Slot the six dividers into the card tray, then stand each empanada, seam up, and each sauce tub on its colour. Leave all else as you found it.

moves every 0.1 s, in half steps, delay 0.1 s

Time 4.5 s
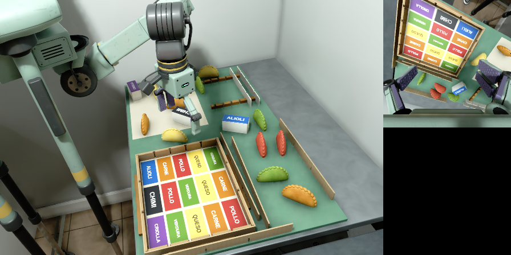C540 R482613395500600500443500582120e477575482

hold
B499498499
B496491498
B491483496
B486475494
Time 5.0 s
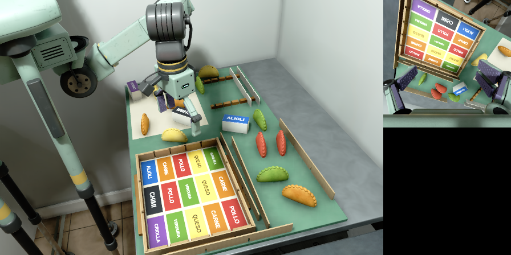C540 R482613392500600500443500582120e477575480

B483468493
B481464492
B480462491
B480462491
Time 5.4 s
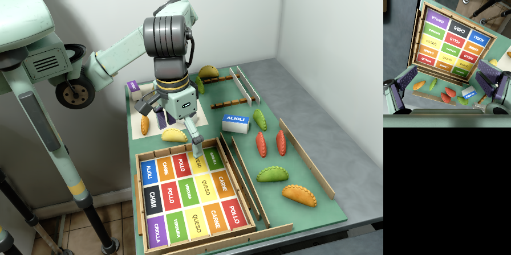C540 R483613374500600500445500584120e480575464

B481464491
B484469492
B487475494
B491483496
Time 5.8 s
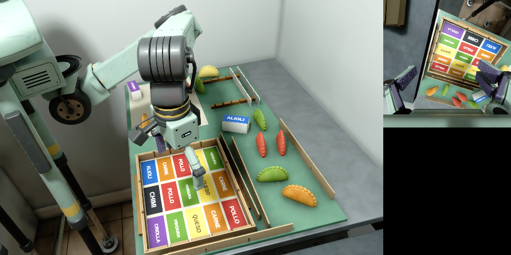C540 R484613354500600500447500585120e482575444

B496492498
hold
hold
hold
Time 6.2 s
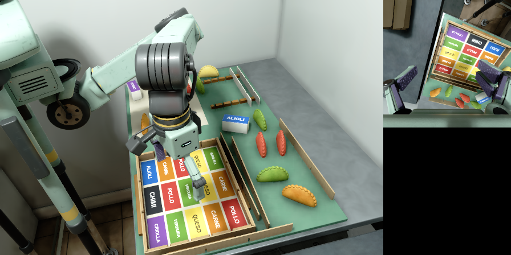C540 R484613350500600500448500585120e483575437

hold
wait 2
R500502500
R500510500e500510500
R500524500e500526500
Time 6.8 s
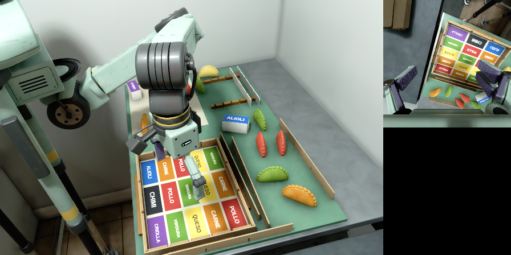C540 R484613350500600500448500585120e483575438

R500540500e500538500
R500550500e502546501
R500552500e501546502
R500546500e500544500
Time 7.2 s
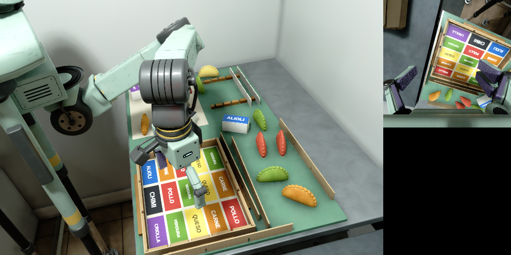C540 R484621350500600500448500585120e484582438

R500544500e500544500
R500538500e500542500
R500540500e500540500
R500538500e500538500
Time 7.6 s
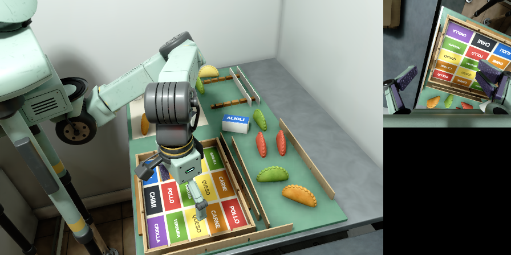C540 R484631350500600500448500585120e484591438

R500538500e500538500
R500534500e498536499
R500528500e497536497
R500514500
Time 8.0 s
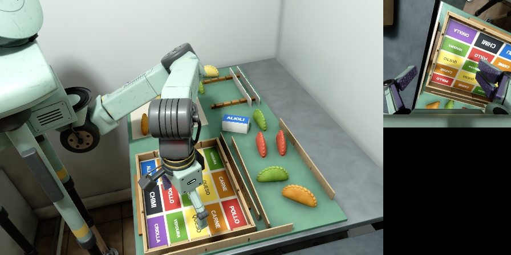C540 R484639350500600500448500585120e483599438

hold
hold
hold
hold
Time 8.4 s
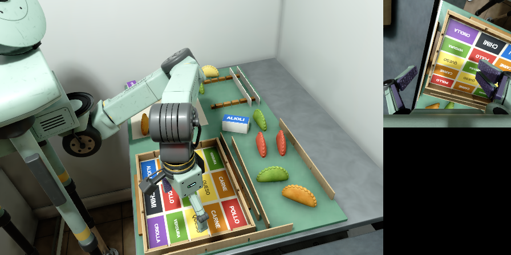C540 R483640350500600500448500585120e483602438

R505502512500496500460
R511502528500492500460
R522500554500488500460
R532500578500482500500
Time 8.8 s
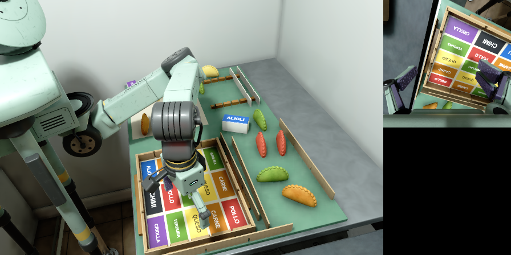C540 R485640353500600500445500584120e483602440

R538502600500474500500
R544502615502470501460
R546502621502470501460
R546502621502470501460
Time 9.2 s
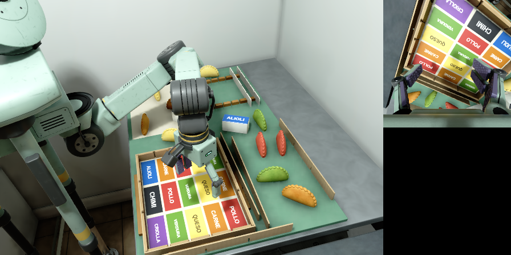C540 R492641373500600500432500573100e477605459

R545502619502470501460
R547502620500470500460
R548504622500470500460e436496571
R547504620502470501460e433484560
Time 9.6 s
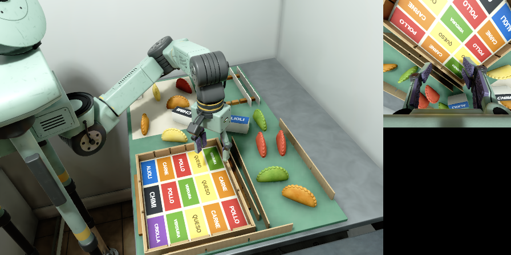C540 R502641399500600499417500556063e467609477

R546502621502468499460e439492551
R545504617502470499500
R547506620502470501500
R547504620500470500500
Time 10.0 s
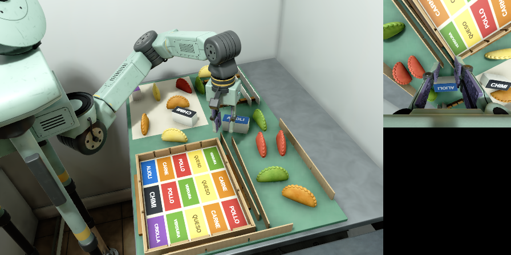C540 R512642425500600500407500536027e454608489

R547502620501470498500
R547504620502470499500
R547504618502470499500
R547502620502470499500
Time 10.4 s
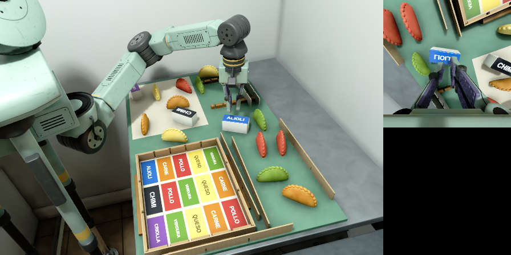C540 R521643450500600499401500515014e448611494

R547502620502470501500
R546502615502470501500
R543500604502474499500
R537500590502478499500
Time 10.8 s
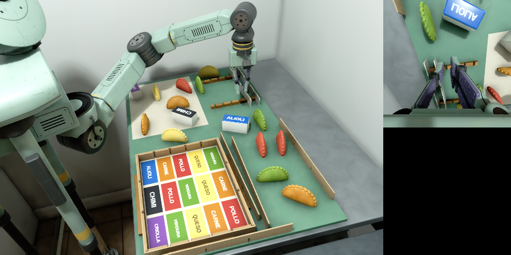C540 R531643476499600499400499492014e448611494

R526500562502484499500
R519500537502490499500
R510500515
R505500504501498498500
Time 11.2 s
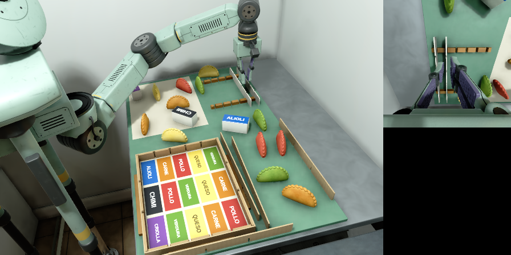C540 R536643491499600500402499480014e451611492

hold
R501500498
hold
hold
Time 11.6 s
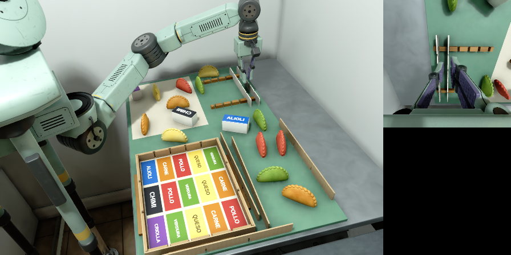C540 R537643491500600500402500479014e451611492

R497500510
R493500525
R489500547
R485502560
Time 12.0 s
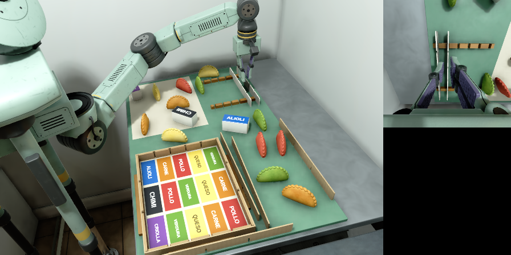C540 R536643495500600500402500479014e450611493

R485512558
R487522546
R492540527
R497552510
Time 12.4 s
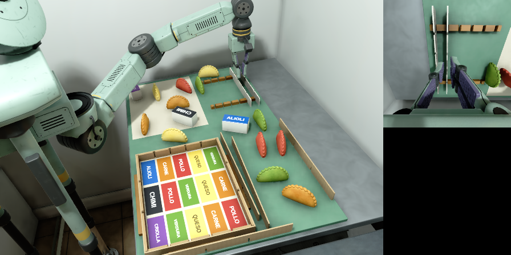C540 R533646506500600500402500479014e448613495

R501558502
R500552500
R500538500
R500524500
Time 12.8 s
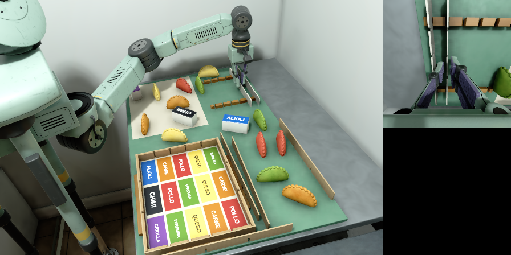C540 R532658506500600500402500479014e446618498

R500510500
hold
R500500500
R500500500500500500486
hold
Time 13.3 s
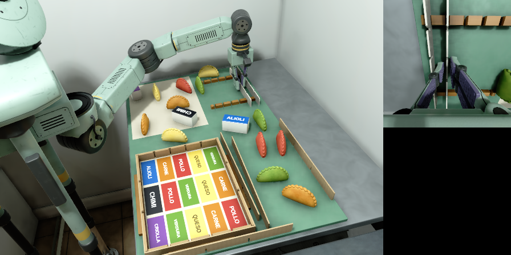C540 R532660506500600500402500479014e445620499

hold
hold
hold
hold
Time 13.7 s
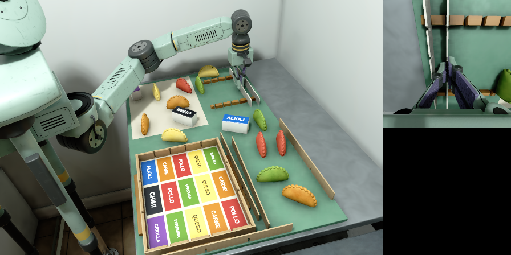C540 R532660506500600500402500479003e445620499

hold
hold
R500482500
R500462500
R501434498
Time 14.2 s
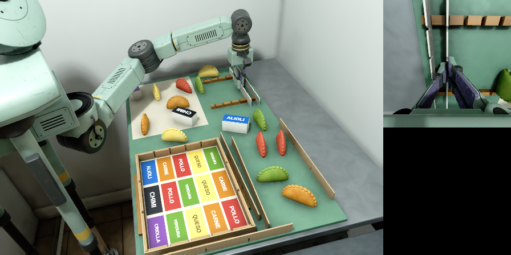C540 R532659507500600500402500479002e445619498

R499418496500502500500
R491426481502508501500
R481450463502514501500
R469476435500526500500
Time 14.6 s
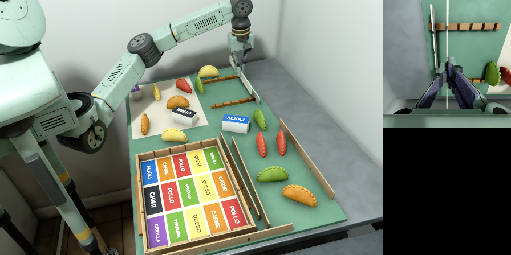C540 R532644505500600500402500481002e447612495

R457492411498536499500e455488520
R447500393498544501500e451482517
R441502381498548501500e459486513
R440502377498550501500
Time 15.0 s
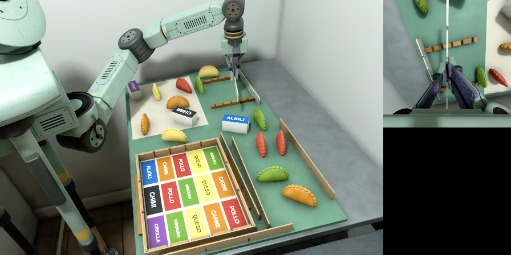C540 R524640488501600501400501505002e438608498

R440502377498550501500
R438502374499550502500
R442500377499548504500
R442500377497550503500
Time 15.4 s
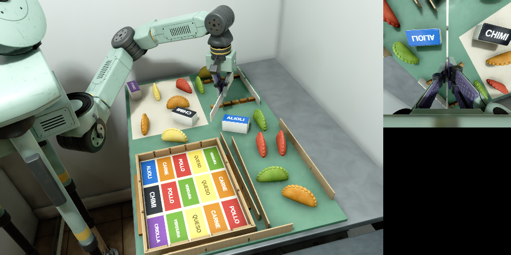C540 R511641461501600502409500541002e434607500

R442502377498550501500
R440502377498550501500
R442500377498550501500
R440500375498550501500
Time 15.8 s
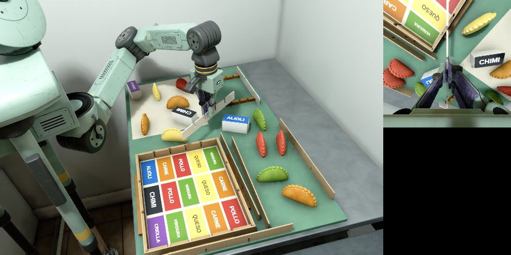C540 R499641436501600501429500570002e439607497

R440500377499550502500
R442502382499548502500
R444502384498546501500
R455504404498538501500e563498447
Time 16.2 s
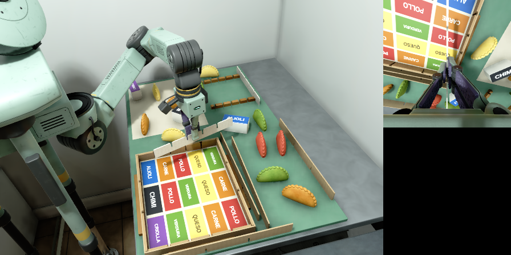C540 R486641410501600501458499591002e451604489

R468510430498528501500
R482526462498516501500
R490538483
R497536495
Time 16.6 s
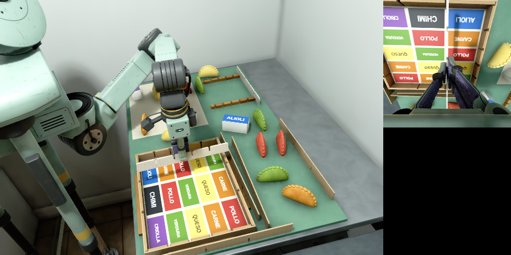C540 R479644395500600501478499598002e461604480

R501526498
R500514500
hold
hold
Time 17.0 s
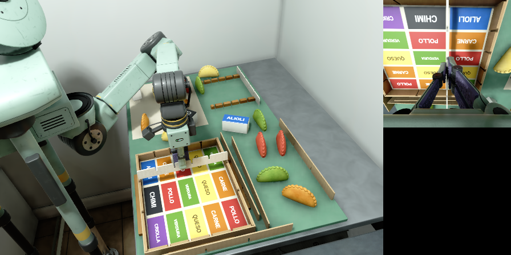C540 R479649394500600500479500598002e462606481

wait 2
R502500501
R504504501500502500500
R502508501
R500510500
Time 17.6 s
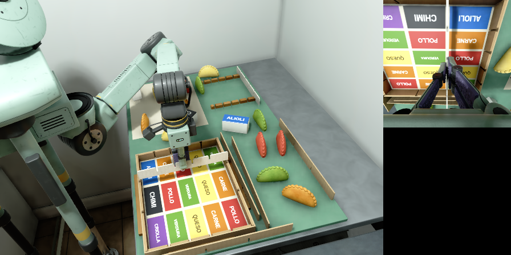C540 R479650394500600500479500598002e462607481

R500510500
R500512500
R500512500
R500512500
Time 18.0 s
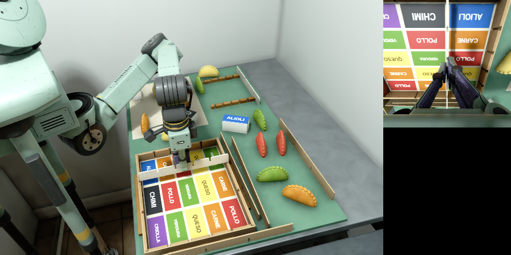C540 R479652394500600500480500598002e462608481

R500514500499500502500
R500514500
R500514500
R502514501
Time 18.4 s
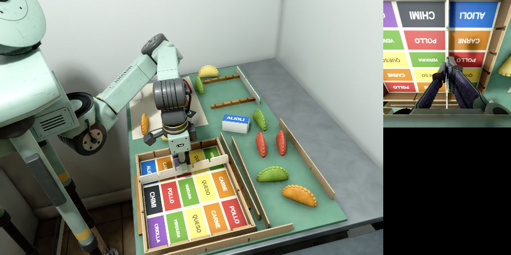C540 R479654394502600500479500598002e462609482

R502516501
R500514500
R500500500500500500500
hold
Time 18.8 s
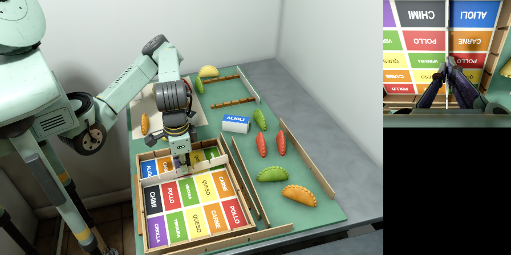C540 R479656394501600500479500598002e463609482

R499500502499500502500
hold
hold
R500502500
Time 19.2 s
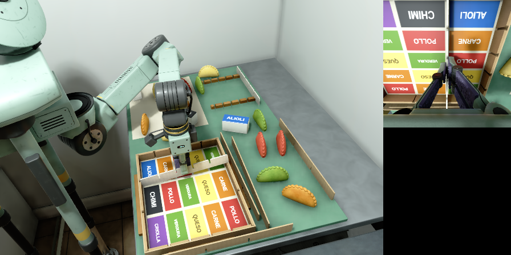C540 R479656394501600500480500598002e462610482

hold
R500504500
R500508500501500504500
R500512500
R500514500
R500520500
R500500500499500502500
hold
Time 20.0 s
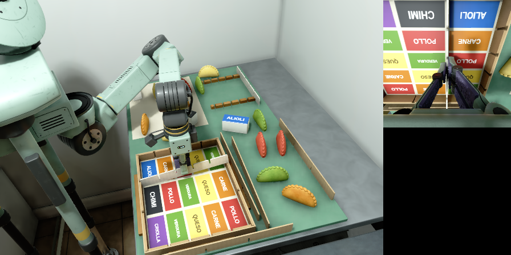C540 R479656394500600500480500598002e463610482

hold
R500502500
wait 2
R500500500
R500498500
R498498499
R494498498
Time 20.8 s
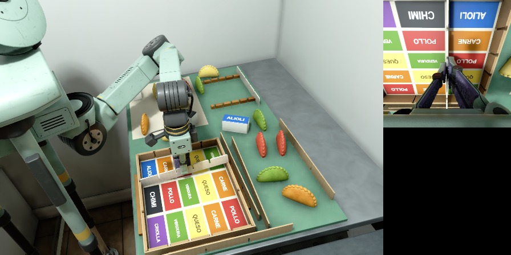C540 R479655394500600500480500598002e463610482

R494500498
R496506499
R500510500
R502512501
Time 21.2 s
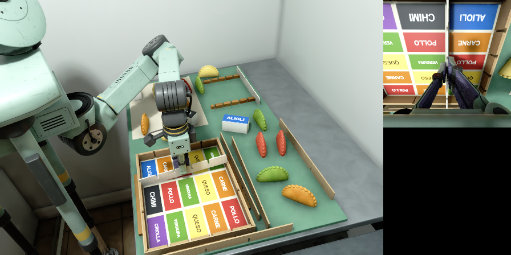C540 R478656394500600500480500598002e463610482

R502514501
R502514501
R502514501
R500514500
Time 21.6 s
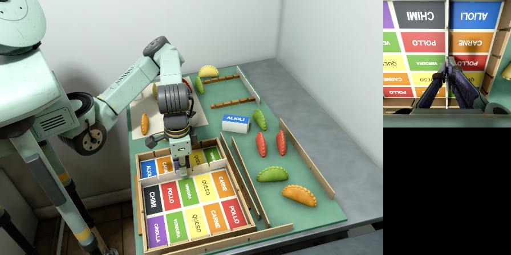C540 R478658394498600500480500598003e463611482

R500510500
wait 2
R500508500
hold
R500510500
R500510500501500498510
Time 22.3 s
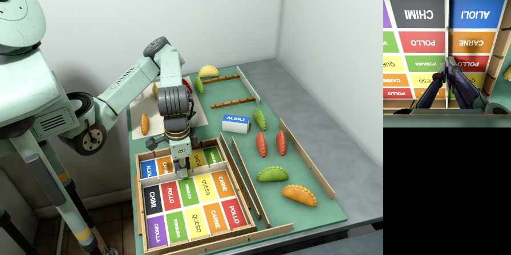C540 R478659394499600500480500598002e463611482

R500510500501500498506
hold
hold
hold
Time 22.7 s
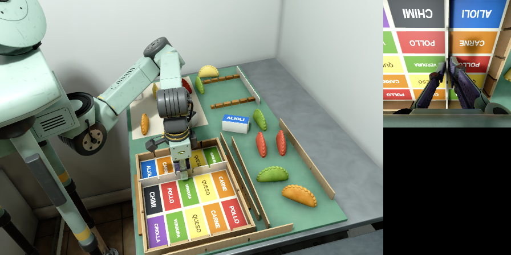C540 R478660394499600500480500598012e463612482

hold
R500482500
R502462501
R501438502500498500500
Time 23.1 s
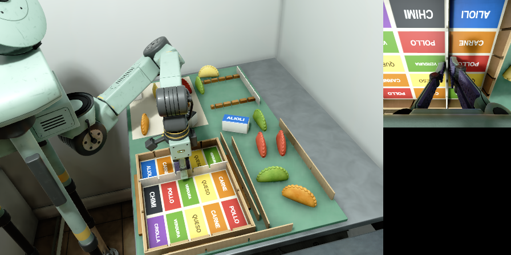C540 R478658394500600500480500598012e463611482

R504426507500496500503
R516436523500490500500
R531460544500480500500
R549482570500468500500
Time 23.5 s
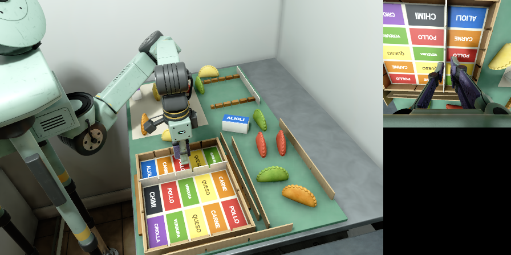C540 R481645398500600500474500597015e461606482

R561496590500458500500
R570502603502452501500
R575502609502450501500
R576500611502450501500e456502531
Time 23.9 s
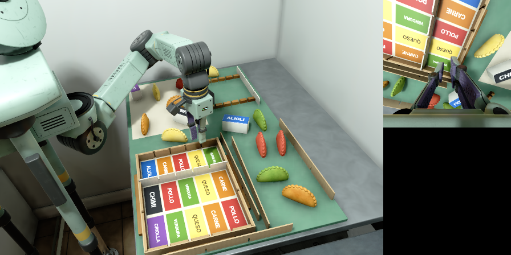C540 R494643417499600500446500584015e451608490

R576500613501448498500
R574500611502450499500
R575502609502450499500
R577502609502448499500
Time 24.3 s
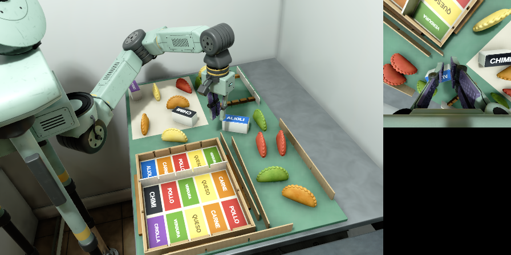C540 R509643441499600499419499559015e444609496

R575502609502448499500
R576500611502450499500
R576500611502450499500
R575500609502450499500
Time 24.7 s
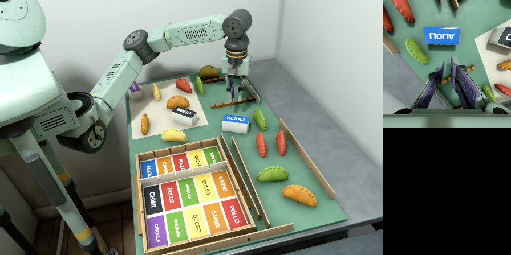C540 R525643464498600499403499525015e445609495

R574500605503450497500
R570500597503454497500
R561500584503460497500
R542500558502474499500
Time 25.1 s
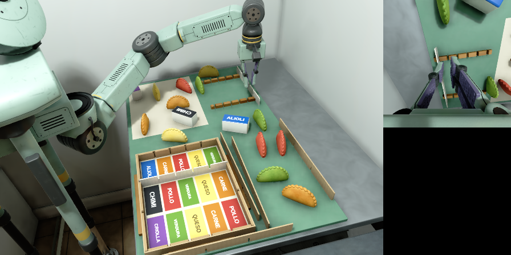C540 R540644486498600499401498490015e453609490

R527500535502484499500
R515500515502492499500
hold
hold
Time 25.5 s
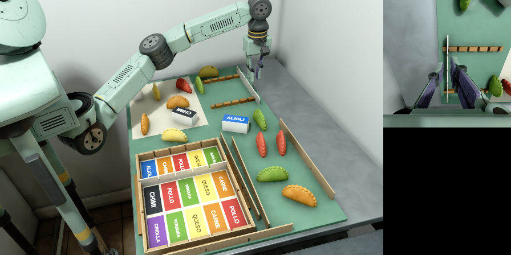C540 R544644493499600499402499479015e459610485

hold
hold
R499500512501500498500
R495500526
R489500545501500498500
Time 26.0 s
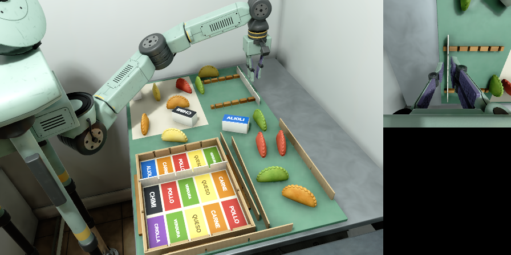C540 R544644494499600500402499479015e459609485

R485502560
R484508562
R488518551
R494534529
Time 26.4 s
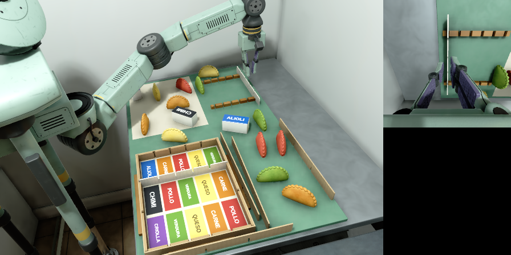C540 R541644505500600500402500479015e457610487

R497546512
R499552502
R500550500
R500538500
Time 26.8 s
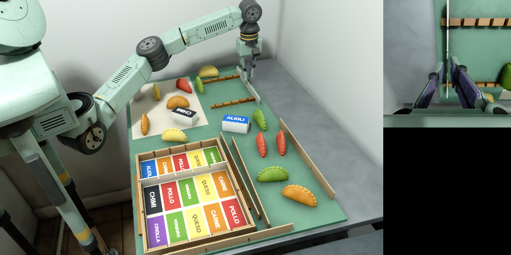C540 R540653509500600500402500479015e455614491

R500524500
R500510500
hold
hold
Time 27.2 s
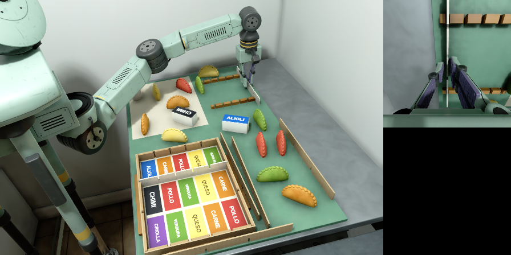C540 R540659509500600500402500479015e453617493

R500500500500500500485
hold
hold
hold
hold
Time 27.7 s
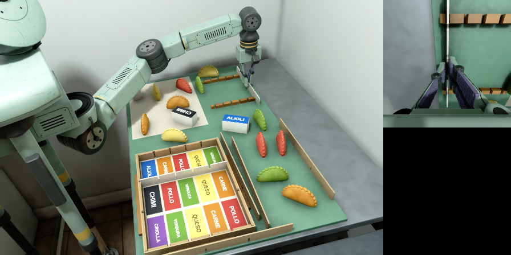C540 R540659509500600500402500479003e453617493

hold
hold
hold
R500482500
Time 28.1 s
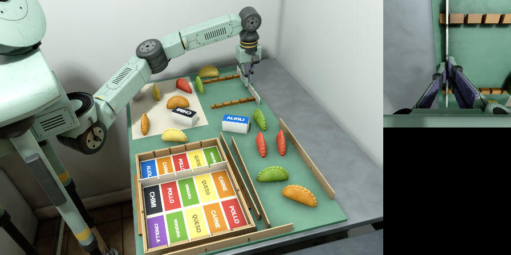C540 R540659509500600500402500479002e453617493

R500462500
R500434500
R499420496
R492432479500506500500
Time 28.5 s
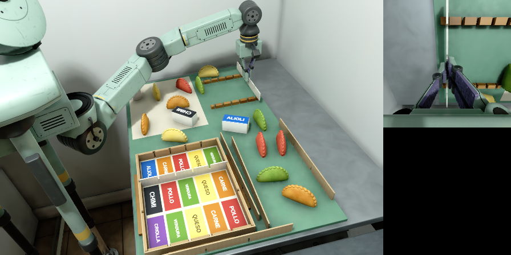C540 R540651509500600500402500479002e455614490

R484454460500512500500
R471478433500522500500
R463494406499530502500
R453500387499536502500
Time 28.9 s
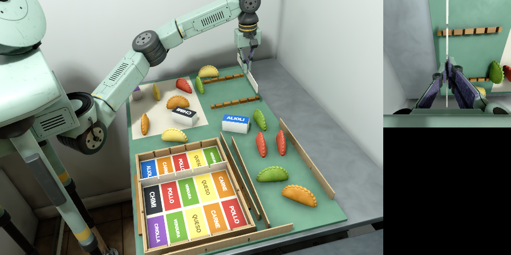C540 R537641501501600501401501488002e452608490

R450502377498540501500
R449502375498542501500
R449500375498540501500
R449500375498540501500
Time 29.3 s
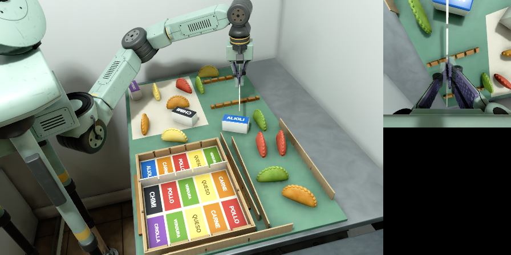C540 R527641476501600501401501516002e443607495

R450500375497540503500
R449502373499542504500
R450502375499540502500
R450500377498540501500
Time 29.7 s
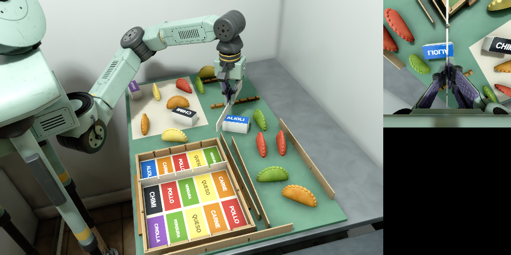C540 R517641449500600501410500544002e443606495

R450500375498540501500
R451500374498540501500
R451500374498540501500
R450500375498540501500
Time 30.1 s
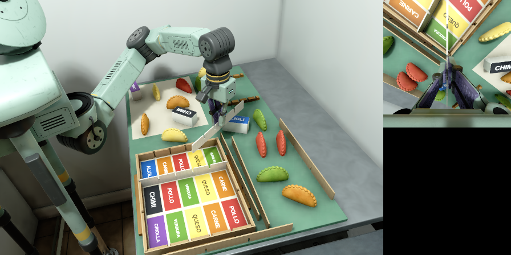C540 R506641423500600501427500568002e450605490

R449500375499540502500
R449500373500542500500
R449502373498542499500
R452502378498540501500e552482419
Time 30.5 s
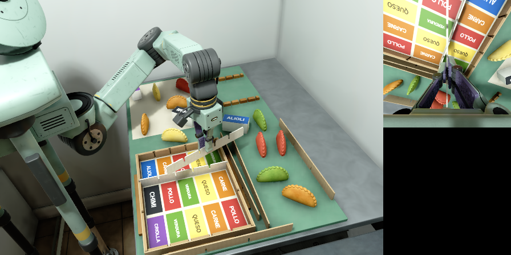C540 R496641397500600501450499586002e462602477

R455502387498536501500
R464504408498530501500
R473510434498522499500
R486526463
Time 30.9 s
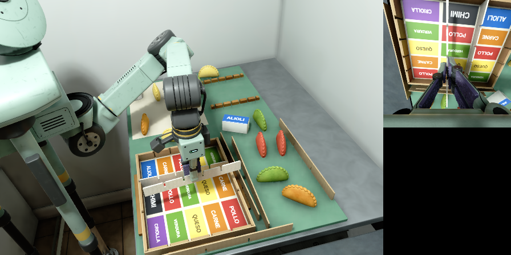C540 R486642374500600501474499597002e472598461

R494538486500504500500
R499536498
R500524500
R500512500
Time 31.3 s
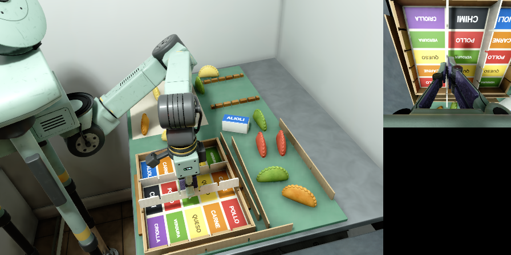C540 R484648369500600501479499598002e475600457

R502504501
hold
R500500500
hold
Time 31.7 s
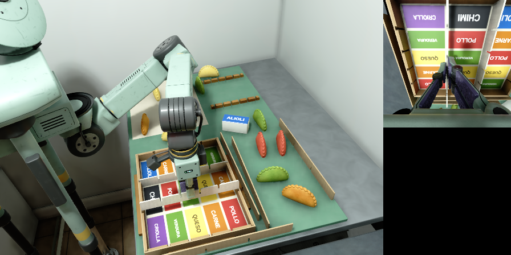C540 R484650369500600501479499598002e476601458

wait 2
R500502500
R501504498
R501508498
R500510500
R499512502498500501500
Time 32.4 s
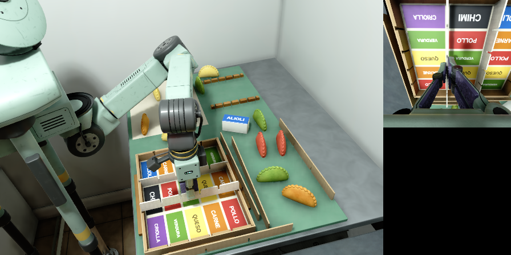C540 R484651369500600501479499598002e476601458

R500512500
R500512500500500500500
R500512500
R500510500
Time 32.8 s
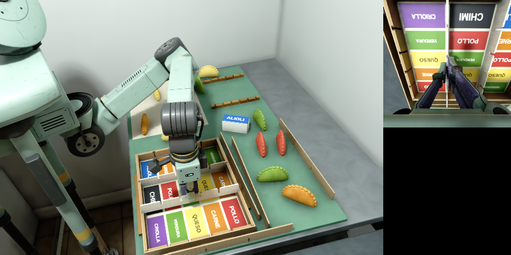C540 R484653369500600500479500598002e476603458

R500510500
R500512500
R500512500
R500512500
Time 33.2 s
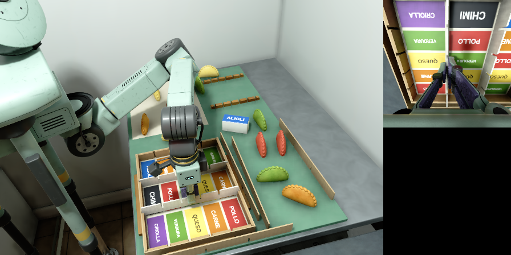C540 R484655369500600500479500598002e477604458

R500512500
R500512500
R500510500
hold
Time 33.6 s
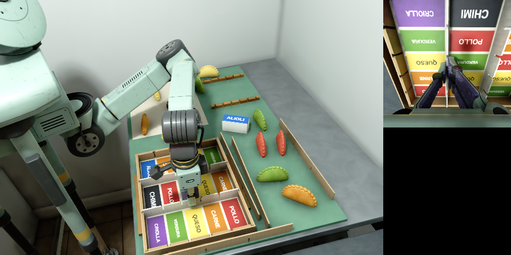C540 R484658369500600500479500598002e477605458

hold
R500500500
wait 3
R500500500500500500510
R500500500500500500506
hold
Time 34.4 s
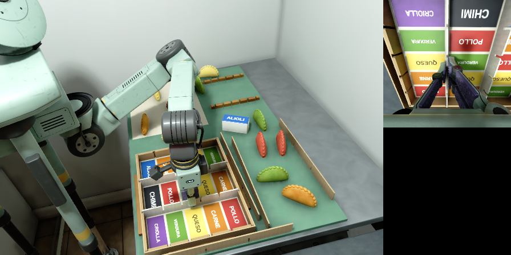C540 R484658369500600500479500598006e477605459

hold
hold
hold
R500488500
R500472500
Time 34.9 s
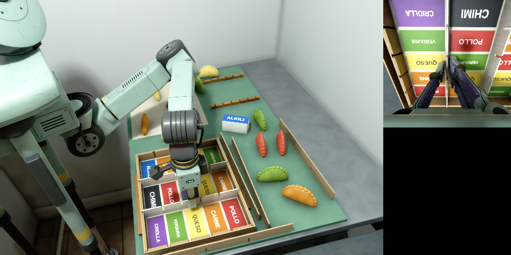C540 R484658369500600500479500598012e477605459

R502446501500498500500
R504430499500494500503
R518442497500482500500e504496487
R534466497500468500500e511508484
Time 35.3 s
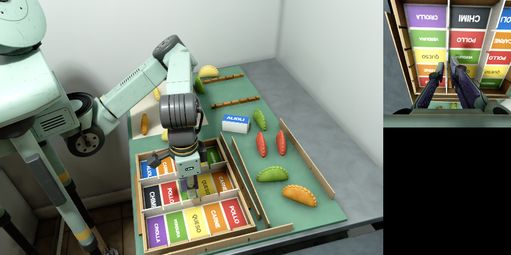C540 R485646369500600500476500597015e475601458

R553488497500450500500e506498487
R564496494500436500500e501486484
R571500493500428500500e512506479
R575502492500426500500e515510477
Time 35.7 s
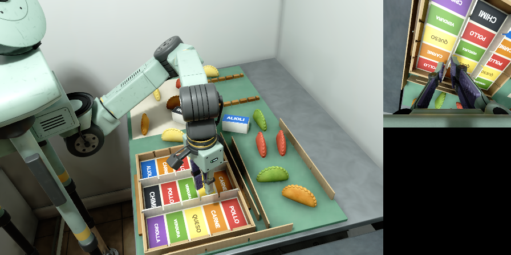C540 R497643368500600500441500581015e477600455

R579502494501424498500e509498476
R575500492501426498500e501486473
R574500494501426498500e504490472
R574500494501426498500e515512469
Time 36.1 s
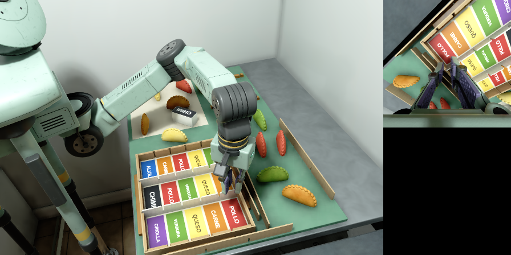C540 R513643366499600500407499537015e479600449

R568500495499434498500e517514471
R560502494499442498500e512508472
R543500496501458498500e505498476
R526500497501474498500
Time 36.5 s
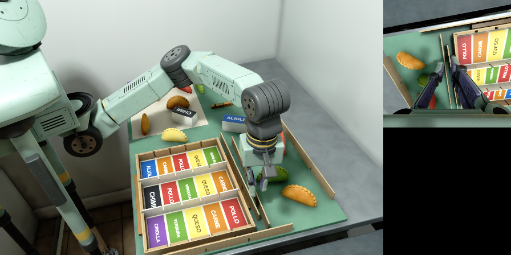C540 R527643365499600500400499491015e482602442

R513500499501488498500
hold
hold
hold
hold
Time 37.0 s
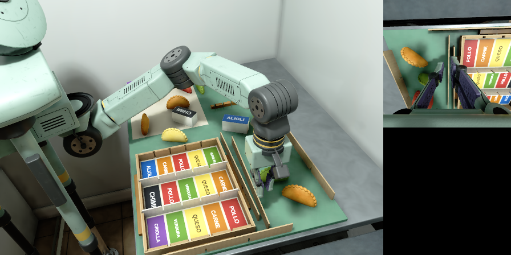C540 R529643365500600500401500483015e482602440

R496500513
R493500533
R488498565
R484498593
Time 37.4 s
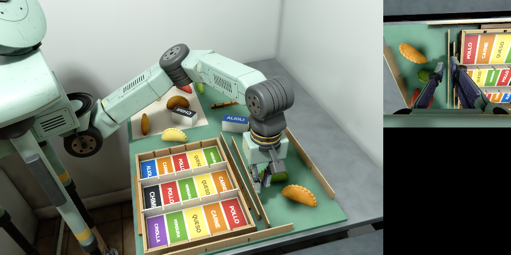C540 R528643370500600500401500483015e481601443

R479500615
R476500626
R474500634
R473500630
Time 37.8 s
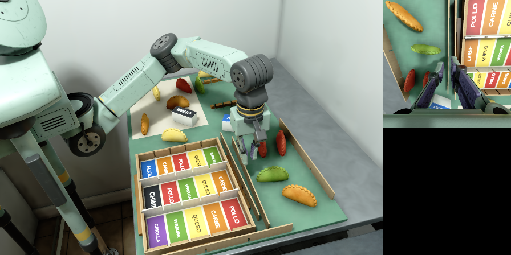C540 R523643395501600500401501483015e473602464

R476504618
R482510593
R491526562
R494542534
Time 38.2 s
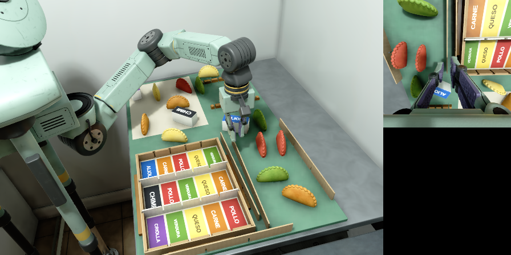C540 R518645417501600500401501483015e460604481

R498556514
R499560504
R501550498
R500530500500498500485
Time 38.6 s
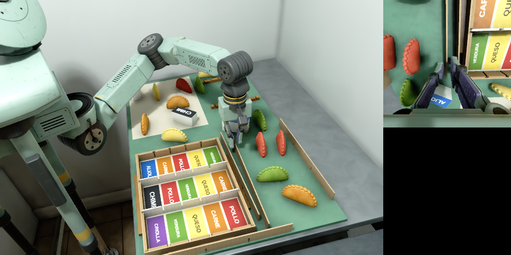C540 R518656420500600500401500483015e458610486

R500514500
R500504500
hold
hold
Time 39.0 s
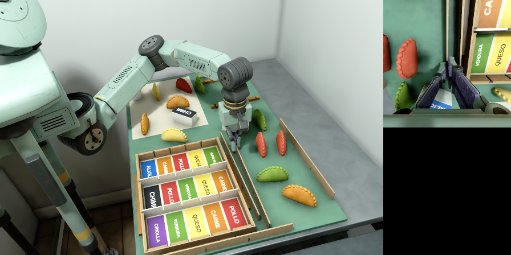C540 R518659420500600500402500482003e458612487

hold
hold
hold
R500484500
R500464500
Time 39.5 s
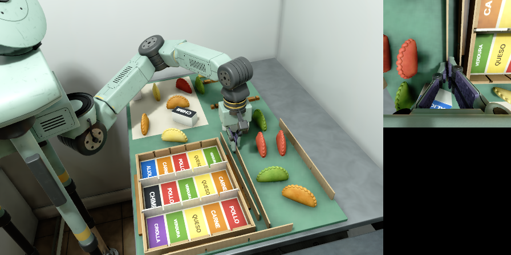C540 R518659420500600500402500482002e458611487

R500436500
R496422499
R480430496
R460452495
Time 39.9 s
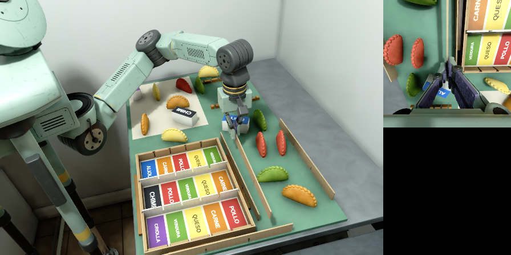C540 R517645420500600500402500482002e458606485

R431478493500498500500
R410494489499496502500
R408502488499496502500
R424508491499496502500
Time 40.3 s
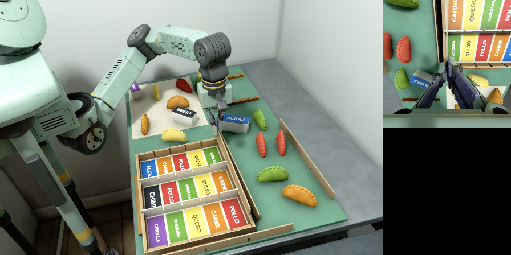C540 R502641418501600500402501481002e451602488

R452522494
R476534497
R492534498
R498524499
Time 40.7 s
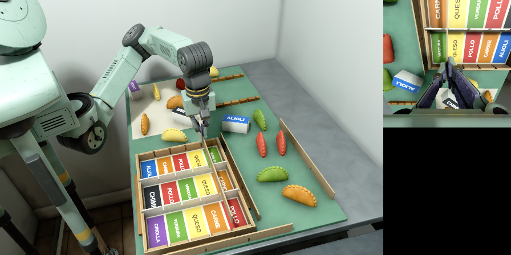C540 R493646417500600500402500479002e446603491

R500514500
hold
hold
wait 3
R501504498
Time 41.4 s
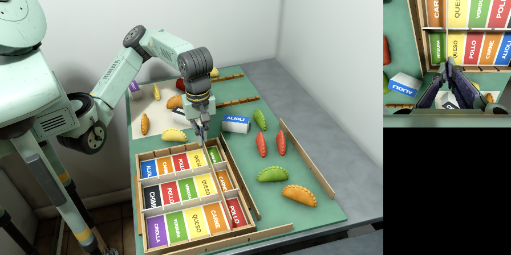C540 R493648417500600500402500479002e446604492

R501508498
R501512498
R502512501
R500512500
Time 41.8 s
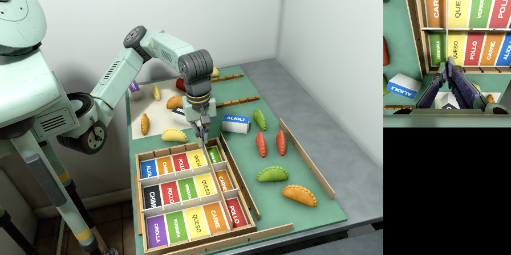C540 R493650416500600500402500479002e446605492

R500512500
R500510500
R500510500
R500512500
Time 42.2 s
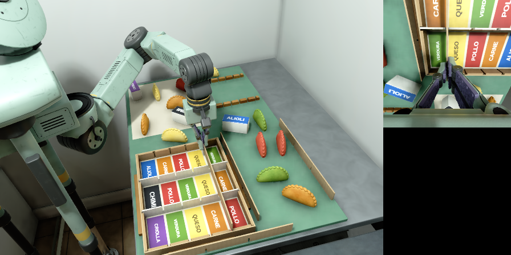C540 R493652416500600500402500479002e447606492

R499512502
R500512500
R501512498
R500512500
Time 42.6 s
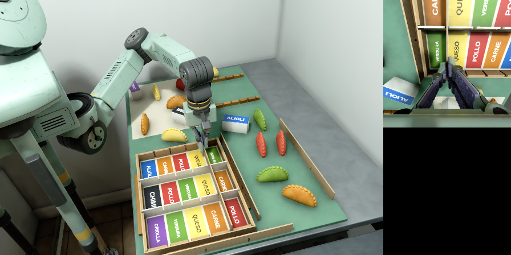C540 R493655416500600500402500479002e447607493

R500512500
R500512500
R500512500
R500512500
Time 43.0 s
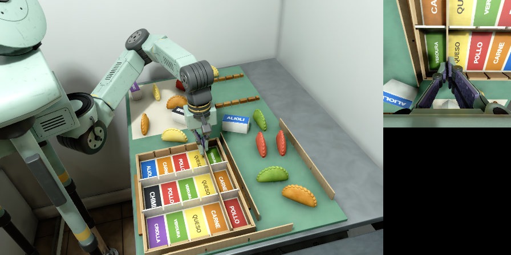C540 R493657416500600500402500479002e447608493

hold
hold
R500500500
hold
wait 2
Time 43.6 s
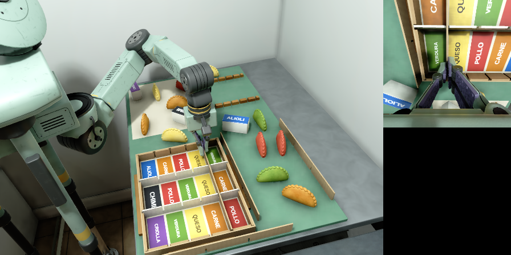C540 R493658416500600500402500479002e447608493

R500500500500500500510
R500500500500500500506
hold
hold
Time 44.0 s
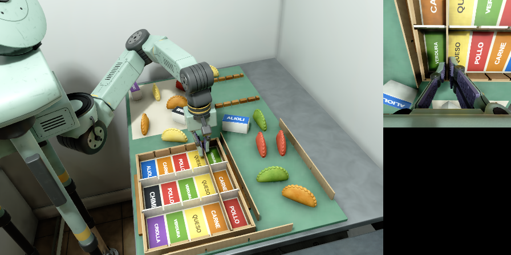C540 R493658416500600500402500479012e447608493

hold
hold
hold
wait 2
R500486500
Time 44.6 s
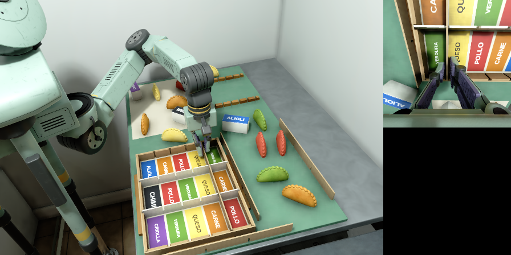C540 R493658416500600500402500479012e447608493

R500468500
R501442498500498500500
R505428491500494500503
R515442469500480500500
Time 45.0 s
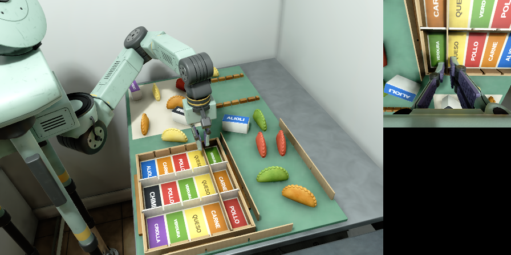C540 R493649416500600500402500478012e446605492

R528468446500466500500e544474454
R540488418500448500500e576494437
R550498398500434500500e590500420
R556502385500428500500e592504404
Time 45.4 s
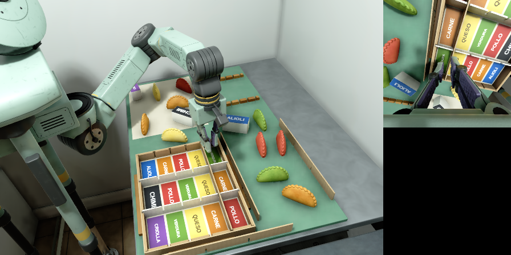C540 R500643403500600500413500450015e456600483

R559500382501424498500e582502395
R560500378499422498500e578510389
R559502382499424498500e559500388
R560502380498422499500e551500381
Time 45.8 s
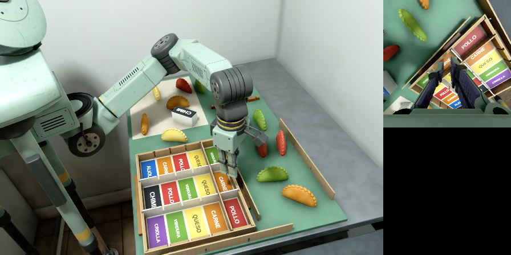C540 R513643378499600500452500412015e474601461

R559500382499422498500e546510376
R552502392499430498500e533512385
R545502407499440498500
R534500433499456498500
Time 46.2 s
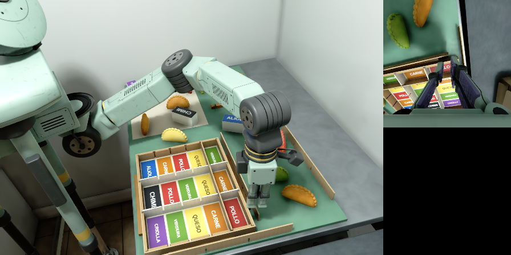C540 R524643354499600500503500400015e483602435

R522500460499474498500
R511502482499488498500
hold
hold
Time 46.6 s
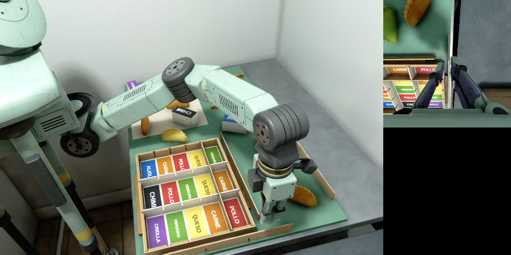C540 R528643347500600500520500402015e485602423

R501500502500500500500
hold
hold
hold
R499508496
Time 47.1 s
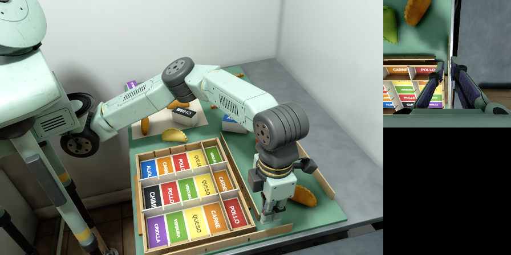C540 R528643347500600500520500402015e485602423

R500518492
R500536494
R499550496
R501556498
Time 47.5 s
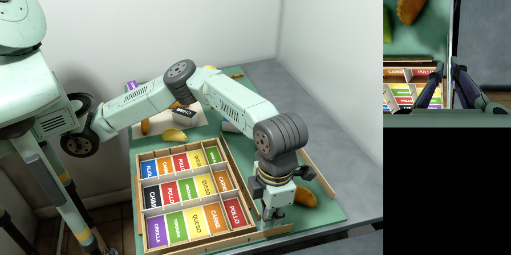C540 R528648346500600500520500402015e485604423

R500554500
R502540501
R500524500
hold
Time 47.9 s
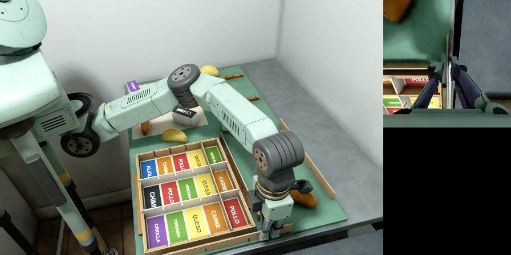C540 R529658345500600500521500402015e487608425

R500502500
R500500500
R500500500500500500485
hold
hold
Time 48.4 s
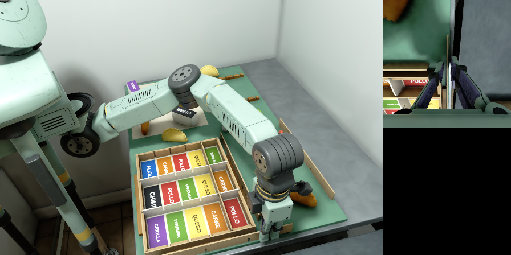C540 R528659346500600500521500402013e487609425

hold
hold
hold
hold
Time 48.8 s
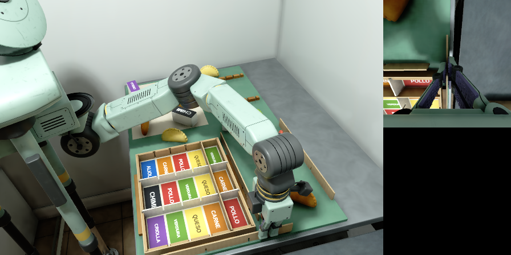C540 R528659346500600500521500402002e487609425

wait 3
R500486500
R500466500
R498440499
R498424499
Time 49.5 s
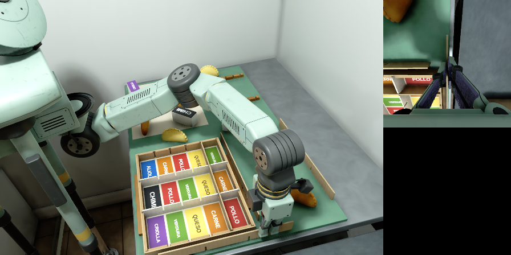C540 R528656346500600500520500402002e487607425

R493428502502510501500
R483450508502522501500
R469474512500538500500
R458490517500554500500
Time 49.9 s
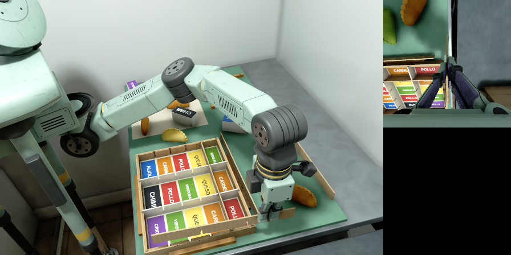C540 R527642346500600500513500401002e484601423

R448498521500566500500
R443500523500572500500
R441502525499574502500
R441502523501574502500
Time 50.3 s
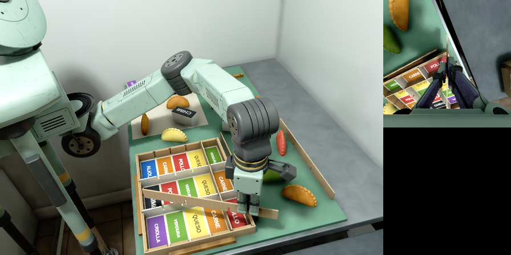C540 R516641350501600500468500405002e483601432

R441500523501574502500
R441500523501574502500e504522530
R443500523501572502500e506526529
R446502522501568502500
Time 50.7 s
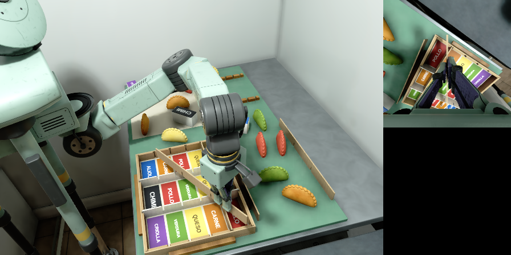C540 R504641355501600500423500436002e484604440

R455504518500558500500
R465508513500546500500
R479522507501526502500
R489532503501512502500
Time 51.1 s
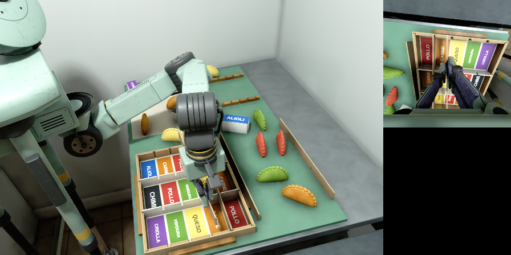C540 R494641359501600500403501474002e484608444

R498532501
R500522500
R500512500
hold
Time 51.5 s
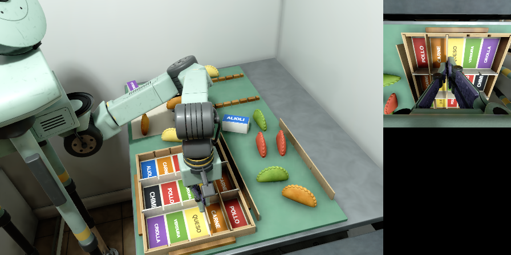C540 R492647359500600500402500479002e485612445

hold
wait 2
R500502500
R500506500
R500508500
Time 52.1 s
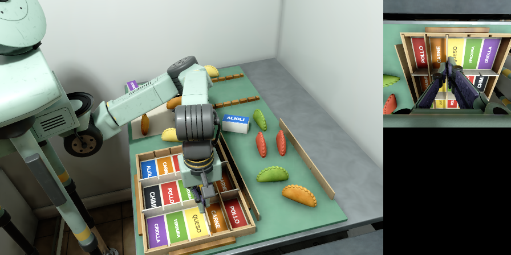C540 R492648359500600500402500479002e485612446

R500510500
R500510500
R500512500
R502512501
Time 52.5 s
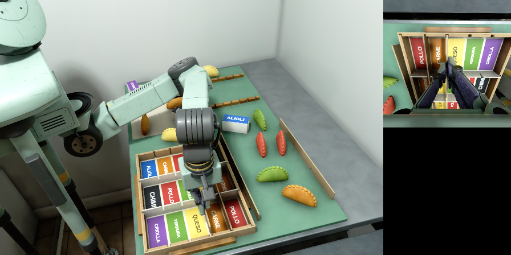C540 R492650359500600500402500479002e485613446

R502512501
R500512500
R498512499
R500512500e497496503
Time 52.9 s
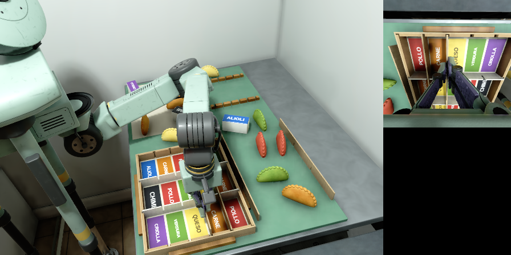C540 R493653359500600500402500479002e486614446

R500512500e494490505
R500510500e494490505
R500510500e496492507
R500512500e497494503
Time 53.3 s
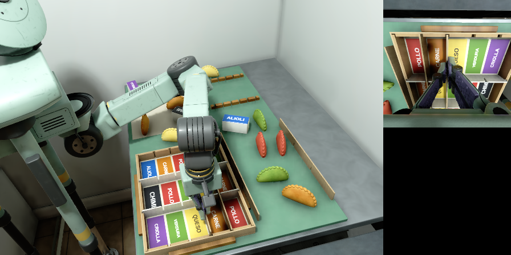C540 R493655359500600500402500479002e485613447

R500512500
R500512500
R500510500
R500508500
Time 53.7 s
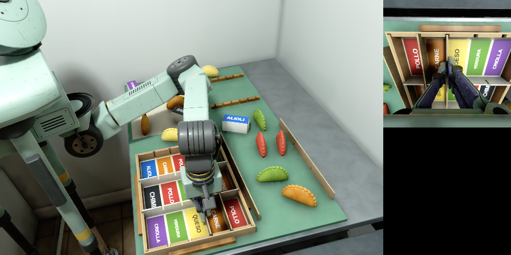C540 R493658359500600500402500479002e485612448

hold
hold
R500500500
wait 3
R500500500500500500510
R500500500500500500506
hold
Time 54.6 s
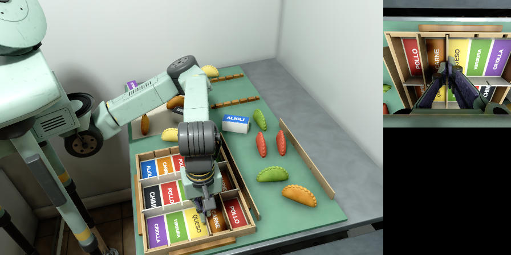C540 R493658359500600500402500479003e485613448

hold
hold
hold
hold
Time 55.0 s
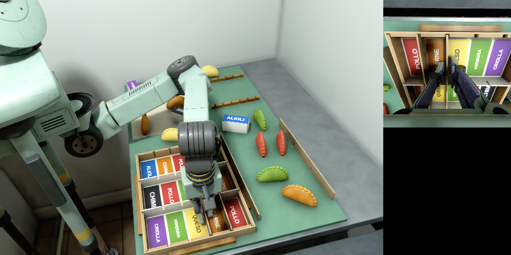C540 R493658359500600500402500479012e485613448

R500498500
R500486500
R500470500
R502446501
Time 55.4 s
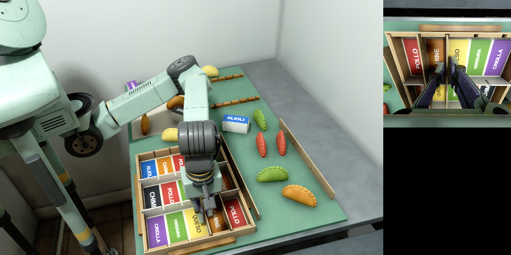C540 R493657359500600500402500479012e485612448

R510430503500500500497
R528442512
R550464523
R577488535
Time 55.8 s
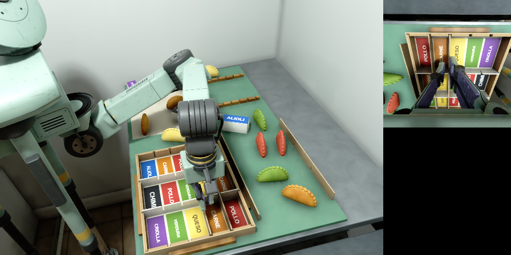C540 R495645360500600500402500479008e483607447

R598496543500498500500
R599502545
R588502540
R565500529501498498500
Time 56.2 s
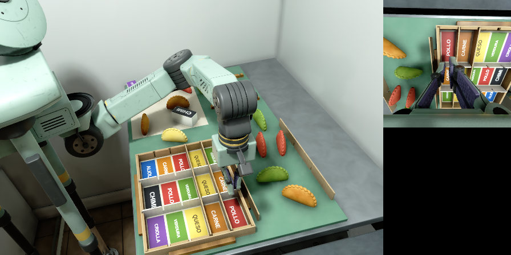C540 R513643369499600500402499478008e483609449

R541500518
R519500507
hold
hold
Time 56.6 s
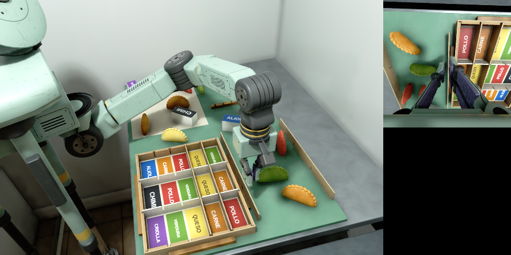C540 R523643373499600500403499477008e483609449

hold
hold
R502510486
R502522471
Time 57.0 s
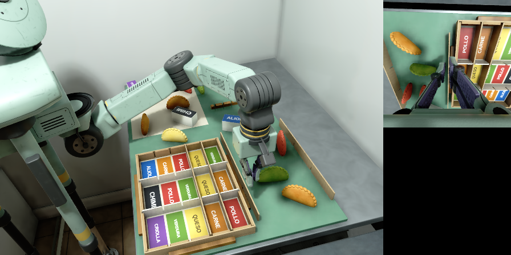C540 R523643373500600500403500477008e483609449

R504538457
R504546456
R502542465500502500500
R500528485
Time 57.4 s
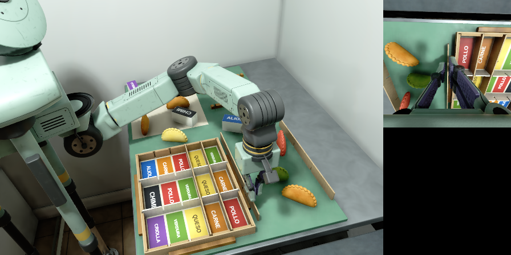C540 R524650365500600500403500477008e486612444

hold
hold
R500500500
hold
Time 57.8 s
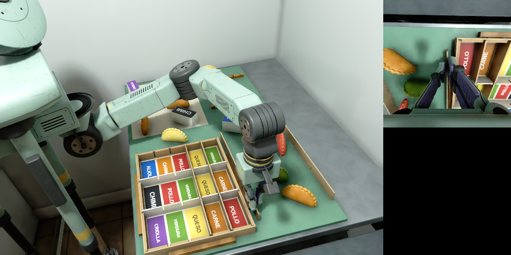C540 R524654363500600500402500478008e486614443

hold
R499510502
R499520502
R500526500
R500522500
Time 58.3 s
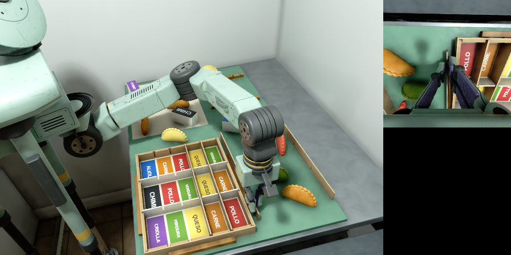C540 R524657364500600500402500478008e487615443

R500514500
hold
hold
R500500500500500500492
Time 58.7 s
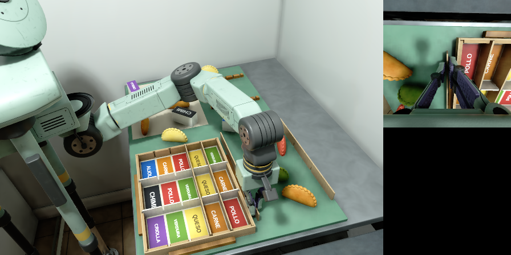C540 R524659364500600500402500478008e487616444

hold
hold
hold
hold
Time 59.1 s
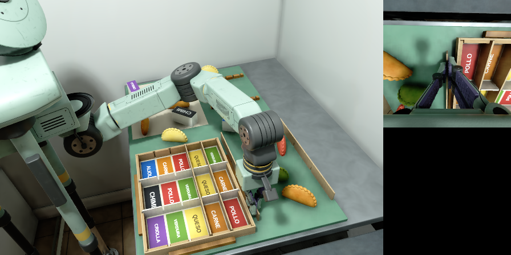C540 R524659364500600500402500478003e487616444

hold
hold
hold
R500482500
R500460500
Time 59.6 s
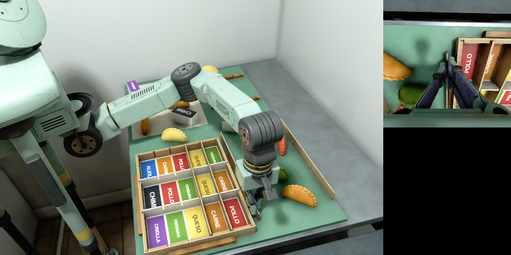C540 R524659364500600500402500478002e487616444

R498430499
R495418496e492466483
R477432491e494472486
R453458482
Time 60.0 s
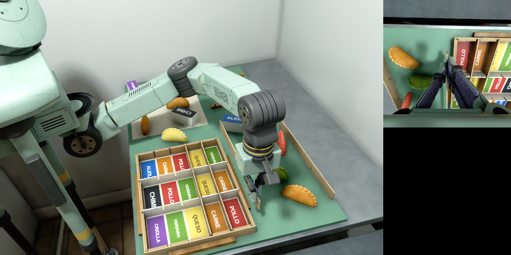C540 R523644363500600500402500478002e486611442

R420480473
R394494463
R381502459500502500500
R375502458
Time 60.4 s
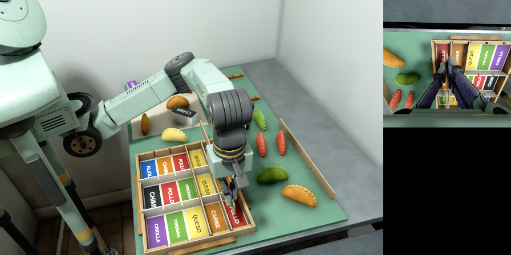C540 R505641357501600500402501478002e484606441

R390502462
R413506471
R445520480
R474532490
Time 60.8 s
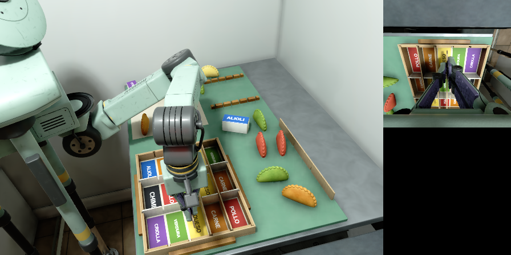C540 R484642350501600501402501479002e483603437

R491534495
R498526499
R500514500
hold
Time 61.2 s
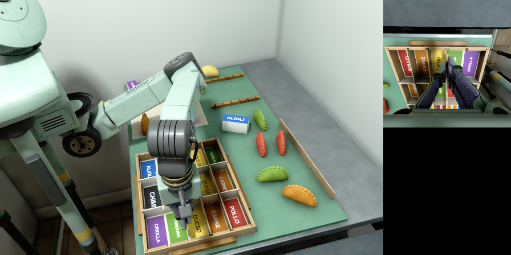C540 R482648349500600500402500479002e484605437

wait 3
R500502500
R501504498
R502508499500502500500
R502510501
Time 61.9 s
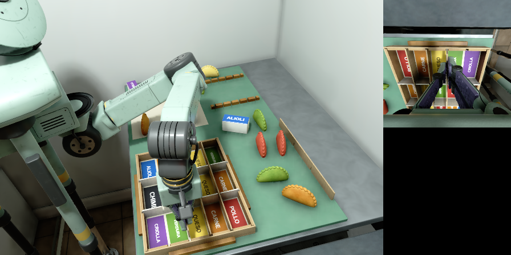C540 R482649349500600500402500479002e485605437

R500512500
R500512500
R500510500
R500510500
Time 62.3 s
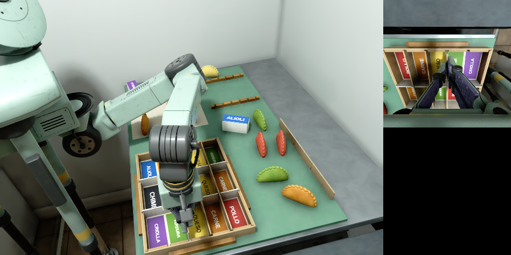C540 R482651349500600500402500480002e485606437

R500512500
R500512500
R500512500
R500512500
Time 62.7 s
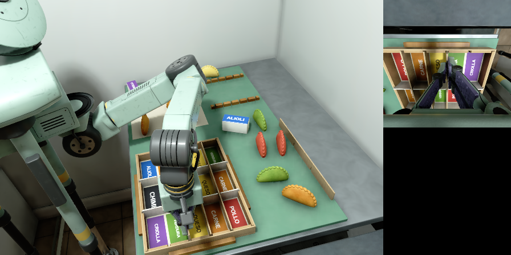C540 R482653349500600500402500480002e485607438

R500512500
R500512500
R500510500
R500510500e504512501
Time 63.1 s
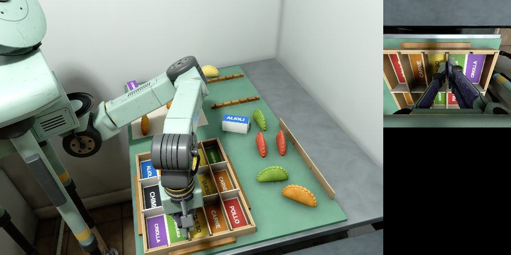C540 R482656349500600500402500480002e486608438

R500512500
R500512500
hold
R500504500
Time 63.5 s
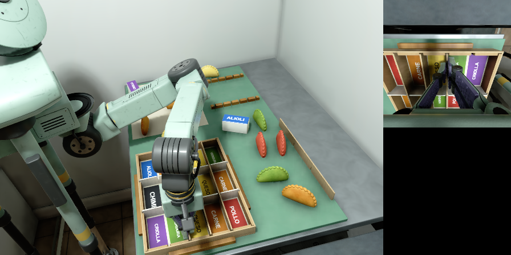C540 R482658349500600500402500480002e486610438

hold
hold
R500500500
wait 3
R500500500500500500510
R500500500500500500506
hold
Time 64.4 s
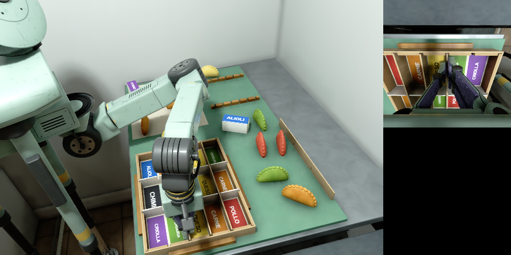C540 R482658349500600500402500480005e486610438

hold
hold
hold
R500486500
R500466500
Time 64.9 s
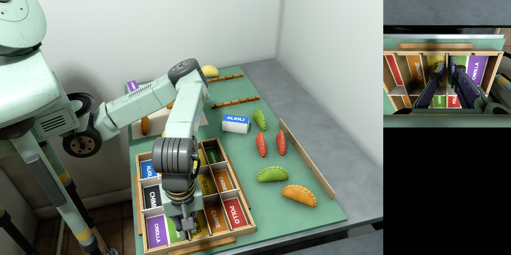C540 R482658349500600500402500480012e486610438

R501442502500496500500
R506430508500492500503
R521444521500478500500
R536468535500460500500
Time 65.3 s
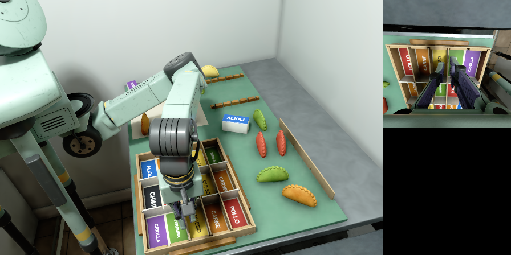C540 R483646350500600500403500475012e484605438

R552488552500442500500
R562496566500428500503
R569500570500422500500
R571502570500422500500
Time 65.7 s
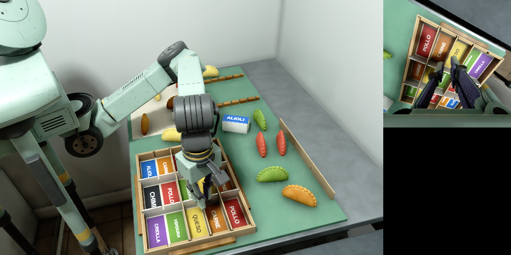C540 R494643362500600500424500435015e480601447

R569502570500422500500e483504545
R569500572500420500500e492520541
R567500569500422500500e490514535
R569500572502420501500e483498530
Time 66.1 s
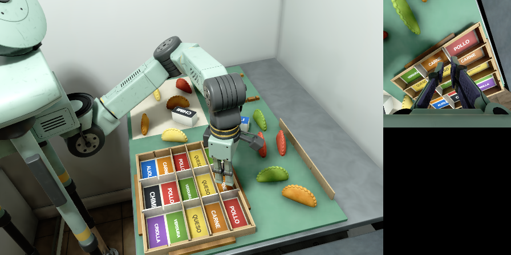C540 R509643377500600499472499404015e476602458

R569500572502422499500
R569500570502422499500
R567500569501422498500
R567500569501422498500e492498512
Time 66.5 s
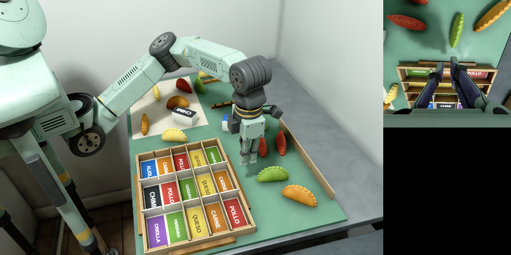C540 R524643392499600500530500405015e472600463

R569498572501422498500e505518510
R569500570500422500500e507518504
R569502570500420500500e505508497
R569500570501422498500
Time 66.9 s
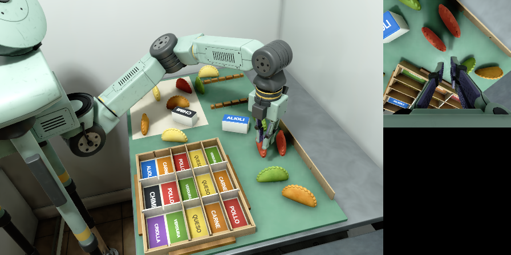C540 R539643407499600499578500437015e472602465

R569500570502422499500
R567500569502422499500
R565500564501426498500
R557500556501436498500
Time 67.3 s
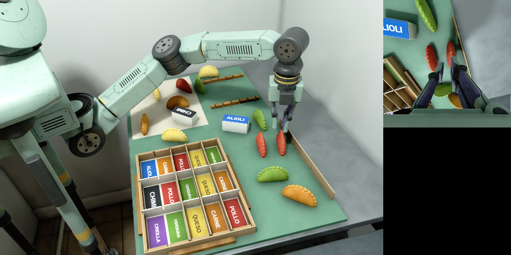C540 R553643423499600500600501491015e474603462

R543500539501454498500
R526500524501470498500
R511500512
R503500503502496501500
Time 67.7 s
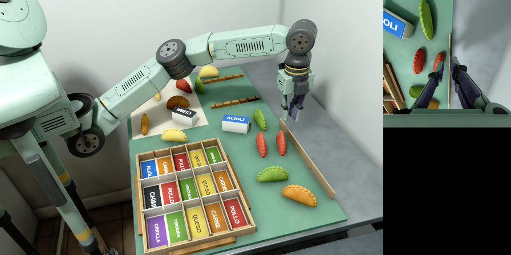C540 R561643431500600499598500521015e477604457

hold
hold
hold
R504500487
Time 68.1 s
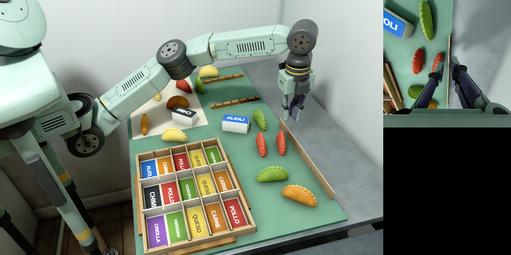C540 R561643431499600500598500522015e477604457

R509500467
R515500440500502500500
R521502419
R523506413
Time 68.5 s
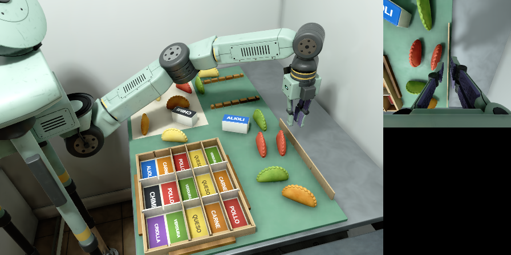C540 R563643422499600500598501521015e480604451

R521512421
R512528449
R505546474
R503560490
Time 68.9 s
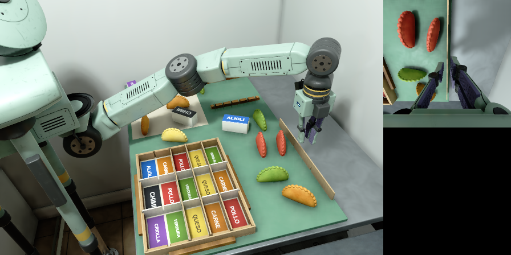C540 R567647408499600500598501521015e485607438

R501560498
R500548500
R500528500
R500512500
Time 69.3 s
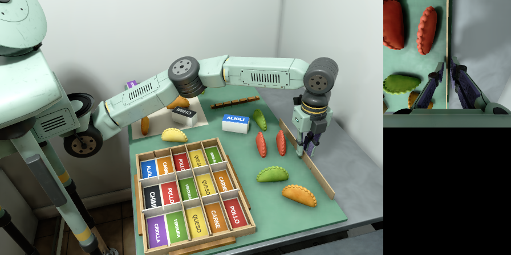C540 R567658407499600500598500521015e486612443

hold
hold
R500500500498500499485
hold
hold
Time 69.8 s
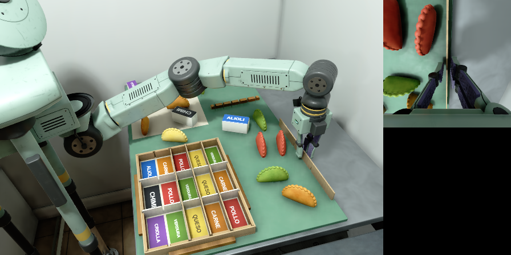C540 R567659407500600500598500521014e486612444

hold
hold
hold
hold
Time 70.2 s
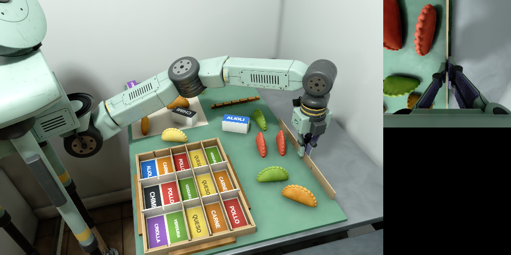C540 R567659407500600499598500521002e486612444

hold
R500482500
R500462500
R500436500
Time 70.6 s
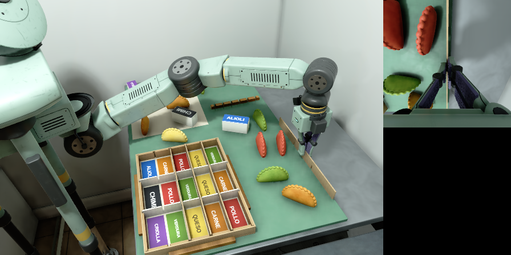C540 R567657407500600499598500521002e486612443

R496422499502504501500
R485432496502514499500
R471452492502526499500
R449476488500544500500
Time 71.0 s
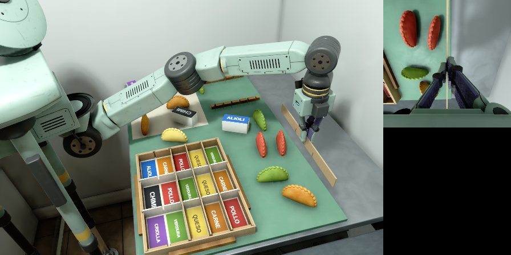C540 R565643407500600500599499514002e484606439

R430492482499560502500
R415500478499572502500
R410500474499578502500
R410500474499578502500
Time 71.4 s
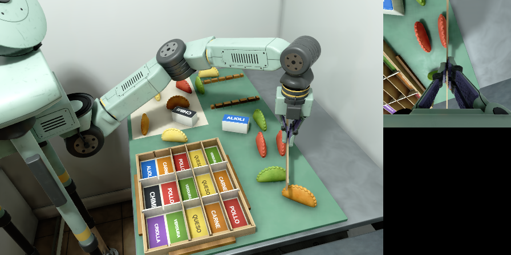C540 R550641403501600501595499470002e479601451

R410500474499578502500
R409500476499578504500
R409502476499578504500e487514538
R412502475499578502500
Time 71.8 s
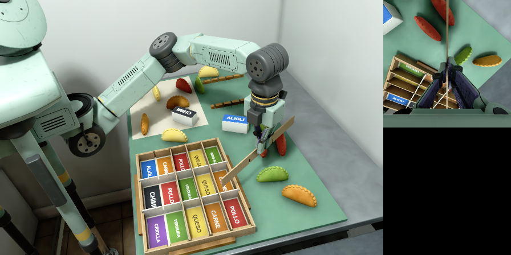C540 R531641397501600500564500423002e473600462

R412500475499578502500
R410500474501580502500
R410500474501578502500
R408502473499580502500
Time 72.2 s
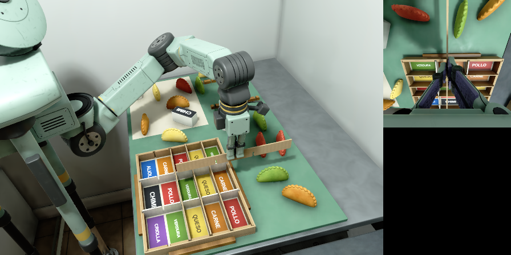C540 R512641392501600501511500401002e470603468

R410500474499578504500e509526507
R412500475499578504500e515528500
R410502474501578502500e519526493
R412500475499576502500e504500493
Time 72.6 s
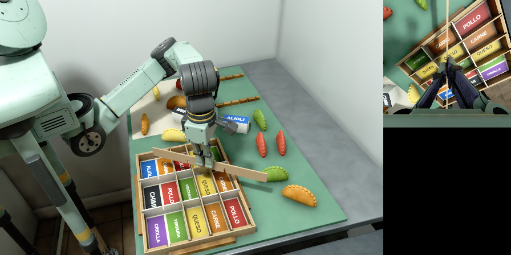C540 R493641386501600500456500410002e471607470

R412500475499578502500e501490490
R410500474499578502500
R414500475499576502500
R427502479499564502500
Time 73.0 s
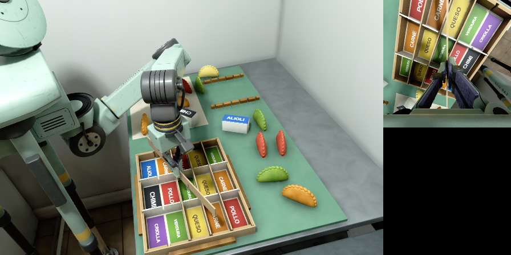C540 R474641381501600500414501449002e473607467

R442506483499550502500e512500479
R463520490501532502500e497486495
R483532493499514502500e494494505
R495532496
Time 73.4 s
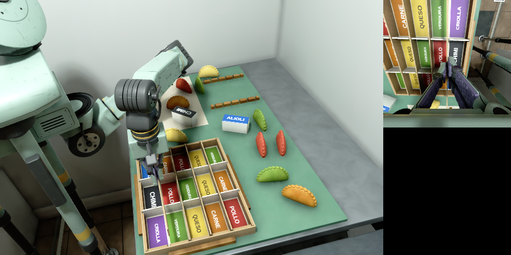C540 R463644378500600501402501478002e475607464

R500524500
R500512500500500500500
hold
hold
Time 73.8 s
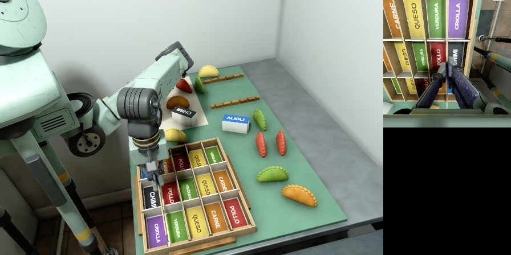C540 R463648378500600500402500479002e475609465

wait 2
R500502500
R502506501
R502508501
R500510500
R500510500
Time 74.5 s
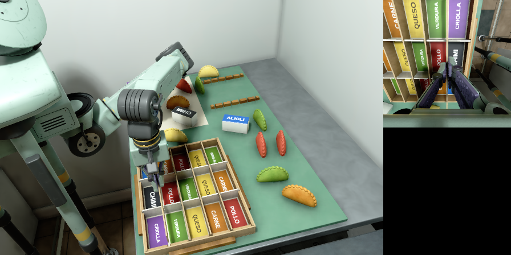C540 R463649378500600500402500479002e476609465

R500512500
R500512500
R500512500
R500512500
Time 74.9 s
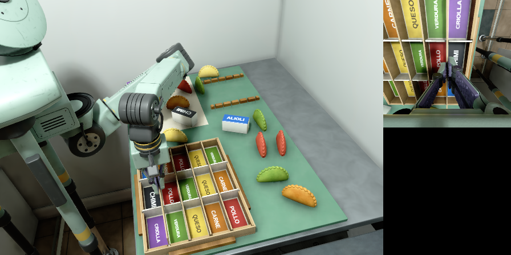C540 R463652378500600500402500479002e476610465

R500512500
R500510500
R500510500
R500512500
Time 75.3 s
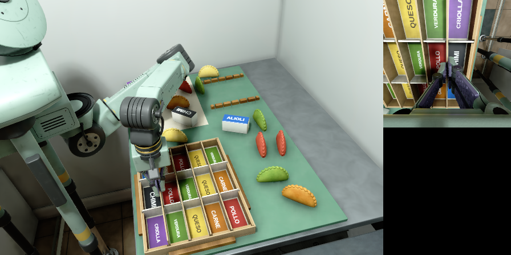C540 R463654378500600500402500479002e476611465

R500512500
R500512500
R500512500
R500512500
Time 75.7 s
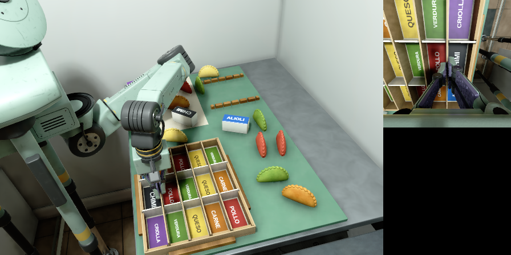C540 R463657378500600500402500479002e476612465

R500510500
R500506500
R500504500
hold
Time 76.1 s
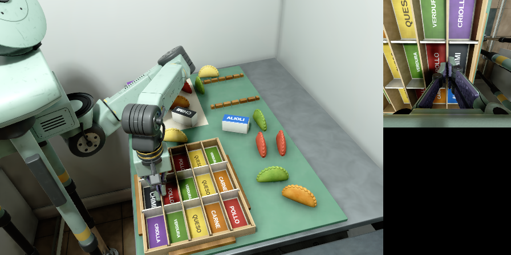C540 R463658378500600500402500479002e477613466

hold
R500500500
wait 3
R500500500500500500510
R500500500500500500506
hold
hold
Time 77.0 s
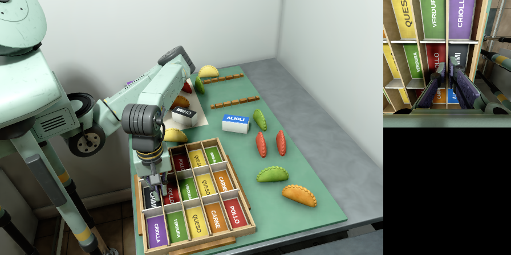C540 R463658378500600500402500479011e477613465

hold
hold
hold
hold
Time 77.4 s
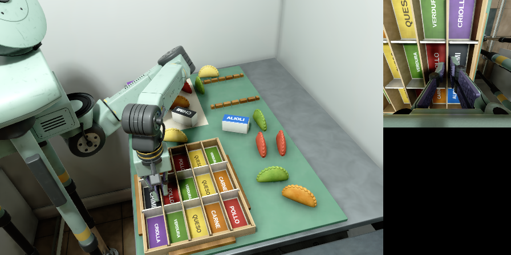C540 R463658378500600500402500479012e477613466

hold
R500488500
R500470500
R501446502
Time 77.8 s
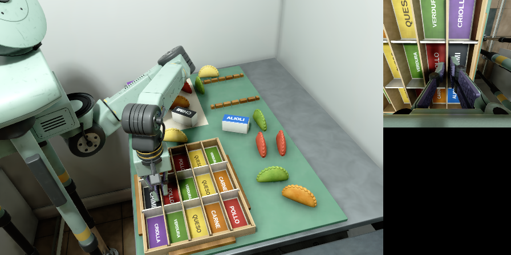C540 R463658378500600500402500479012e476612465

R500432508500496500526
R503440526500484500500
R507462550500470500500
R510484580500454500500
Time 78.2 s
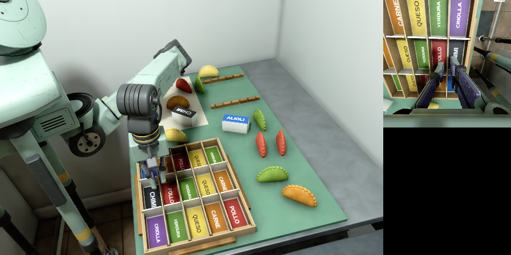C540 R463645380500600500403500475016e473607467

R512496603500442500500
R513500620502432501500e405522606
R514500625502428501500
R516502625502428501500e374514591
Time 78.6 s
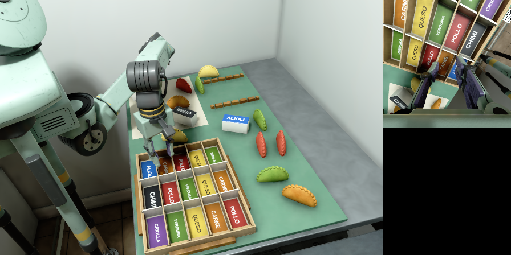C540 R466643400500600500421500439038e457609486

R513504622500430500500e354494575
R513508614502434501500e363492556
R510510595502444501500e377478531
R508508565502462501500e415480515
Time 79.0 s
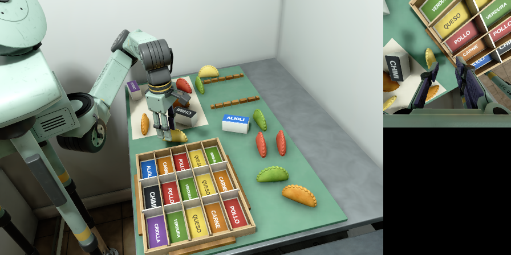C540 R468644426500600499461499408038e429611503

R505504541502476499500e448486506
R503502518502490499500
hold
R500500500500500500500
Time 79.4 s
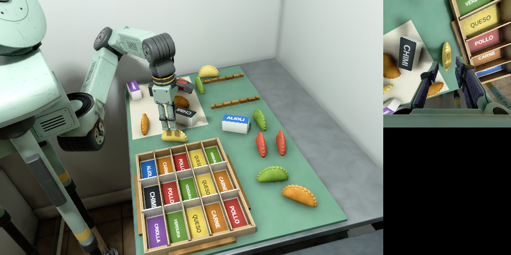C540 R469645436500600500481500402038e416608505

hold
hold
R502508501
R502518501500500500490
R500530500
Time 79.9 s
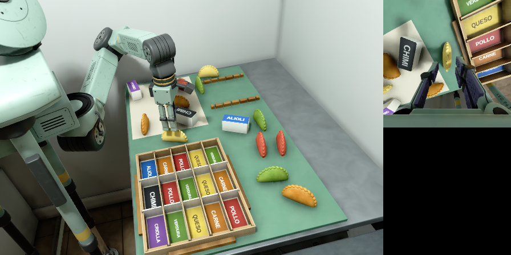C540 R470646436500600500481500402038e416608505

R500540500
R500536500
R500524500
R500510500
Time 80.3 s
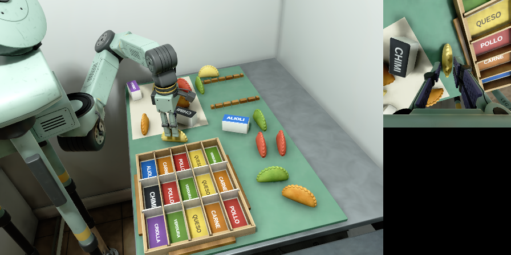C540 R470654436500600500481500402028e416611506

hold
hold
R500500500500498500491
hold
R500500500500500500500
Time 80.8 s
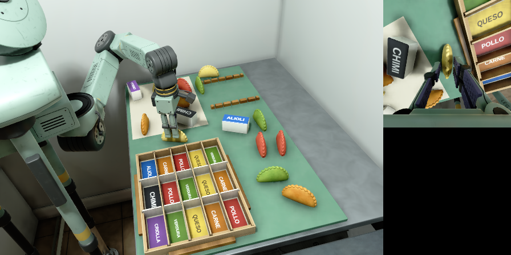C540 R470654436500600500482500402026e416612506

hold
hold
hold
R500484500500500500497
R500466500
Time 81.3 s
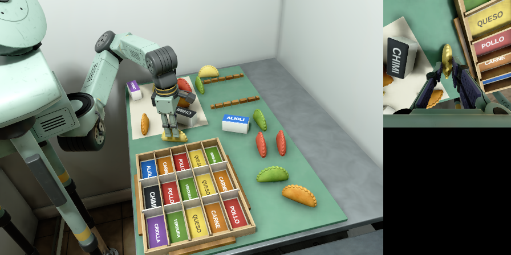C540 R470654436500600500481500402021e416612506

R500440500
R501424498500502500500
R505428491500510500500
R512450481500522500500
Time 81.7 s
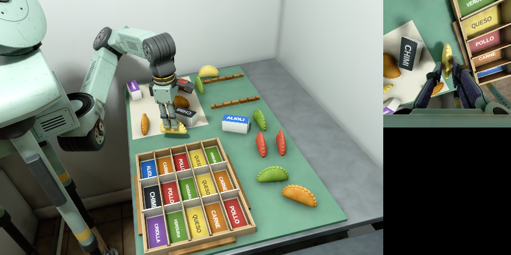C540 R470643436500600500481500402021e416607504

R522474467500540500500
R532492455499556502500
R538500446500568500500
R539502443500572500500
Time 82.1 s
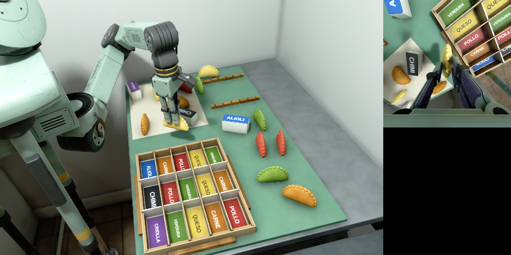C540 R474636429500600500455500411021e427605501

R540502441500574500500e578496462
R542504439500574500500e572494458
R538506446501568498500e567506461
R532508453499560498500
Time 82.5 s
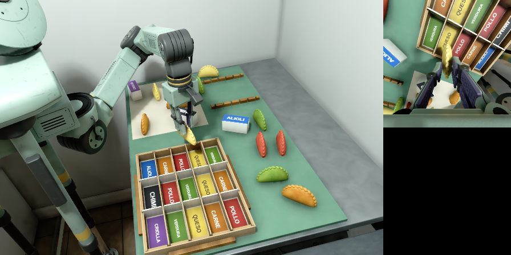C540 R483637417499600500416500447021e445605493

R523506465498544499500
R515504477500528500500e519496485
R507502491e500486494
hold
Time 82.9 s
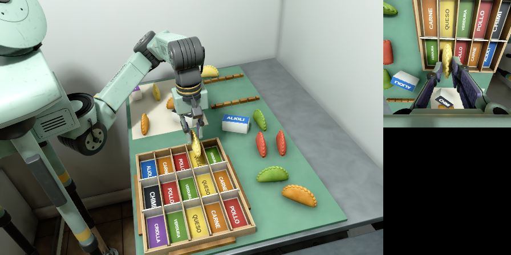C540 R488638409499600500402500478021e455607487

hold
R500500500
hold
hold
R500514500
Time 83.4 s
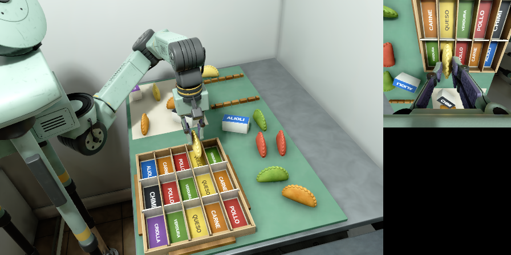C540 R488638409500600500402500479021e454606487

R500532500500502500500
R500546500
R500554500
R500548500
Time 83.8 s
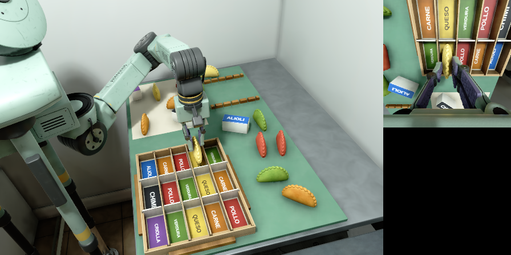C540 R488646409500600500402500480021e455609488

R500538500
R500526500
R499516502
hold
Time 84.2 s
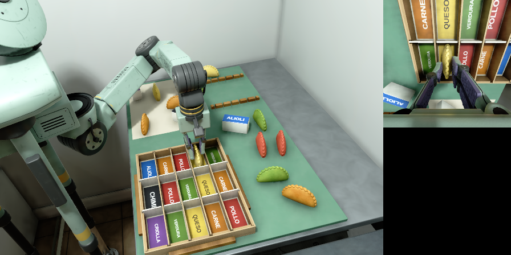C540 R489653409500600500402500480021e455613490

R500502500
hold
hold
R500500500500500500506
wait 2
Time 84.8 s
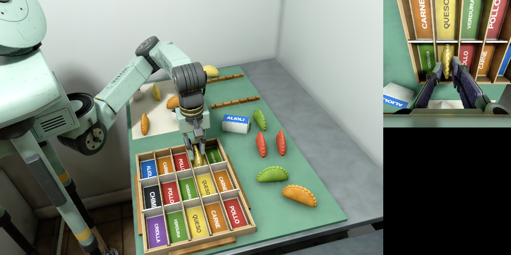C540 R488654409500600500402500480023e455614490

hold
hold
hold
R500486500
R502470501
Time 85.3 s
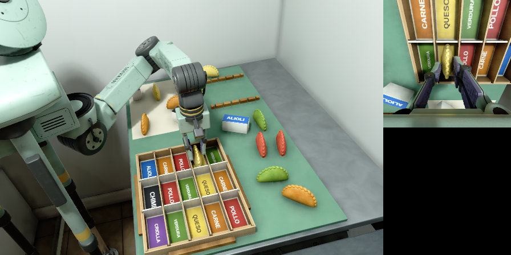C540 R488653409500600500402500480027e455614490

R512454501
R526450505500502500511
R551464511500506500500
R576486518500508500500e513488483
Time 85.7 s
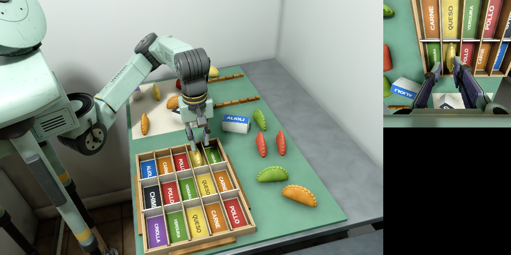C540 R492644410500600500402500481029e455610488

R602498523500510500500e514482479
R615500527501512498500e527492472
R623502527501514498500
R619506526501514498500
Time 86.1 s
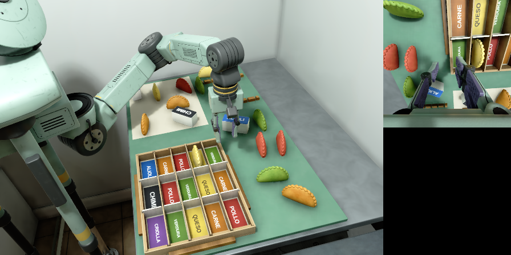C540 R514643415499600500401499489038e459608484

R609508525501512498500
R593510523501510498500
R566510515501508498500
R541508508
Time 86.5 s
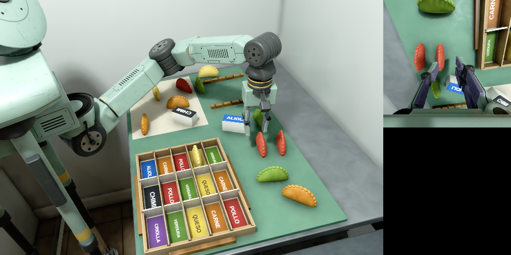C540 R535644420499600500400499497038e469611476

R518504503501502496500
hold
R500500500
hold
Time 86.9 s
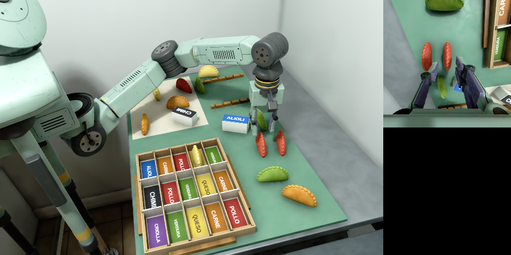C540 R539645421500600500400500498038e471611473

hold
R500508500500498500500
R498518499500498500490
R498532499
R500540500
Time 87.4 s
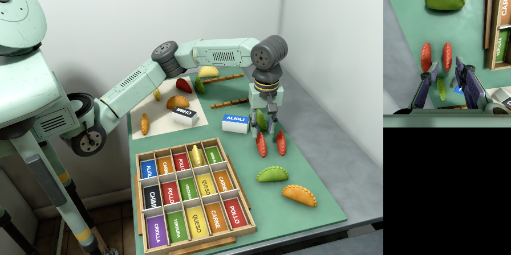C540 R539648421500600500400500498037e471612474

R500536500
R500526500
hold
hold
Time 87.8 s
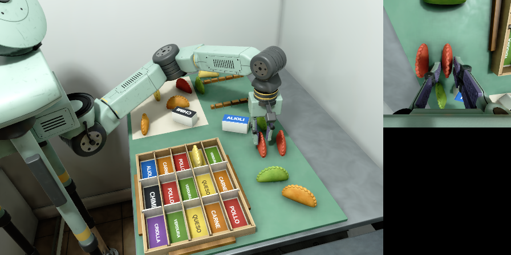C540 R539654421500600500400500498028e471615476

R500500500
R500500500500500500491
hold
hold
hold
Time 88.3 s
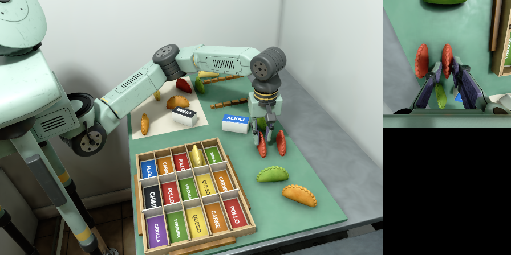C540 R539654421500600500400500498022e471616476

hold
hold
R500500500500500500497
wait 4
R500482500
R500460500
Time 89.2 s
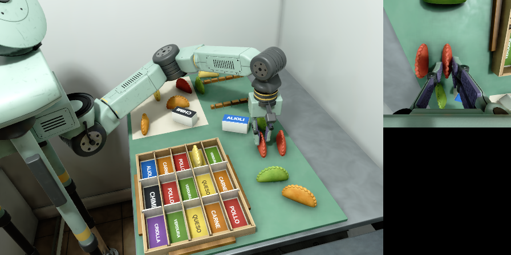C540 R539655421500600500400500498021e471616476

R498432499
R494418498
R476432495500496500500
R451456488
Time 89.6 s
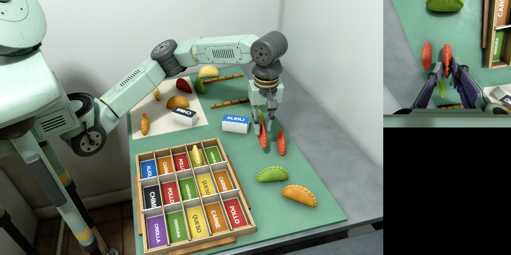C540 R538642421500600500400500498021e470609473

R420480483500494500500
R392494477500490500500
R372500474500488500500
R367500472499490502500
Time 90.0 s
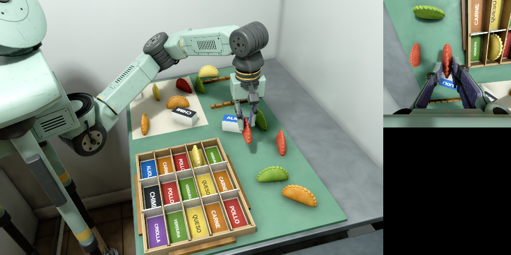C540 R523636417501600500400501492021e463605479

R365502470499490504500
R367504470499488504500
R375506472499488502500
R392508477499490502500
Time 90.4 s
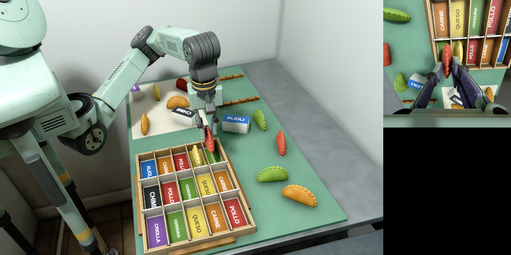C540 R495637411501600500401501485021e452602486

R421508484
R449506489499496504500
R477502493
R492500498
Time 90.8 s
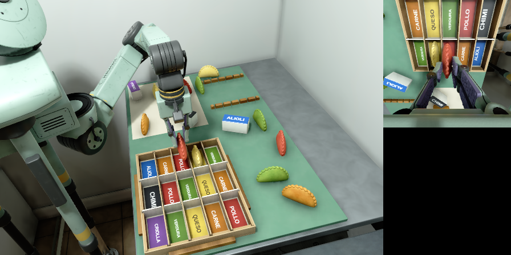C540 R477638407501600500402501480021e447600489

hold
hold
hold
R501514498
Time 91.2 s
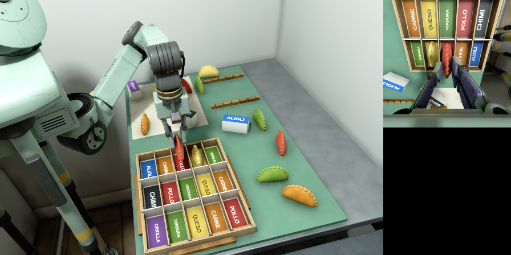C540 R476638407500600500402500479021e446600489

R501532498
R500548500
R499554502
R500548500
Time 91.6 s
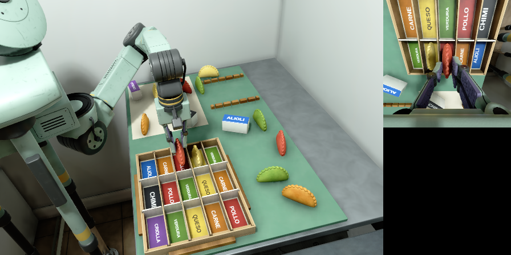C540 R476644407500600500402500479021e447602490

R500540500
R500526500
R500516500
R500506500
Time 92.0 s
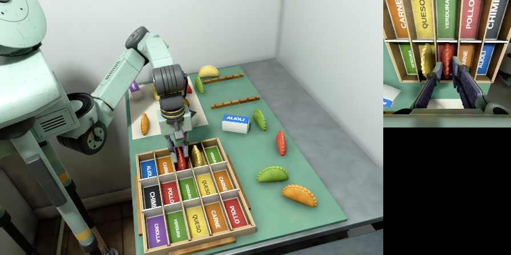C540 R476653407500600500402500479021e448605491

hold
hold
R500502500500500500506
hold
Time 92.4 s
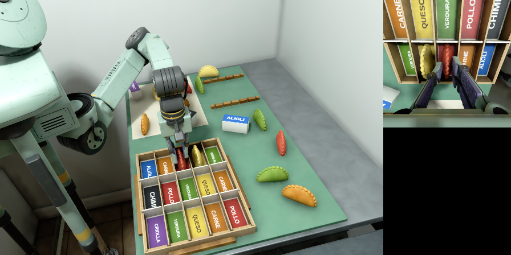C540 R476654407500600500402500479021e448606491

hold
hold
hold
hold
R500482500
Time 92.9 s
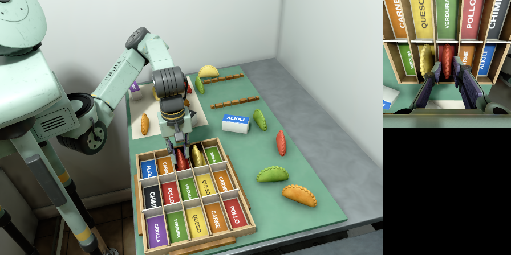C540 R476654407500600500402500479027e448606491

R498464501
R490450514500502500500
R481450530500504500511
R464468554500506500500
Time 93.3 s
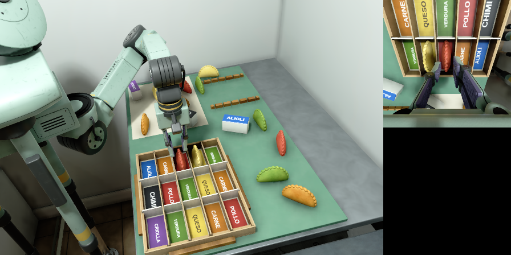C540 R475646409500600500402500480027e446604492

R446488578500508500500
R434500600500510500500e382536564
R427502610502512501500e336518557
R421502615502512501500e302508539
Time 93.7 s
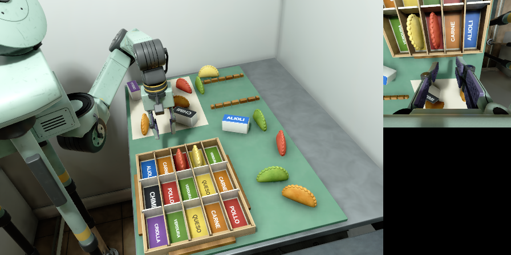C540 R463643426501600500401501486038e430610502

R424504611501512502500e294508514
R431508603501510502500e309510491
R437510588501510502500e334512475
R454508566e375504470
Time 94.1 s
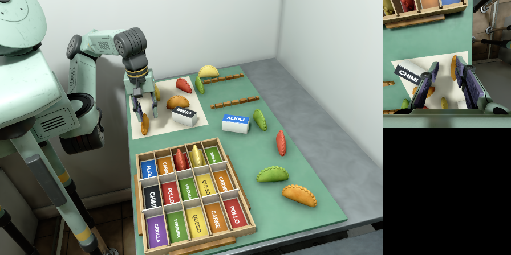C540 R448644448501600500400501494038e388613506

R471506542501504502500e421492471
R489504518e463488483
R496502505
hold
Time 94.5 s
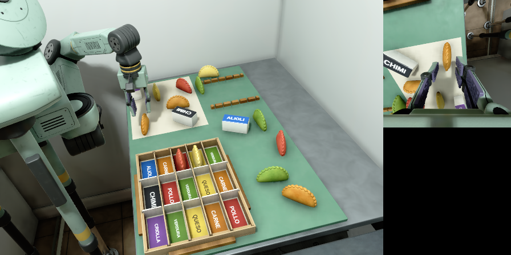C540 R442645456500600500400500497038e370613501

R500500500500500500500
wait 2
R500508500e493498496
R502518501500502500490e487496494
R500532500e488504497
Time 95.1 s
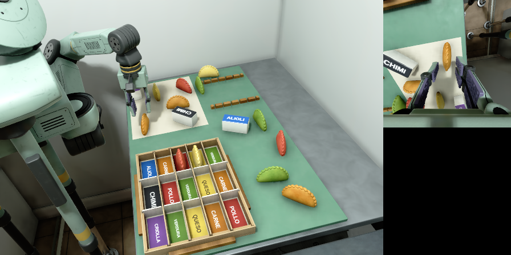C540 R442646456500600500400500497038e369612500

R500540500
R500536500
R500524500
R500512500
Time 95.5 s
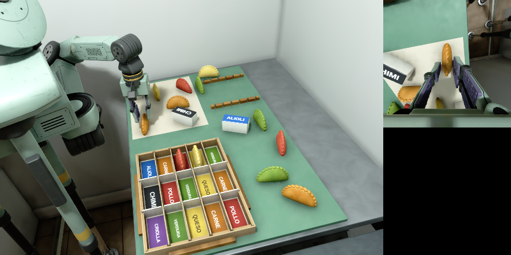C540 R442653456500600500400500498028e367615500

hold
hold
R500498500500500500491
hold
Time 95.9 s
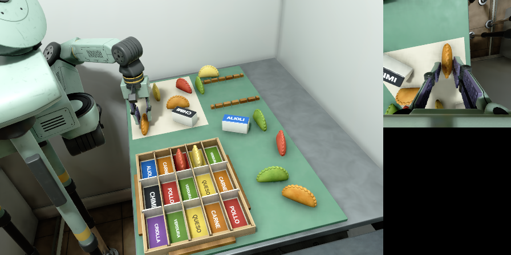C540 R442655456500600500400500498028e367615500

R500500500
hold
hold
hold
R500486500
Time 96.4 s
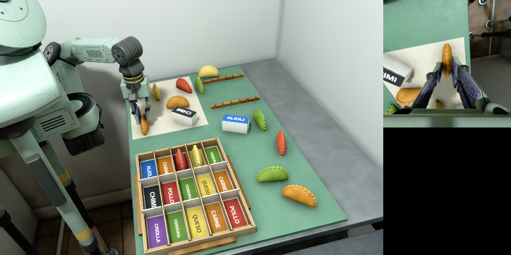C540 R442654456500600500400500498021e367615500

R500466500
R500438500
R503422497
R511430484500498500500e518448487
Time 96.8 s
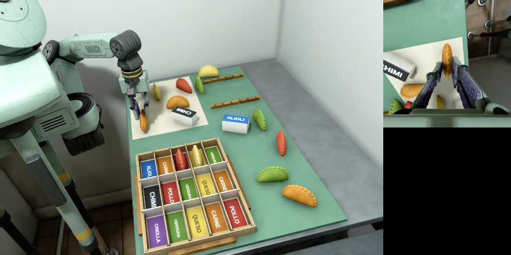C540 R442647456500600500400500498021e368612500

R521450469500496500500e525442486
R537474444500494500500e561446497
R549492423500490500500e593448504
R557500402500488500500e622452504
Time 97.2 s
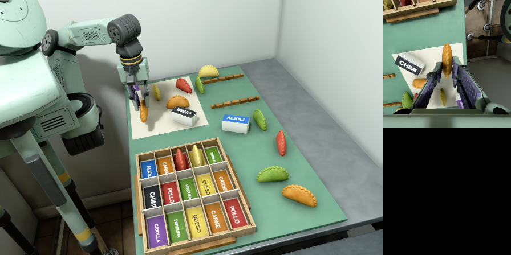C540 R447636449500600500400500495021e376601498

R554502391498488499500e649468503
R548502383498488499500e671484497
R540504382498488499500e676492482
R531506386499490498500e665500468
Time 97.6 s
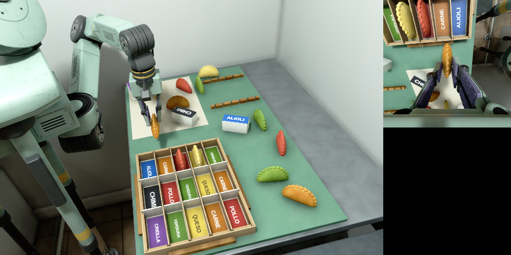C540 R458636427499600501401500487021e406593498

R521508404499490498500e638508463
R514508431e603514467
R508506457498496499500e571518479
R503502482e536514492
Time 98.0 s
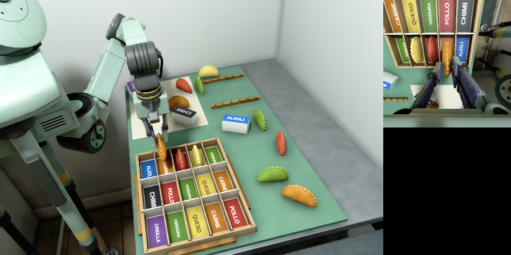C540 R464638407500600501402500480021e436593491

R502500494
hold
hold
hold
R498514501e518522503
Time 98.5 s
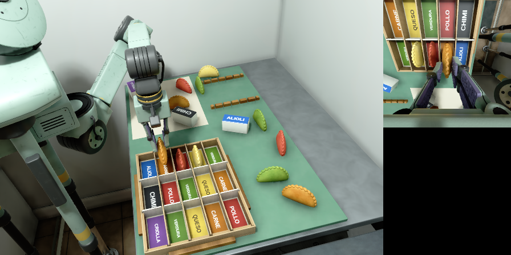C540 R464638404500600500402500479021e440595490

R498532501e531542507
R500548500e525538507
R500554500e512526508
R500548500
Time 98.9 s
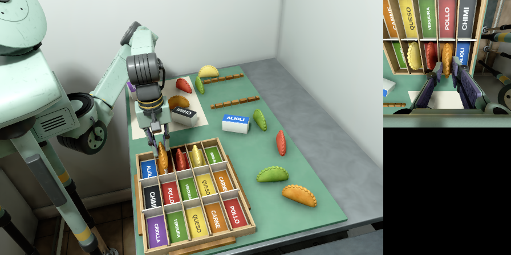C540 R464644404500600500402500479021e445601491

R500538500
R500526500
R500516500
hold
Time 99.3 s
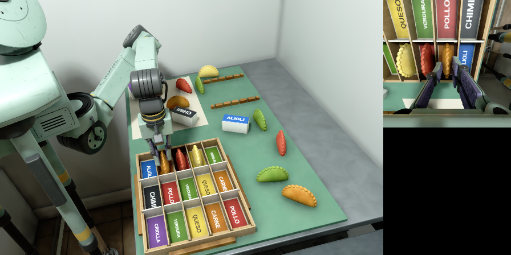C540 R464653404500600500402500479021e446604492

R500502500
hold
hold
R500500500500500500506
hold
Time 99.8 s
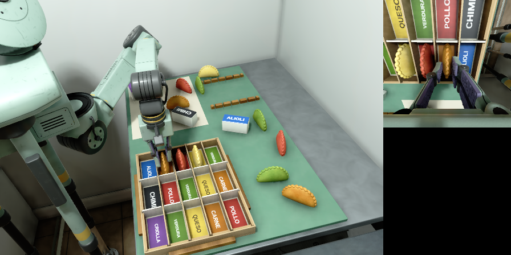C540 R464653404500600500402500479021e446604492

hold
hold
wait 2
R500486500
R501470502
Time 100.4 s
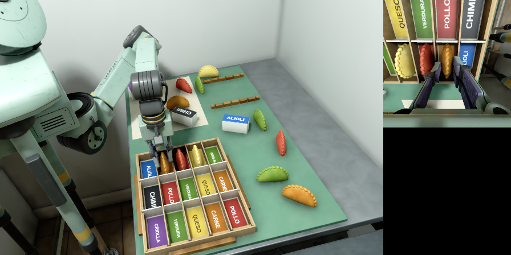C540 R464653404500600500402500479027e446604492

R510456507
R525450513500500500511
R547466526
R568486538500498500500
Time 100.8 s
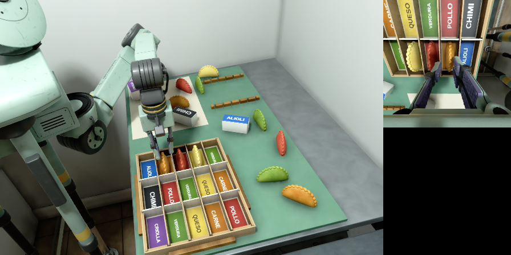C540 R466645406500600500402500479028e445602492

R588498550
R603500561502498501500
R607500562
R609500563501498498500
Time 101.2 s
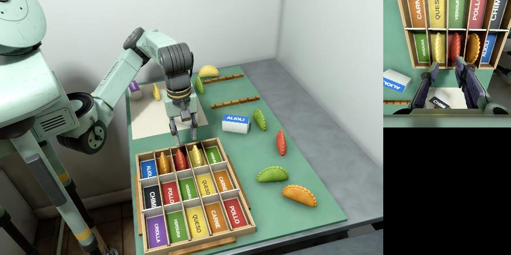C540 R484643416499600500402499478038e445607494

R607502562e504494493
R607502562501498498500e506482487
R609500563
R613504564503498497500
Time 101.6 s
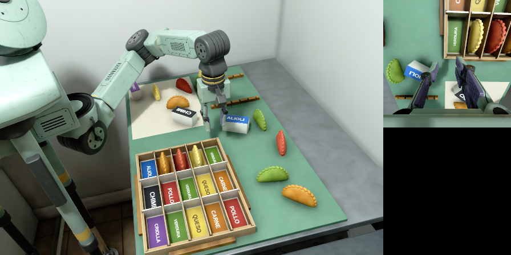C540 R506643429499600499403499477038e448608493

R611508563503498497500
R609506563501496496500
R595506554
R582506547
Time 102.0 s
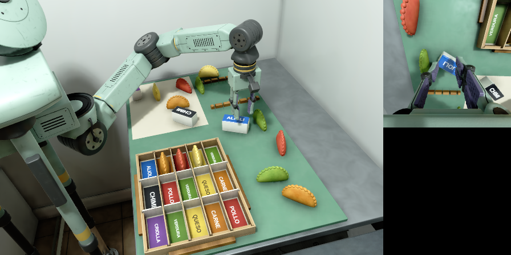C540 R529644443499600499403499475038e456610488

R558504531
R538502519
R516502509
R506502502
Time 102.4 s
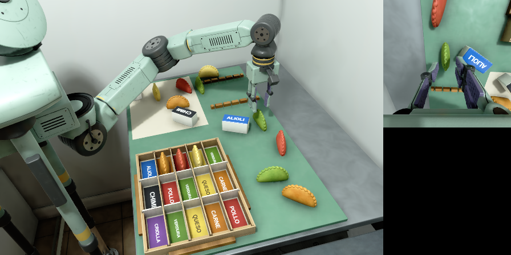C540 R542645451500600499403499475038e462611483

hold
hold
hold
hold
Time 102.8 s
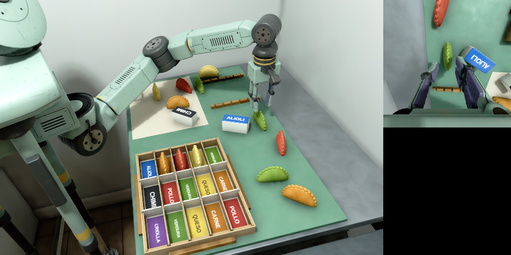C540 R543645451500600500403500475038e462611482

R499506498500496500500
R499516498500496500490
R499532498
R500542500500498500500
R500536500
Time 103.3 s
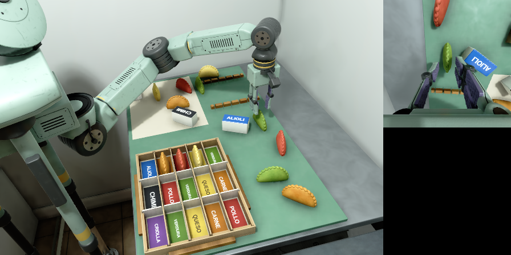C540 R543649451500600500404500473033e462612483

R500522500
R500510500
R500504500
hold
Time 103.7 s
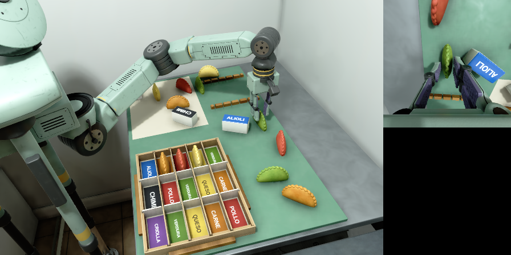C540 R543654450500600500404500472028e462615485

R500500500500500500491
hold
hold
hold
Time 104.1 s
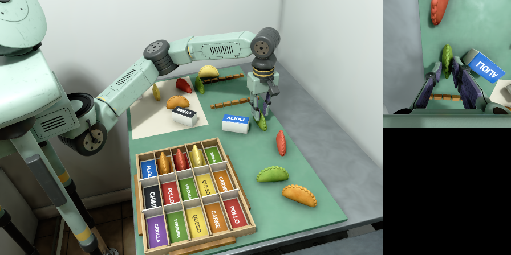C540 R543654450500600500404500472022e462615485

hold
hold
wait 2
R500484500
R500464500
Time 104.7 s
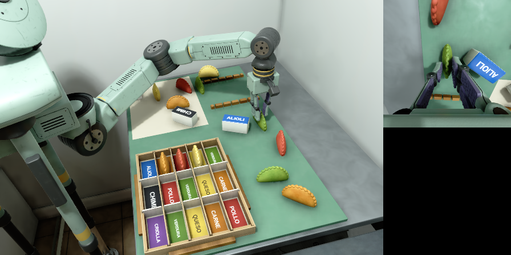C540 R543654451500600500404500472021e462615485

R501436498
R497422497
R487428488
R472452475500502500500
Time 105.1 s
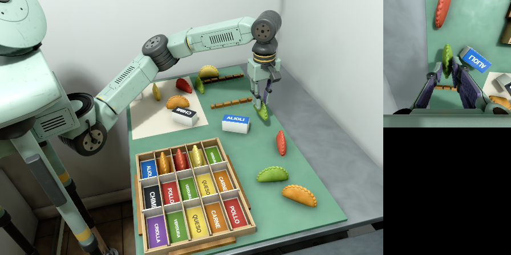C540 R542641450500600500404500472021e462609482

R451474455
R429492436499504502500
R414500423499504502500
R407502417500504500500
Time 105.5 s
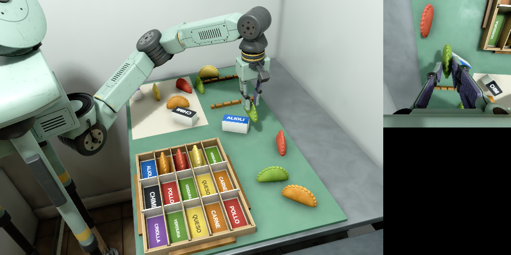C540 R530636439500600500403500474021e458605483

R404502414500504500500
R405504412499506502500
R414506423
R426508433499504502500
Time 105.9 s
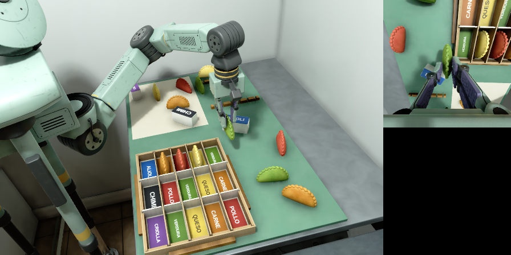C540 R511637421501600501403501478021e454603486

R447506452
R467504470
R485502485
hold
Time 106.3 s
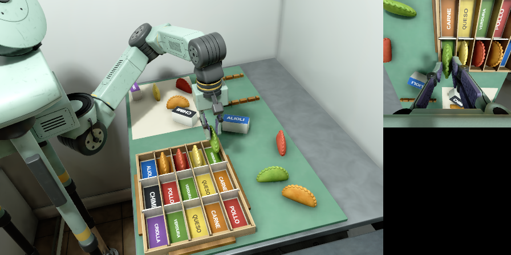C540 R501638412501600501402501479021e453600485

hold
hold
hold
R500516500
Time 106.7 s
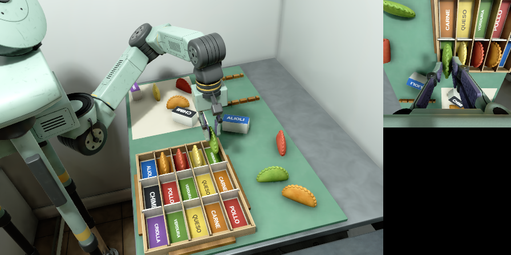C540 R501638412500600501402500479021e453600485

R500532500499502502500
R499548502
R500554500
R500548500
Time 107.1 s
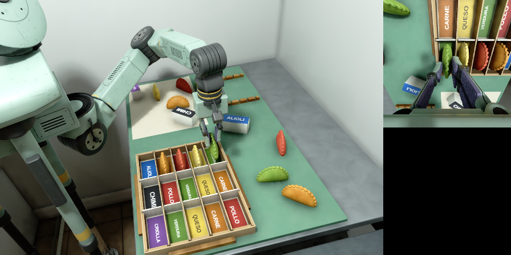C540 R501646412499600500402499480021e454603486

R500538500
R500526500
R500516500
R500508500
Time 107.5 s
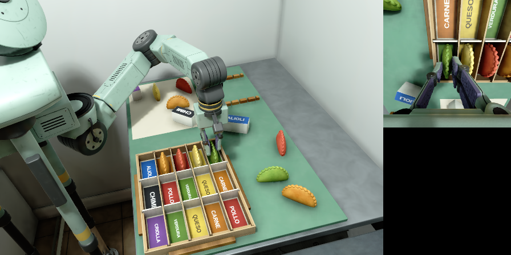C540 R501653412499600500402499480021e454607488

hold
hold
R500502500500500500506
hold
hold
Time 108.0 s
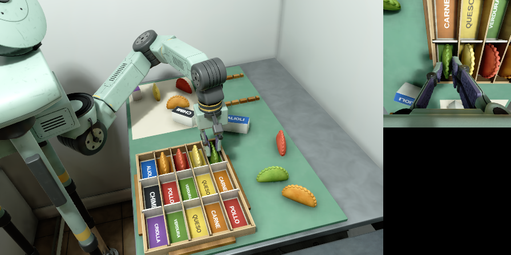C540 R501653412500600500402500480021e454607488

hold
hold
hold
R500484500
R502466501
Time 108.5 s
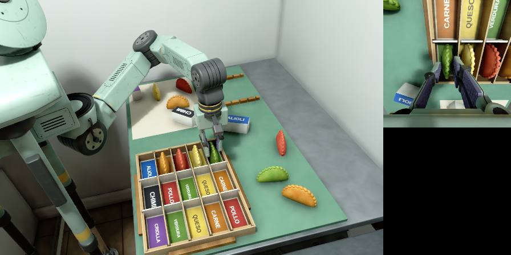C540 R501654412500600500402500480027e454607488

R514452502501502498500
R530450504500504500511
R557466510500508500500
R583488514500514500500
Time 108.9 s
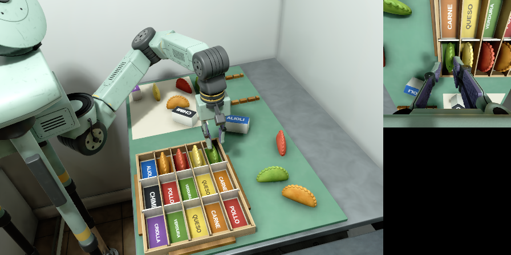C540 R504645413500600500402500481027e455604486

R607498518500518500500
R621500520500518500500
R629504521501520498500
R627506520501520498500
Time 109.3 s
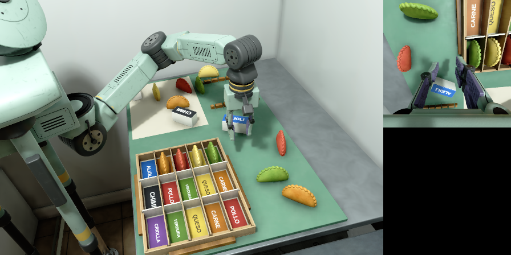C540 R525643416499600500400499492038e464606478

R613508518501518496500
R599510518501516496500
R569510512501510496500
R544506506501506498500
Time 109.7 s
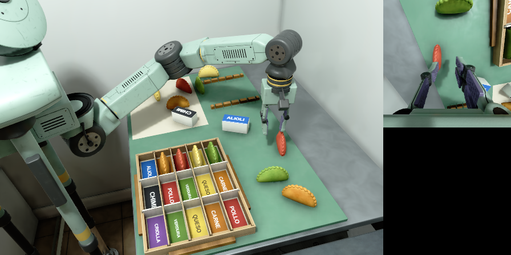C540 R549644420499600500400499506038e475610465

R520504504
hold
R502500501
hold
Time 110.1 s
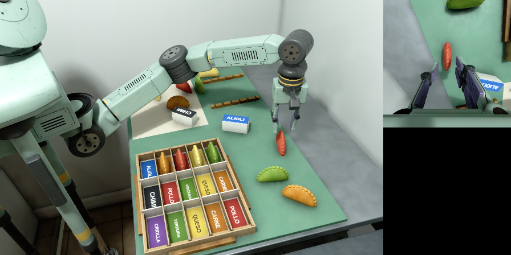C540 R554645421499600500400499508038e478610461

hold
hold
R498508499
R499518498501502498490
R500532500
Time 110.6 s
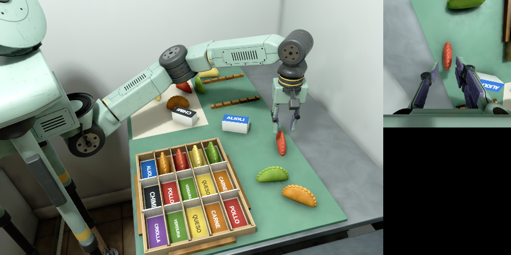C540 R554646421500600500400500508038e478611462

R500542500500500500500
R500538500
R500524500
R500510500
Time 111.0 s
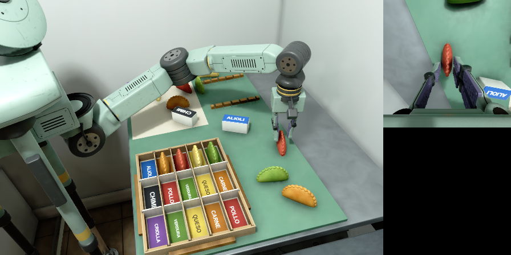C540 R554653421500600500400500509028e478614464

hold
hold
R500500500500500500491
hold
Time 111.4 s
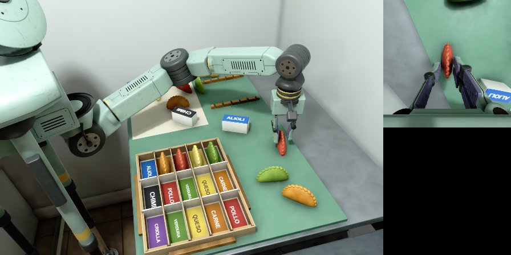C540 R554655421500600500400500509028e478615465

hold
hold
hold
R500500500500500500497
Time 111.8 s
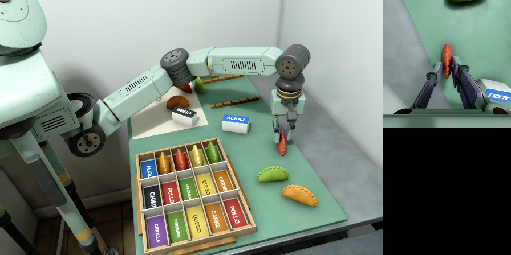C540 R554655421500600500400500509021e478615465

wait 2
R500482500
R500462500
R501436498
R497420495
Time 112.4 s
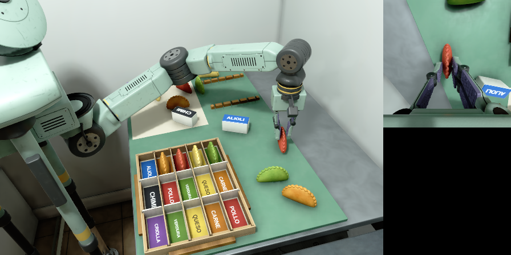C540 R554649421500600500400500509021e478613464

R486430483500498500500
R475452466500496500500
R458478442500492500500
R440494418500488500500
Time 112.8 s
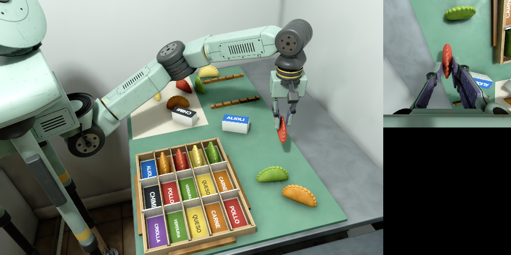C540 R551636416500600500400500507021e477606459

R430500403500486500500
R424498395499484502500
R423500392499484502500
R421502390499484502500
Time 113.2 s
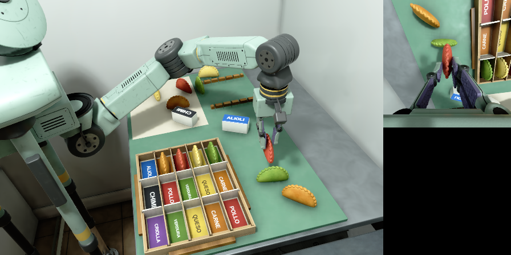C540 R536636395500600500400500496021e476603458

R421502390500484500500
R424504395498486499500
R430506405498488501500
R441506416499488502500
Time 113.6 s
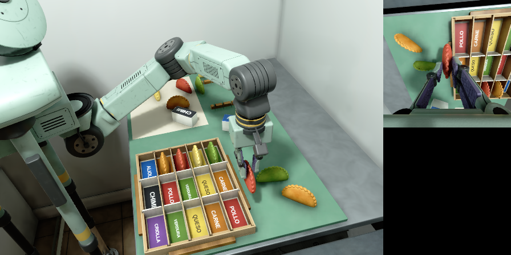C540 R520637373501600500401501485021e478600451

R456504437499490502500
R473504463
R488502484
hold
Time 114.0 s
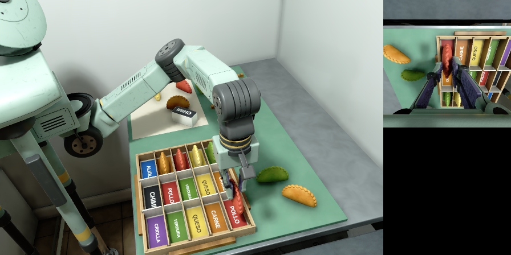C540 R511638361500600501402500480021e479598443

hold
hold
hold
R502514501
R502532501500498500500
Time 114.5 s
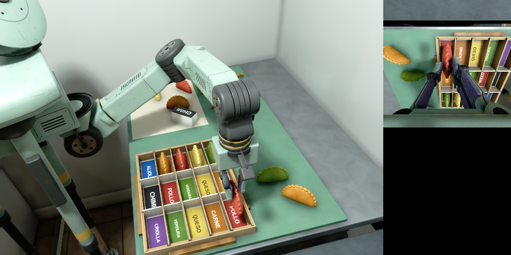C540 R511638361500600500402500480021e479598443

R499548502
R500554500
R500548500
R500540500
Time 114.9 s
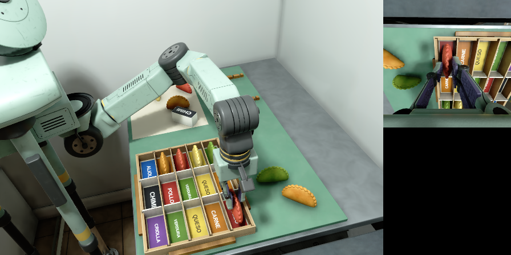C540 R511649361500600500402500479021e481601445

R500526500
R500516500
hold
hold
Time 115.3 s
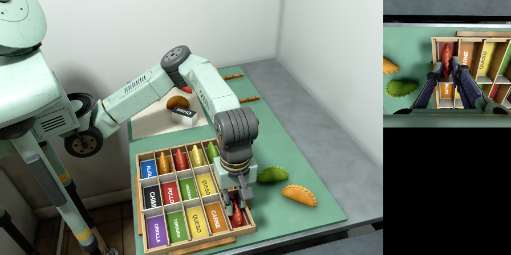C540 R511654361500600500402500479021e482604446

R500502500500500500506
hold
hold
hold
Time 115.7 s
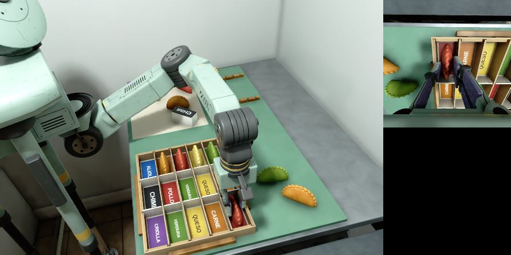C540 R511654361500600500402500479027e482604446

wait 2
R500482500
R502464501
R514452502500492500500
R534450506500482500511
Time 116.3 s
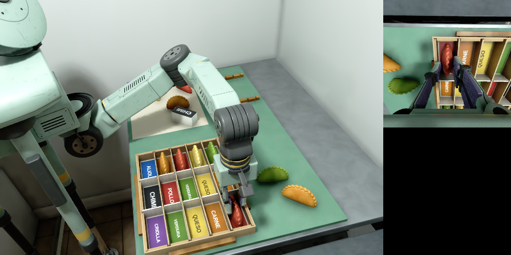C540 R512650361500600500402500479027e481603445

R563466512500468500500
R591488518500454500500
R614500524500442500500
R624504525501436498500
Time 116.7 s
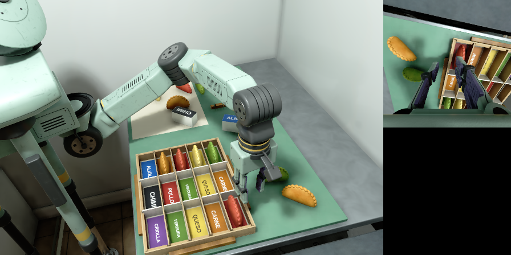C540 R524643364499600500409499458038e481600441

R618506524501438498500
R604510522501446498500
R579510516501460496500
R547508509501474496500
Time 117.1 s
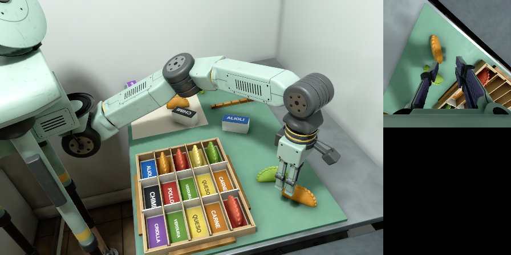C540 R548644369499600500436499423038e485603429

R522504504
hold
hold
hold
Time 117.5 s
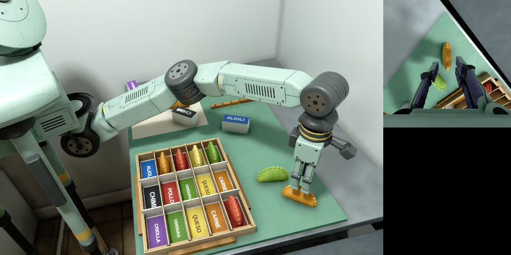C540 R554645370500600500445500417038e486605425

hold
R500508500500496500500
R500518500500492500490
R500532500
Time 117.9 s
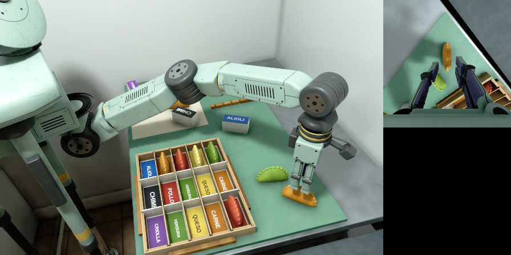C540 R554646370500600500446500416038e486605425

R499542502
R499536502
R500524500
hold
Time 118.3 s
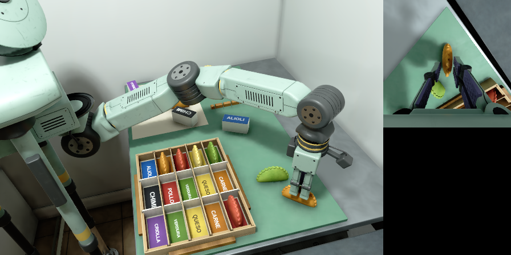C540 R554653370500600500448500415028e487608428

R500504500
hold
R500500500500500500491
hold
hold
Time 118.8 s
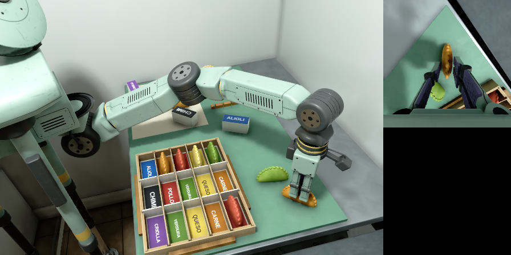C540 R554654370500600500448500415028e487608429

hold
hold
hold
R500486500500500500497
R500468500
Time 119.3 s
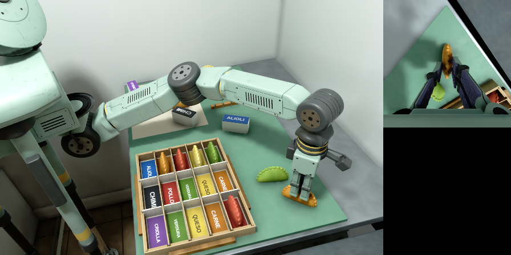C540 R554654370500600500448500415021e487608429

R500442500
R498424499
R487428502500506500500
R473444509500514500500
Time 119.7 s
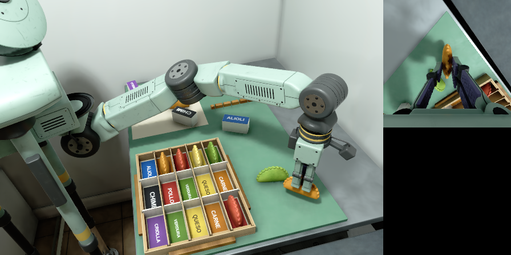C540 R554644370500600500448500415021e486604425

R449470519500526500500
R426490527500536500500
R403498534500546500500
R391500539499552502500
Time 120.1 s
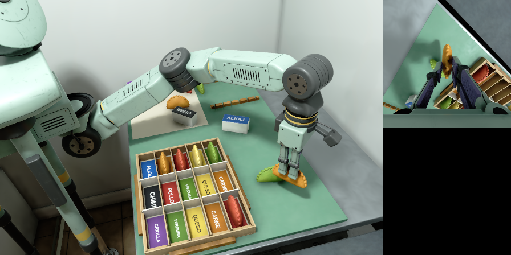C540 R544636374501600500434501425021e482599435

R382502541501556502500
R383504539501556502500
R396506535499552502500
R412508531499544504500
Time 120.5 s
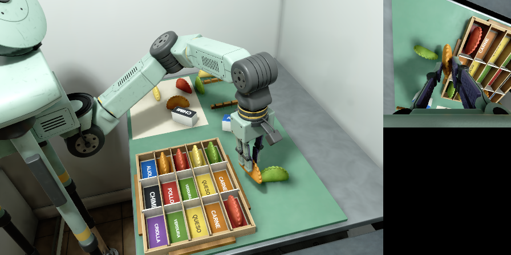C540 R521637382502600501410502456021e473596456

R440508522501530504500
R463504512501518502500
R482502505
R495500503499502502500
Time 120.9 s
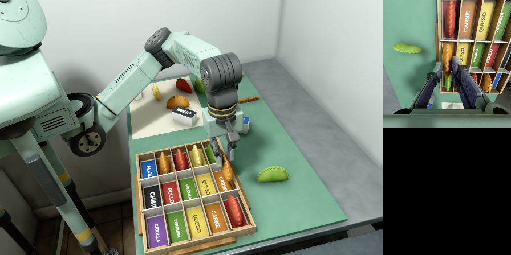C540 R507638386501600500402501478021e469598466

R500500500
hold
hold
hold
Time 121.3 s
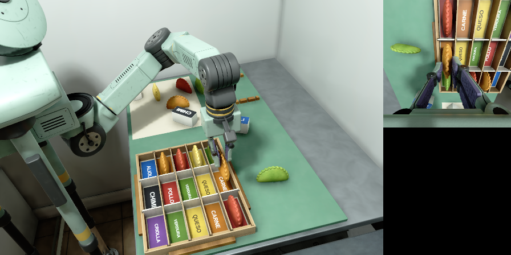C540 R506638386500600500402500479021e469598466

R500516500
R500532500
R500548500
R500554500
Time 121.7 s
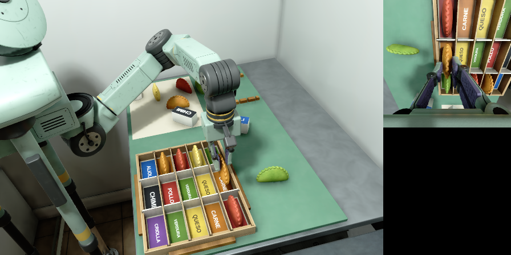C540 R506642386500600500402500479021e469599467

R500550500
R500538500
R500526500
R500516500
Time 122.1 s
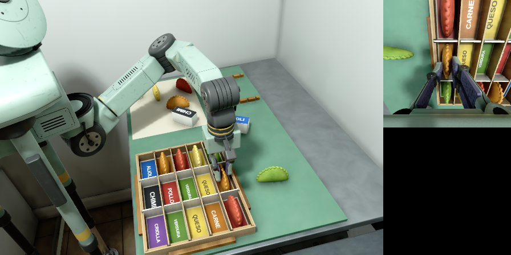C540 R506652387500600500402500479021e470604468

R500506500
hold
hold
R500502500500500500506
hold
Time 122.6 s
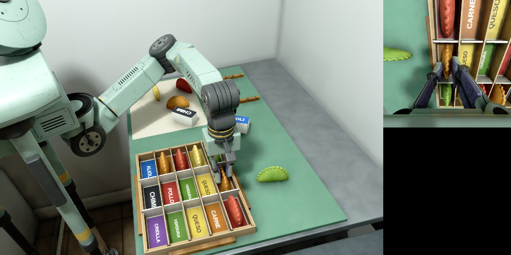C540 R506653386500600500402500479021e471604469

hold
hold
hold
hold
R500484500
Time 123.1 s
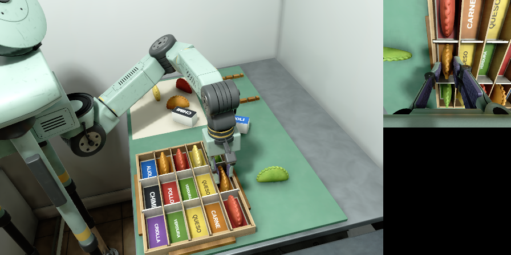C540 R506654386500600500402500479027e471605469

R502468501
R506454500500494500500
R515450500500484500511
R529466502500466500500
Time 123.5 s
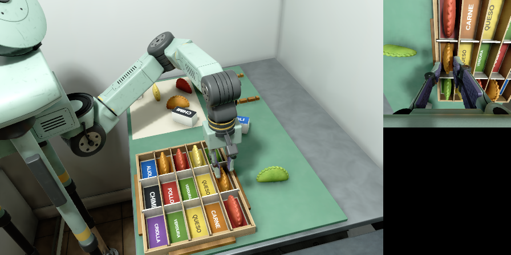C540 R507646387500600500403500476027e470602468

R543484502500450500500e513504483
R558498502500438500500e524518480
R564502502500432500500e520508474
R566502502500428500500
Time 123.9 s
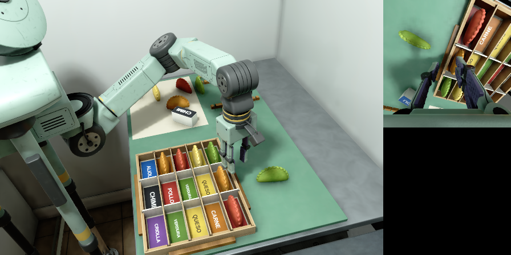C540 R517643387500600500419500441038e472601464

R563500504500428500500
R566502502501426498500e517502470
R564504502501428498500e525518472
R558508502501434498500e520514473
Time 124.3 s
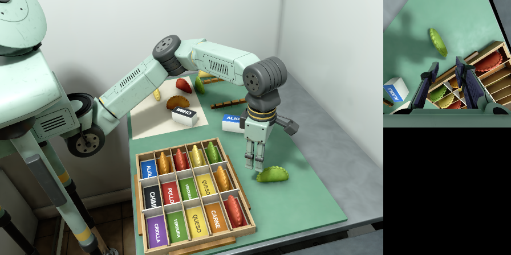C540 R531643388499600500460500408038e475601458

R551510502501442498500
R537506502501458498500
R524504503501474498500
hold
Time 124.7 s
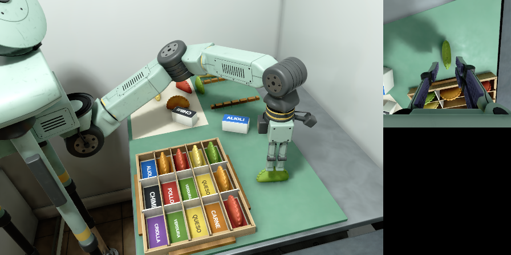C540 R540645388499600500497500400038e479603452

hold
hold
R500500500500500500500
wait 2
R498508499500498500500
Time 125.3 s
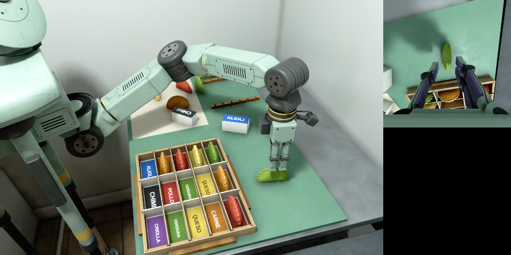C540 R541645388500600500500500400038e479603451

R498518499500496500490
R500532500500496500500
R500538500
R500534500
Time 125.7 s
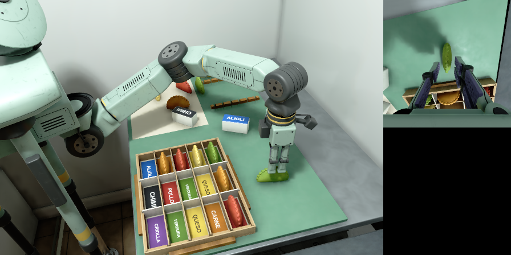C540 R541649388500600500502500400030e479604452

R500526500
hold
hold
hold
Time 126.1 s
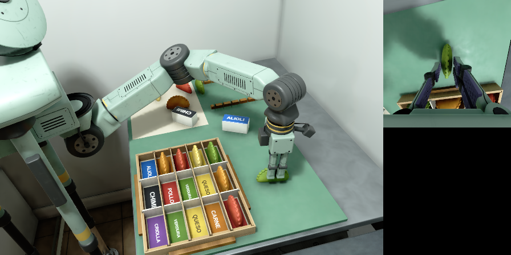C540 R541655388500600500502500400028e480606454

R500500500500500500491
hold
hold
hold
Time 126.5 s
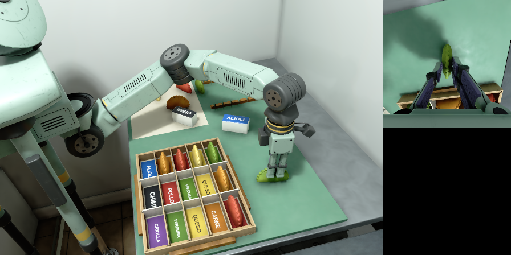C540 R541654388500600500502500400022e480606454

hold
R500500500500500500497
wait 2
R500486500
R500468500
R498440499
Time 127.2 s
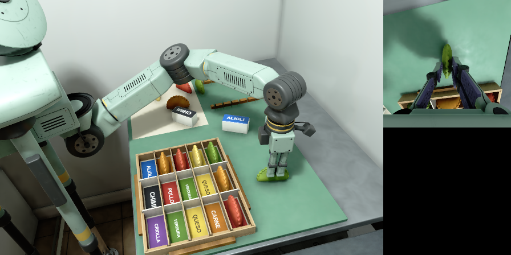C540 R541653388500600500502500400021e480606453

R496424499500502500500
R486428498500508500500
R471448498500518500500
R447472495500536500500
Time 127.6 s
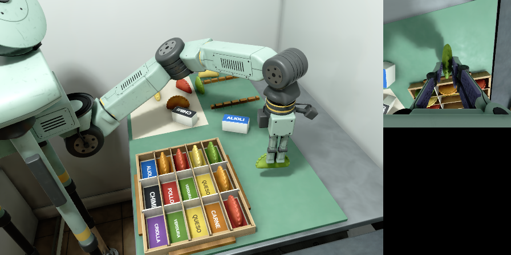C540 R539638388500600500498500400021e478600451

R423490492500552500500
R405498489500564500500
R393500488499572502500
R391502487499574502500
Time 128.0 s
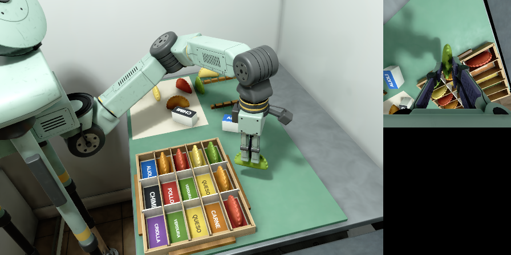C540 R522636386501600500459500409021e474598458

R393502488501572502500
R391502487501572502500e499522525
R389504487499572502500
R399508488499568502500
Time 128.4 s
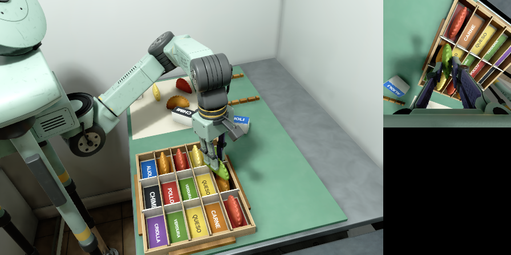C540 R499636383501600500418501442021e471601465

R413508490501560502500
R438506492501544502500
R462504495499526502500
R482502499
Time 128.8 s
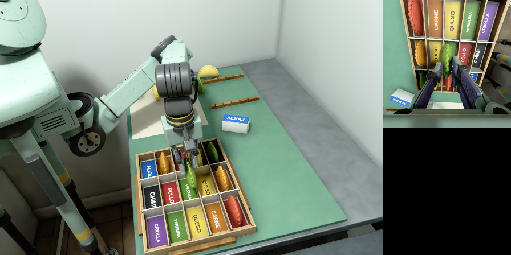C540 R483638381501600500403501477021e472604467

hold
R500500500499500502500
hold
hold
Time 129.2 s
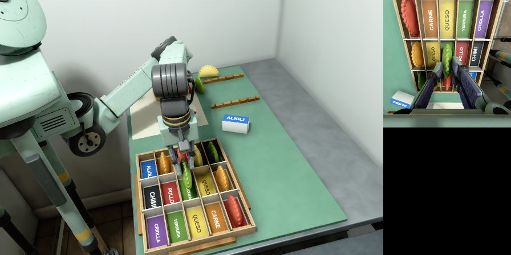C540 R482638381500600500402500479021e472605467

R499516498
R499532498
R500548500
R500554500
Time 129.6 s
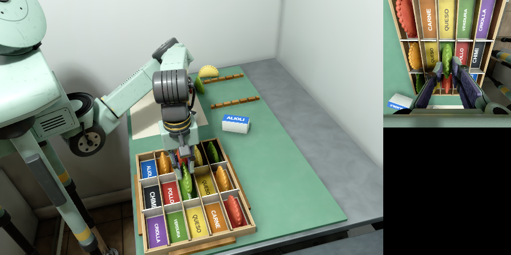C540 R482642381500600500402500479021e473607467

R500550500
R500538500
R500526500
R500516500
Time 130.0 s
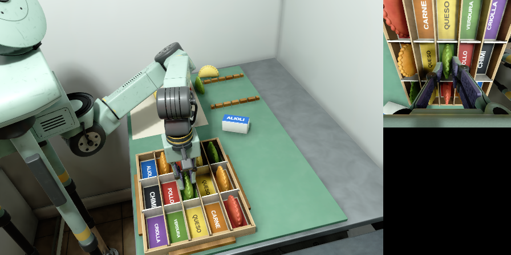C540 R482652381500600500402500479021e474611469

R500508500
hold
hold
R500502500500500500506
hold
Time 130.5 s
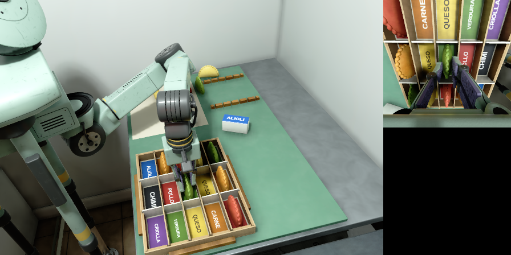C540 R482653381500600500402500479021e474612469

hold
hold
hold
hold
R500482500
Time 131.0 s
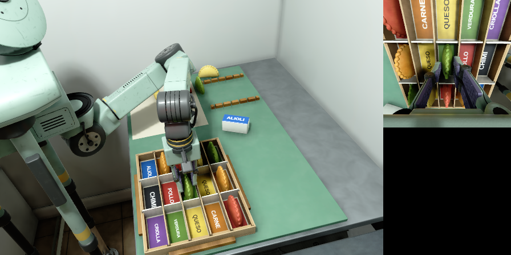C540 R482654381500600500402500479027e474612469

R499464502
R498452516502494501500
R496450536502486501511
R493468567500474500500e457498554
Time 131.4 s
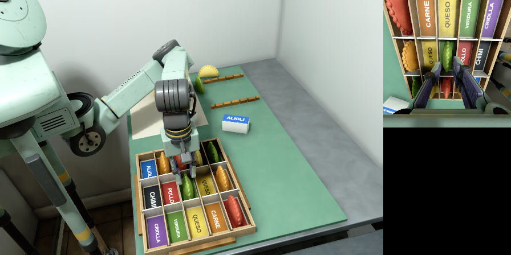C540 R481646383500600500403500476027e473609469

R491488595500462500500
R489498619500452500500e405506600
R488500628500448500500e375490601
R486500635499446502500e367500593
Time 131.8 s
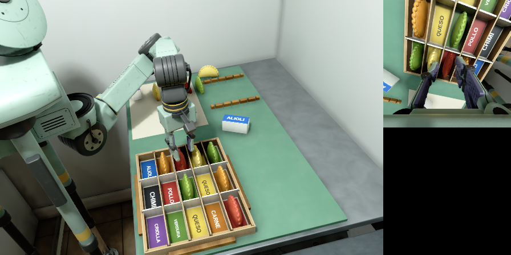C540 R479643404501600500414500449038e459609485

R486500635501446502500e357496578
R486502637502444501500e349492561
R486500637502444501500e360504547
R486502637502444501500e359494528
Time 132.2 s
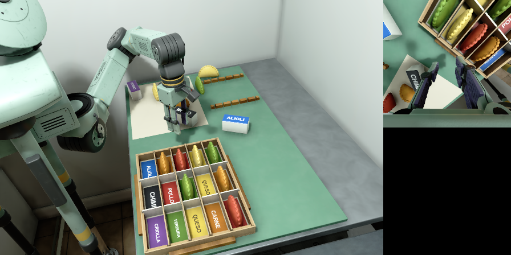C540 R476643433500600500441500419038e429608502

R489504634502446501500e368488512
R486504635502446501500
R488506636502446501500
R490508622502452501500e421498494
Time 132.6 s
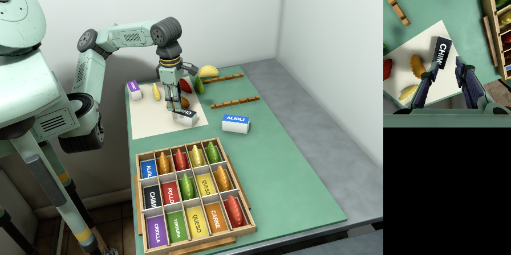C540 R473644462500600499477499403038e401609506

R490506607502458501500e430478484
R493504575502470501500e454480485
R497504547502482501500
R500502521502492501500
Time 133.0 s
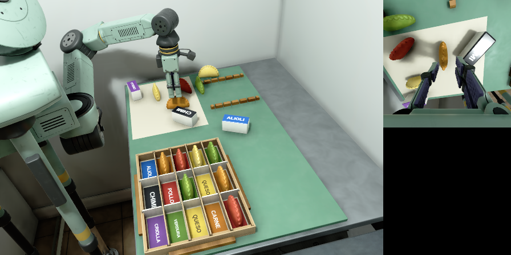C540 R470645481500600499504499400038e386607504

hold
hold
hold
hold
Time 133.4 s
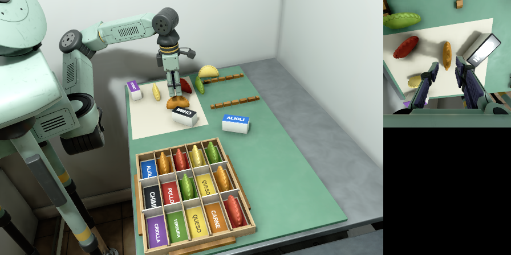C540 R470645483500600500507500400038e386607503

R502508501
R502518501501500498490
R502532501
R500540500500500500500
R500536500
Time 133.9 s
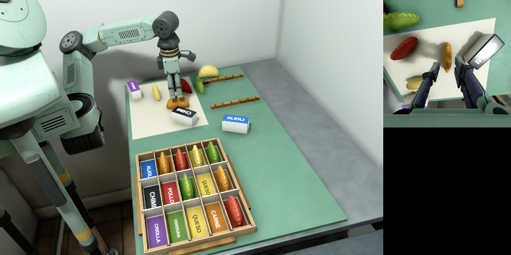C540 R471649483500600500507500400031e385609504

R500524500
hold
R500504500
hold
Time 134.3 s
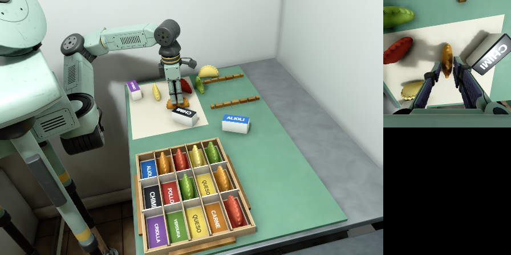C540 R471654483500600500506500400028e385611505

R500500500500500500491
hold
hold
hold
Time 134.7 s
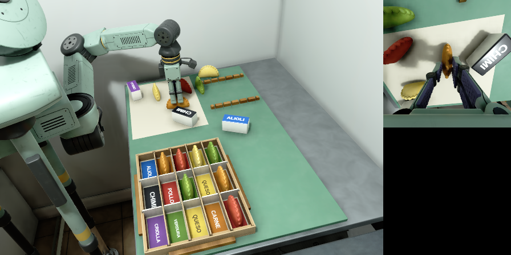C540 R471654483500600500506500400022e385611505

hold
R501500498500500500497
hold
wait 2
R499484502
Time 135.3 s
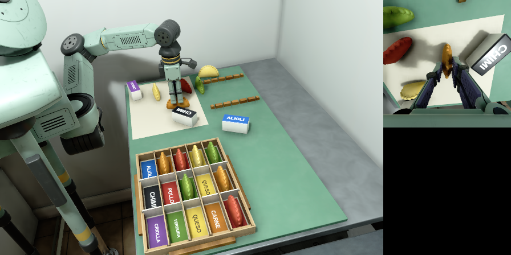C540 R471655483500600500506500400021e385611505

R500464500
R500436500
R501420496500502500500
R506430481500506500500
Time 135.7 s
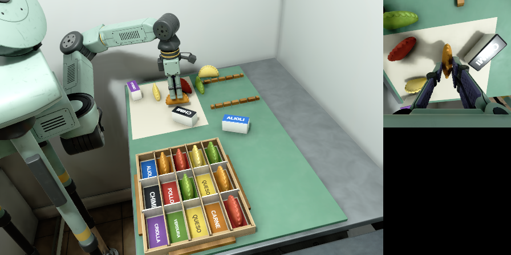C540 R471647483500600500507500400021e386608504

R509454461500514500500
R515478434500522500500
R521492406500530500500
R525500384500538500500
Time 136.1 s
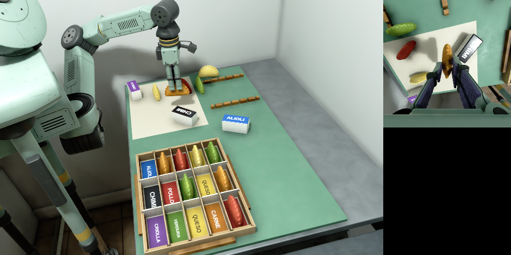C540 R473636475500600500497500400021e391602502

R528502375500542500500
R528500373500542500500
R528500373500542500500e612492486
R527500368498542501500e628504483
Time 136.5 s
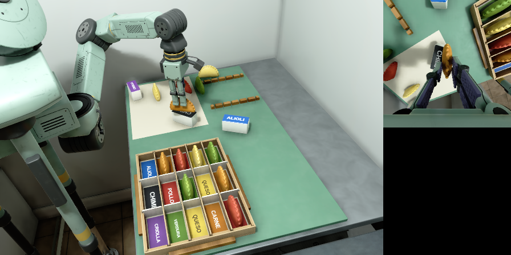C540 R478636450500600501469501405021e407597500

R528502373498542501500e621498468
R529500371498542499500e632504455
R529500371498542499500e633510444
R530502373498542499500e617500432
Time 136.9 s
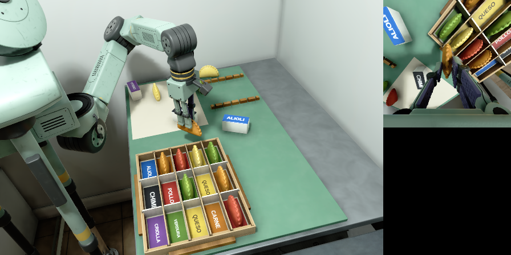C540 R484636422500600501441501420021e435597494

R530502373498542499500e615506419
R528502373498540499500e615518410
R529506371498542499500e603514401
R529506371499542498500e585504393
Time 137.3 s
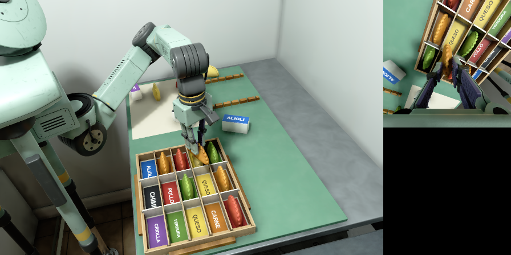C540 R491637395499600501419500441021e460598477

R530504375499542498500
R527504385498538499500
R523504405498532499500
R517502432499522498500
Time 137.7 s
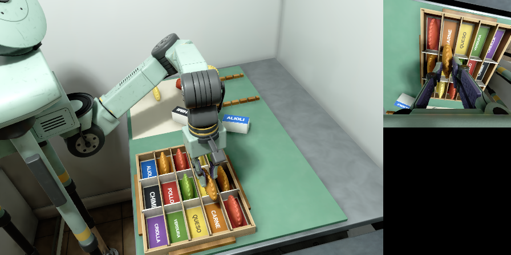C540 R496638369499600501405499468021e476599454

R512502458499514498500
R507500481
hold
hold
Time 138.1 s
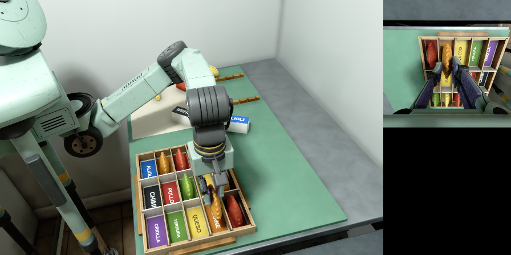C540 R499638358500600500402500479021e480599443

hold
hold
R502516501
R502532501
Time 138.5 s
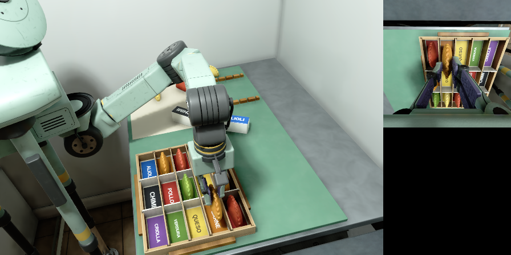C540 R499638358500600500402500479021e480599444

R500548500
R500554500
R500550500
R500540500
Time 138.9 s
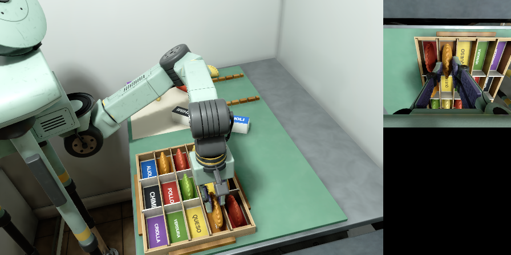C540 R499647358500600500402500479021e482603445

R500526500
R500516500
hold
hold
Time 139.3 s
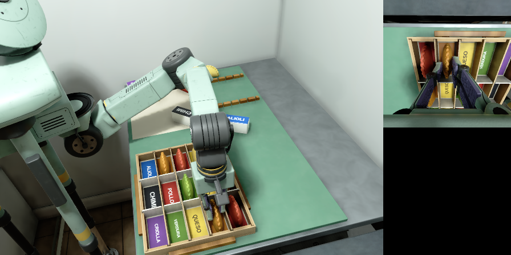C540 R499654358500600500402500479021e483606446

R500502500500500500506
hold
hold
hold
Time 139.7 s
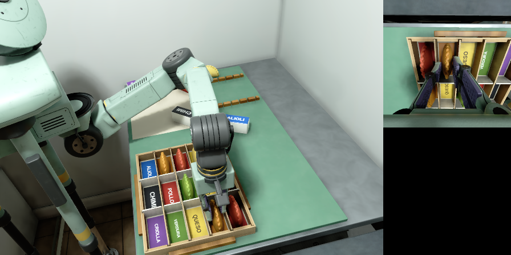C540 R499654358500600500402500479027e483606446

hold
hold
R500484500
R499466502
R494450513
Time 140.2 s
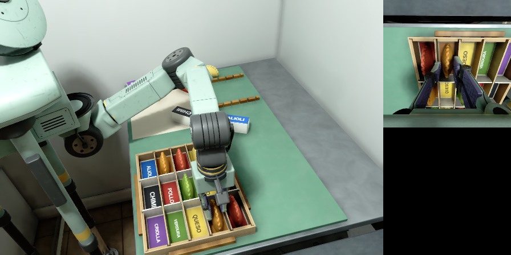C540 R499652358500600500402500479027e482605446

R489450530500500500511
R481466559
R471486587
R463498608
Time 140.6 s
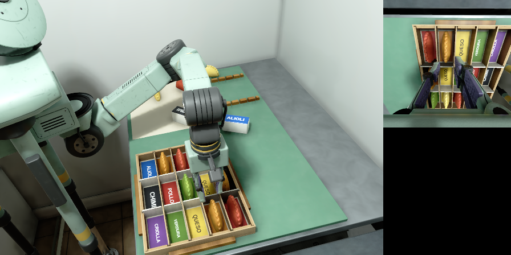C540 R496643368501600500402501479036e479602452

R459502619501498502500e448524608
R457502627e439532610
R457500627
R457500627502498501500e412524604
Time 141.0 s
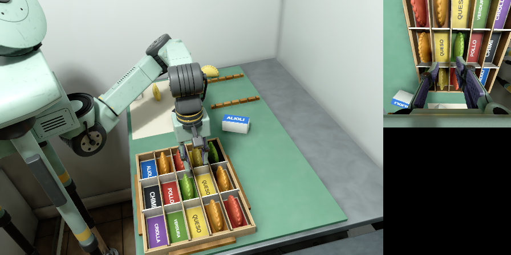C540 R487643393501600500402501478038e467606474

R457502627e388510599
R458500625e368496589
R457500627501498502500e351490576
R458500625e351500561
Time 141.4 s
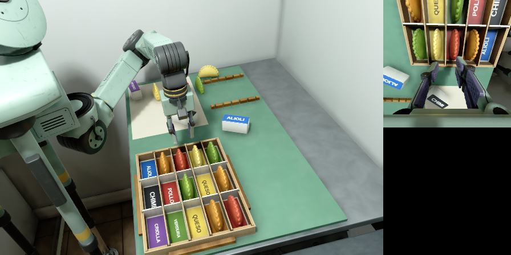C540 R478643419501600500403501477038e444609496

R455502629e344508549
R455502629e339502531
R457502629e340496512
R457502627501498502500e349494496
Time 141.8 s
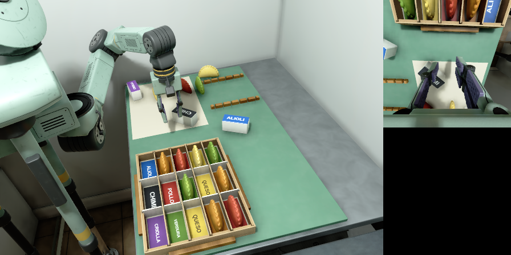C540 R468643446501600499403501477038e411610506

R457502629e359494484
R457504629502498501500e372494474
R457504627e390494469
R457504629e411500470
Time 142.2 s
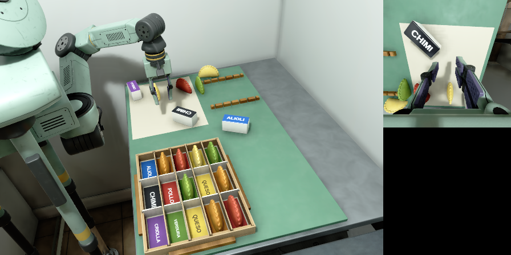C540 R459644473500600499403500475038e381610503

R458504625502498501500e429498471
R462506616e446494472
R467504601e464500481
R477502572
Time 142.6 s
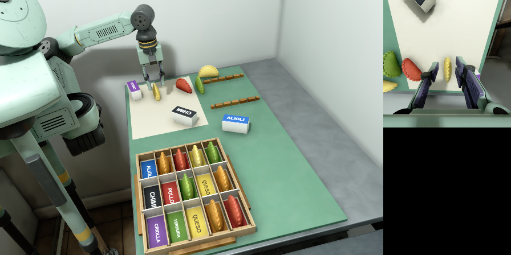C540 R450645498500600499403500475038e365610497

R487502544
R494502521
R498500508
hold
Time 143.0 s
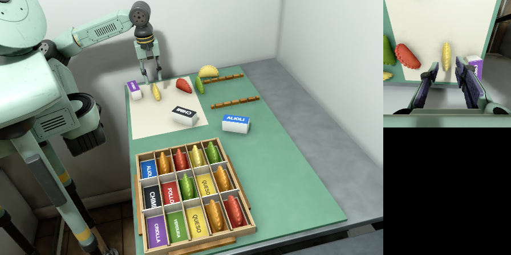C540 R447645506500600500403500475038e362611496

hold
hold
R502508501500498500500
R504518499500496500490
R502532499500496500500
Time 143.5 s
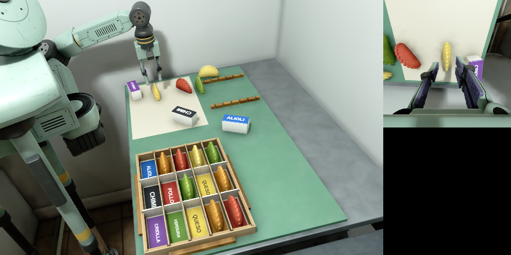C540 R448646506500600500404500474038e362611496

R500542500
R500536500
R500524500
R500510500
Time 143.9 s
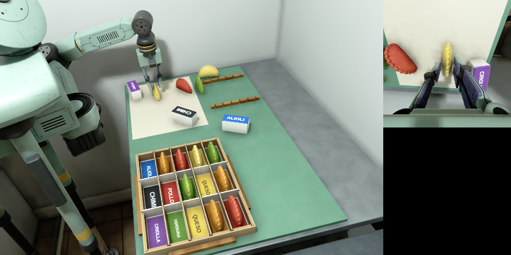C540 R448654506500600500404500472028e361615497

hold
R500500500
R500500500500500500491
hold
hold
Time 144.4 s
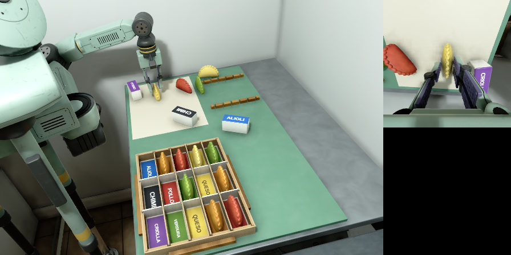C540 R448654506500600500404500472028e361616497

hold
hold
hold
R500484500500500500497
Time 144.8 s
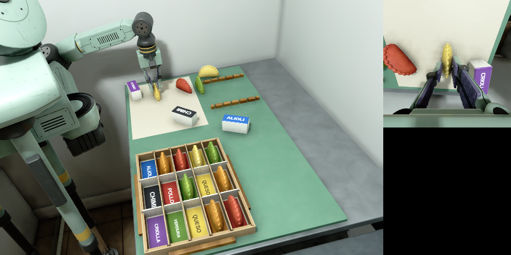C540 R448654506500600500404500472021e361616497

R500464500
R500436500
R502420494
R508430479
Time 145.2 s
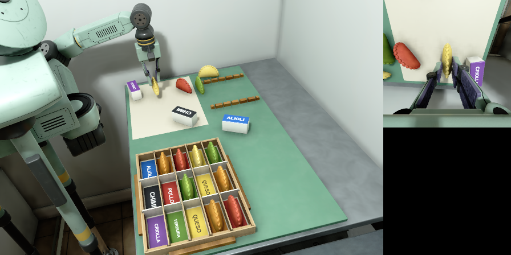C540 R448645506500600500404500472021e362612497

R515452461
R526476432e518466495
R533492406500502500500e527472499
R540500389e543482510
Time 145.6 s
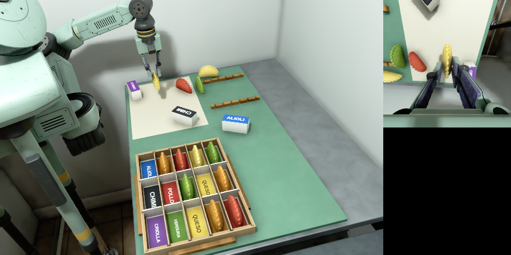C540 R452636495500600500404500472021e366604495

R545502380500502500500e560486517
R547500374498502499500e582496528
R547500372498502499500e591488522
R547500372498502499500e592468506
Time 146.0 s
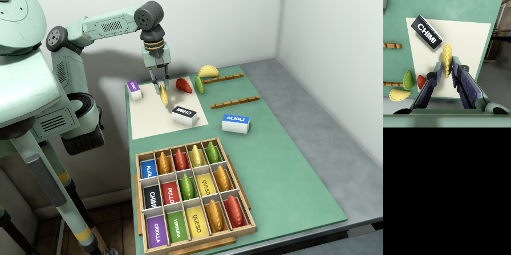C540 R462636470500600501403500474021e378601499

R547502374498502499500e606472501
R547500374498504499500e627492505
R546500376e644504500
R547502374498502499500e652504485
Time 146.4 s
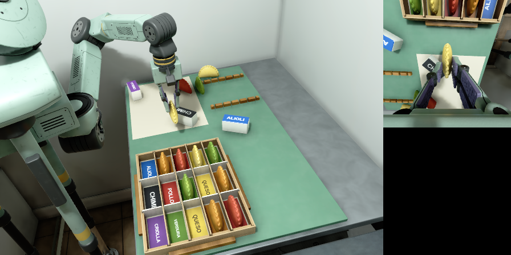C540 R472636443500600501403500476021e401596500

R546502376e650504470
R546504376498502499500e653508454
R547504374e653516440
R549504375498502499500e642514426
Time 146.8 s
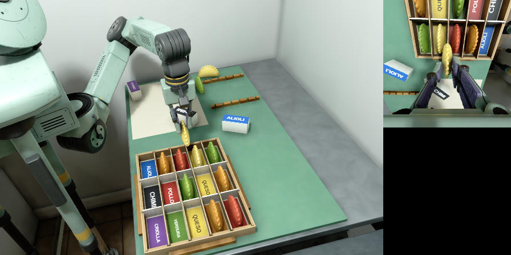C540 R481637417499600501403500477021e434596494

R547506378499502498500e624512415
R543506387499502498500e595500415
R536504404e576504422
R526502431e560518442
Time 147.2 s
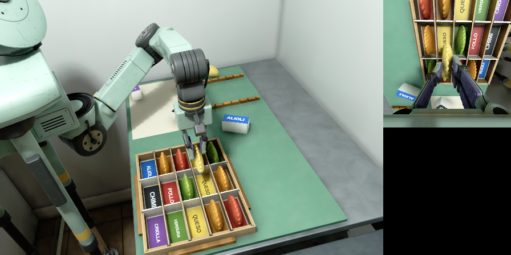C540 R491638392499600501402500479021e460598477

R518502457e540518464
R509502482
R504500495
hold
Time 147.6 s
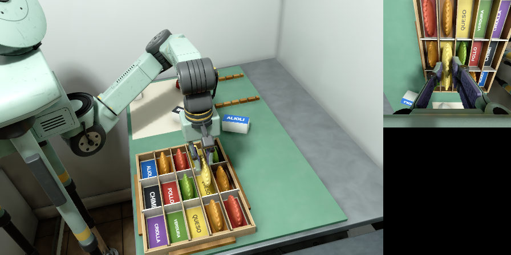C540 R494638384500600500402500479021e469600468

hold
R500500500500502500500
hold
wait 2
R500514500
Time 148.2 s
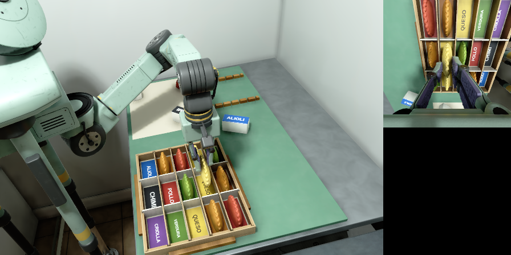C540 R494638384500600500402500480021e469600468

R500530500
R500546500
R500554500
R500550500
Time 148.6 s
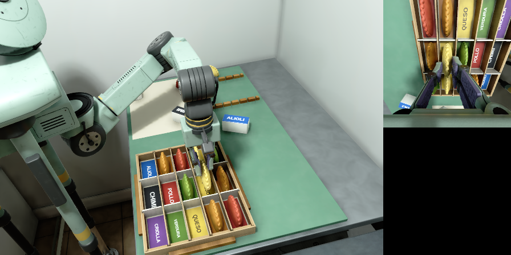C540 R494644384500600500402500480021e470602469

R500540500
R500526500
R500516500
hold
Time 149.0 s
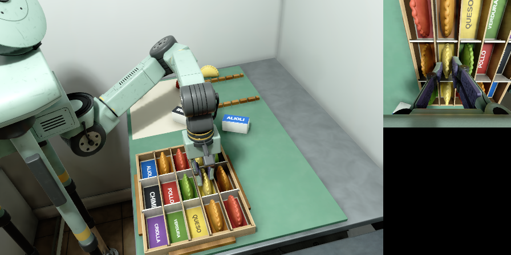C540 R494653384500600500402500480021e471606470

hold
hold
R500500500500500500507
hold
hold
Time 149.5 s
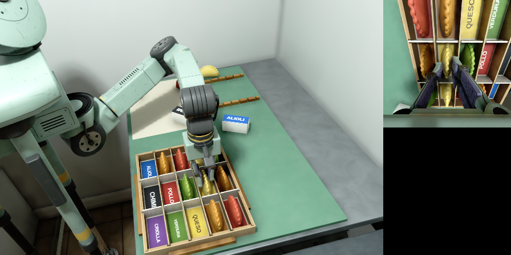C540 R494653384500600500402500479021e471606470

hold
hold
hold
R500484500
R499466504
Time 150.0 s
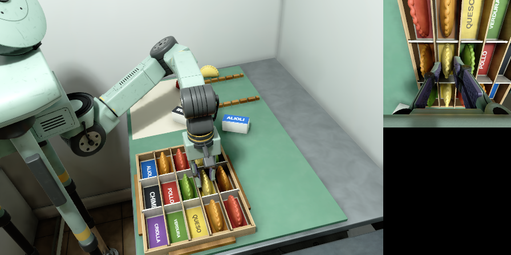C540 R494653384500600500402500479028e471606470

R498452516500498500500
R496452534500494500510
R493468567500490500500
R487486594500488500500
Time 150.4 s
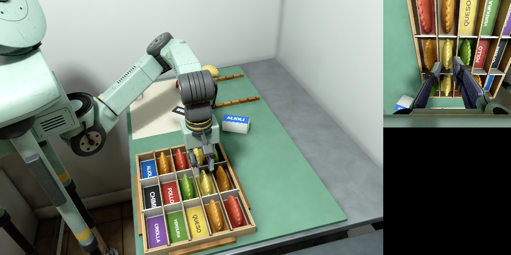C540 R493645387500600500403500478028e468603472

R483500616500486500500
R482502628500482500500
R482500634501482502500e401526584
R482500634501482502500e386508571
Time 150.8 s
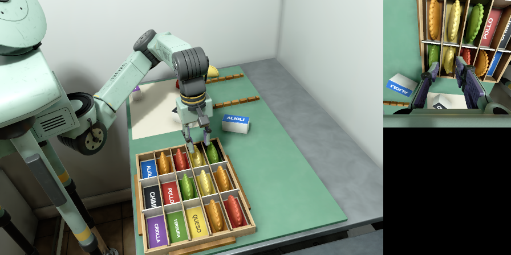C540 R490643411501600499406501467038e452607489

R482500634502482501500e377498560
R482500634502482501500e374494547
R482500634502482501500e386506536
R483500632502482501500e390496522
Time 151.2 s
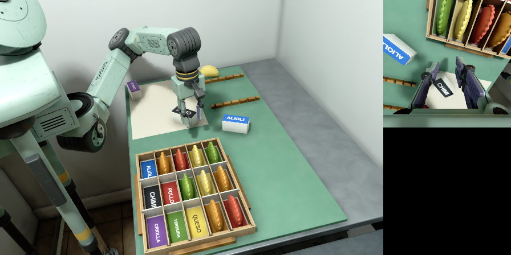C540 R486643439500600500411500455038e427609502

R483502630502484501500e400498515
R483502632502482501500e407492505
R483504630500482500500e417494499
R483504632502482501500e432502499
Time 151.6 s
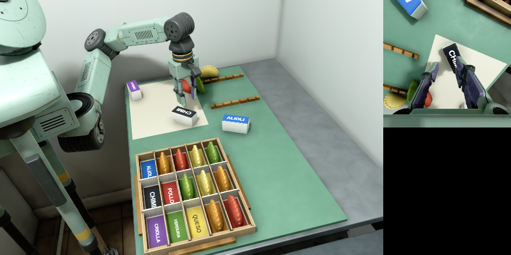C540 R482643467500600500417500444038e405609506

R482506634502482501500e449514502
R484508629502484501500e457502496
R486506623502484501500e463484490
R488502607502486501500e477488493
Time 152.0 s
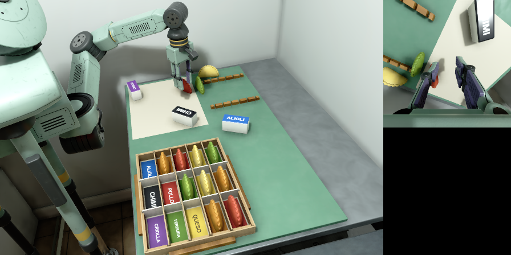C540 R478645495500600499425499434038e392610506

R491502574502490499500e490500499
R496504544502494499500e496504501
R500502521
hold
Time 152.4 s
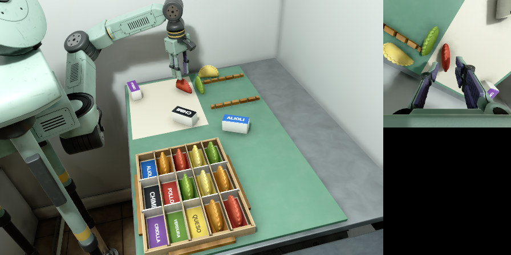C540 R475645512500600500430500428038e389609505

hold
R501500498
hold
hold
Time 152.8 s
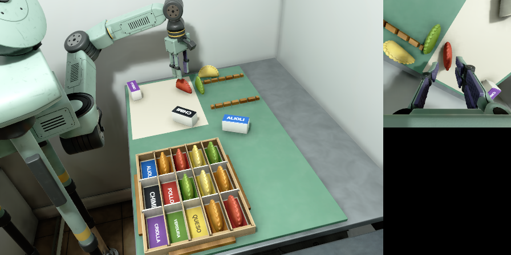C540 R476645513500600500431500428038e389609505

R501508498
R501518496500498500490
R501532498
R500540500
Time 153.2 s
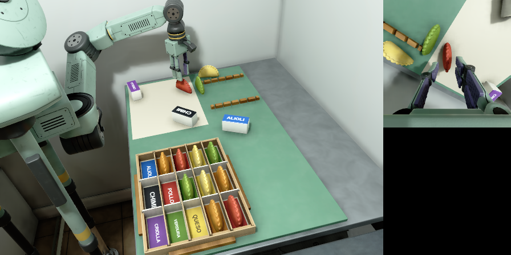C540 R476648513500600500431500427036e389610505

R500536500
R500524500
R500510500
hold
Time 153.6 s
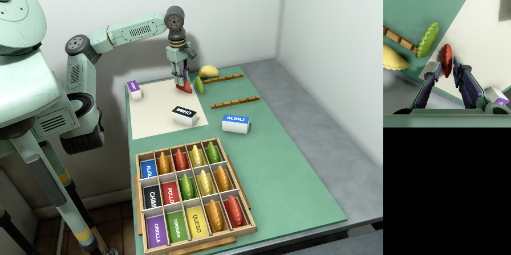C540 R476654513500600500431500427028e388613506

hold
R501500498500500500491
hold
hold
hold
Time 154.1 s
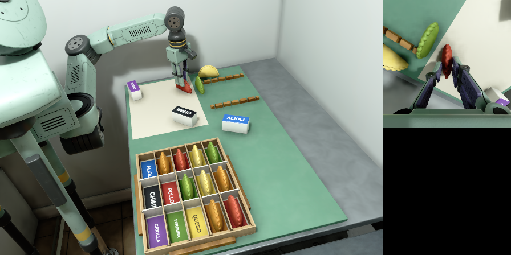C540 R476654513500600500431500427021e388613506

hold
hold
R500484500
R500462500
R500434500
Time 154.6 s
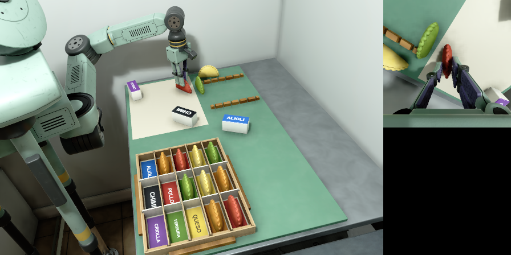C540 R476653513500600500431500427021e388613506

R499418496
R498430479500504500500
R498456456499506502500
R495478422499510502500
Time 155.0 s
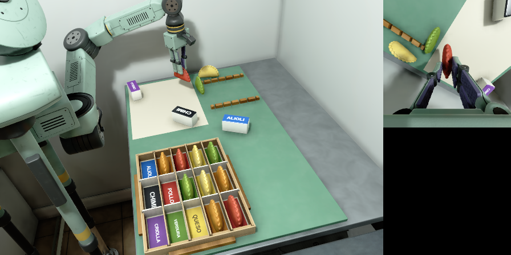C540 R476639511501600500431501428021e390606504

R495492394500514500500
R494500376500516500500
R493502367500518500500
R492500362498518499500
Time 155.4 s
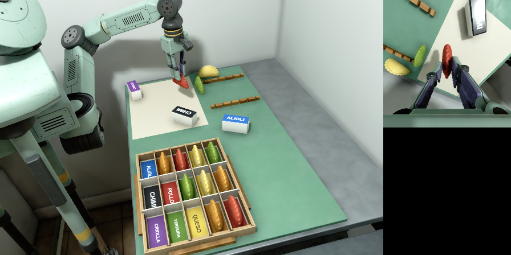C540 R475636490500600501424501435021e390603502

R492500362498518499500
R493500365498518501500
R493500365498518501500e561488497
R492500360498518501500e576490497
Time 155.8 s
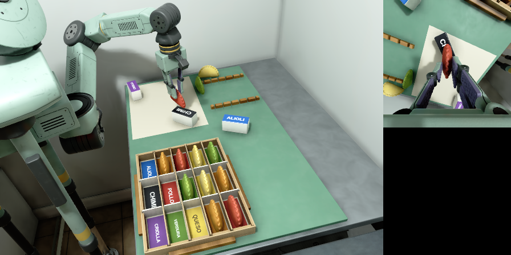C540 R473636462500600501416501445021e395598500

R494502363498516499500e597498497
R494502361498518499500e621506491
R494502361498518501500e629500477
R493504365498516501500e632498461
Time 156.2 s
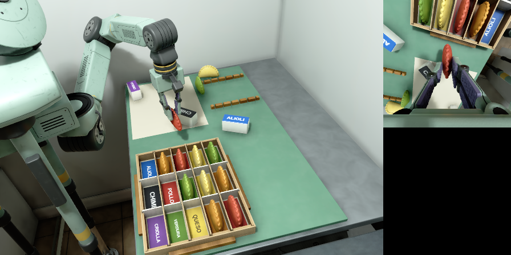C540 R472636432500600501410501457021e416597499

R492504360498518499500e645502444
R492506360498518499500e652510427
R493504365498518501500e644512412
R494504376498516501500e625512405
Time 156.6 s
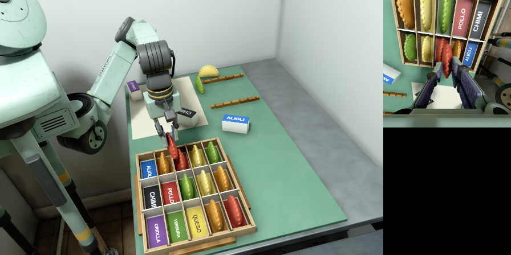C540 R470637404500600501405501468021e445596487

R495504388498514499500e609518404
R496502420498510499500e571514427
R498502449498506499500e537506457
R500500477e513500483
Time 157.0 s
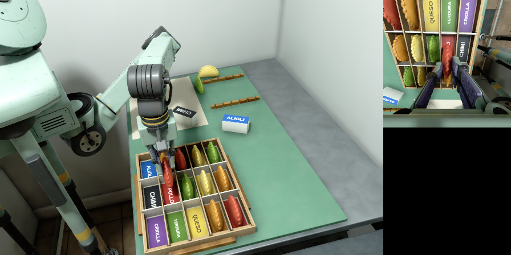C540 R469638381500600501402500478021e467598469

Re503500497
hold
hold
hold
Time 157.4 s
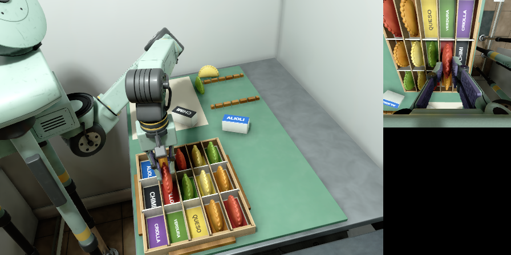C540 R469638379500600501402500479021e469598466

R500516500
R500532500500502500500
R500548500
R500554500
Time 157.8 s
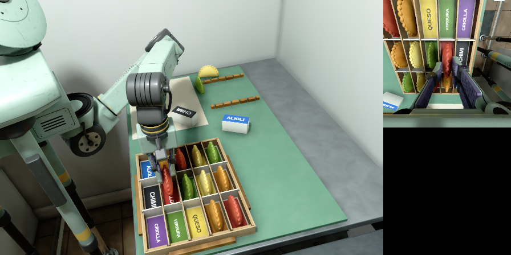C540 R469641379500600500402500479021e469599467

R500548500
R500538500
R500526500
R500516500
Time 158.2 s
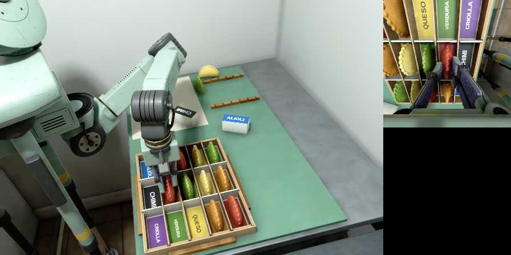C540 R469651379500600500402500480021e471603468

hold
R500502500
hold
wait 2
R500502500500500500506
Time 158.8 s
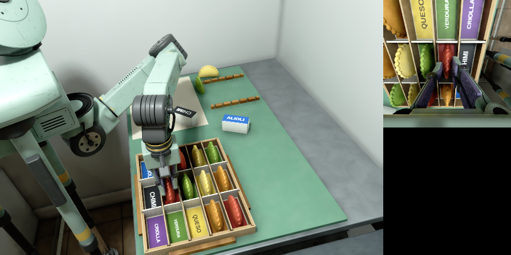C540 R469653379500600500402500480021e471604468

hold
hold
hold
hold
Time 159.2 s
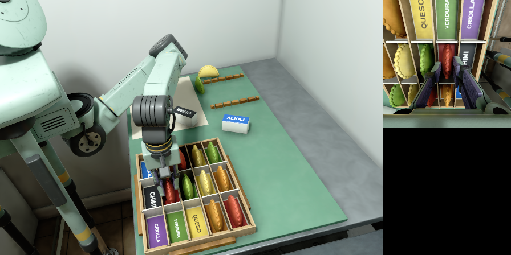C540 R469654379500600500402500480027e471604468

hold
R500484500
R501466502
R502454513
R504452528500500500511
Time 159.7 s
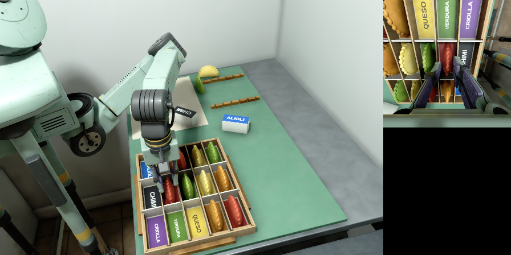C540 R469649379500600500402500480027e470603468

R511466557500498500500
R516486584
R520498606500498500500
R520500618e419532593
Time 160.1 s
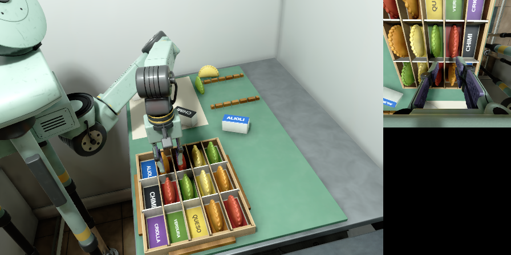C540 R472643393500600500402500479038e464605477

R522502627502498501500e386506592
R521500629502496501500e379502580
R524500628e380500563
R524500628502498501500e380492549
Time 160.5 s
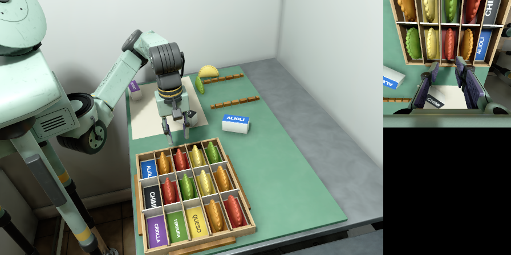C540 R476643419500600499403500477038e443609496

R523500629502498501500e386490536
R524500628e402494524
R523502629502498501500e414498517
R523502629e427494508
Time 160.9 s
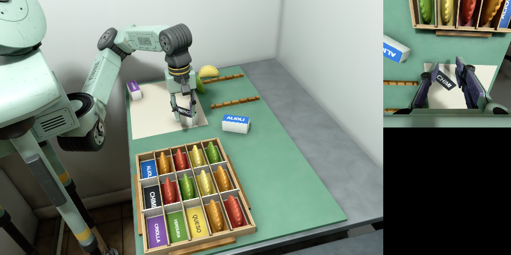C540 R481643446500600499403499476038e419609504

R524502626502498499500e448506508
R524502626502496499500e455500504
R524504628e461492499
R524504626502498499500e477498500
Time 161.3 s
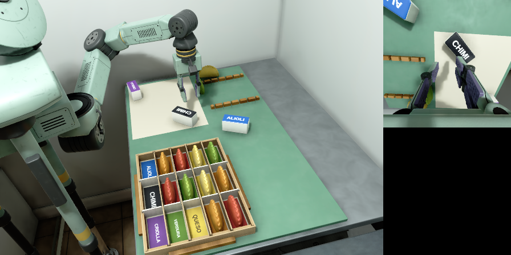C540 R485644474500600499404499474038e406610506

R525506624502498499500
R525506624
R522506612502498501500
R519504595e511492497
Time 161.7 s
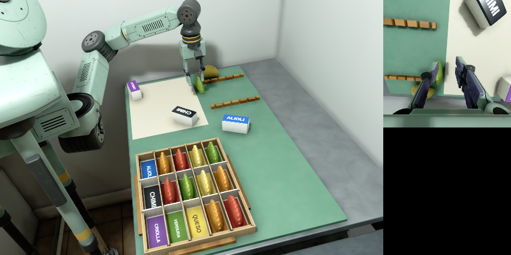C540 R489645500500600499404500473038e404611507

R516502569502498499500e505476491
R511500543e502480492
R507500519
R505502506
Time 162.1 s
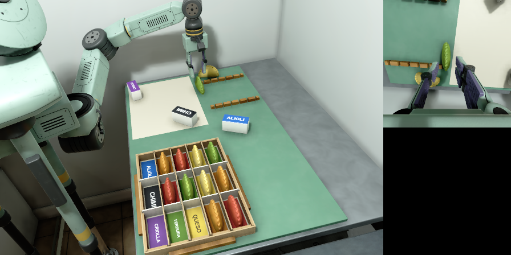C540 R492645513500600499404500472038e405609506

hold
hold
hold
R502506499
R503516497500498500490
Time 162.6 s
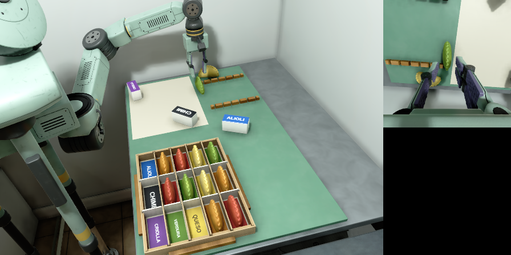C540 R492645513500600500404500472038e405609506

R502532499
R500542500
R500538500
R500526500
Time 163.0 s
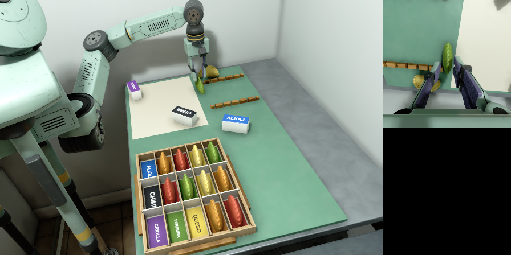C540 R493651513500600500404500471028e405612507

hold
R500502500
hold
R500500500500500500491
hold
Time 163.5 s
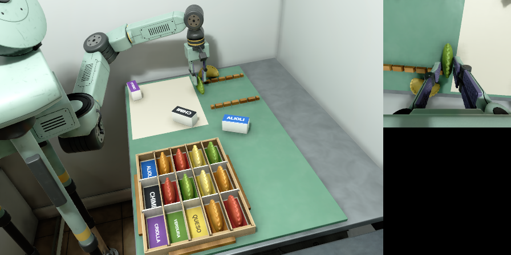C540 R492654513500600500404500471028e404613507

hold
hold
hold
R500500500500500500497
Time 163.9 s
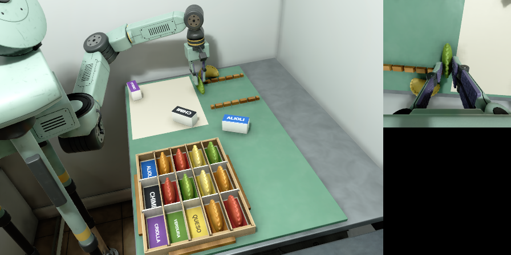C540 R492654513500600500404500471021e404613507

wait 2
R500484500
R501462498
R501434498
R499420496
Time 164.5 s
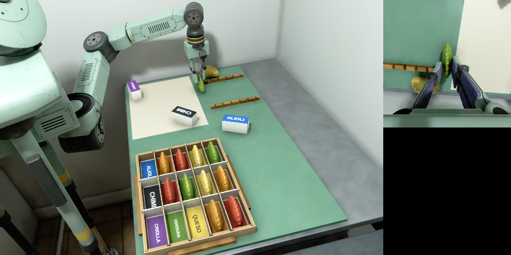C540 R493651513500600500404500471021e405611507

R497430480
R494454457
R490480424500502500500
R488492397
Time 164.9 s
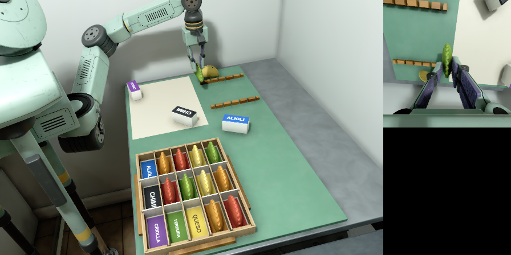C540 R492637508500600500404500471021e406605504

R487498380500502500500
R485500371
R484500368499502502500
R484500366e515470485
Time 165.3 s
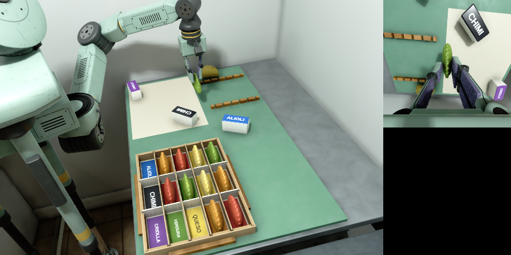C540 R489636484500600501404501472021e405601502

R484500366498502499500e533490493
R484500366498502499500e547498495
R486502369498502501500e564506495
R485500365498502501500e575496486
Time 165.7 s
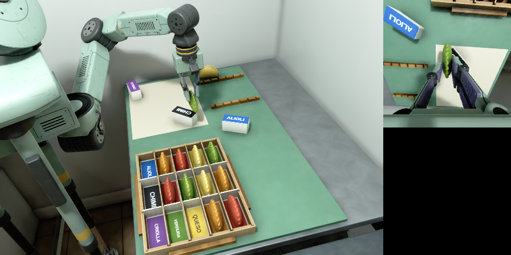C540 R486636456500600501404501474021e411597500

R485500365e587500481
R483500362498502499500e596498469
R485502363498504499500e607502460
R484502366e616508450
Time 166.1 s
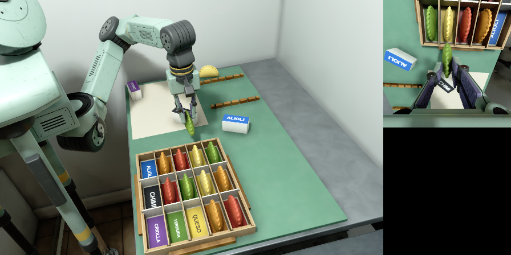C540 R483636427500600501403500475021e429597496

R485502365e618506436
R485502365498502501500e617504419
R485502365e614508406
R485504365498502499500e610512394
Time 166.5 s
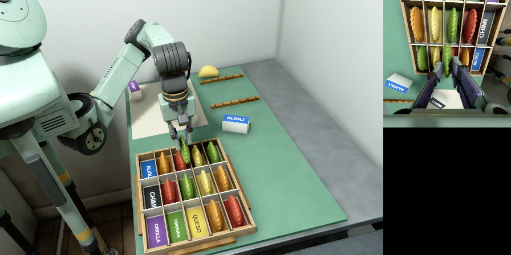C540 R480637399500600501403500477021e453597482

R485506363498502499500e594506383
R485504365498502499500e585512377
R487502380498502499500e562508385
R489504395
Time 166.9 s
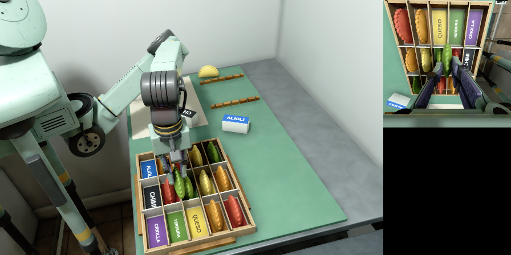C540 R477637371500600501402500478021e474598458

R492502427498502499500
R495500451e518506453
R500500477e515516477
hold
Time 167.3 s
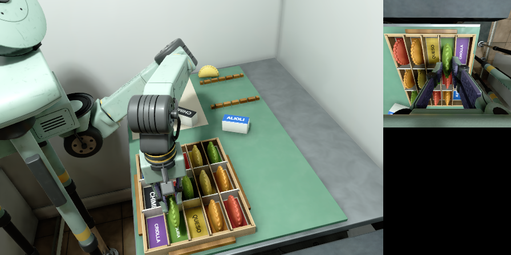C540 R475638354500600501402500479021e480598441

hold
hold
hold
R500516500
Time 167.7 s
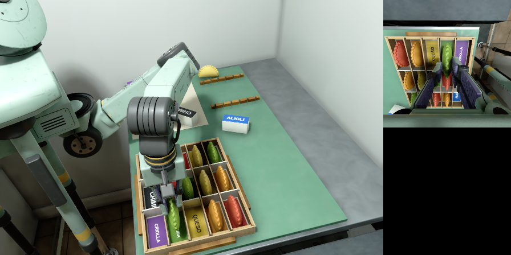C540 R475638353500600500402500479021e481599440

R500532500
R500548500
R500554500
R500550500
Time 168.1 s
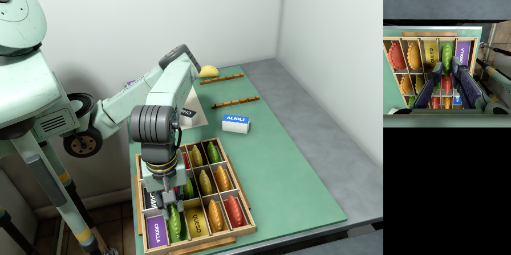C540 R475644353500600500402500479021e482601441

R499538502
R500526500
R500516500
hold
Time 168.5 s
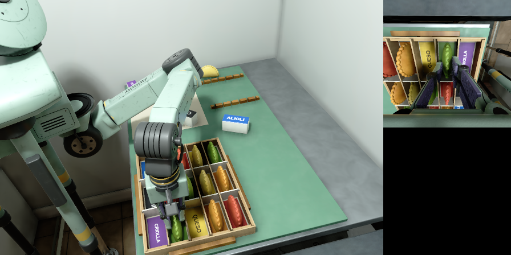C540 R475653353500600500402500479021e483605442

hold
R502502501500500500506
hold
hold
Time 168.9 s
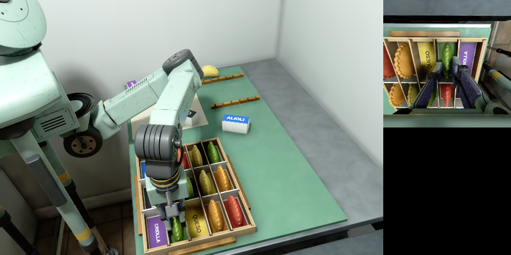C540 R475653353500600500402500480021e483605442

hold
hold
hold
R500482500
R499464502
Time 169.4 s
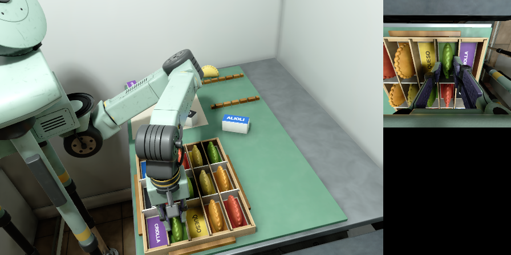C540 R475654353500600500402500479027e483605442

R500452515500496500500
R505452535500492500511
R511466563500486500500
R515488592500482500500
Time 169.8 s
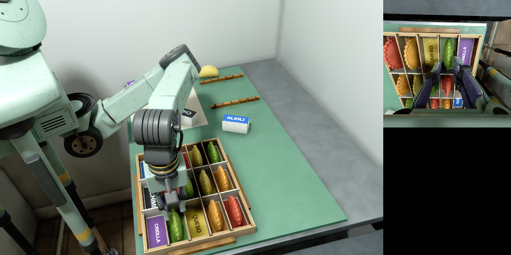C540 R475645357500600500403500477027e481602445

R517500613500478500500
R520500624500474500500e453530613
R523500631502472501500
R522502633501472502500
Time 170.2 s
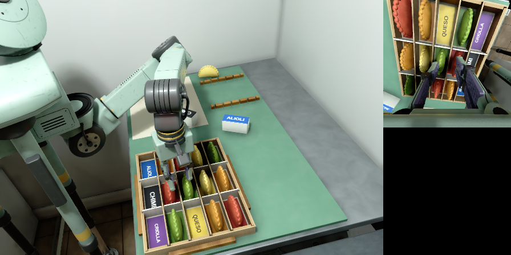C540 R479643379501600499408500462038e472605467

R520500633502472501500e408508603
R520500633502472501500e396500593
R521500635502472501500e391500581
R522502633502472501500e391500569
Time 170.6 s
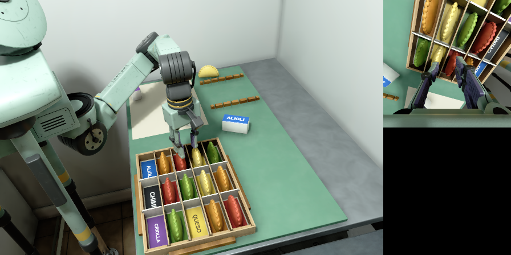C540 R483643407500600499417500444038e454609489

R522500633502472501500e397502556
R521498631502472501500e397490541
R523500631502472501500e406492531
R523500631502474501500e424504524
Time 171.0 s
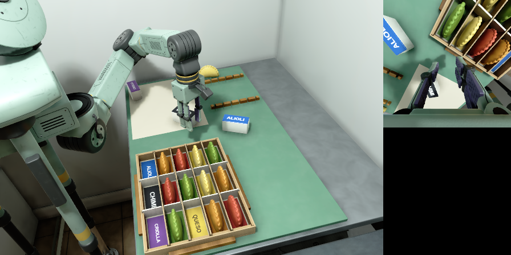C540 R487643435500600499431499428038e431609501

R522502633502474501500e427494514
R523502631502472499500e436486506
R522500633502472499500e450494507
R521502629502474499500
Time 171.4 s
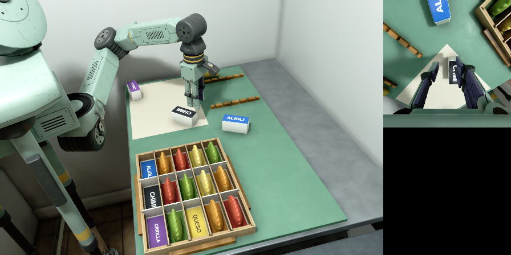C540 R491643464500600499447499415038e415608505

R523504629502472501500
R523506631502472501500
R525506632502472499500
R523506629502474499500
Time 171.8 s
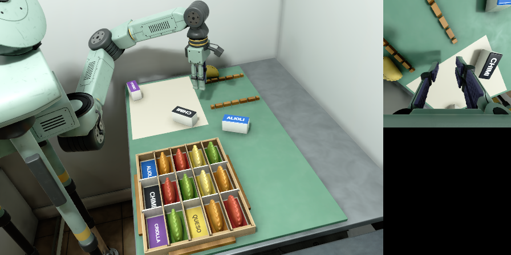C540 R495644492499600499465499406038e411610506

R523504629502474499500
R524504628502474499500
R522504619502474499500
R519504601502478501500
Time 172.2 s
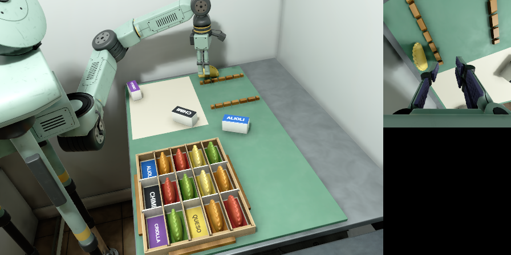C540 R499645519500600499484499401038e415611506

R516502569502486501500
R513502543502492499500
R509502519502496499500
hold
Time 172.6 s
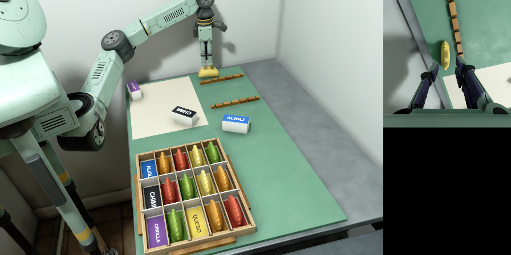C540 R502645536500600499496499400038e422611505

hold
hold
hold
R501508496
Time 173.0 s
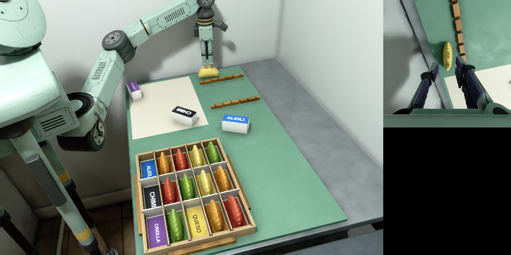C540 R502645537500600500496500400038e422612505

R504518495500498500490
R503532497
R501540498
R498536499
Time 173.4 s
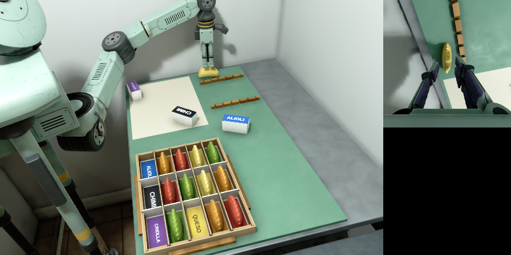C540 R503649536500600500497500400033e422613505

R499522502
R500510500
hold
R500500500
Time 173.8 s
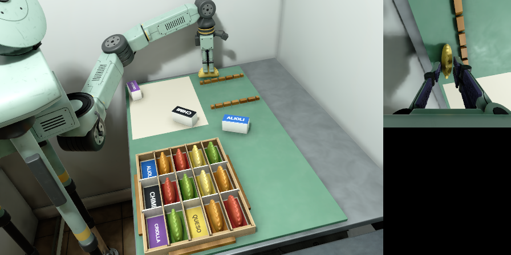C540 R503654536500600500497500400028e420616507

R500500500500500500491
hold
hold
hold
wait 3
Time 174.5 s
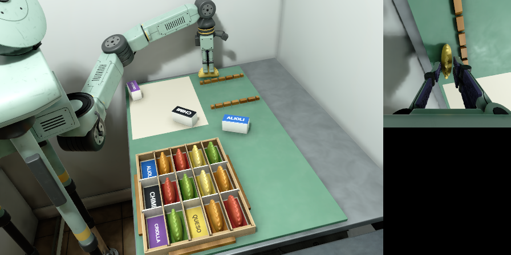C540 R503654536500600500497500400026e420616507

hold
hold
R500500500500500500497
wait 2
R500482500
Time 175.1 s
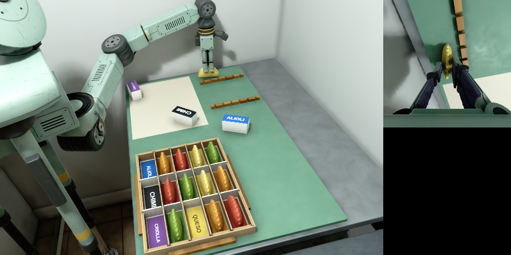C540 R503654536500600500497500400021e420616507

R500460500
R501432498
R500418494
R498430477500506500500
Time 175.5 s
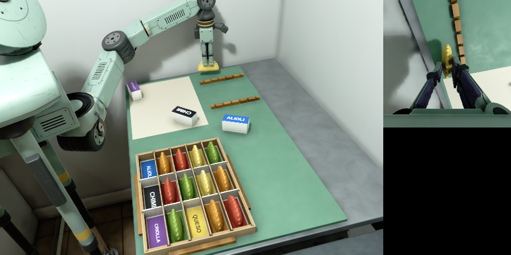C540 R503644536500600500497500400021e422612505

R495456453502510501500
R492480419500518500500
R490494391500524500500
R488500376500526500500
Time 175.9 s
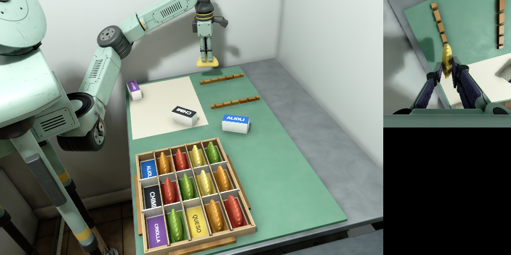C540 R502636523500600500487500401021e420607503

R487500363500528500500
R487500363498530501500
R486500361498530501500
R487500363498528501500
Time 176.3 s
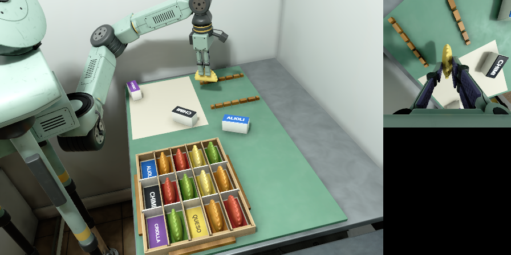C540 R499636495500600501467501406021e414605504

R488500361498530501500
R488500361498530501500
R487500363498528501500
R486500359498530499500
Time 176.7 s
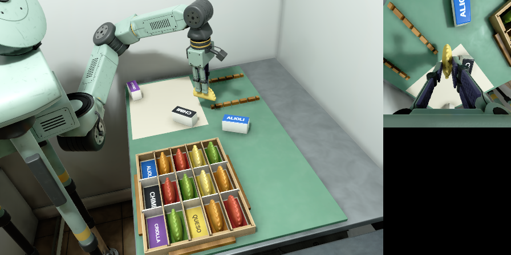C540 R497636465500600501448501415021e418603502

R488500361498530499500
R488500361498530501500
R488500359498530501500
R487502363498528501500e579486458
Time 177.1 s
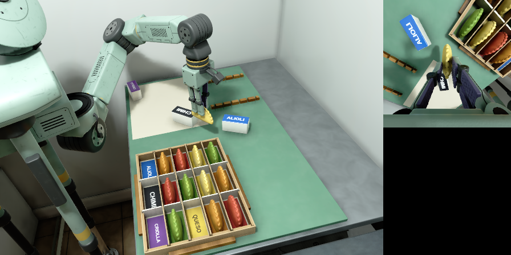C540 R494636436500600501430501428021e429599497

R487502363498528499500e599510453
R488502361498530499500e604510441
R488504361498530501500e596498428
R487502363498530501500e601506417
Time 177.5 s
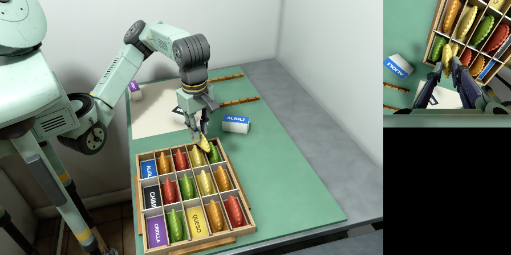C540 R491637407500600501417501445021e449598486

R488502361498530499500e596506405
R490504362498528499500e580496396
R487504365498528499500e578510387
R488502374498526499500e569518389
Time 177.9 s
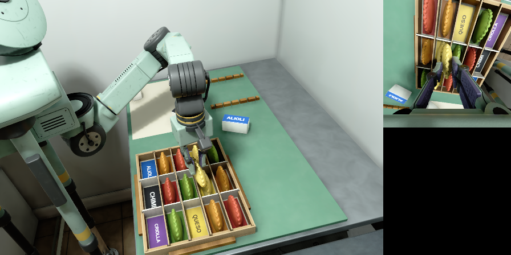C540 R489637378500600501407500464021e468597466

R492504390498522499500
R494502421498516499500
R495500451498512499500
R500500479
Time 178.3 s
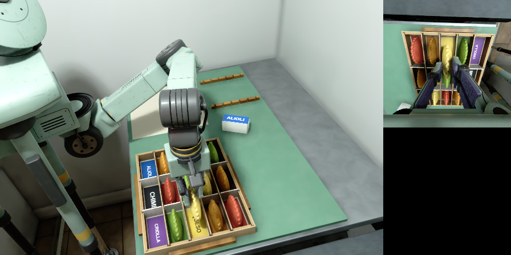C540 R487638357500600501402500478021e479599445

hold
hold
hold
hold
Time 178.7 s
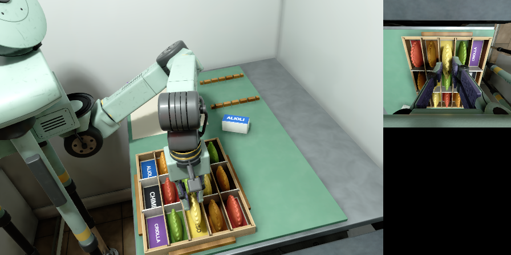C540 R487638356500600500402500479021e480599443

R500514500
R502532501
R502548501
R500554500
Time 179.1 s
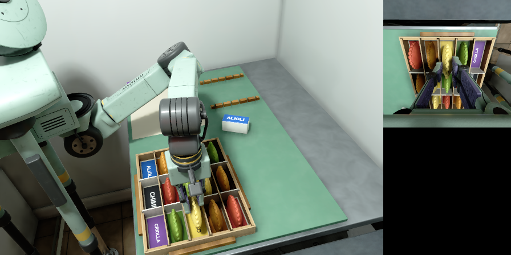C540 R487642356500600500402500479021e480600444

R500548500
R500538500
R500526500
R500516500
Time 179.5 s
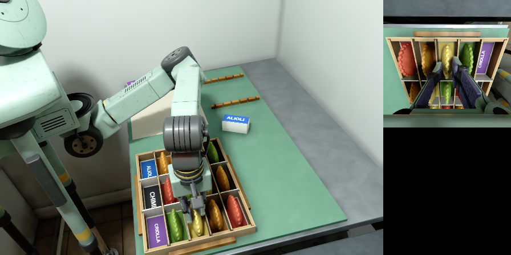C540 R487652356500600500402500479021e482604445

hold
R500502500
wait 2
R500500500500500500506
hold
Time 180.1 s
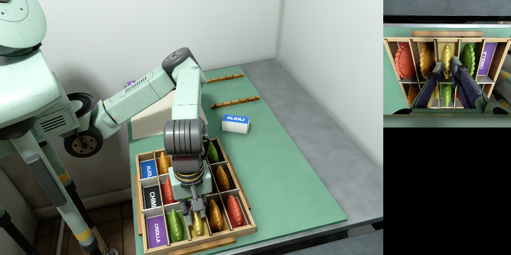C540 R487653356500600500402500479021e482605445

hold
hold
hold
hold
R500486500
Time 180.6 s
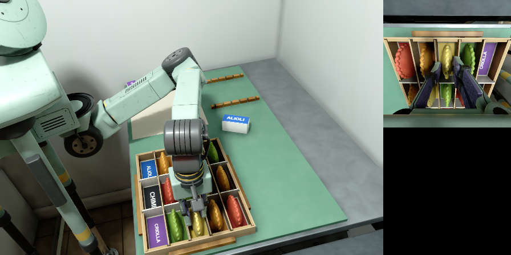C540 R487653356500600500402500479027e482605445

R501468502
R504454514500496500500
R510450530500490500526
R521466556500480500500
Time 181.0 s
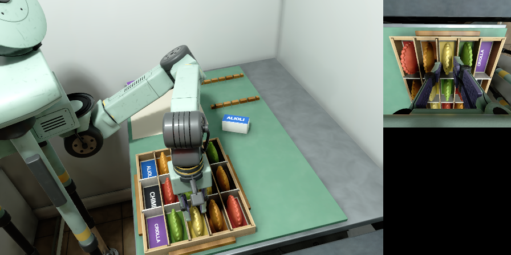C540 R487648357500600500402500478027e481603446

R533484580500472500500
R542498601500466500500
R545500613500462500500
R546500621502460501500e456516589
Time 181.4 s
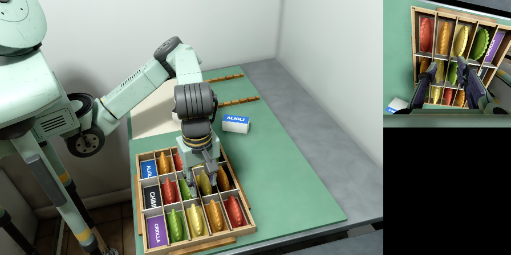C540 R493643373500600500408500461049e475602459

R547500620502460501500
R549502620502460501500
R547502620500460500500
R546502621500460500500
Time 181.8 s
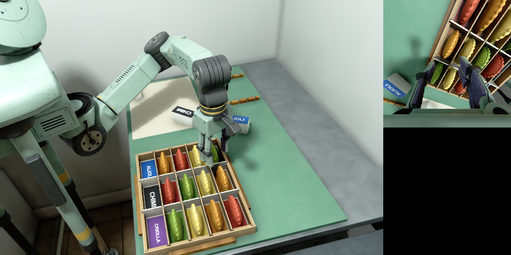C540 R503643398500600500424500435053e465605477

R547502620502460501500
R549506620502460501500
R546508615502460499500
R542508608502464499500
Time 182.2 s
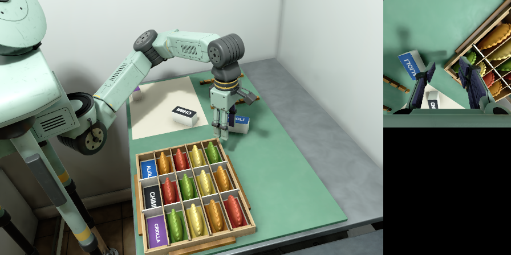C540 R513644424499600499446499416053e454607488

R535506589502470501500
R527504564500478500500
R518502540501486498500
R507502519
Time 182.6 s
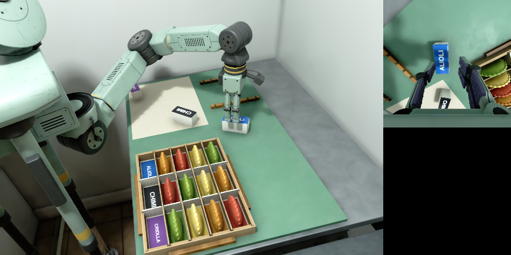C540 R521645444499600499467499406053e449608492

hold
hold
hold
hold
R501506498
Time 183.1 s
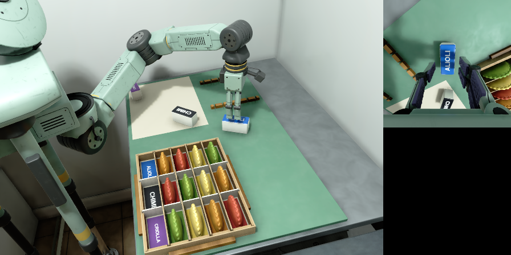C540 R521645446500600500469500405053e448609493

R501516496500500500493
R501530498
R501540498
R500536500
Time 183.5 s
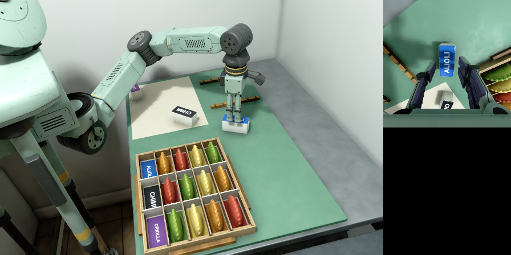C540 R522649446500600500469500405048e448610493

R500524500
R500510500
hold
R500500500
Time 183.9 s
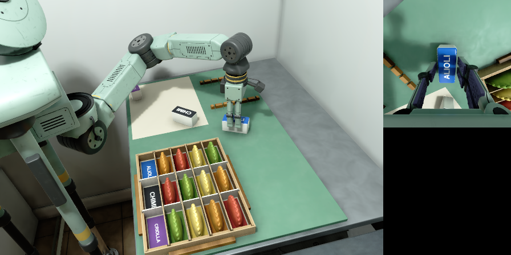C540 R522654446500600500469500405046e448613494

R500500500500500500490
hold
hold
hold
hold
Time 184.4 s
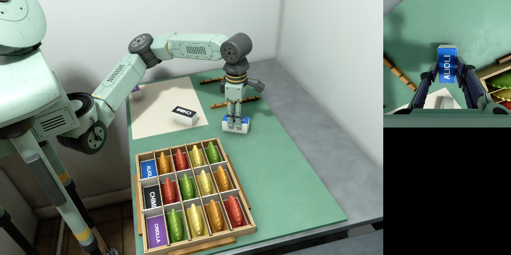C540 R522654446500600500469500405038e448613494

hold
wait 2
R500484500
R500466500
R500438500
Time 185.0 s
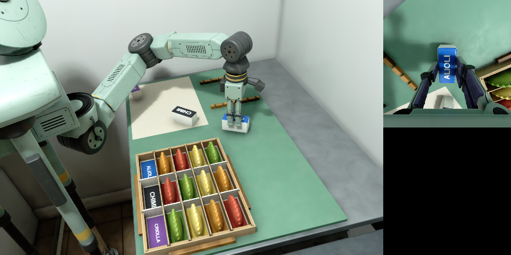C540 R522652446500600500469500405038e448612494

R498422499500502500500
R486428492500506500500
R470450481500512500500e495484494
R445472466500524500500
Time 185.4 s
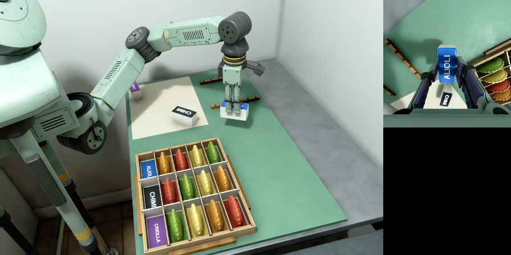C540 R520638444500600500466500406038e448605491

R422492453500534500500
R404500441502540501500
R396500435499544502500
R391500431499546502500
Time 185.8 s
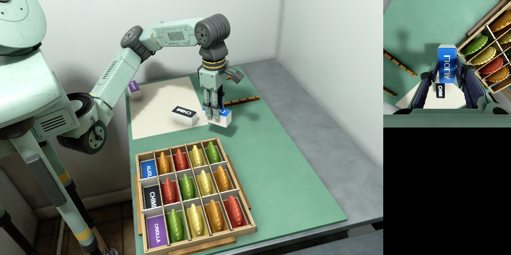C540 R503636434501600501444501417038e443605494

R390500433499546502500
R389502431499548502500
R393502432499546502500
R391504431499548502500
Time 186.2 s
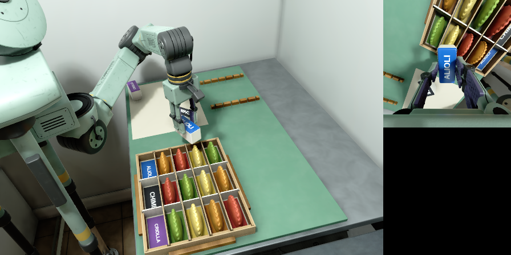C540 R480636419501600501419501441038e441605495

R391506431499546504500
R403506439499542504500e536494477
R417506449499536502500
R442504464499524502500
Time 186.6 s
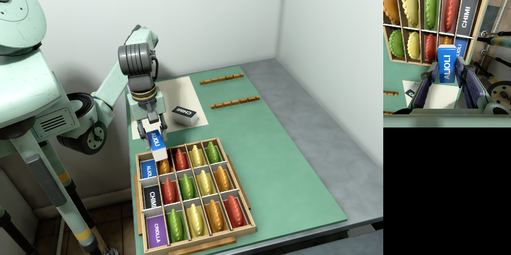C540 R459637406501600501405501470038e446603491

R463502477499514502500
R483502487497508503500
hold
hold
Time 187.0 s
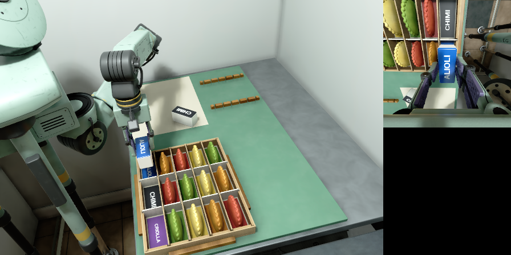C540 R452638401500600500402500479038e450602488

R500498500
hold
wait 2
R500514500
R500532500
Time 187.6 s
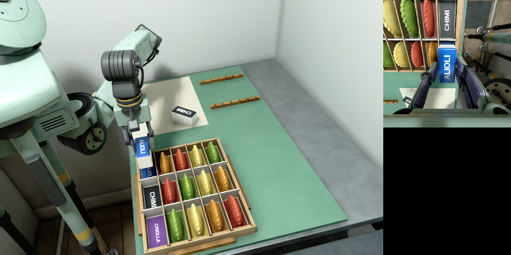C540 R452638402500600500402500479038e450602488

R500548500
R500554500
R498548499
R500538500
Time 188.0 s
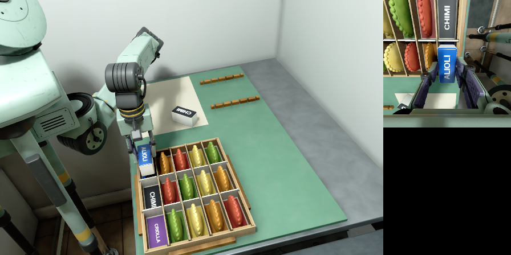C540 R452647401500600500402500479038e450606490

R500526500
R500516500
R500506500
hold
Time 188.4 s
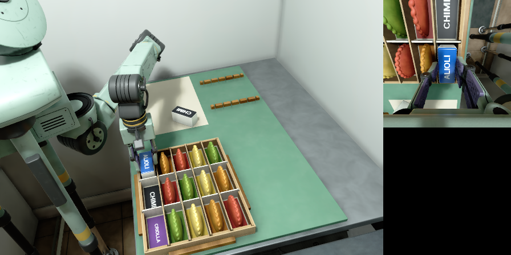C540 R452653401500600500402500479038e451608491

hold
R500502500500500500506
hold
R500500500
hold
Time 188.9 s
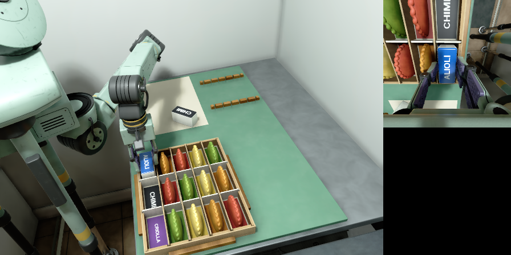C540 R452654401500600500402500479044e451608491

hold
hold
R500486500
R501470502
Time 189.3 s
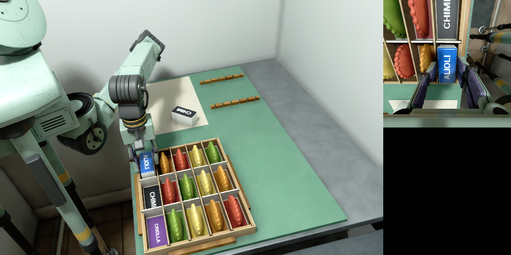C540 R452653401500600500402500479044e451608491

R505456512500496500500
R512450524500490500509
R522466548500482500500
R531486571502472501500
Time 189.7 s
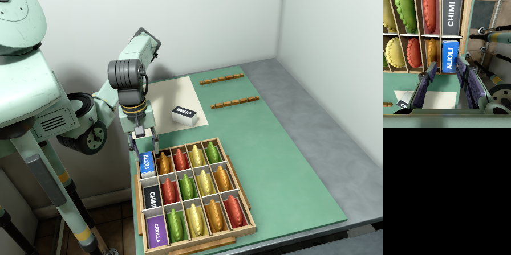C540 R453644405500600499403500475047e448606492

R542498593500464500500e399518556
R548500607500458500500e362494552
R550500614502456499500e372494538
R550502616502456499500e384486521
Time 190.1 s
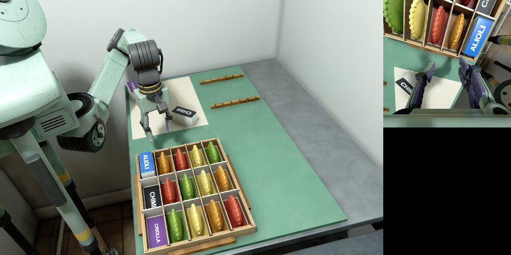C540 R462643426499600499414499449053e428609502

R552504617502456499500e405492512
R550504614502456499500e433502508
R546508601502462499500
R540510586502468499500
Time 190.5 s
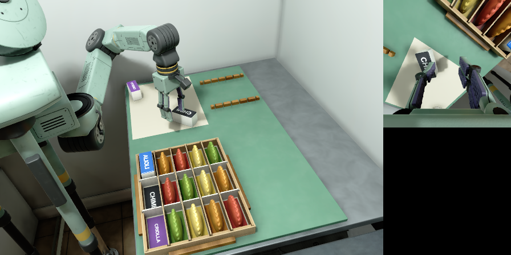C540 R473644450500600499434499425053e408609506

R527508560502476499500
R518506538502484501500
R510504517
hold
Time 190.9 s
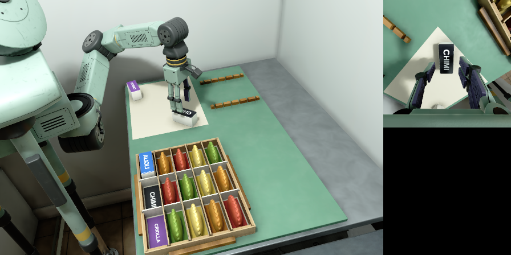C540 R478645461499600500446499416053e404611507

R500500500501500498500
hold
hold
hold
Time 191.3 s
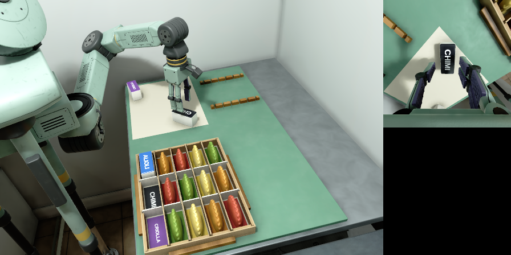C540 R478645461500600500446500416053e404611507

R503508497
R504518495500500500492
R503530497
R501538498
R500536500
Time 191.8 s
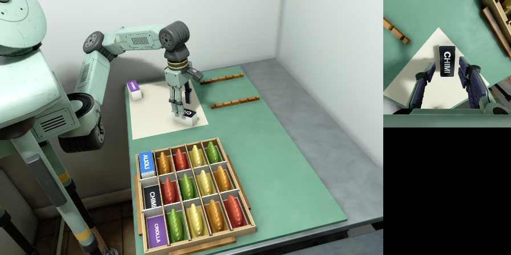C540 R478649461500600500446500416050e405612507

R500526500
hold
hold
hold
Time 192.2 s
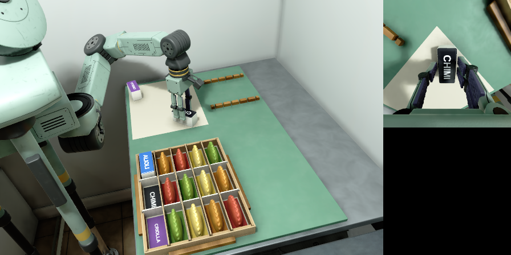C540 R478654461500600500446500416045e404615508

R500500500500500500491
hold
hold
hold
hold
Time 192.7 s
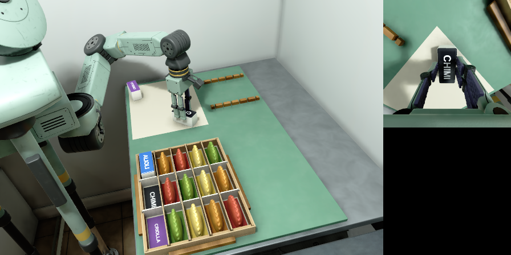C540 R478654461500600500446500416039e404615508

hold
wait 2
R500484500
R500464500
R500436500
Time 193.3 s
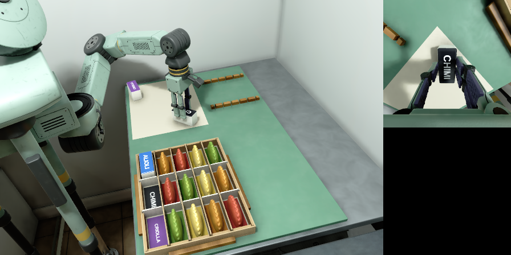C540 R478652461500600500446500416038e404614508

R499418498500502500500
R495428480500506500500
R491452460500510500500
R483478430500518500500
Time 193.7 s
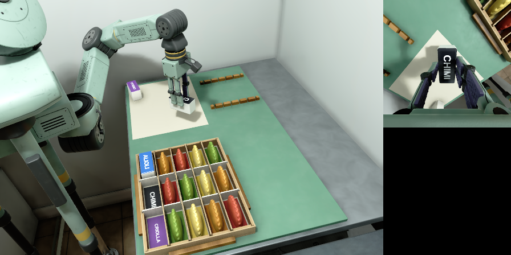C540 R477638458500600500444500417038e406607505

R476492404500526500500
R471500385500532500500
R468502374500534500500
R468500374499534502500
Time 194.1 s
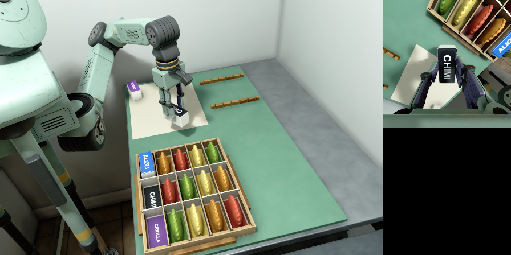C540 R472636437501600500429501430038e413602502

R467500370499536502500e595472461
R465502367498536501500e614484452
R467502368498534499500e632496438
R467504370498534499500e646506419
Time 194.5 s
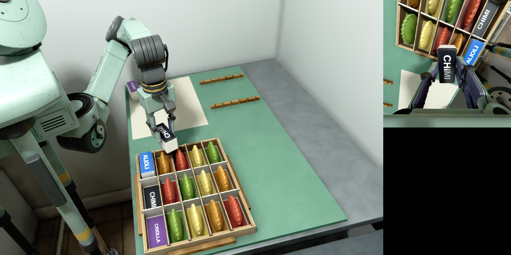C540 R465636410500600501413500450038e432596494

R468506374498534501500e644514404
R470508381498532501500e624508396
R475506399498528501500e593506400
R481504428498520499500e568514422
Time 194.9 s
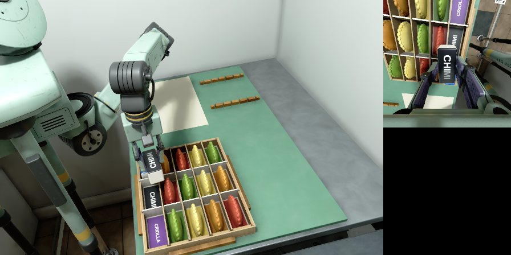C540 R459637384500600501404500472038e461596475

R490502455498512499500e542514450
R496502478
hold
hold
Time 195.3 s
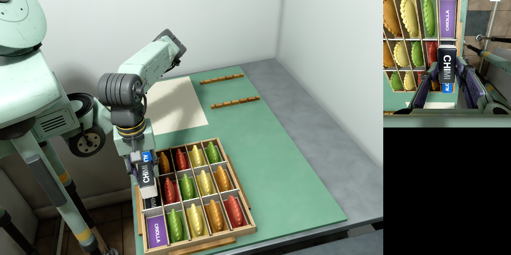C540 R457638376500600500402500479038e471598463

hold
hold
R500514500
R500530500
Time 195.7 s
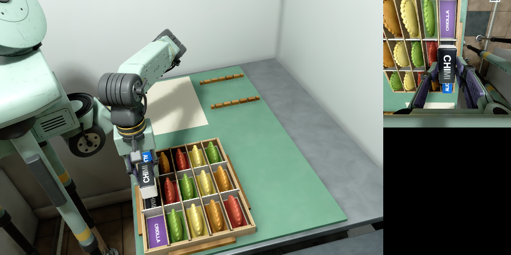C540 R457638376500600500402500479038e471598463

R500546500
R500554500
R498548499
R500538500
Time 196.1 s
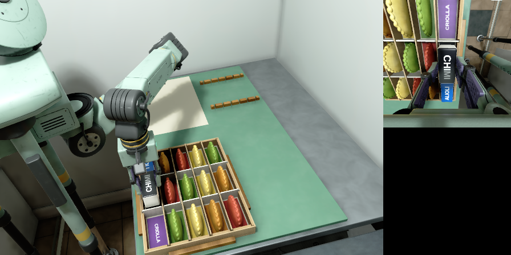C540 R457648376500600500402500479038e472601464

R500526500
R500516500
R500506500
hold
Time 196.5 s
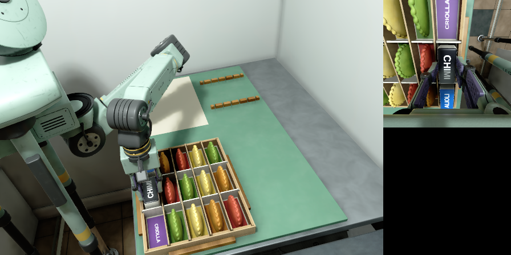C540 R457653376500600500402500479038e473603464

hold
R500500500500500500506
hold
hold
hold
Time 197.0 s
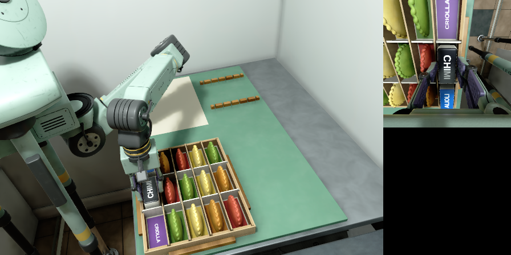C540 R457653376500600500402500479044e473603464

hold
hold
R500484500
R501466502
R504452516
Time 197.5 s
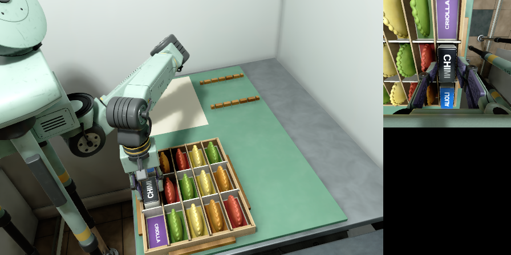C540 R457651376500600500402500479044e473603464

R507452535500500500509
R508468567500498500500
R512488595502496501500
R511498620502494501500e427544610
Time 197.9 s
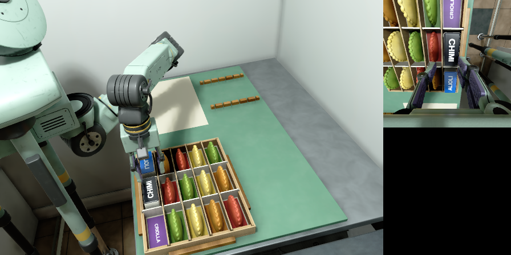C540 R458643386501600500402500478051e468603471

R511502630500494500500e386532621
R503502634500494500500e347510614
R497500632502496501500e327500596
R493500633502496501500e319500571
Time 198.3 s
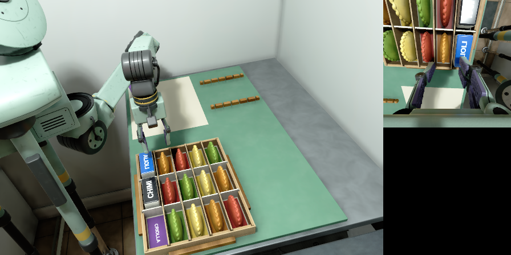C540 R460643413500600499403500474053e445610495

R487500632502494501500e311498550
R482502628502494501500e308490524
R478500629502494501500e318494504
R472500627502494501500e332494483
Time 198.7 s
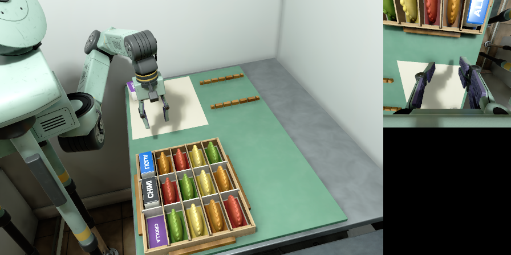C540 R457643441500600499404500470053e406610506

R466502625e347496468
R460504626504496501500e356486452
R455504627502494501500e373494449
R451504621502494501500e393494446
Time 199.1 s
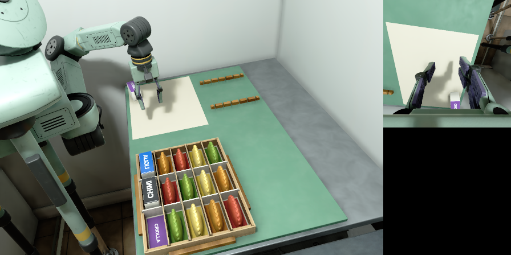C540 R449643467500600499406500467053e372610501

R444506621502494501500e404490441
R438506622502494501500e418496445
R435506617502494501500e435496450
R436506608e448496456
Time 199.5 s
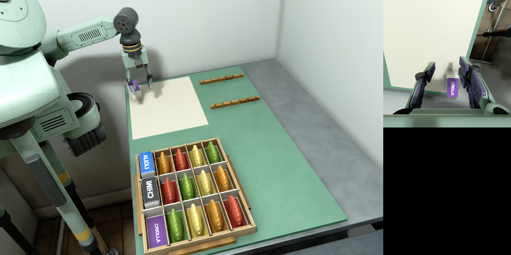C540 R437644492500600499407500463053e352609489

R440504593504496501500e463502469
R456504566
R473504542502498501500
R488502521
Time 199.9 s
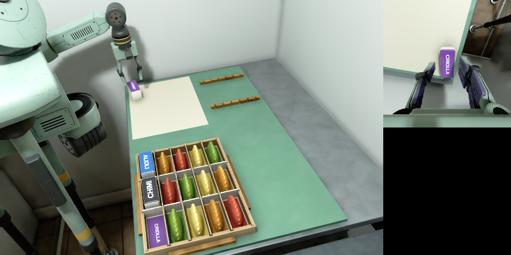C540 R426645509500600499408500461053e344611483

hold
hold
hold
hold
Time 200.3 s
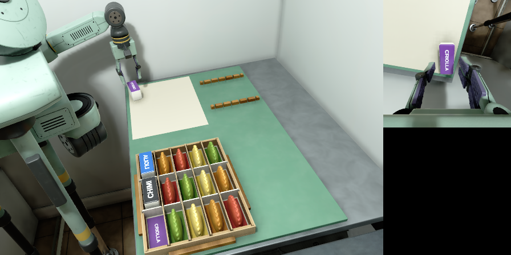C540 R425645510500600500408500461053e343611483

R501508498
R501518498500500500492
R500532500
R500540500e492500491
R500536500e492486485
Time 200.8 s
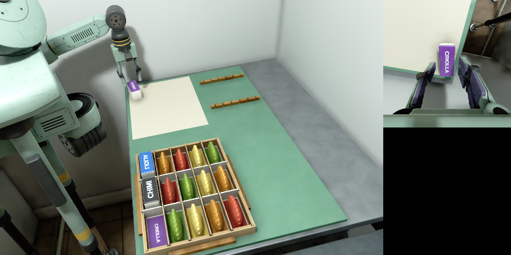C540 R425649510500600500408500461048e343613483

R500522500e495484488
Re498490493
R500504500
hold
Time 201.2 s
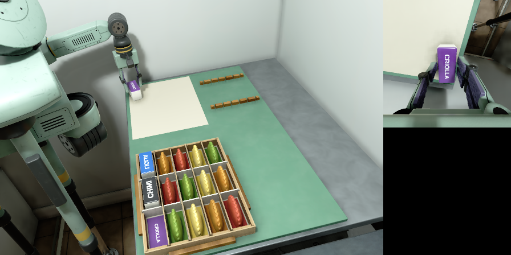C540 R425654510500600500408500461045e341611481

R500500500500500500491
hold
hold
hold
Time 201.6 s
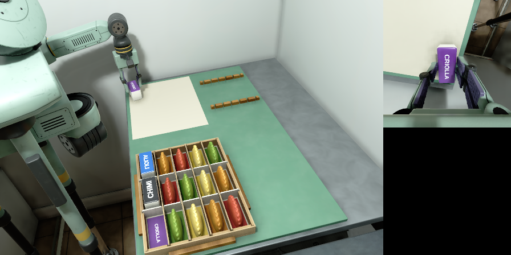C540 R425655510500600500408500461039e341611480

hold
hold
R500484500
R500464500
R500436500
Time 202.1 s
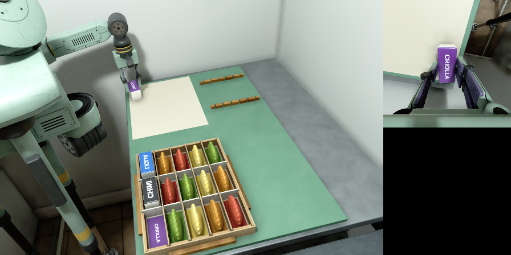C540 R425653510500600500408500461038e342610480

R503420497
R511428484e517478505
R522452467e518490511
R538476440500502500500e522494517
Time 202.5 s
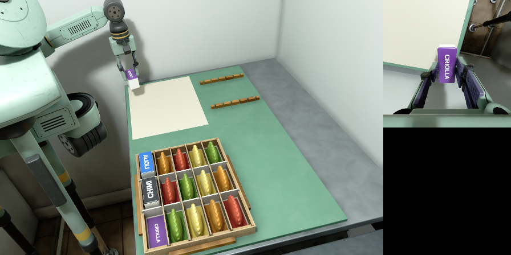C540 R426639509500600500408500461038e344605480

R549492416e527496522
R556500398500504500500e537496529
R560502386500506500500e549492533
R558500384e560490538
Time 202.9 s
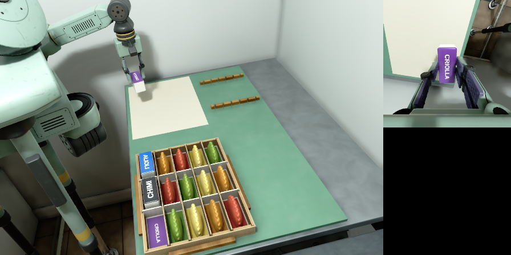C540 R436636493500600500407500462038e350604485

R555500381498504499500e576496547
R551500379498504499500e589498551
R546502382498506499500e596492542
R543500379e610488538
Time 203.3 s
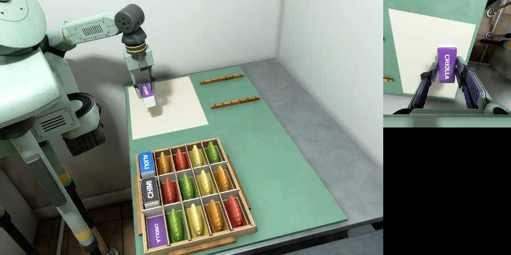C540 R448636468500600501406500465038e366602494

R542500377498504499500e613470520
R537500378498504499500e620468510
R532500374498506499500e647484511
R530500375e673502506
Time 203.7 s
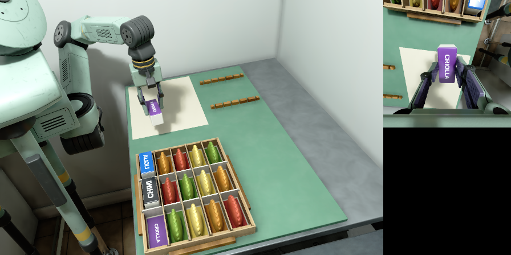C540 R456636442500600501405500468038e389596499

R525502376496504499500e682510488
R522502373496504499500e673502464
R518502372498506499500e669500440
R514502373e668508421
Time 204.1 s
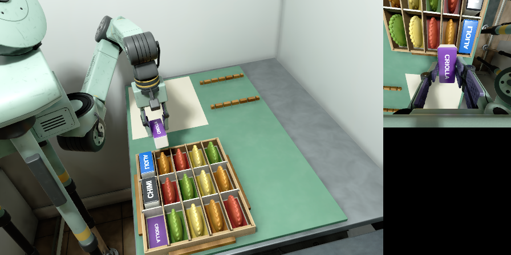C540 R462636416500600501404500472038e426595496

R510504370498504499500e657508404
R508504369498504499500e645514388
R505504368498504499500e630520375
R499504366498506499500e605512368
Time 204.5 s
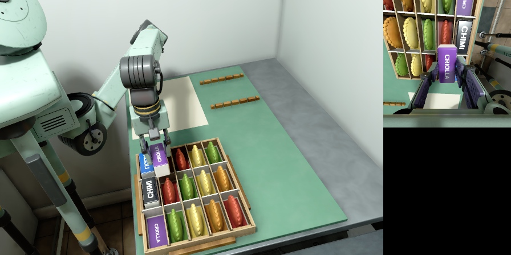C540 R464637389500600501403500475038e460596476

R496504370e583510364
R492502381498504499500e556502379
R492502398e534496397
R494502426498502499500e524506424
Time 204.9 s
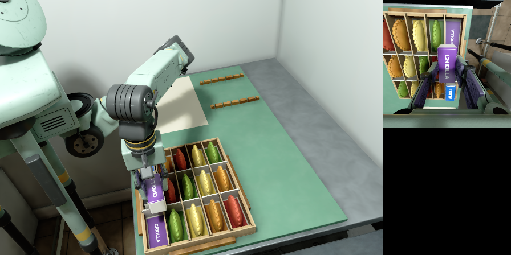C540 R463638362500600501402500478038e478598448

R496502455498502499500e523522448
R500502477e516520473
hold
hold
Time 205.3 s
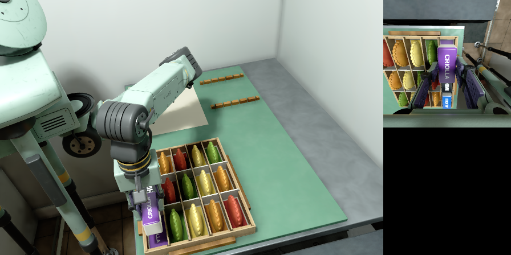C540 R462638351500600501402500479038e482600435

hold
hold
R500514500
R500530500
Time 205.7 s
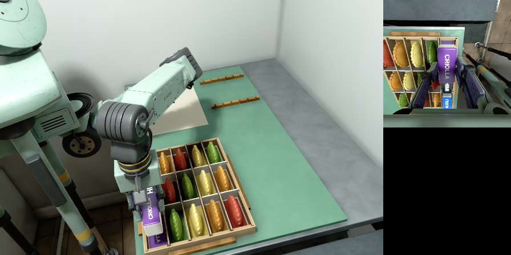C540 R462638351500600500402500479038e482600436

R500546500
R500554500
R500548500
R500536500
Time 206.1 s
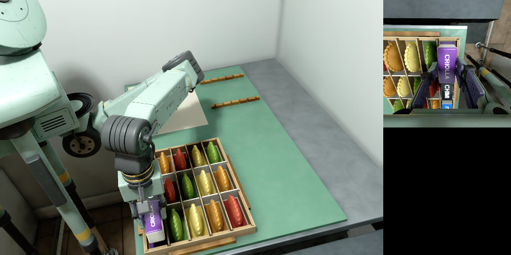C540 R462647351500600500402500479038e484604436

R500526500
R499516502
hold
R500502500
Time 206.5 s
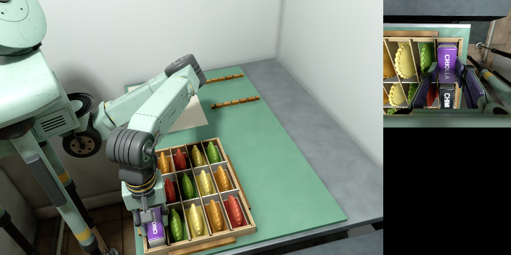C540 R462653351500600500402500479038e485606437

hold
hold
R500500500
hold
hold
hold
R500500500500500500506
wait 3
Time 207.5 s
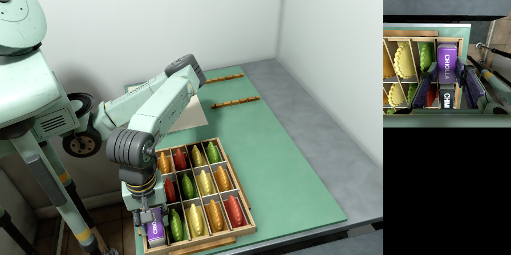C540 R462654351500600500402500479042e485606437

hold
hold
R500484500
R502464501
R512438508
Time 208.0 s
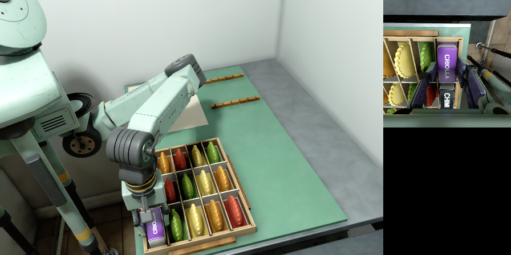C540 R462652351500600500402500479044e485606437

R524416519500500500540
R548404537500500500540
R567404550500500500540
R578410560500500500540
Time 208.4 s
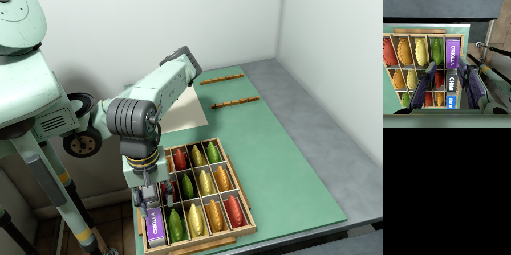C540 R468636355500600500402500479051e482601440

R575420559500500500540e487494530
R558446546502500499540
R537474529502500499540
R517492513502500499535
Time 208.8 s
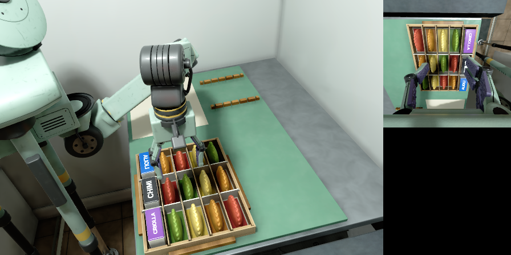C540 R482620366499600499402499479085e479599447

R505500504
hold
hold
hold
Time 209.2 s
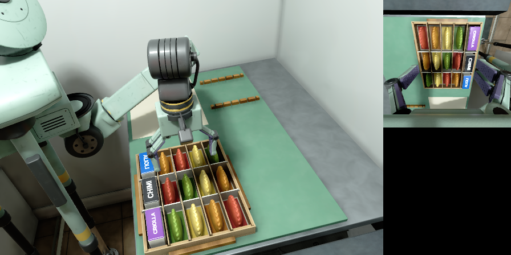C540 R484619368500600500402500479119e478599448

hold
hold
hold
hold
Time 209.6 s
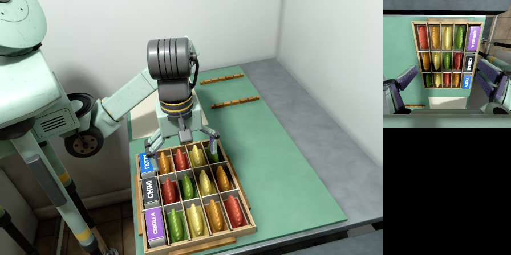C540 R484619368500600500402500479120e478599448

hold
hold
hold
hold
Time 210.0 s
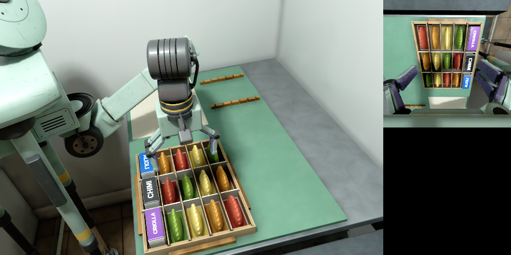C540 R484619368500600500402500479120e478599448

done
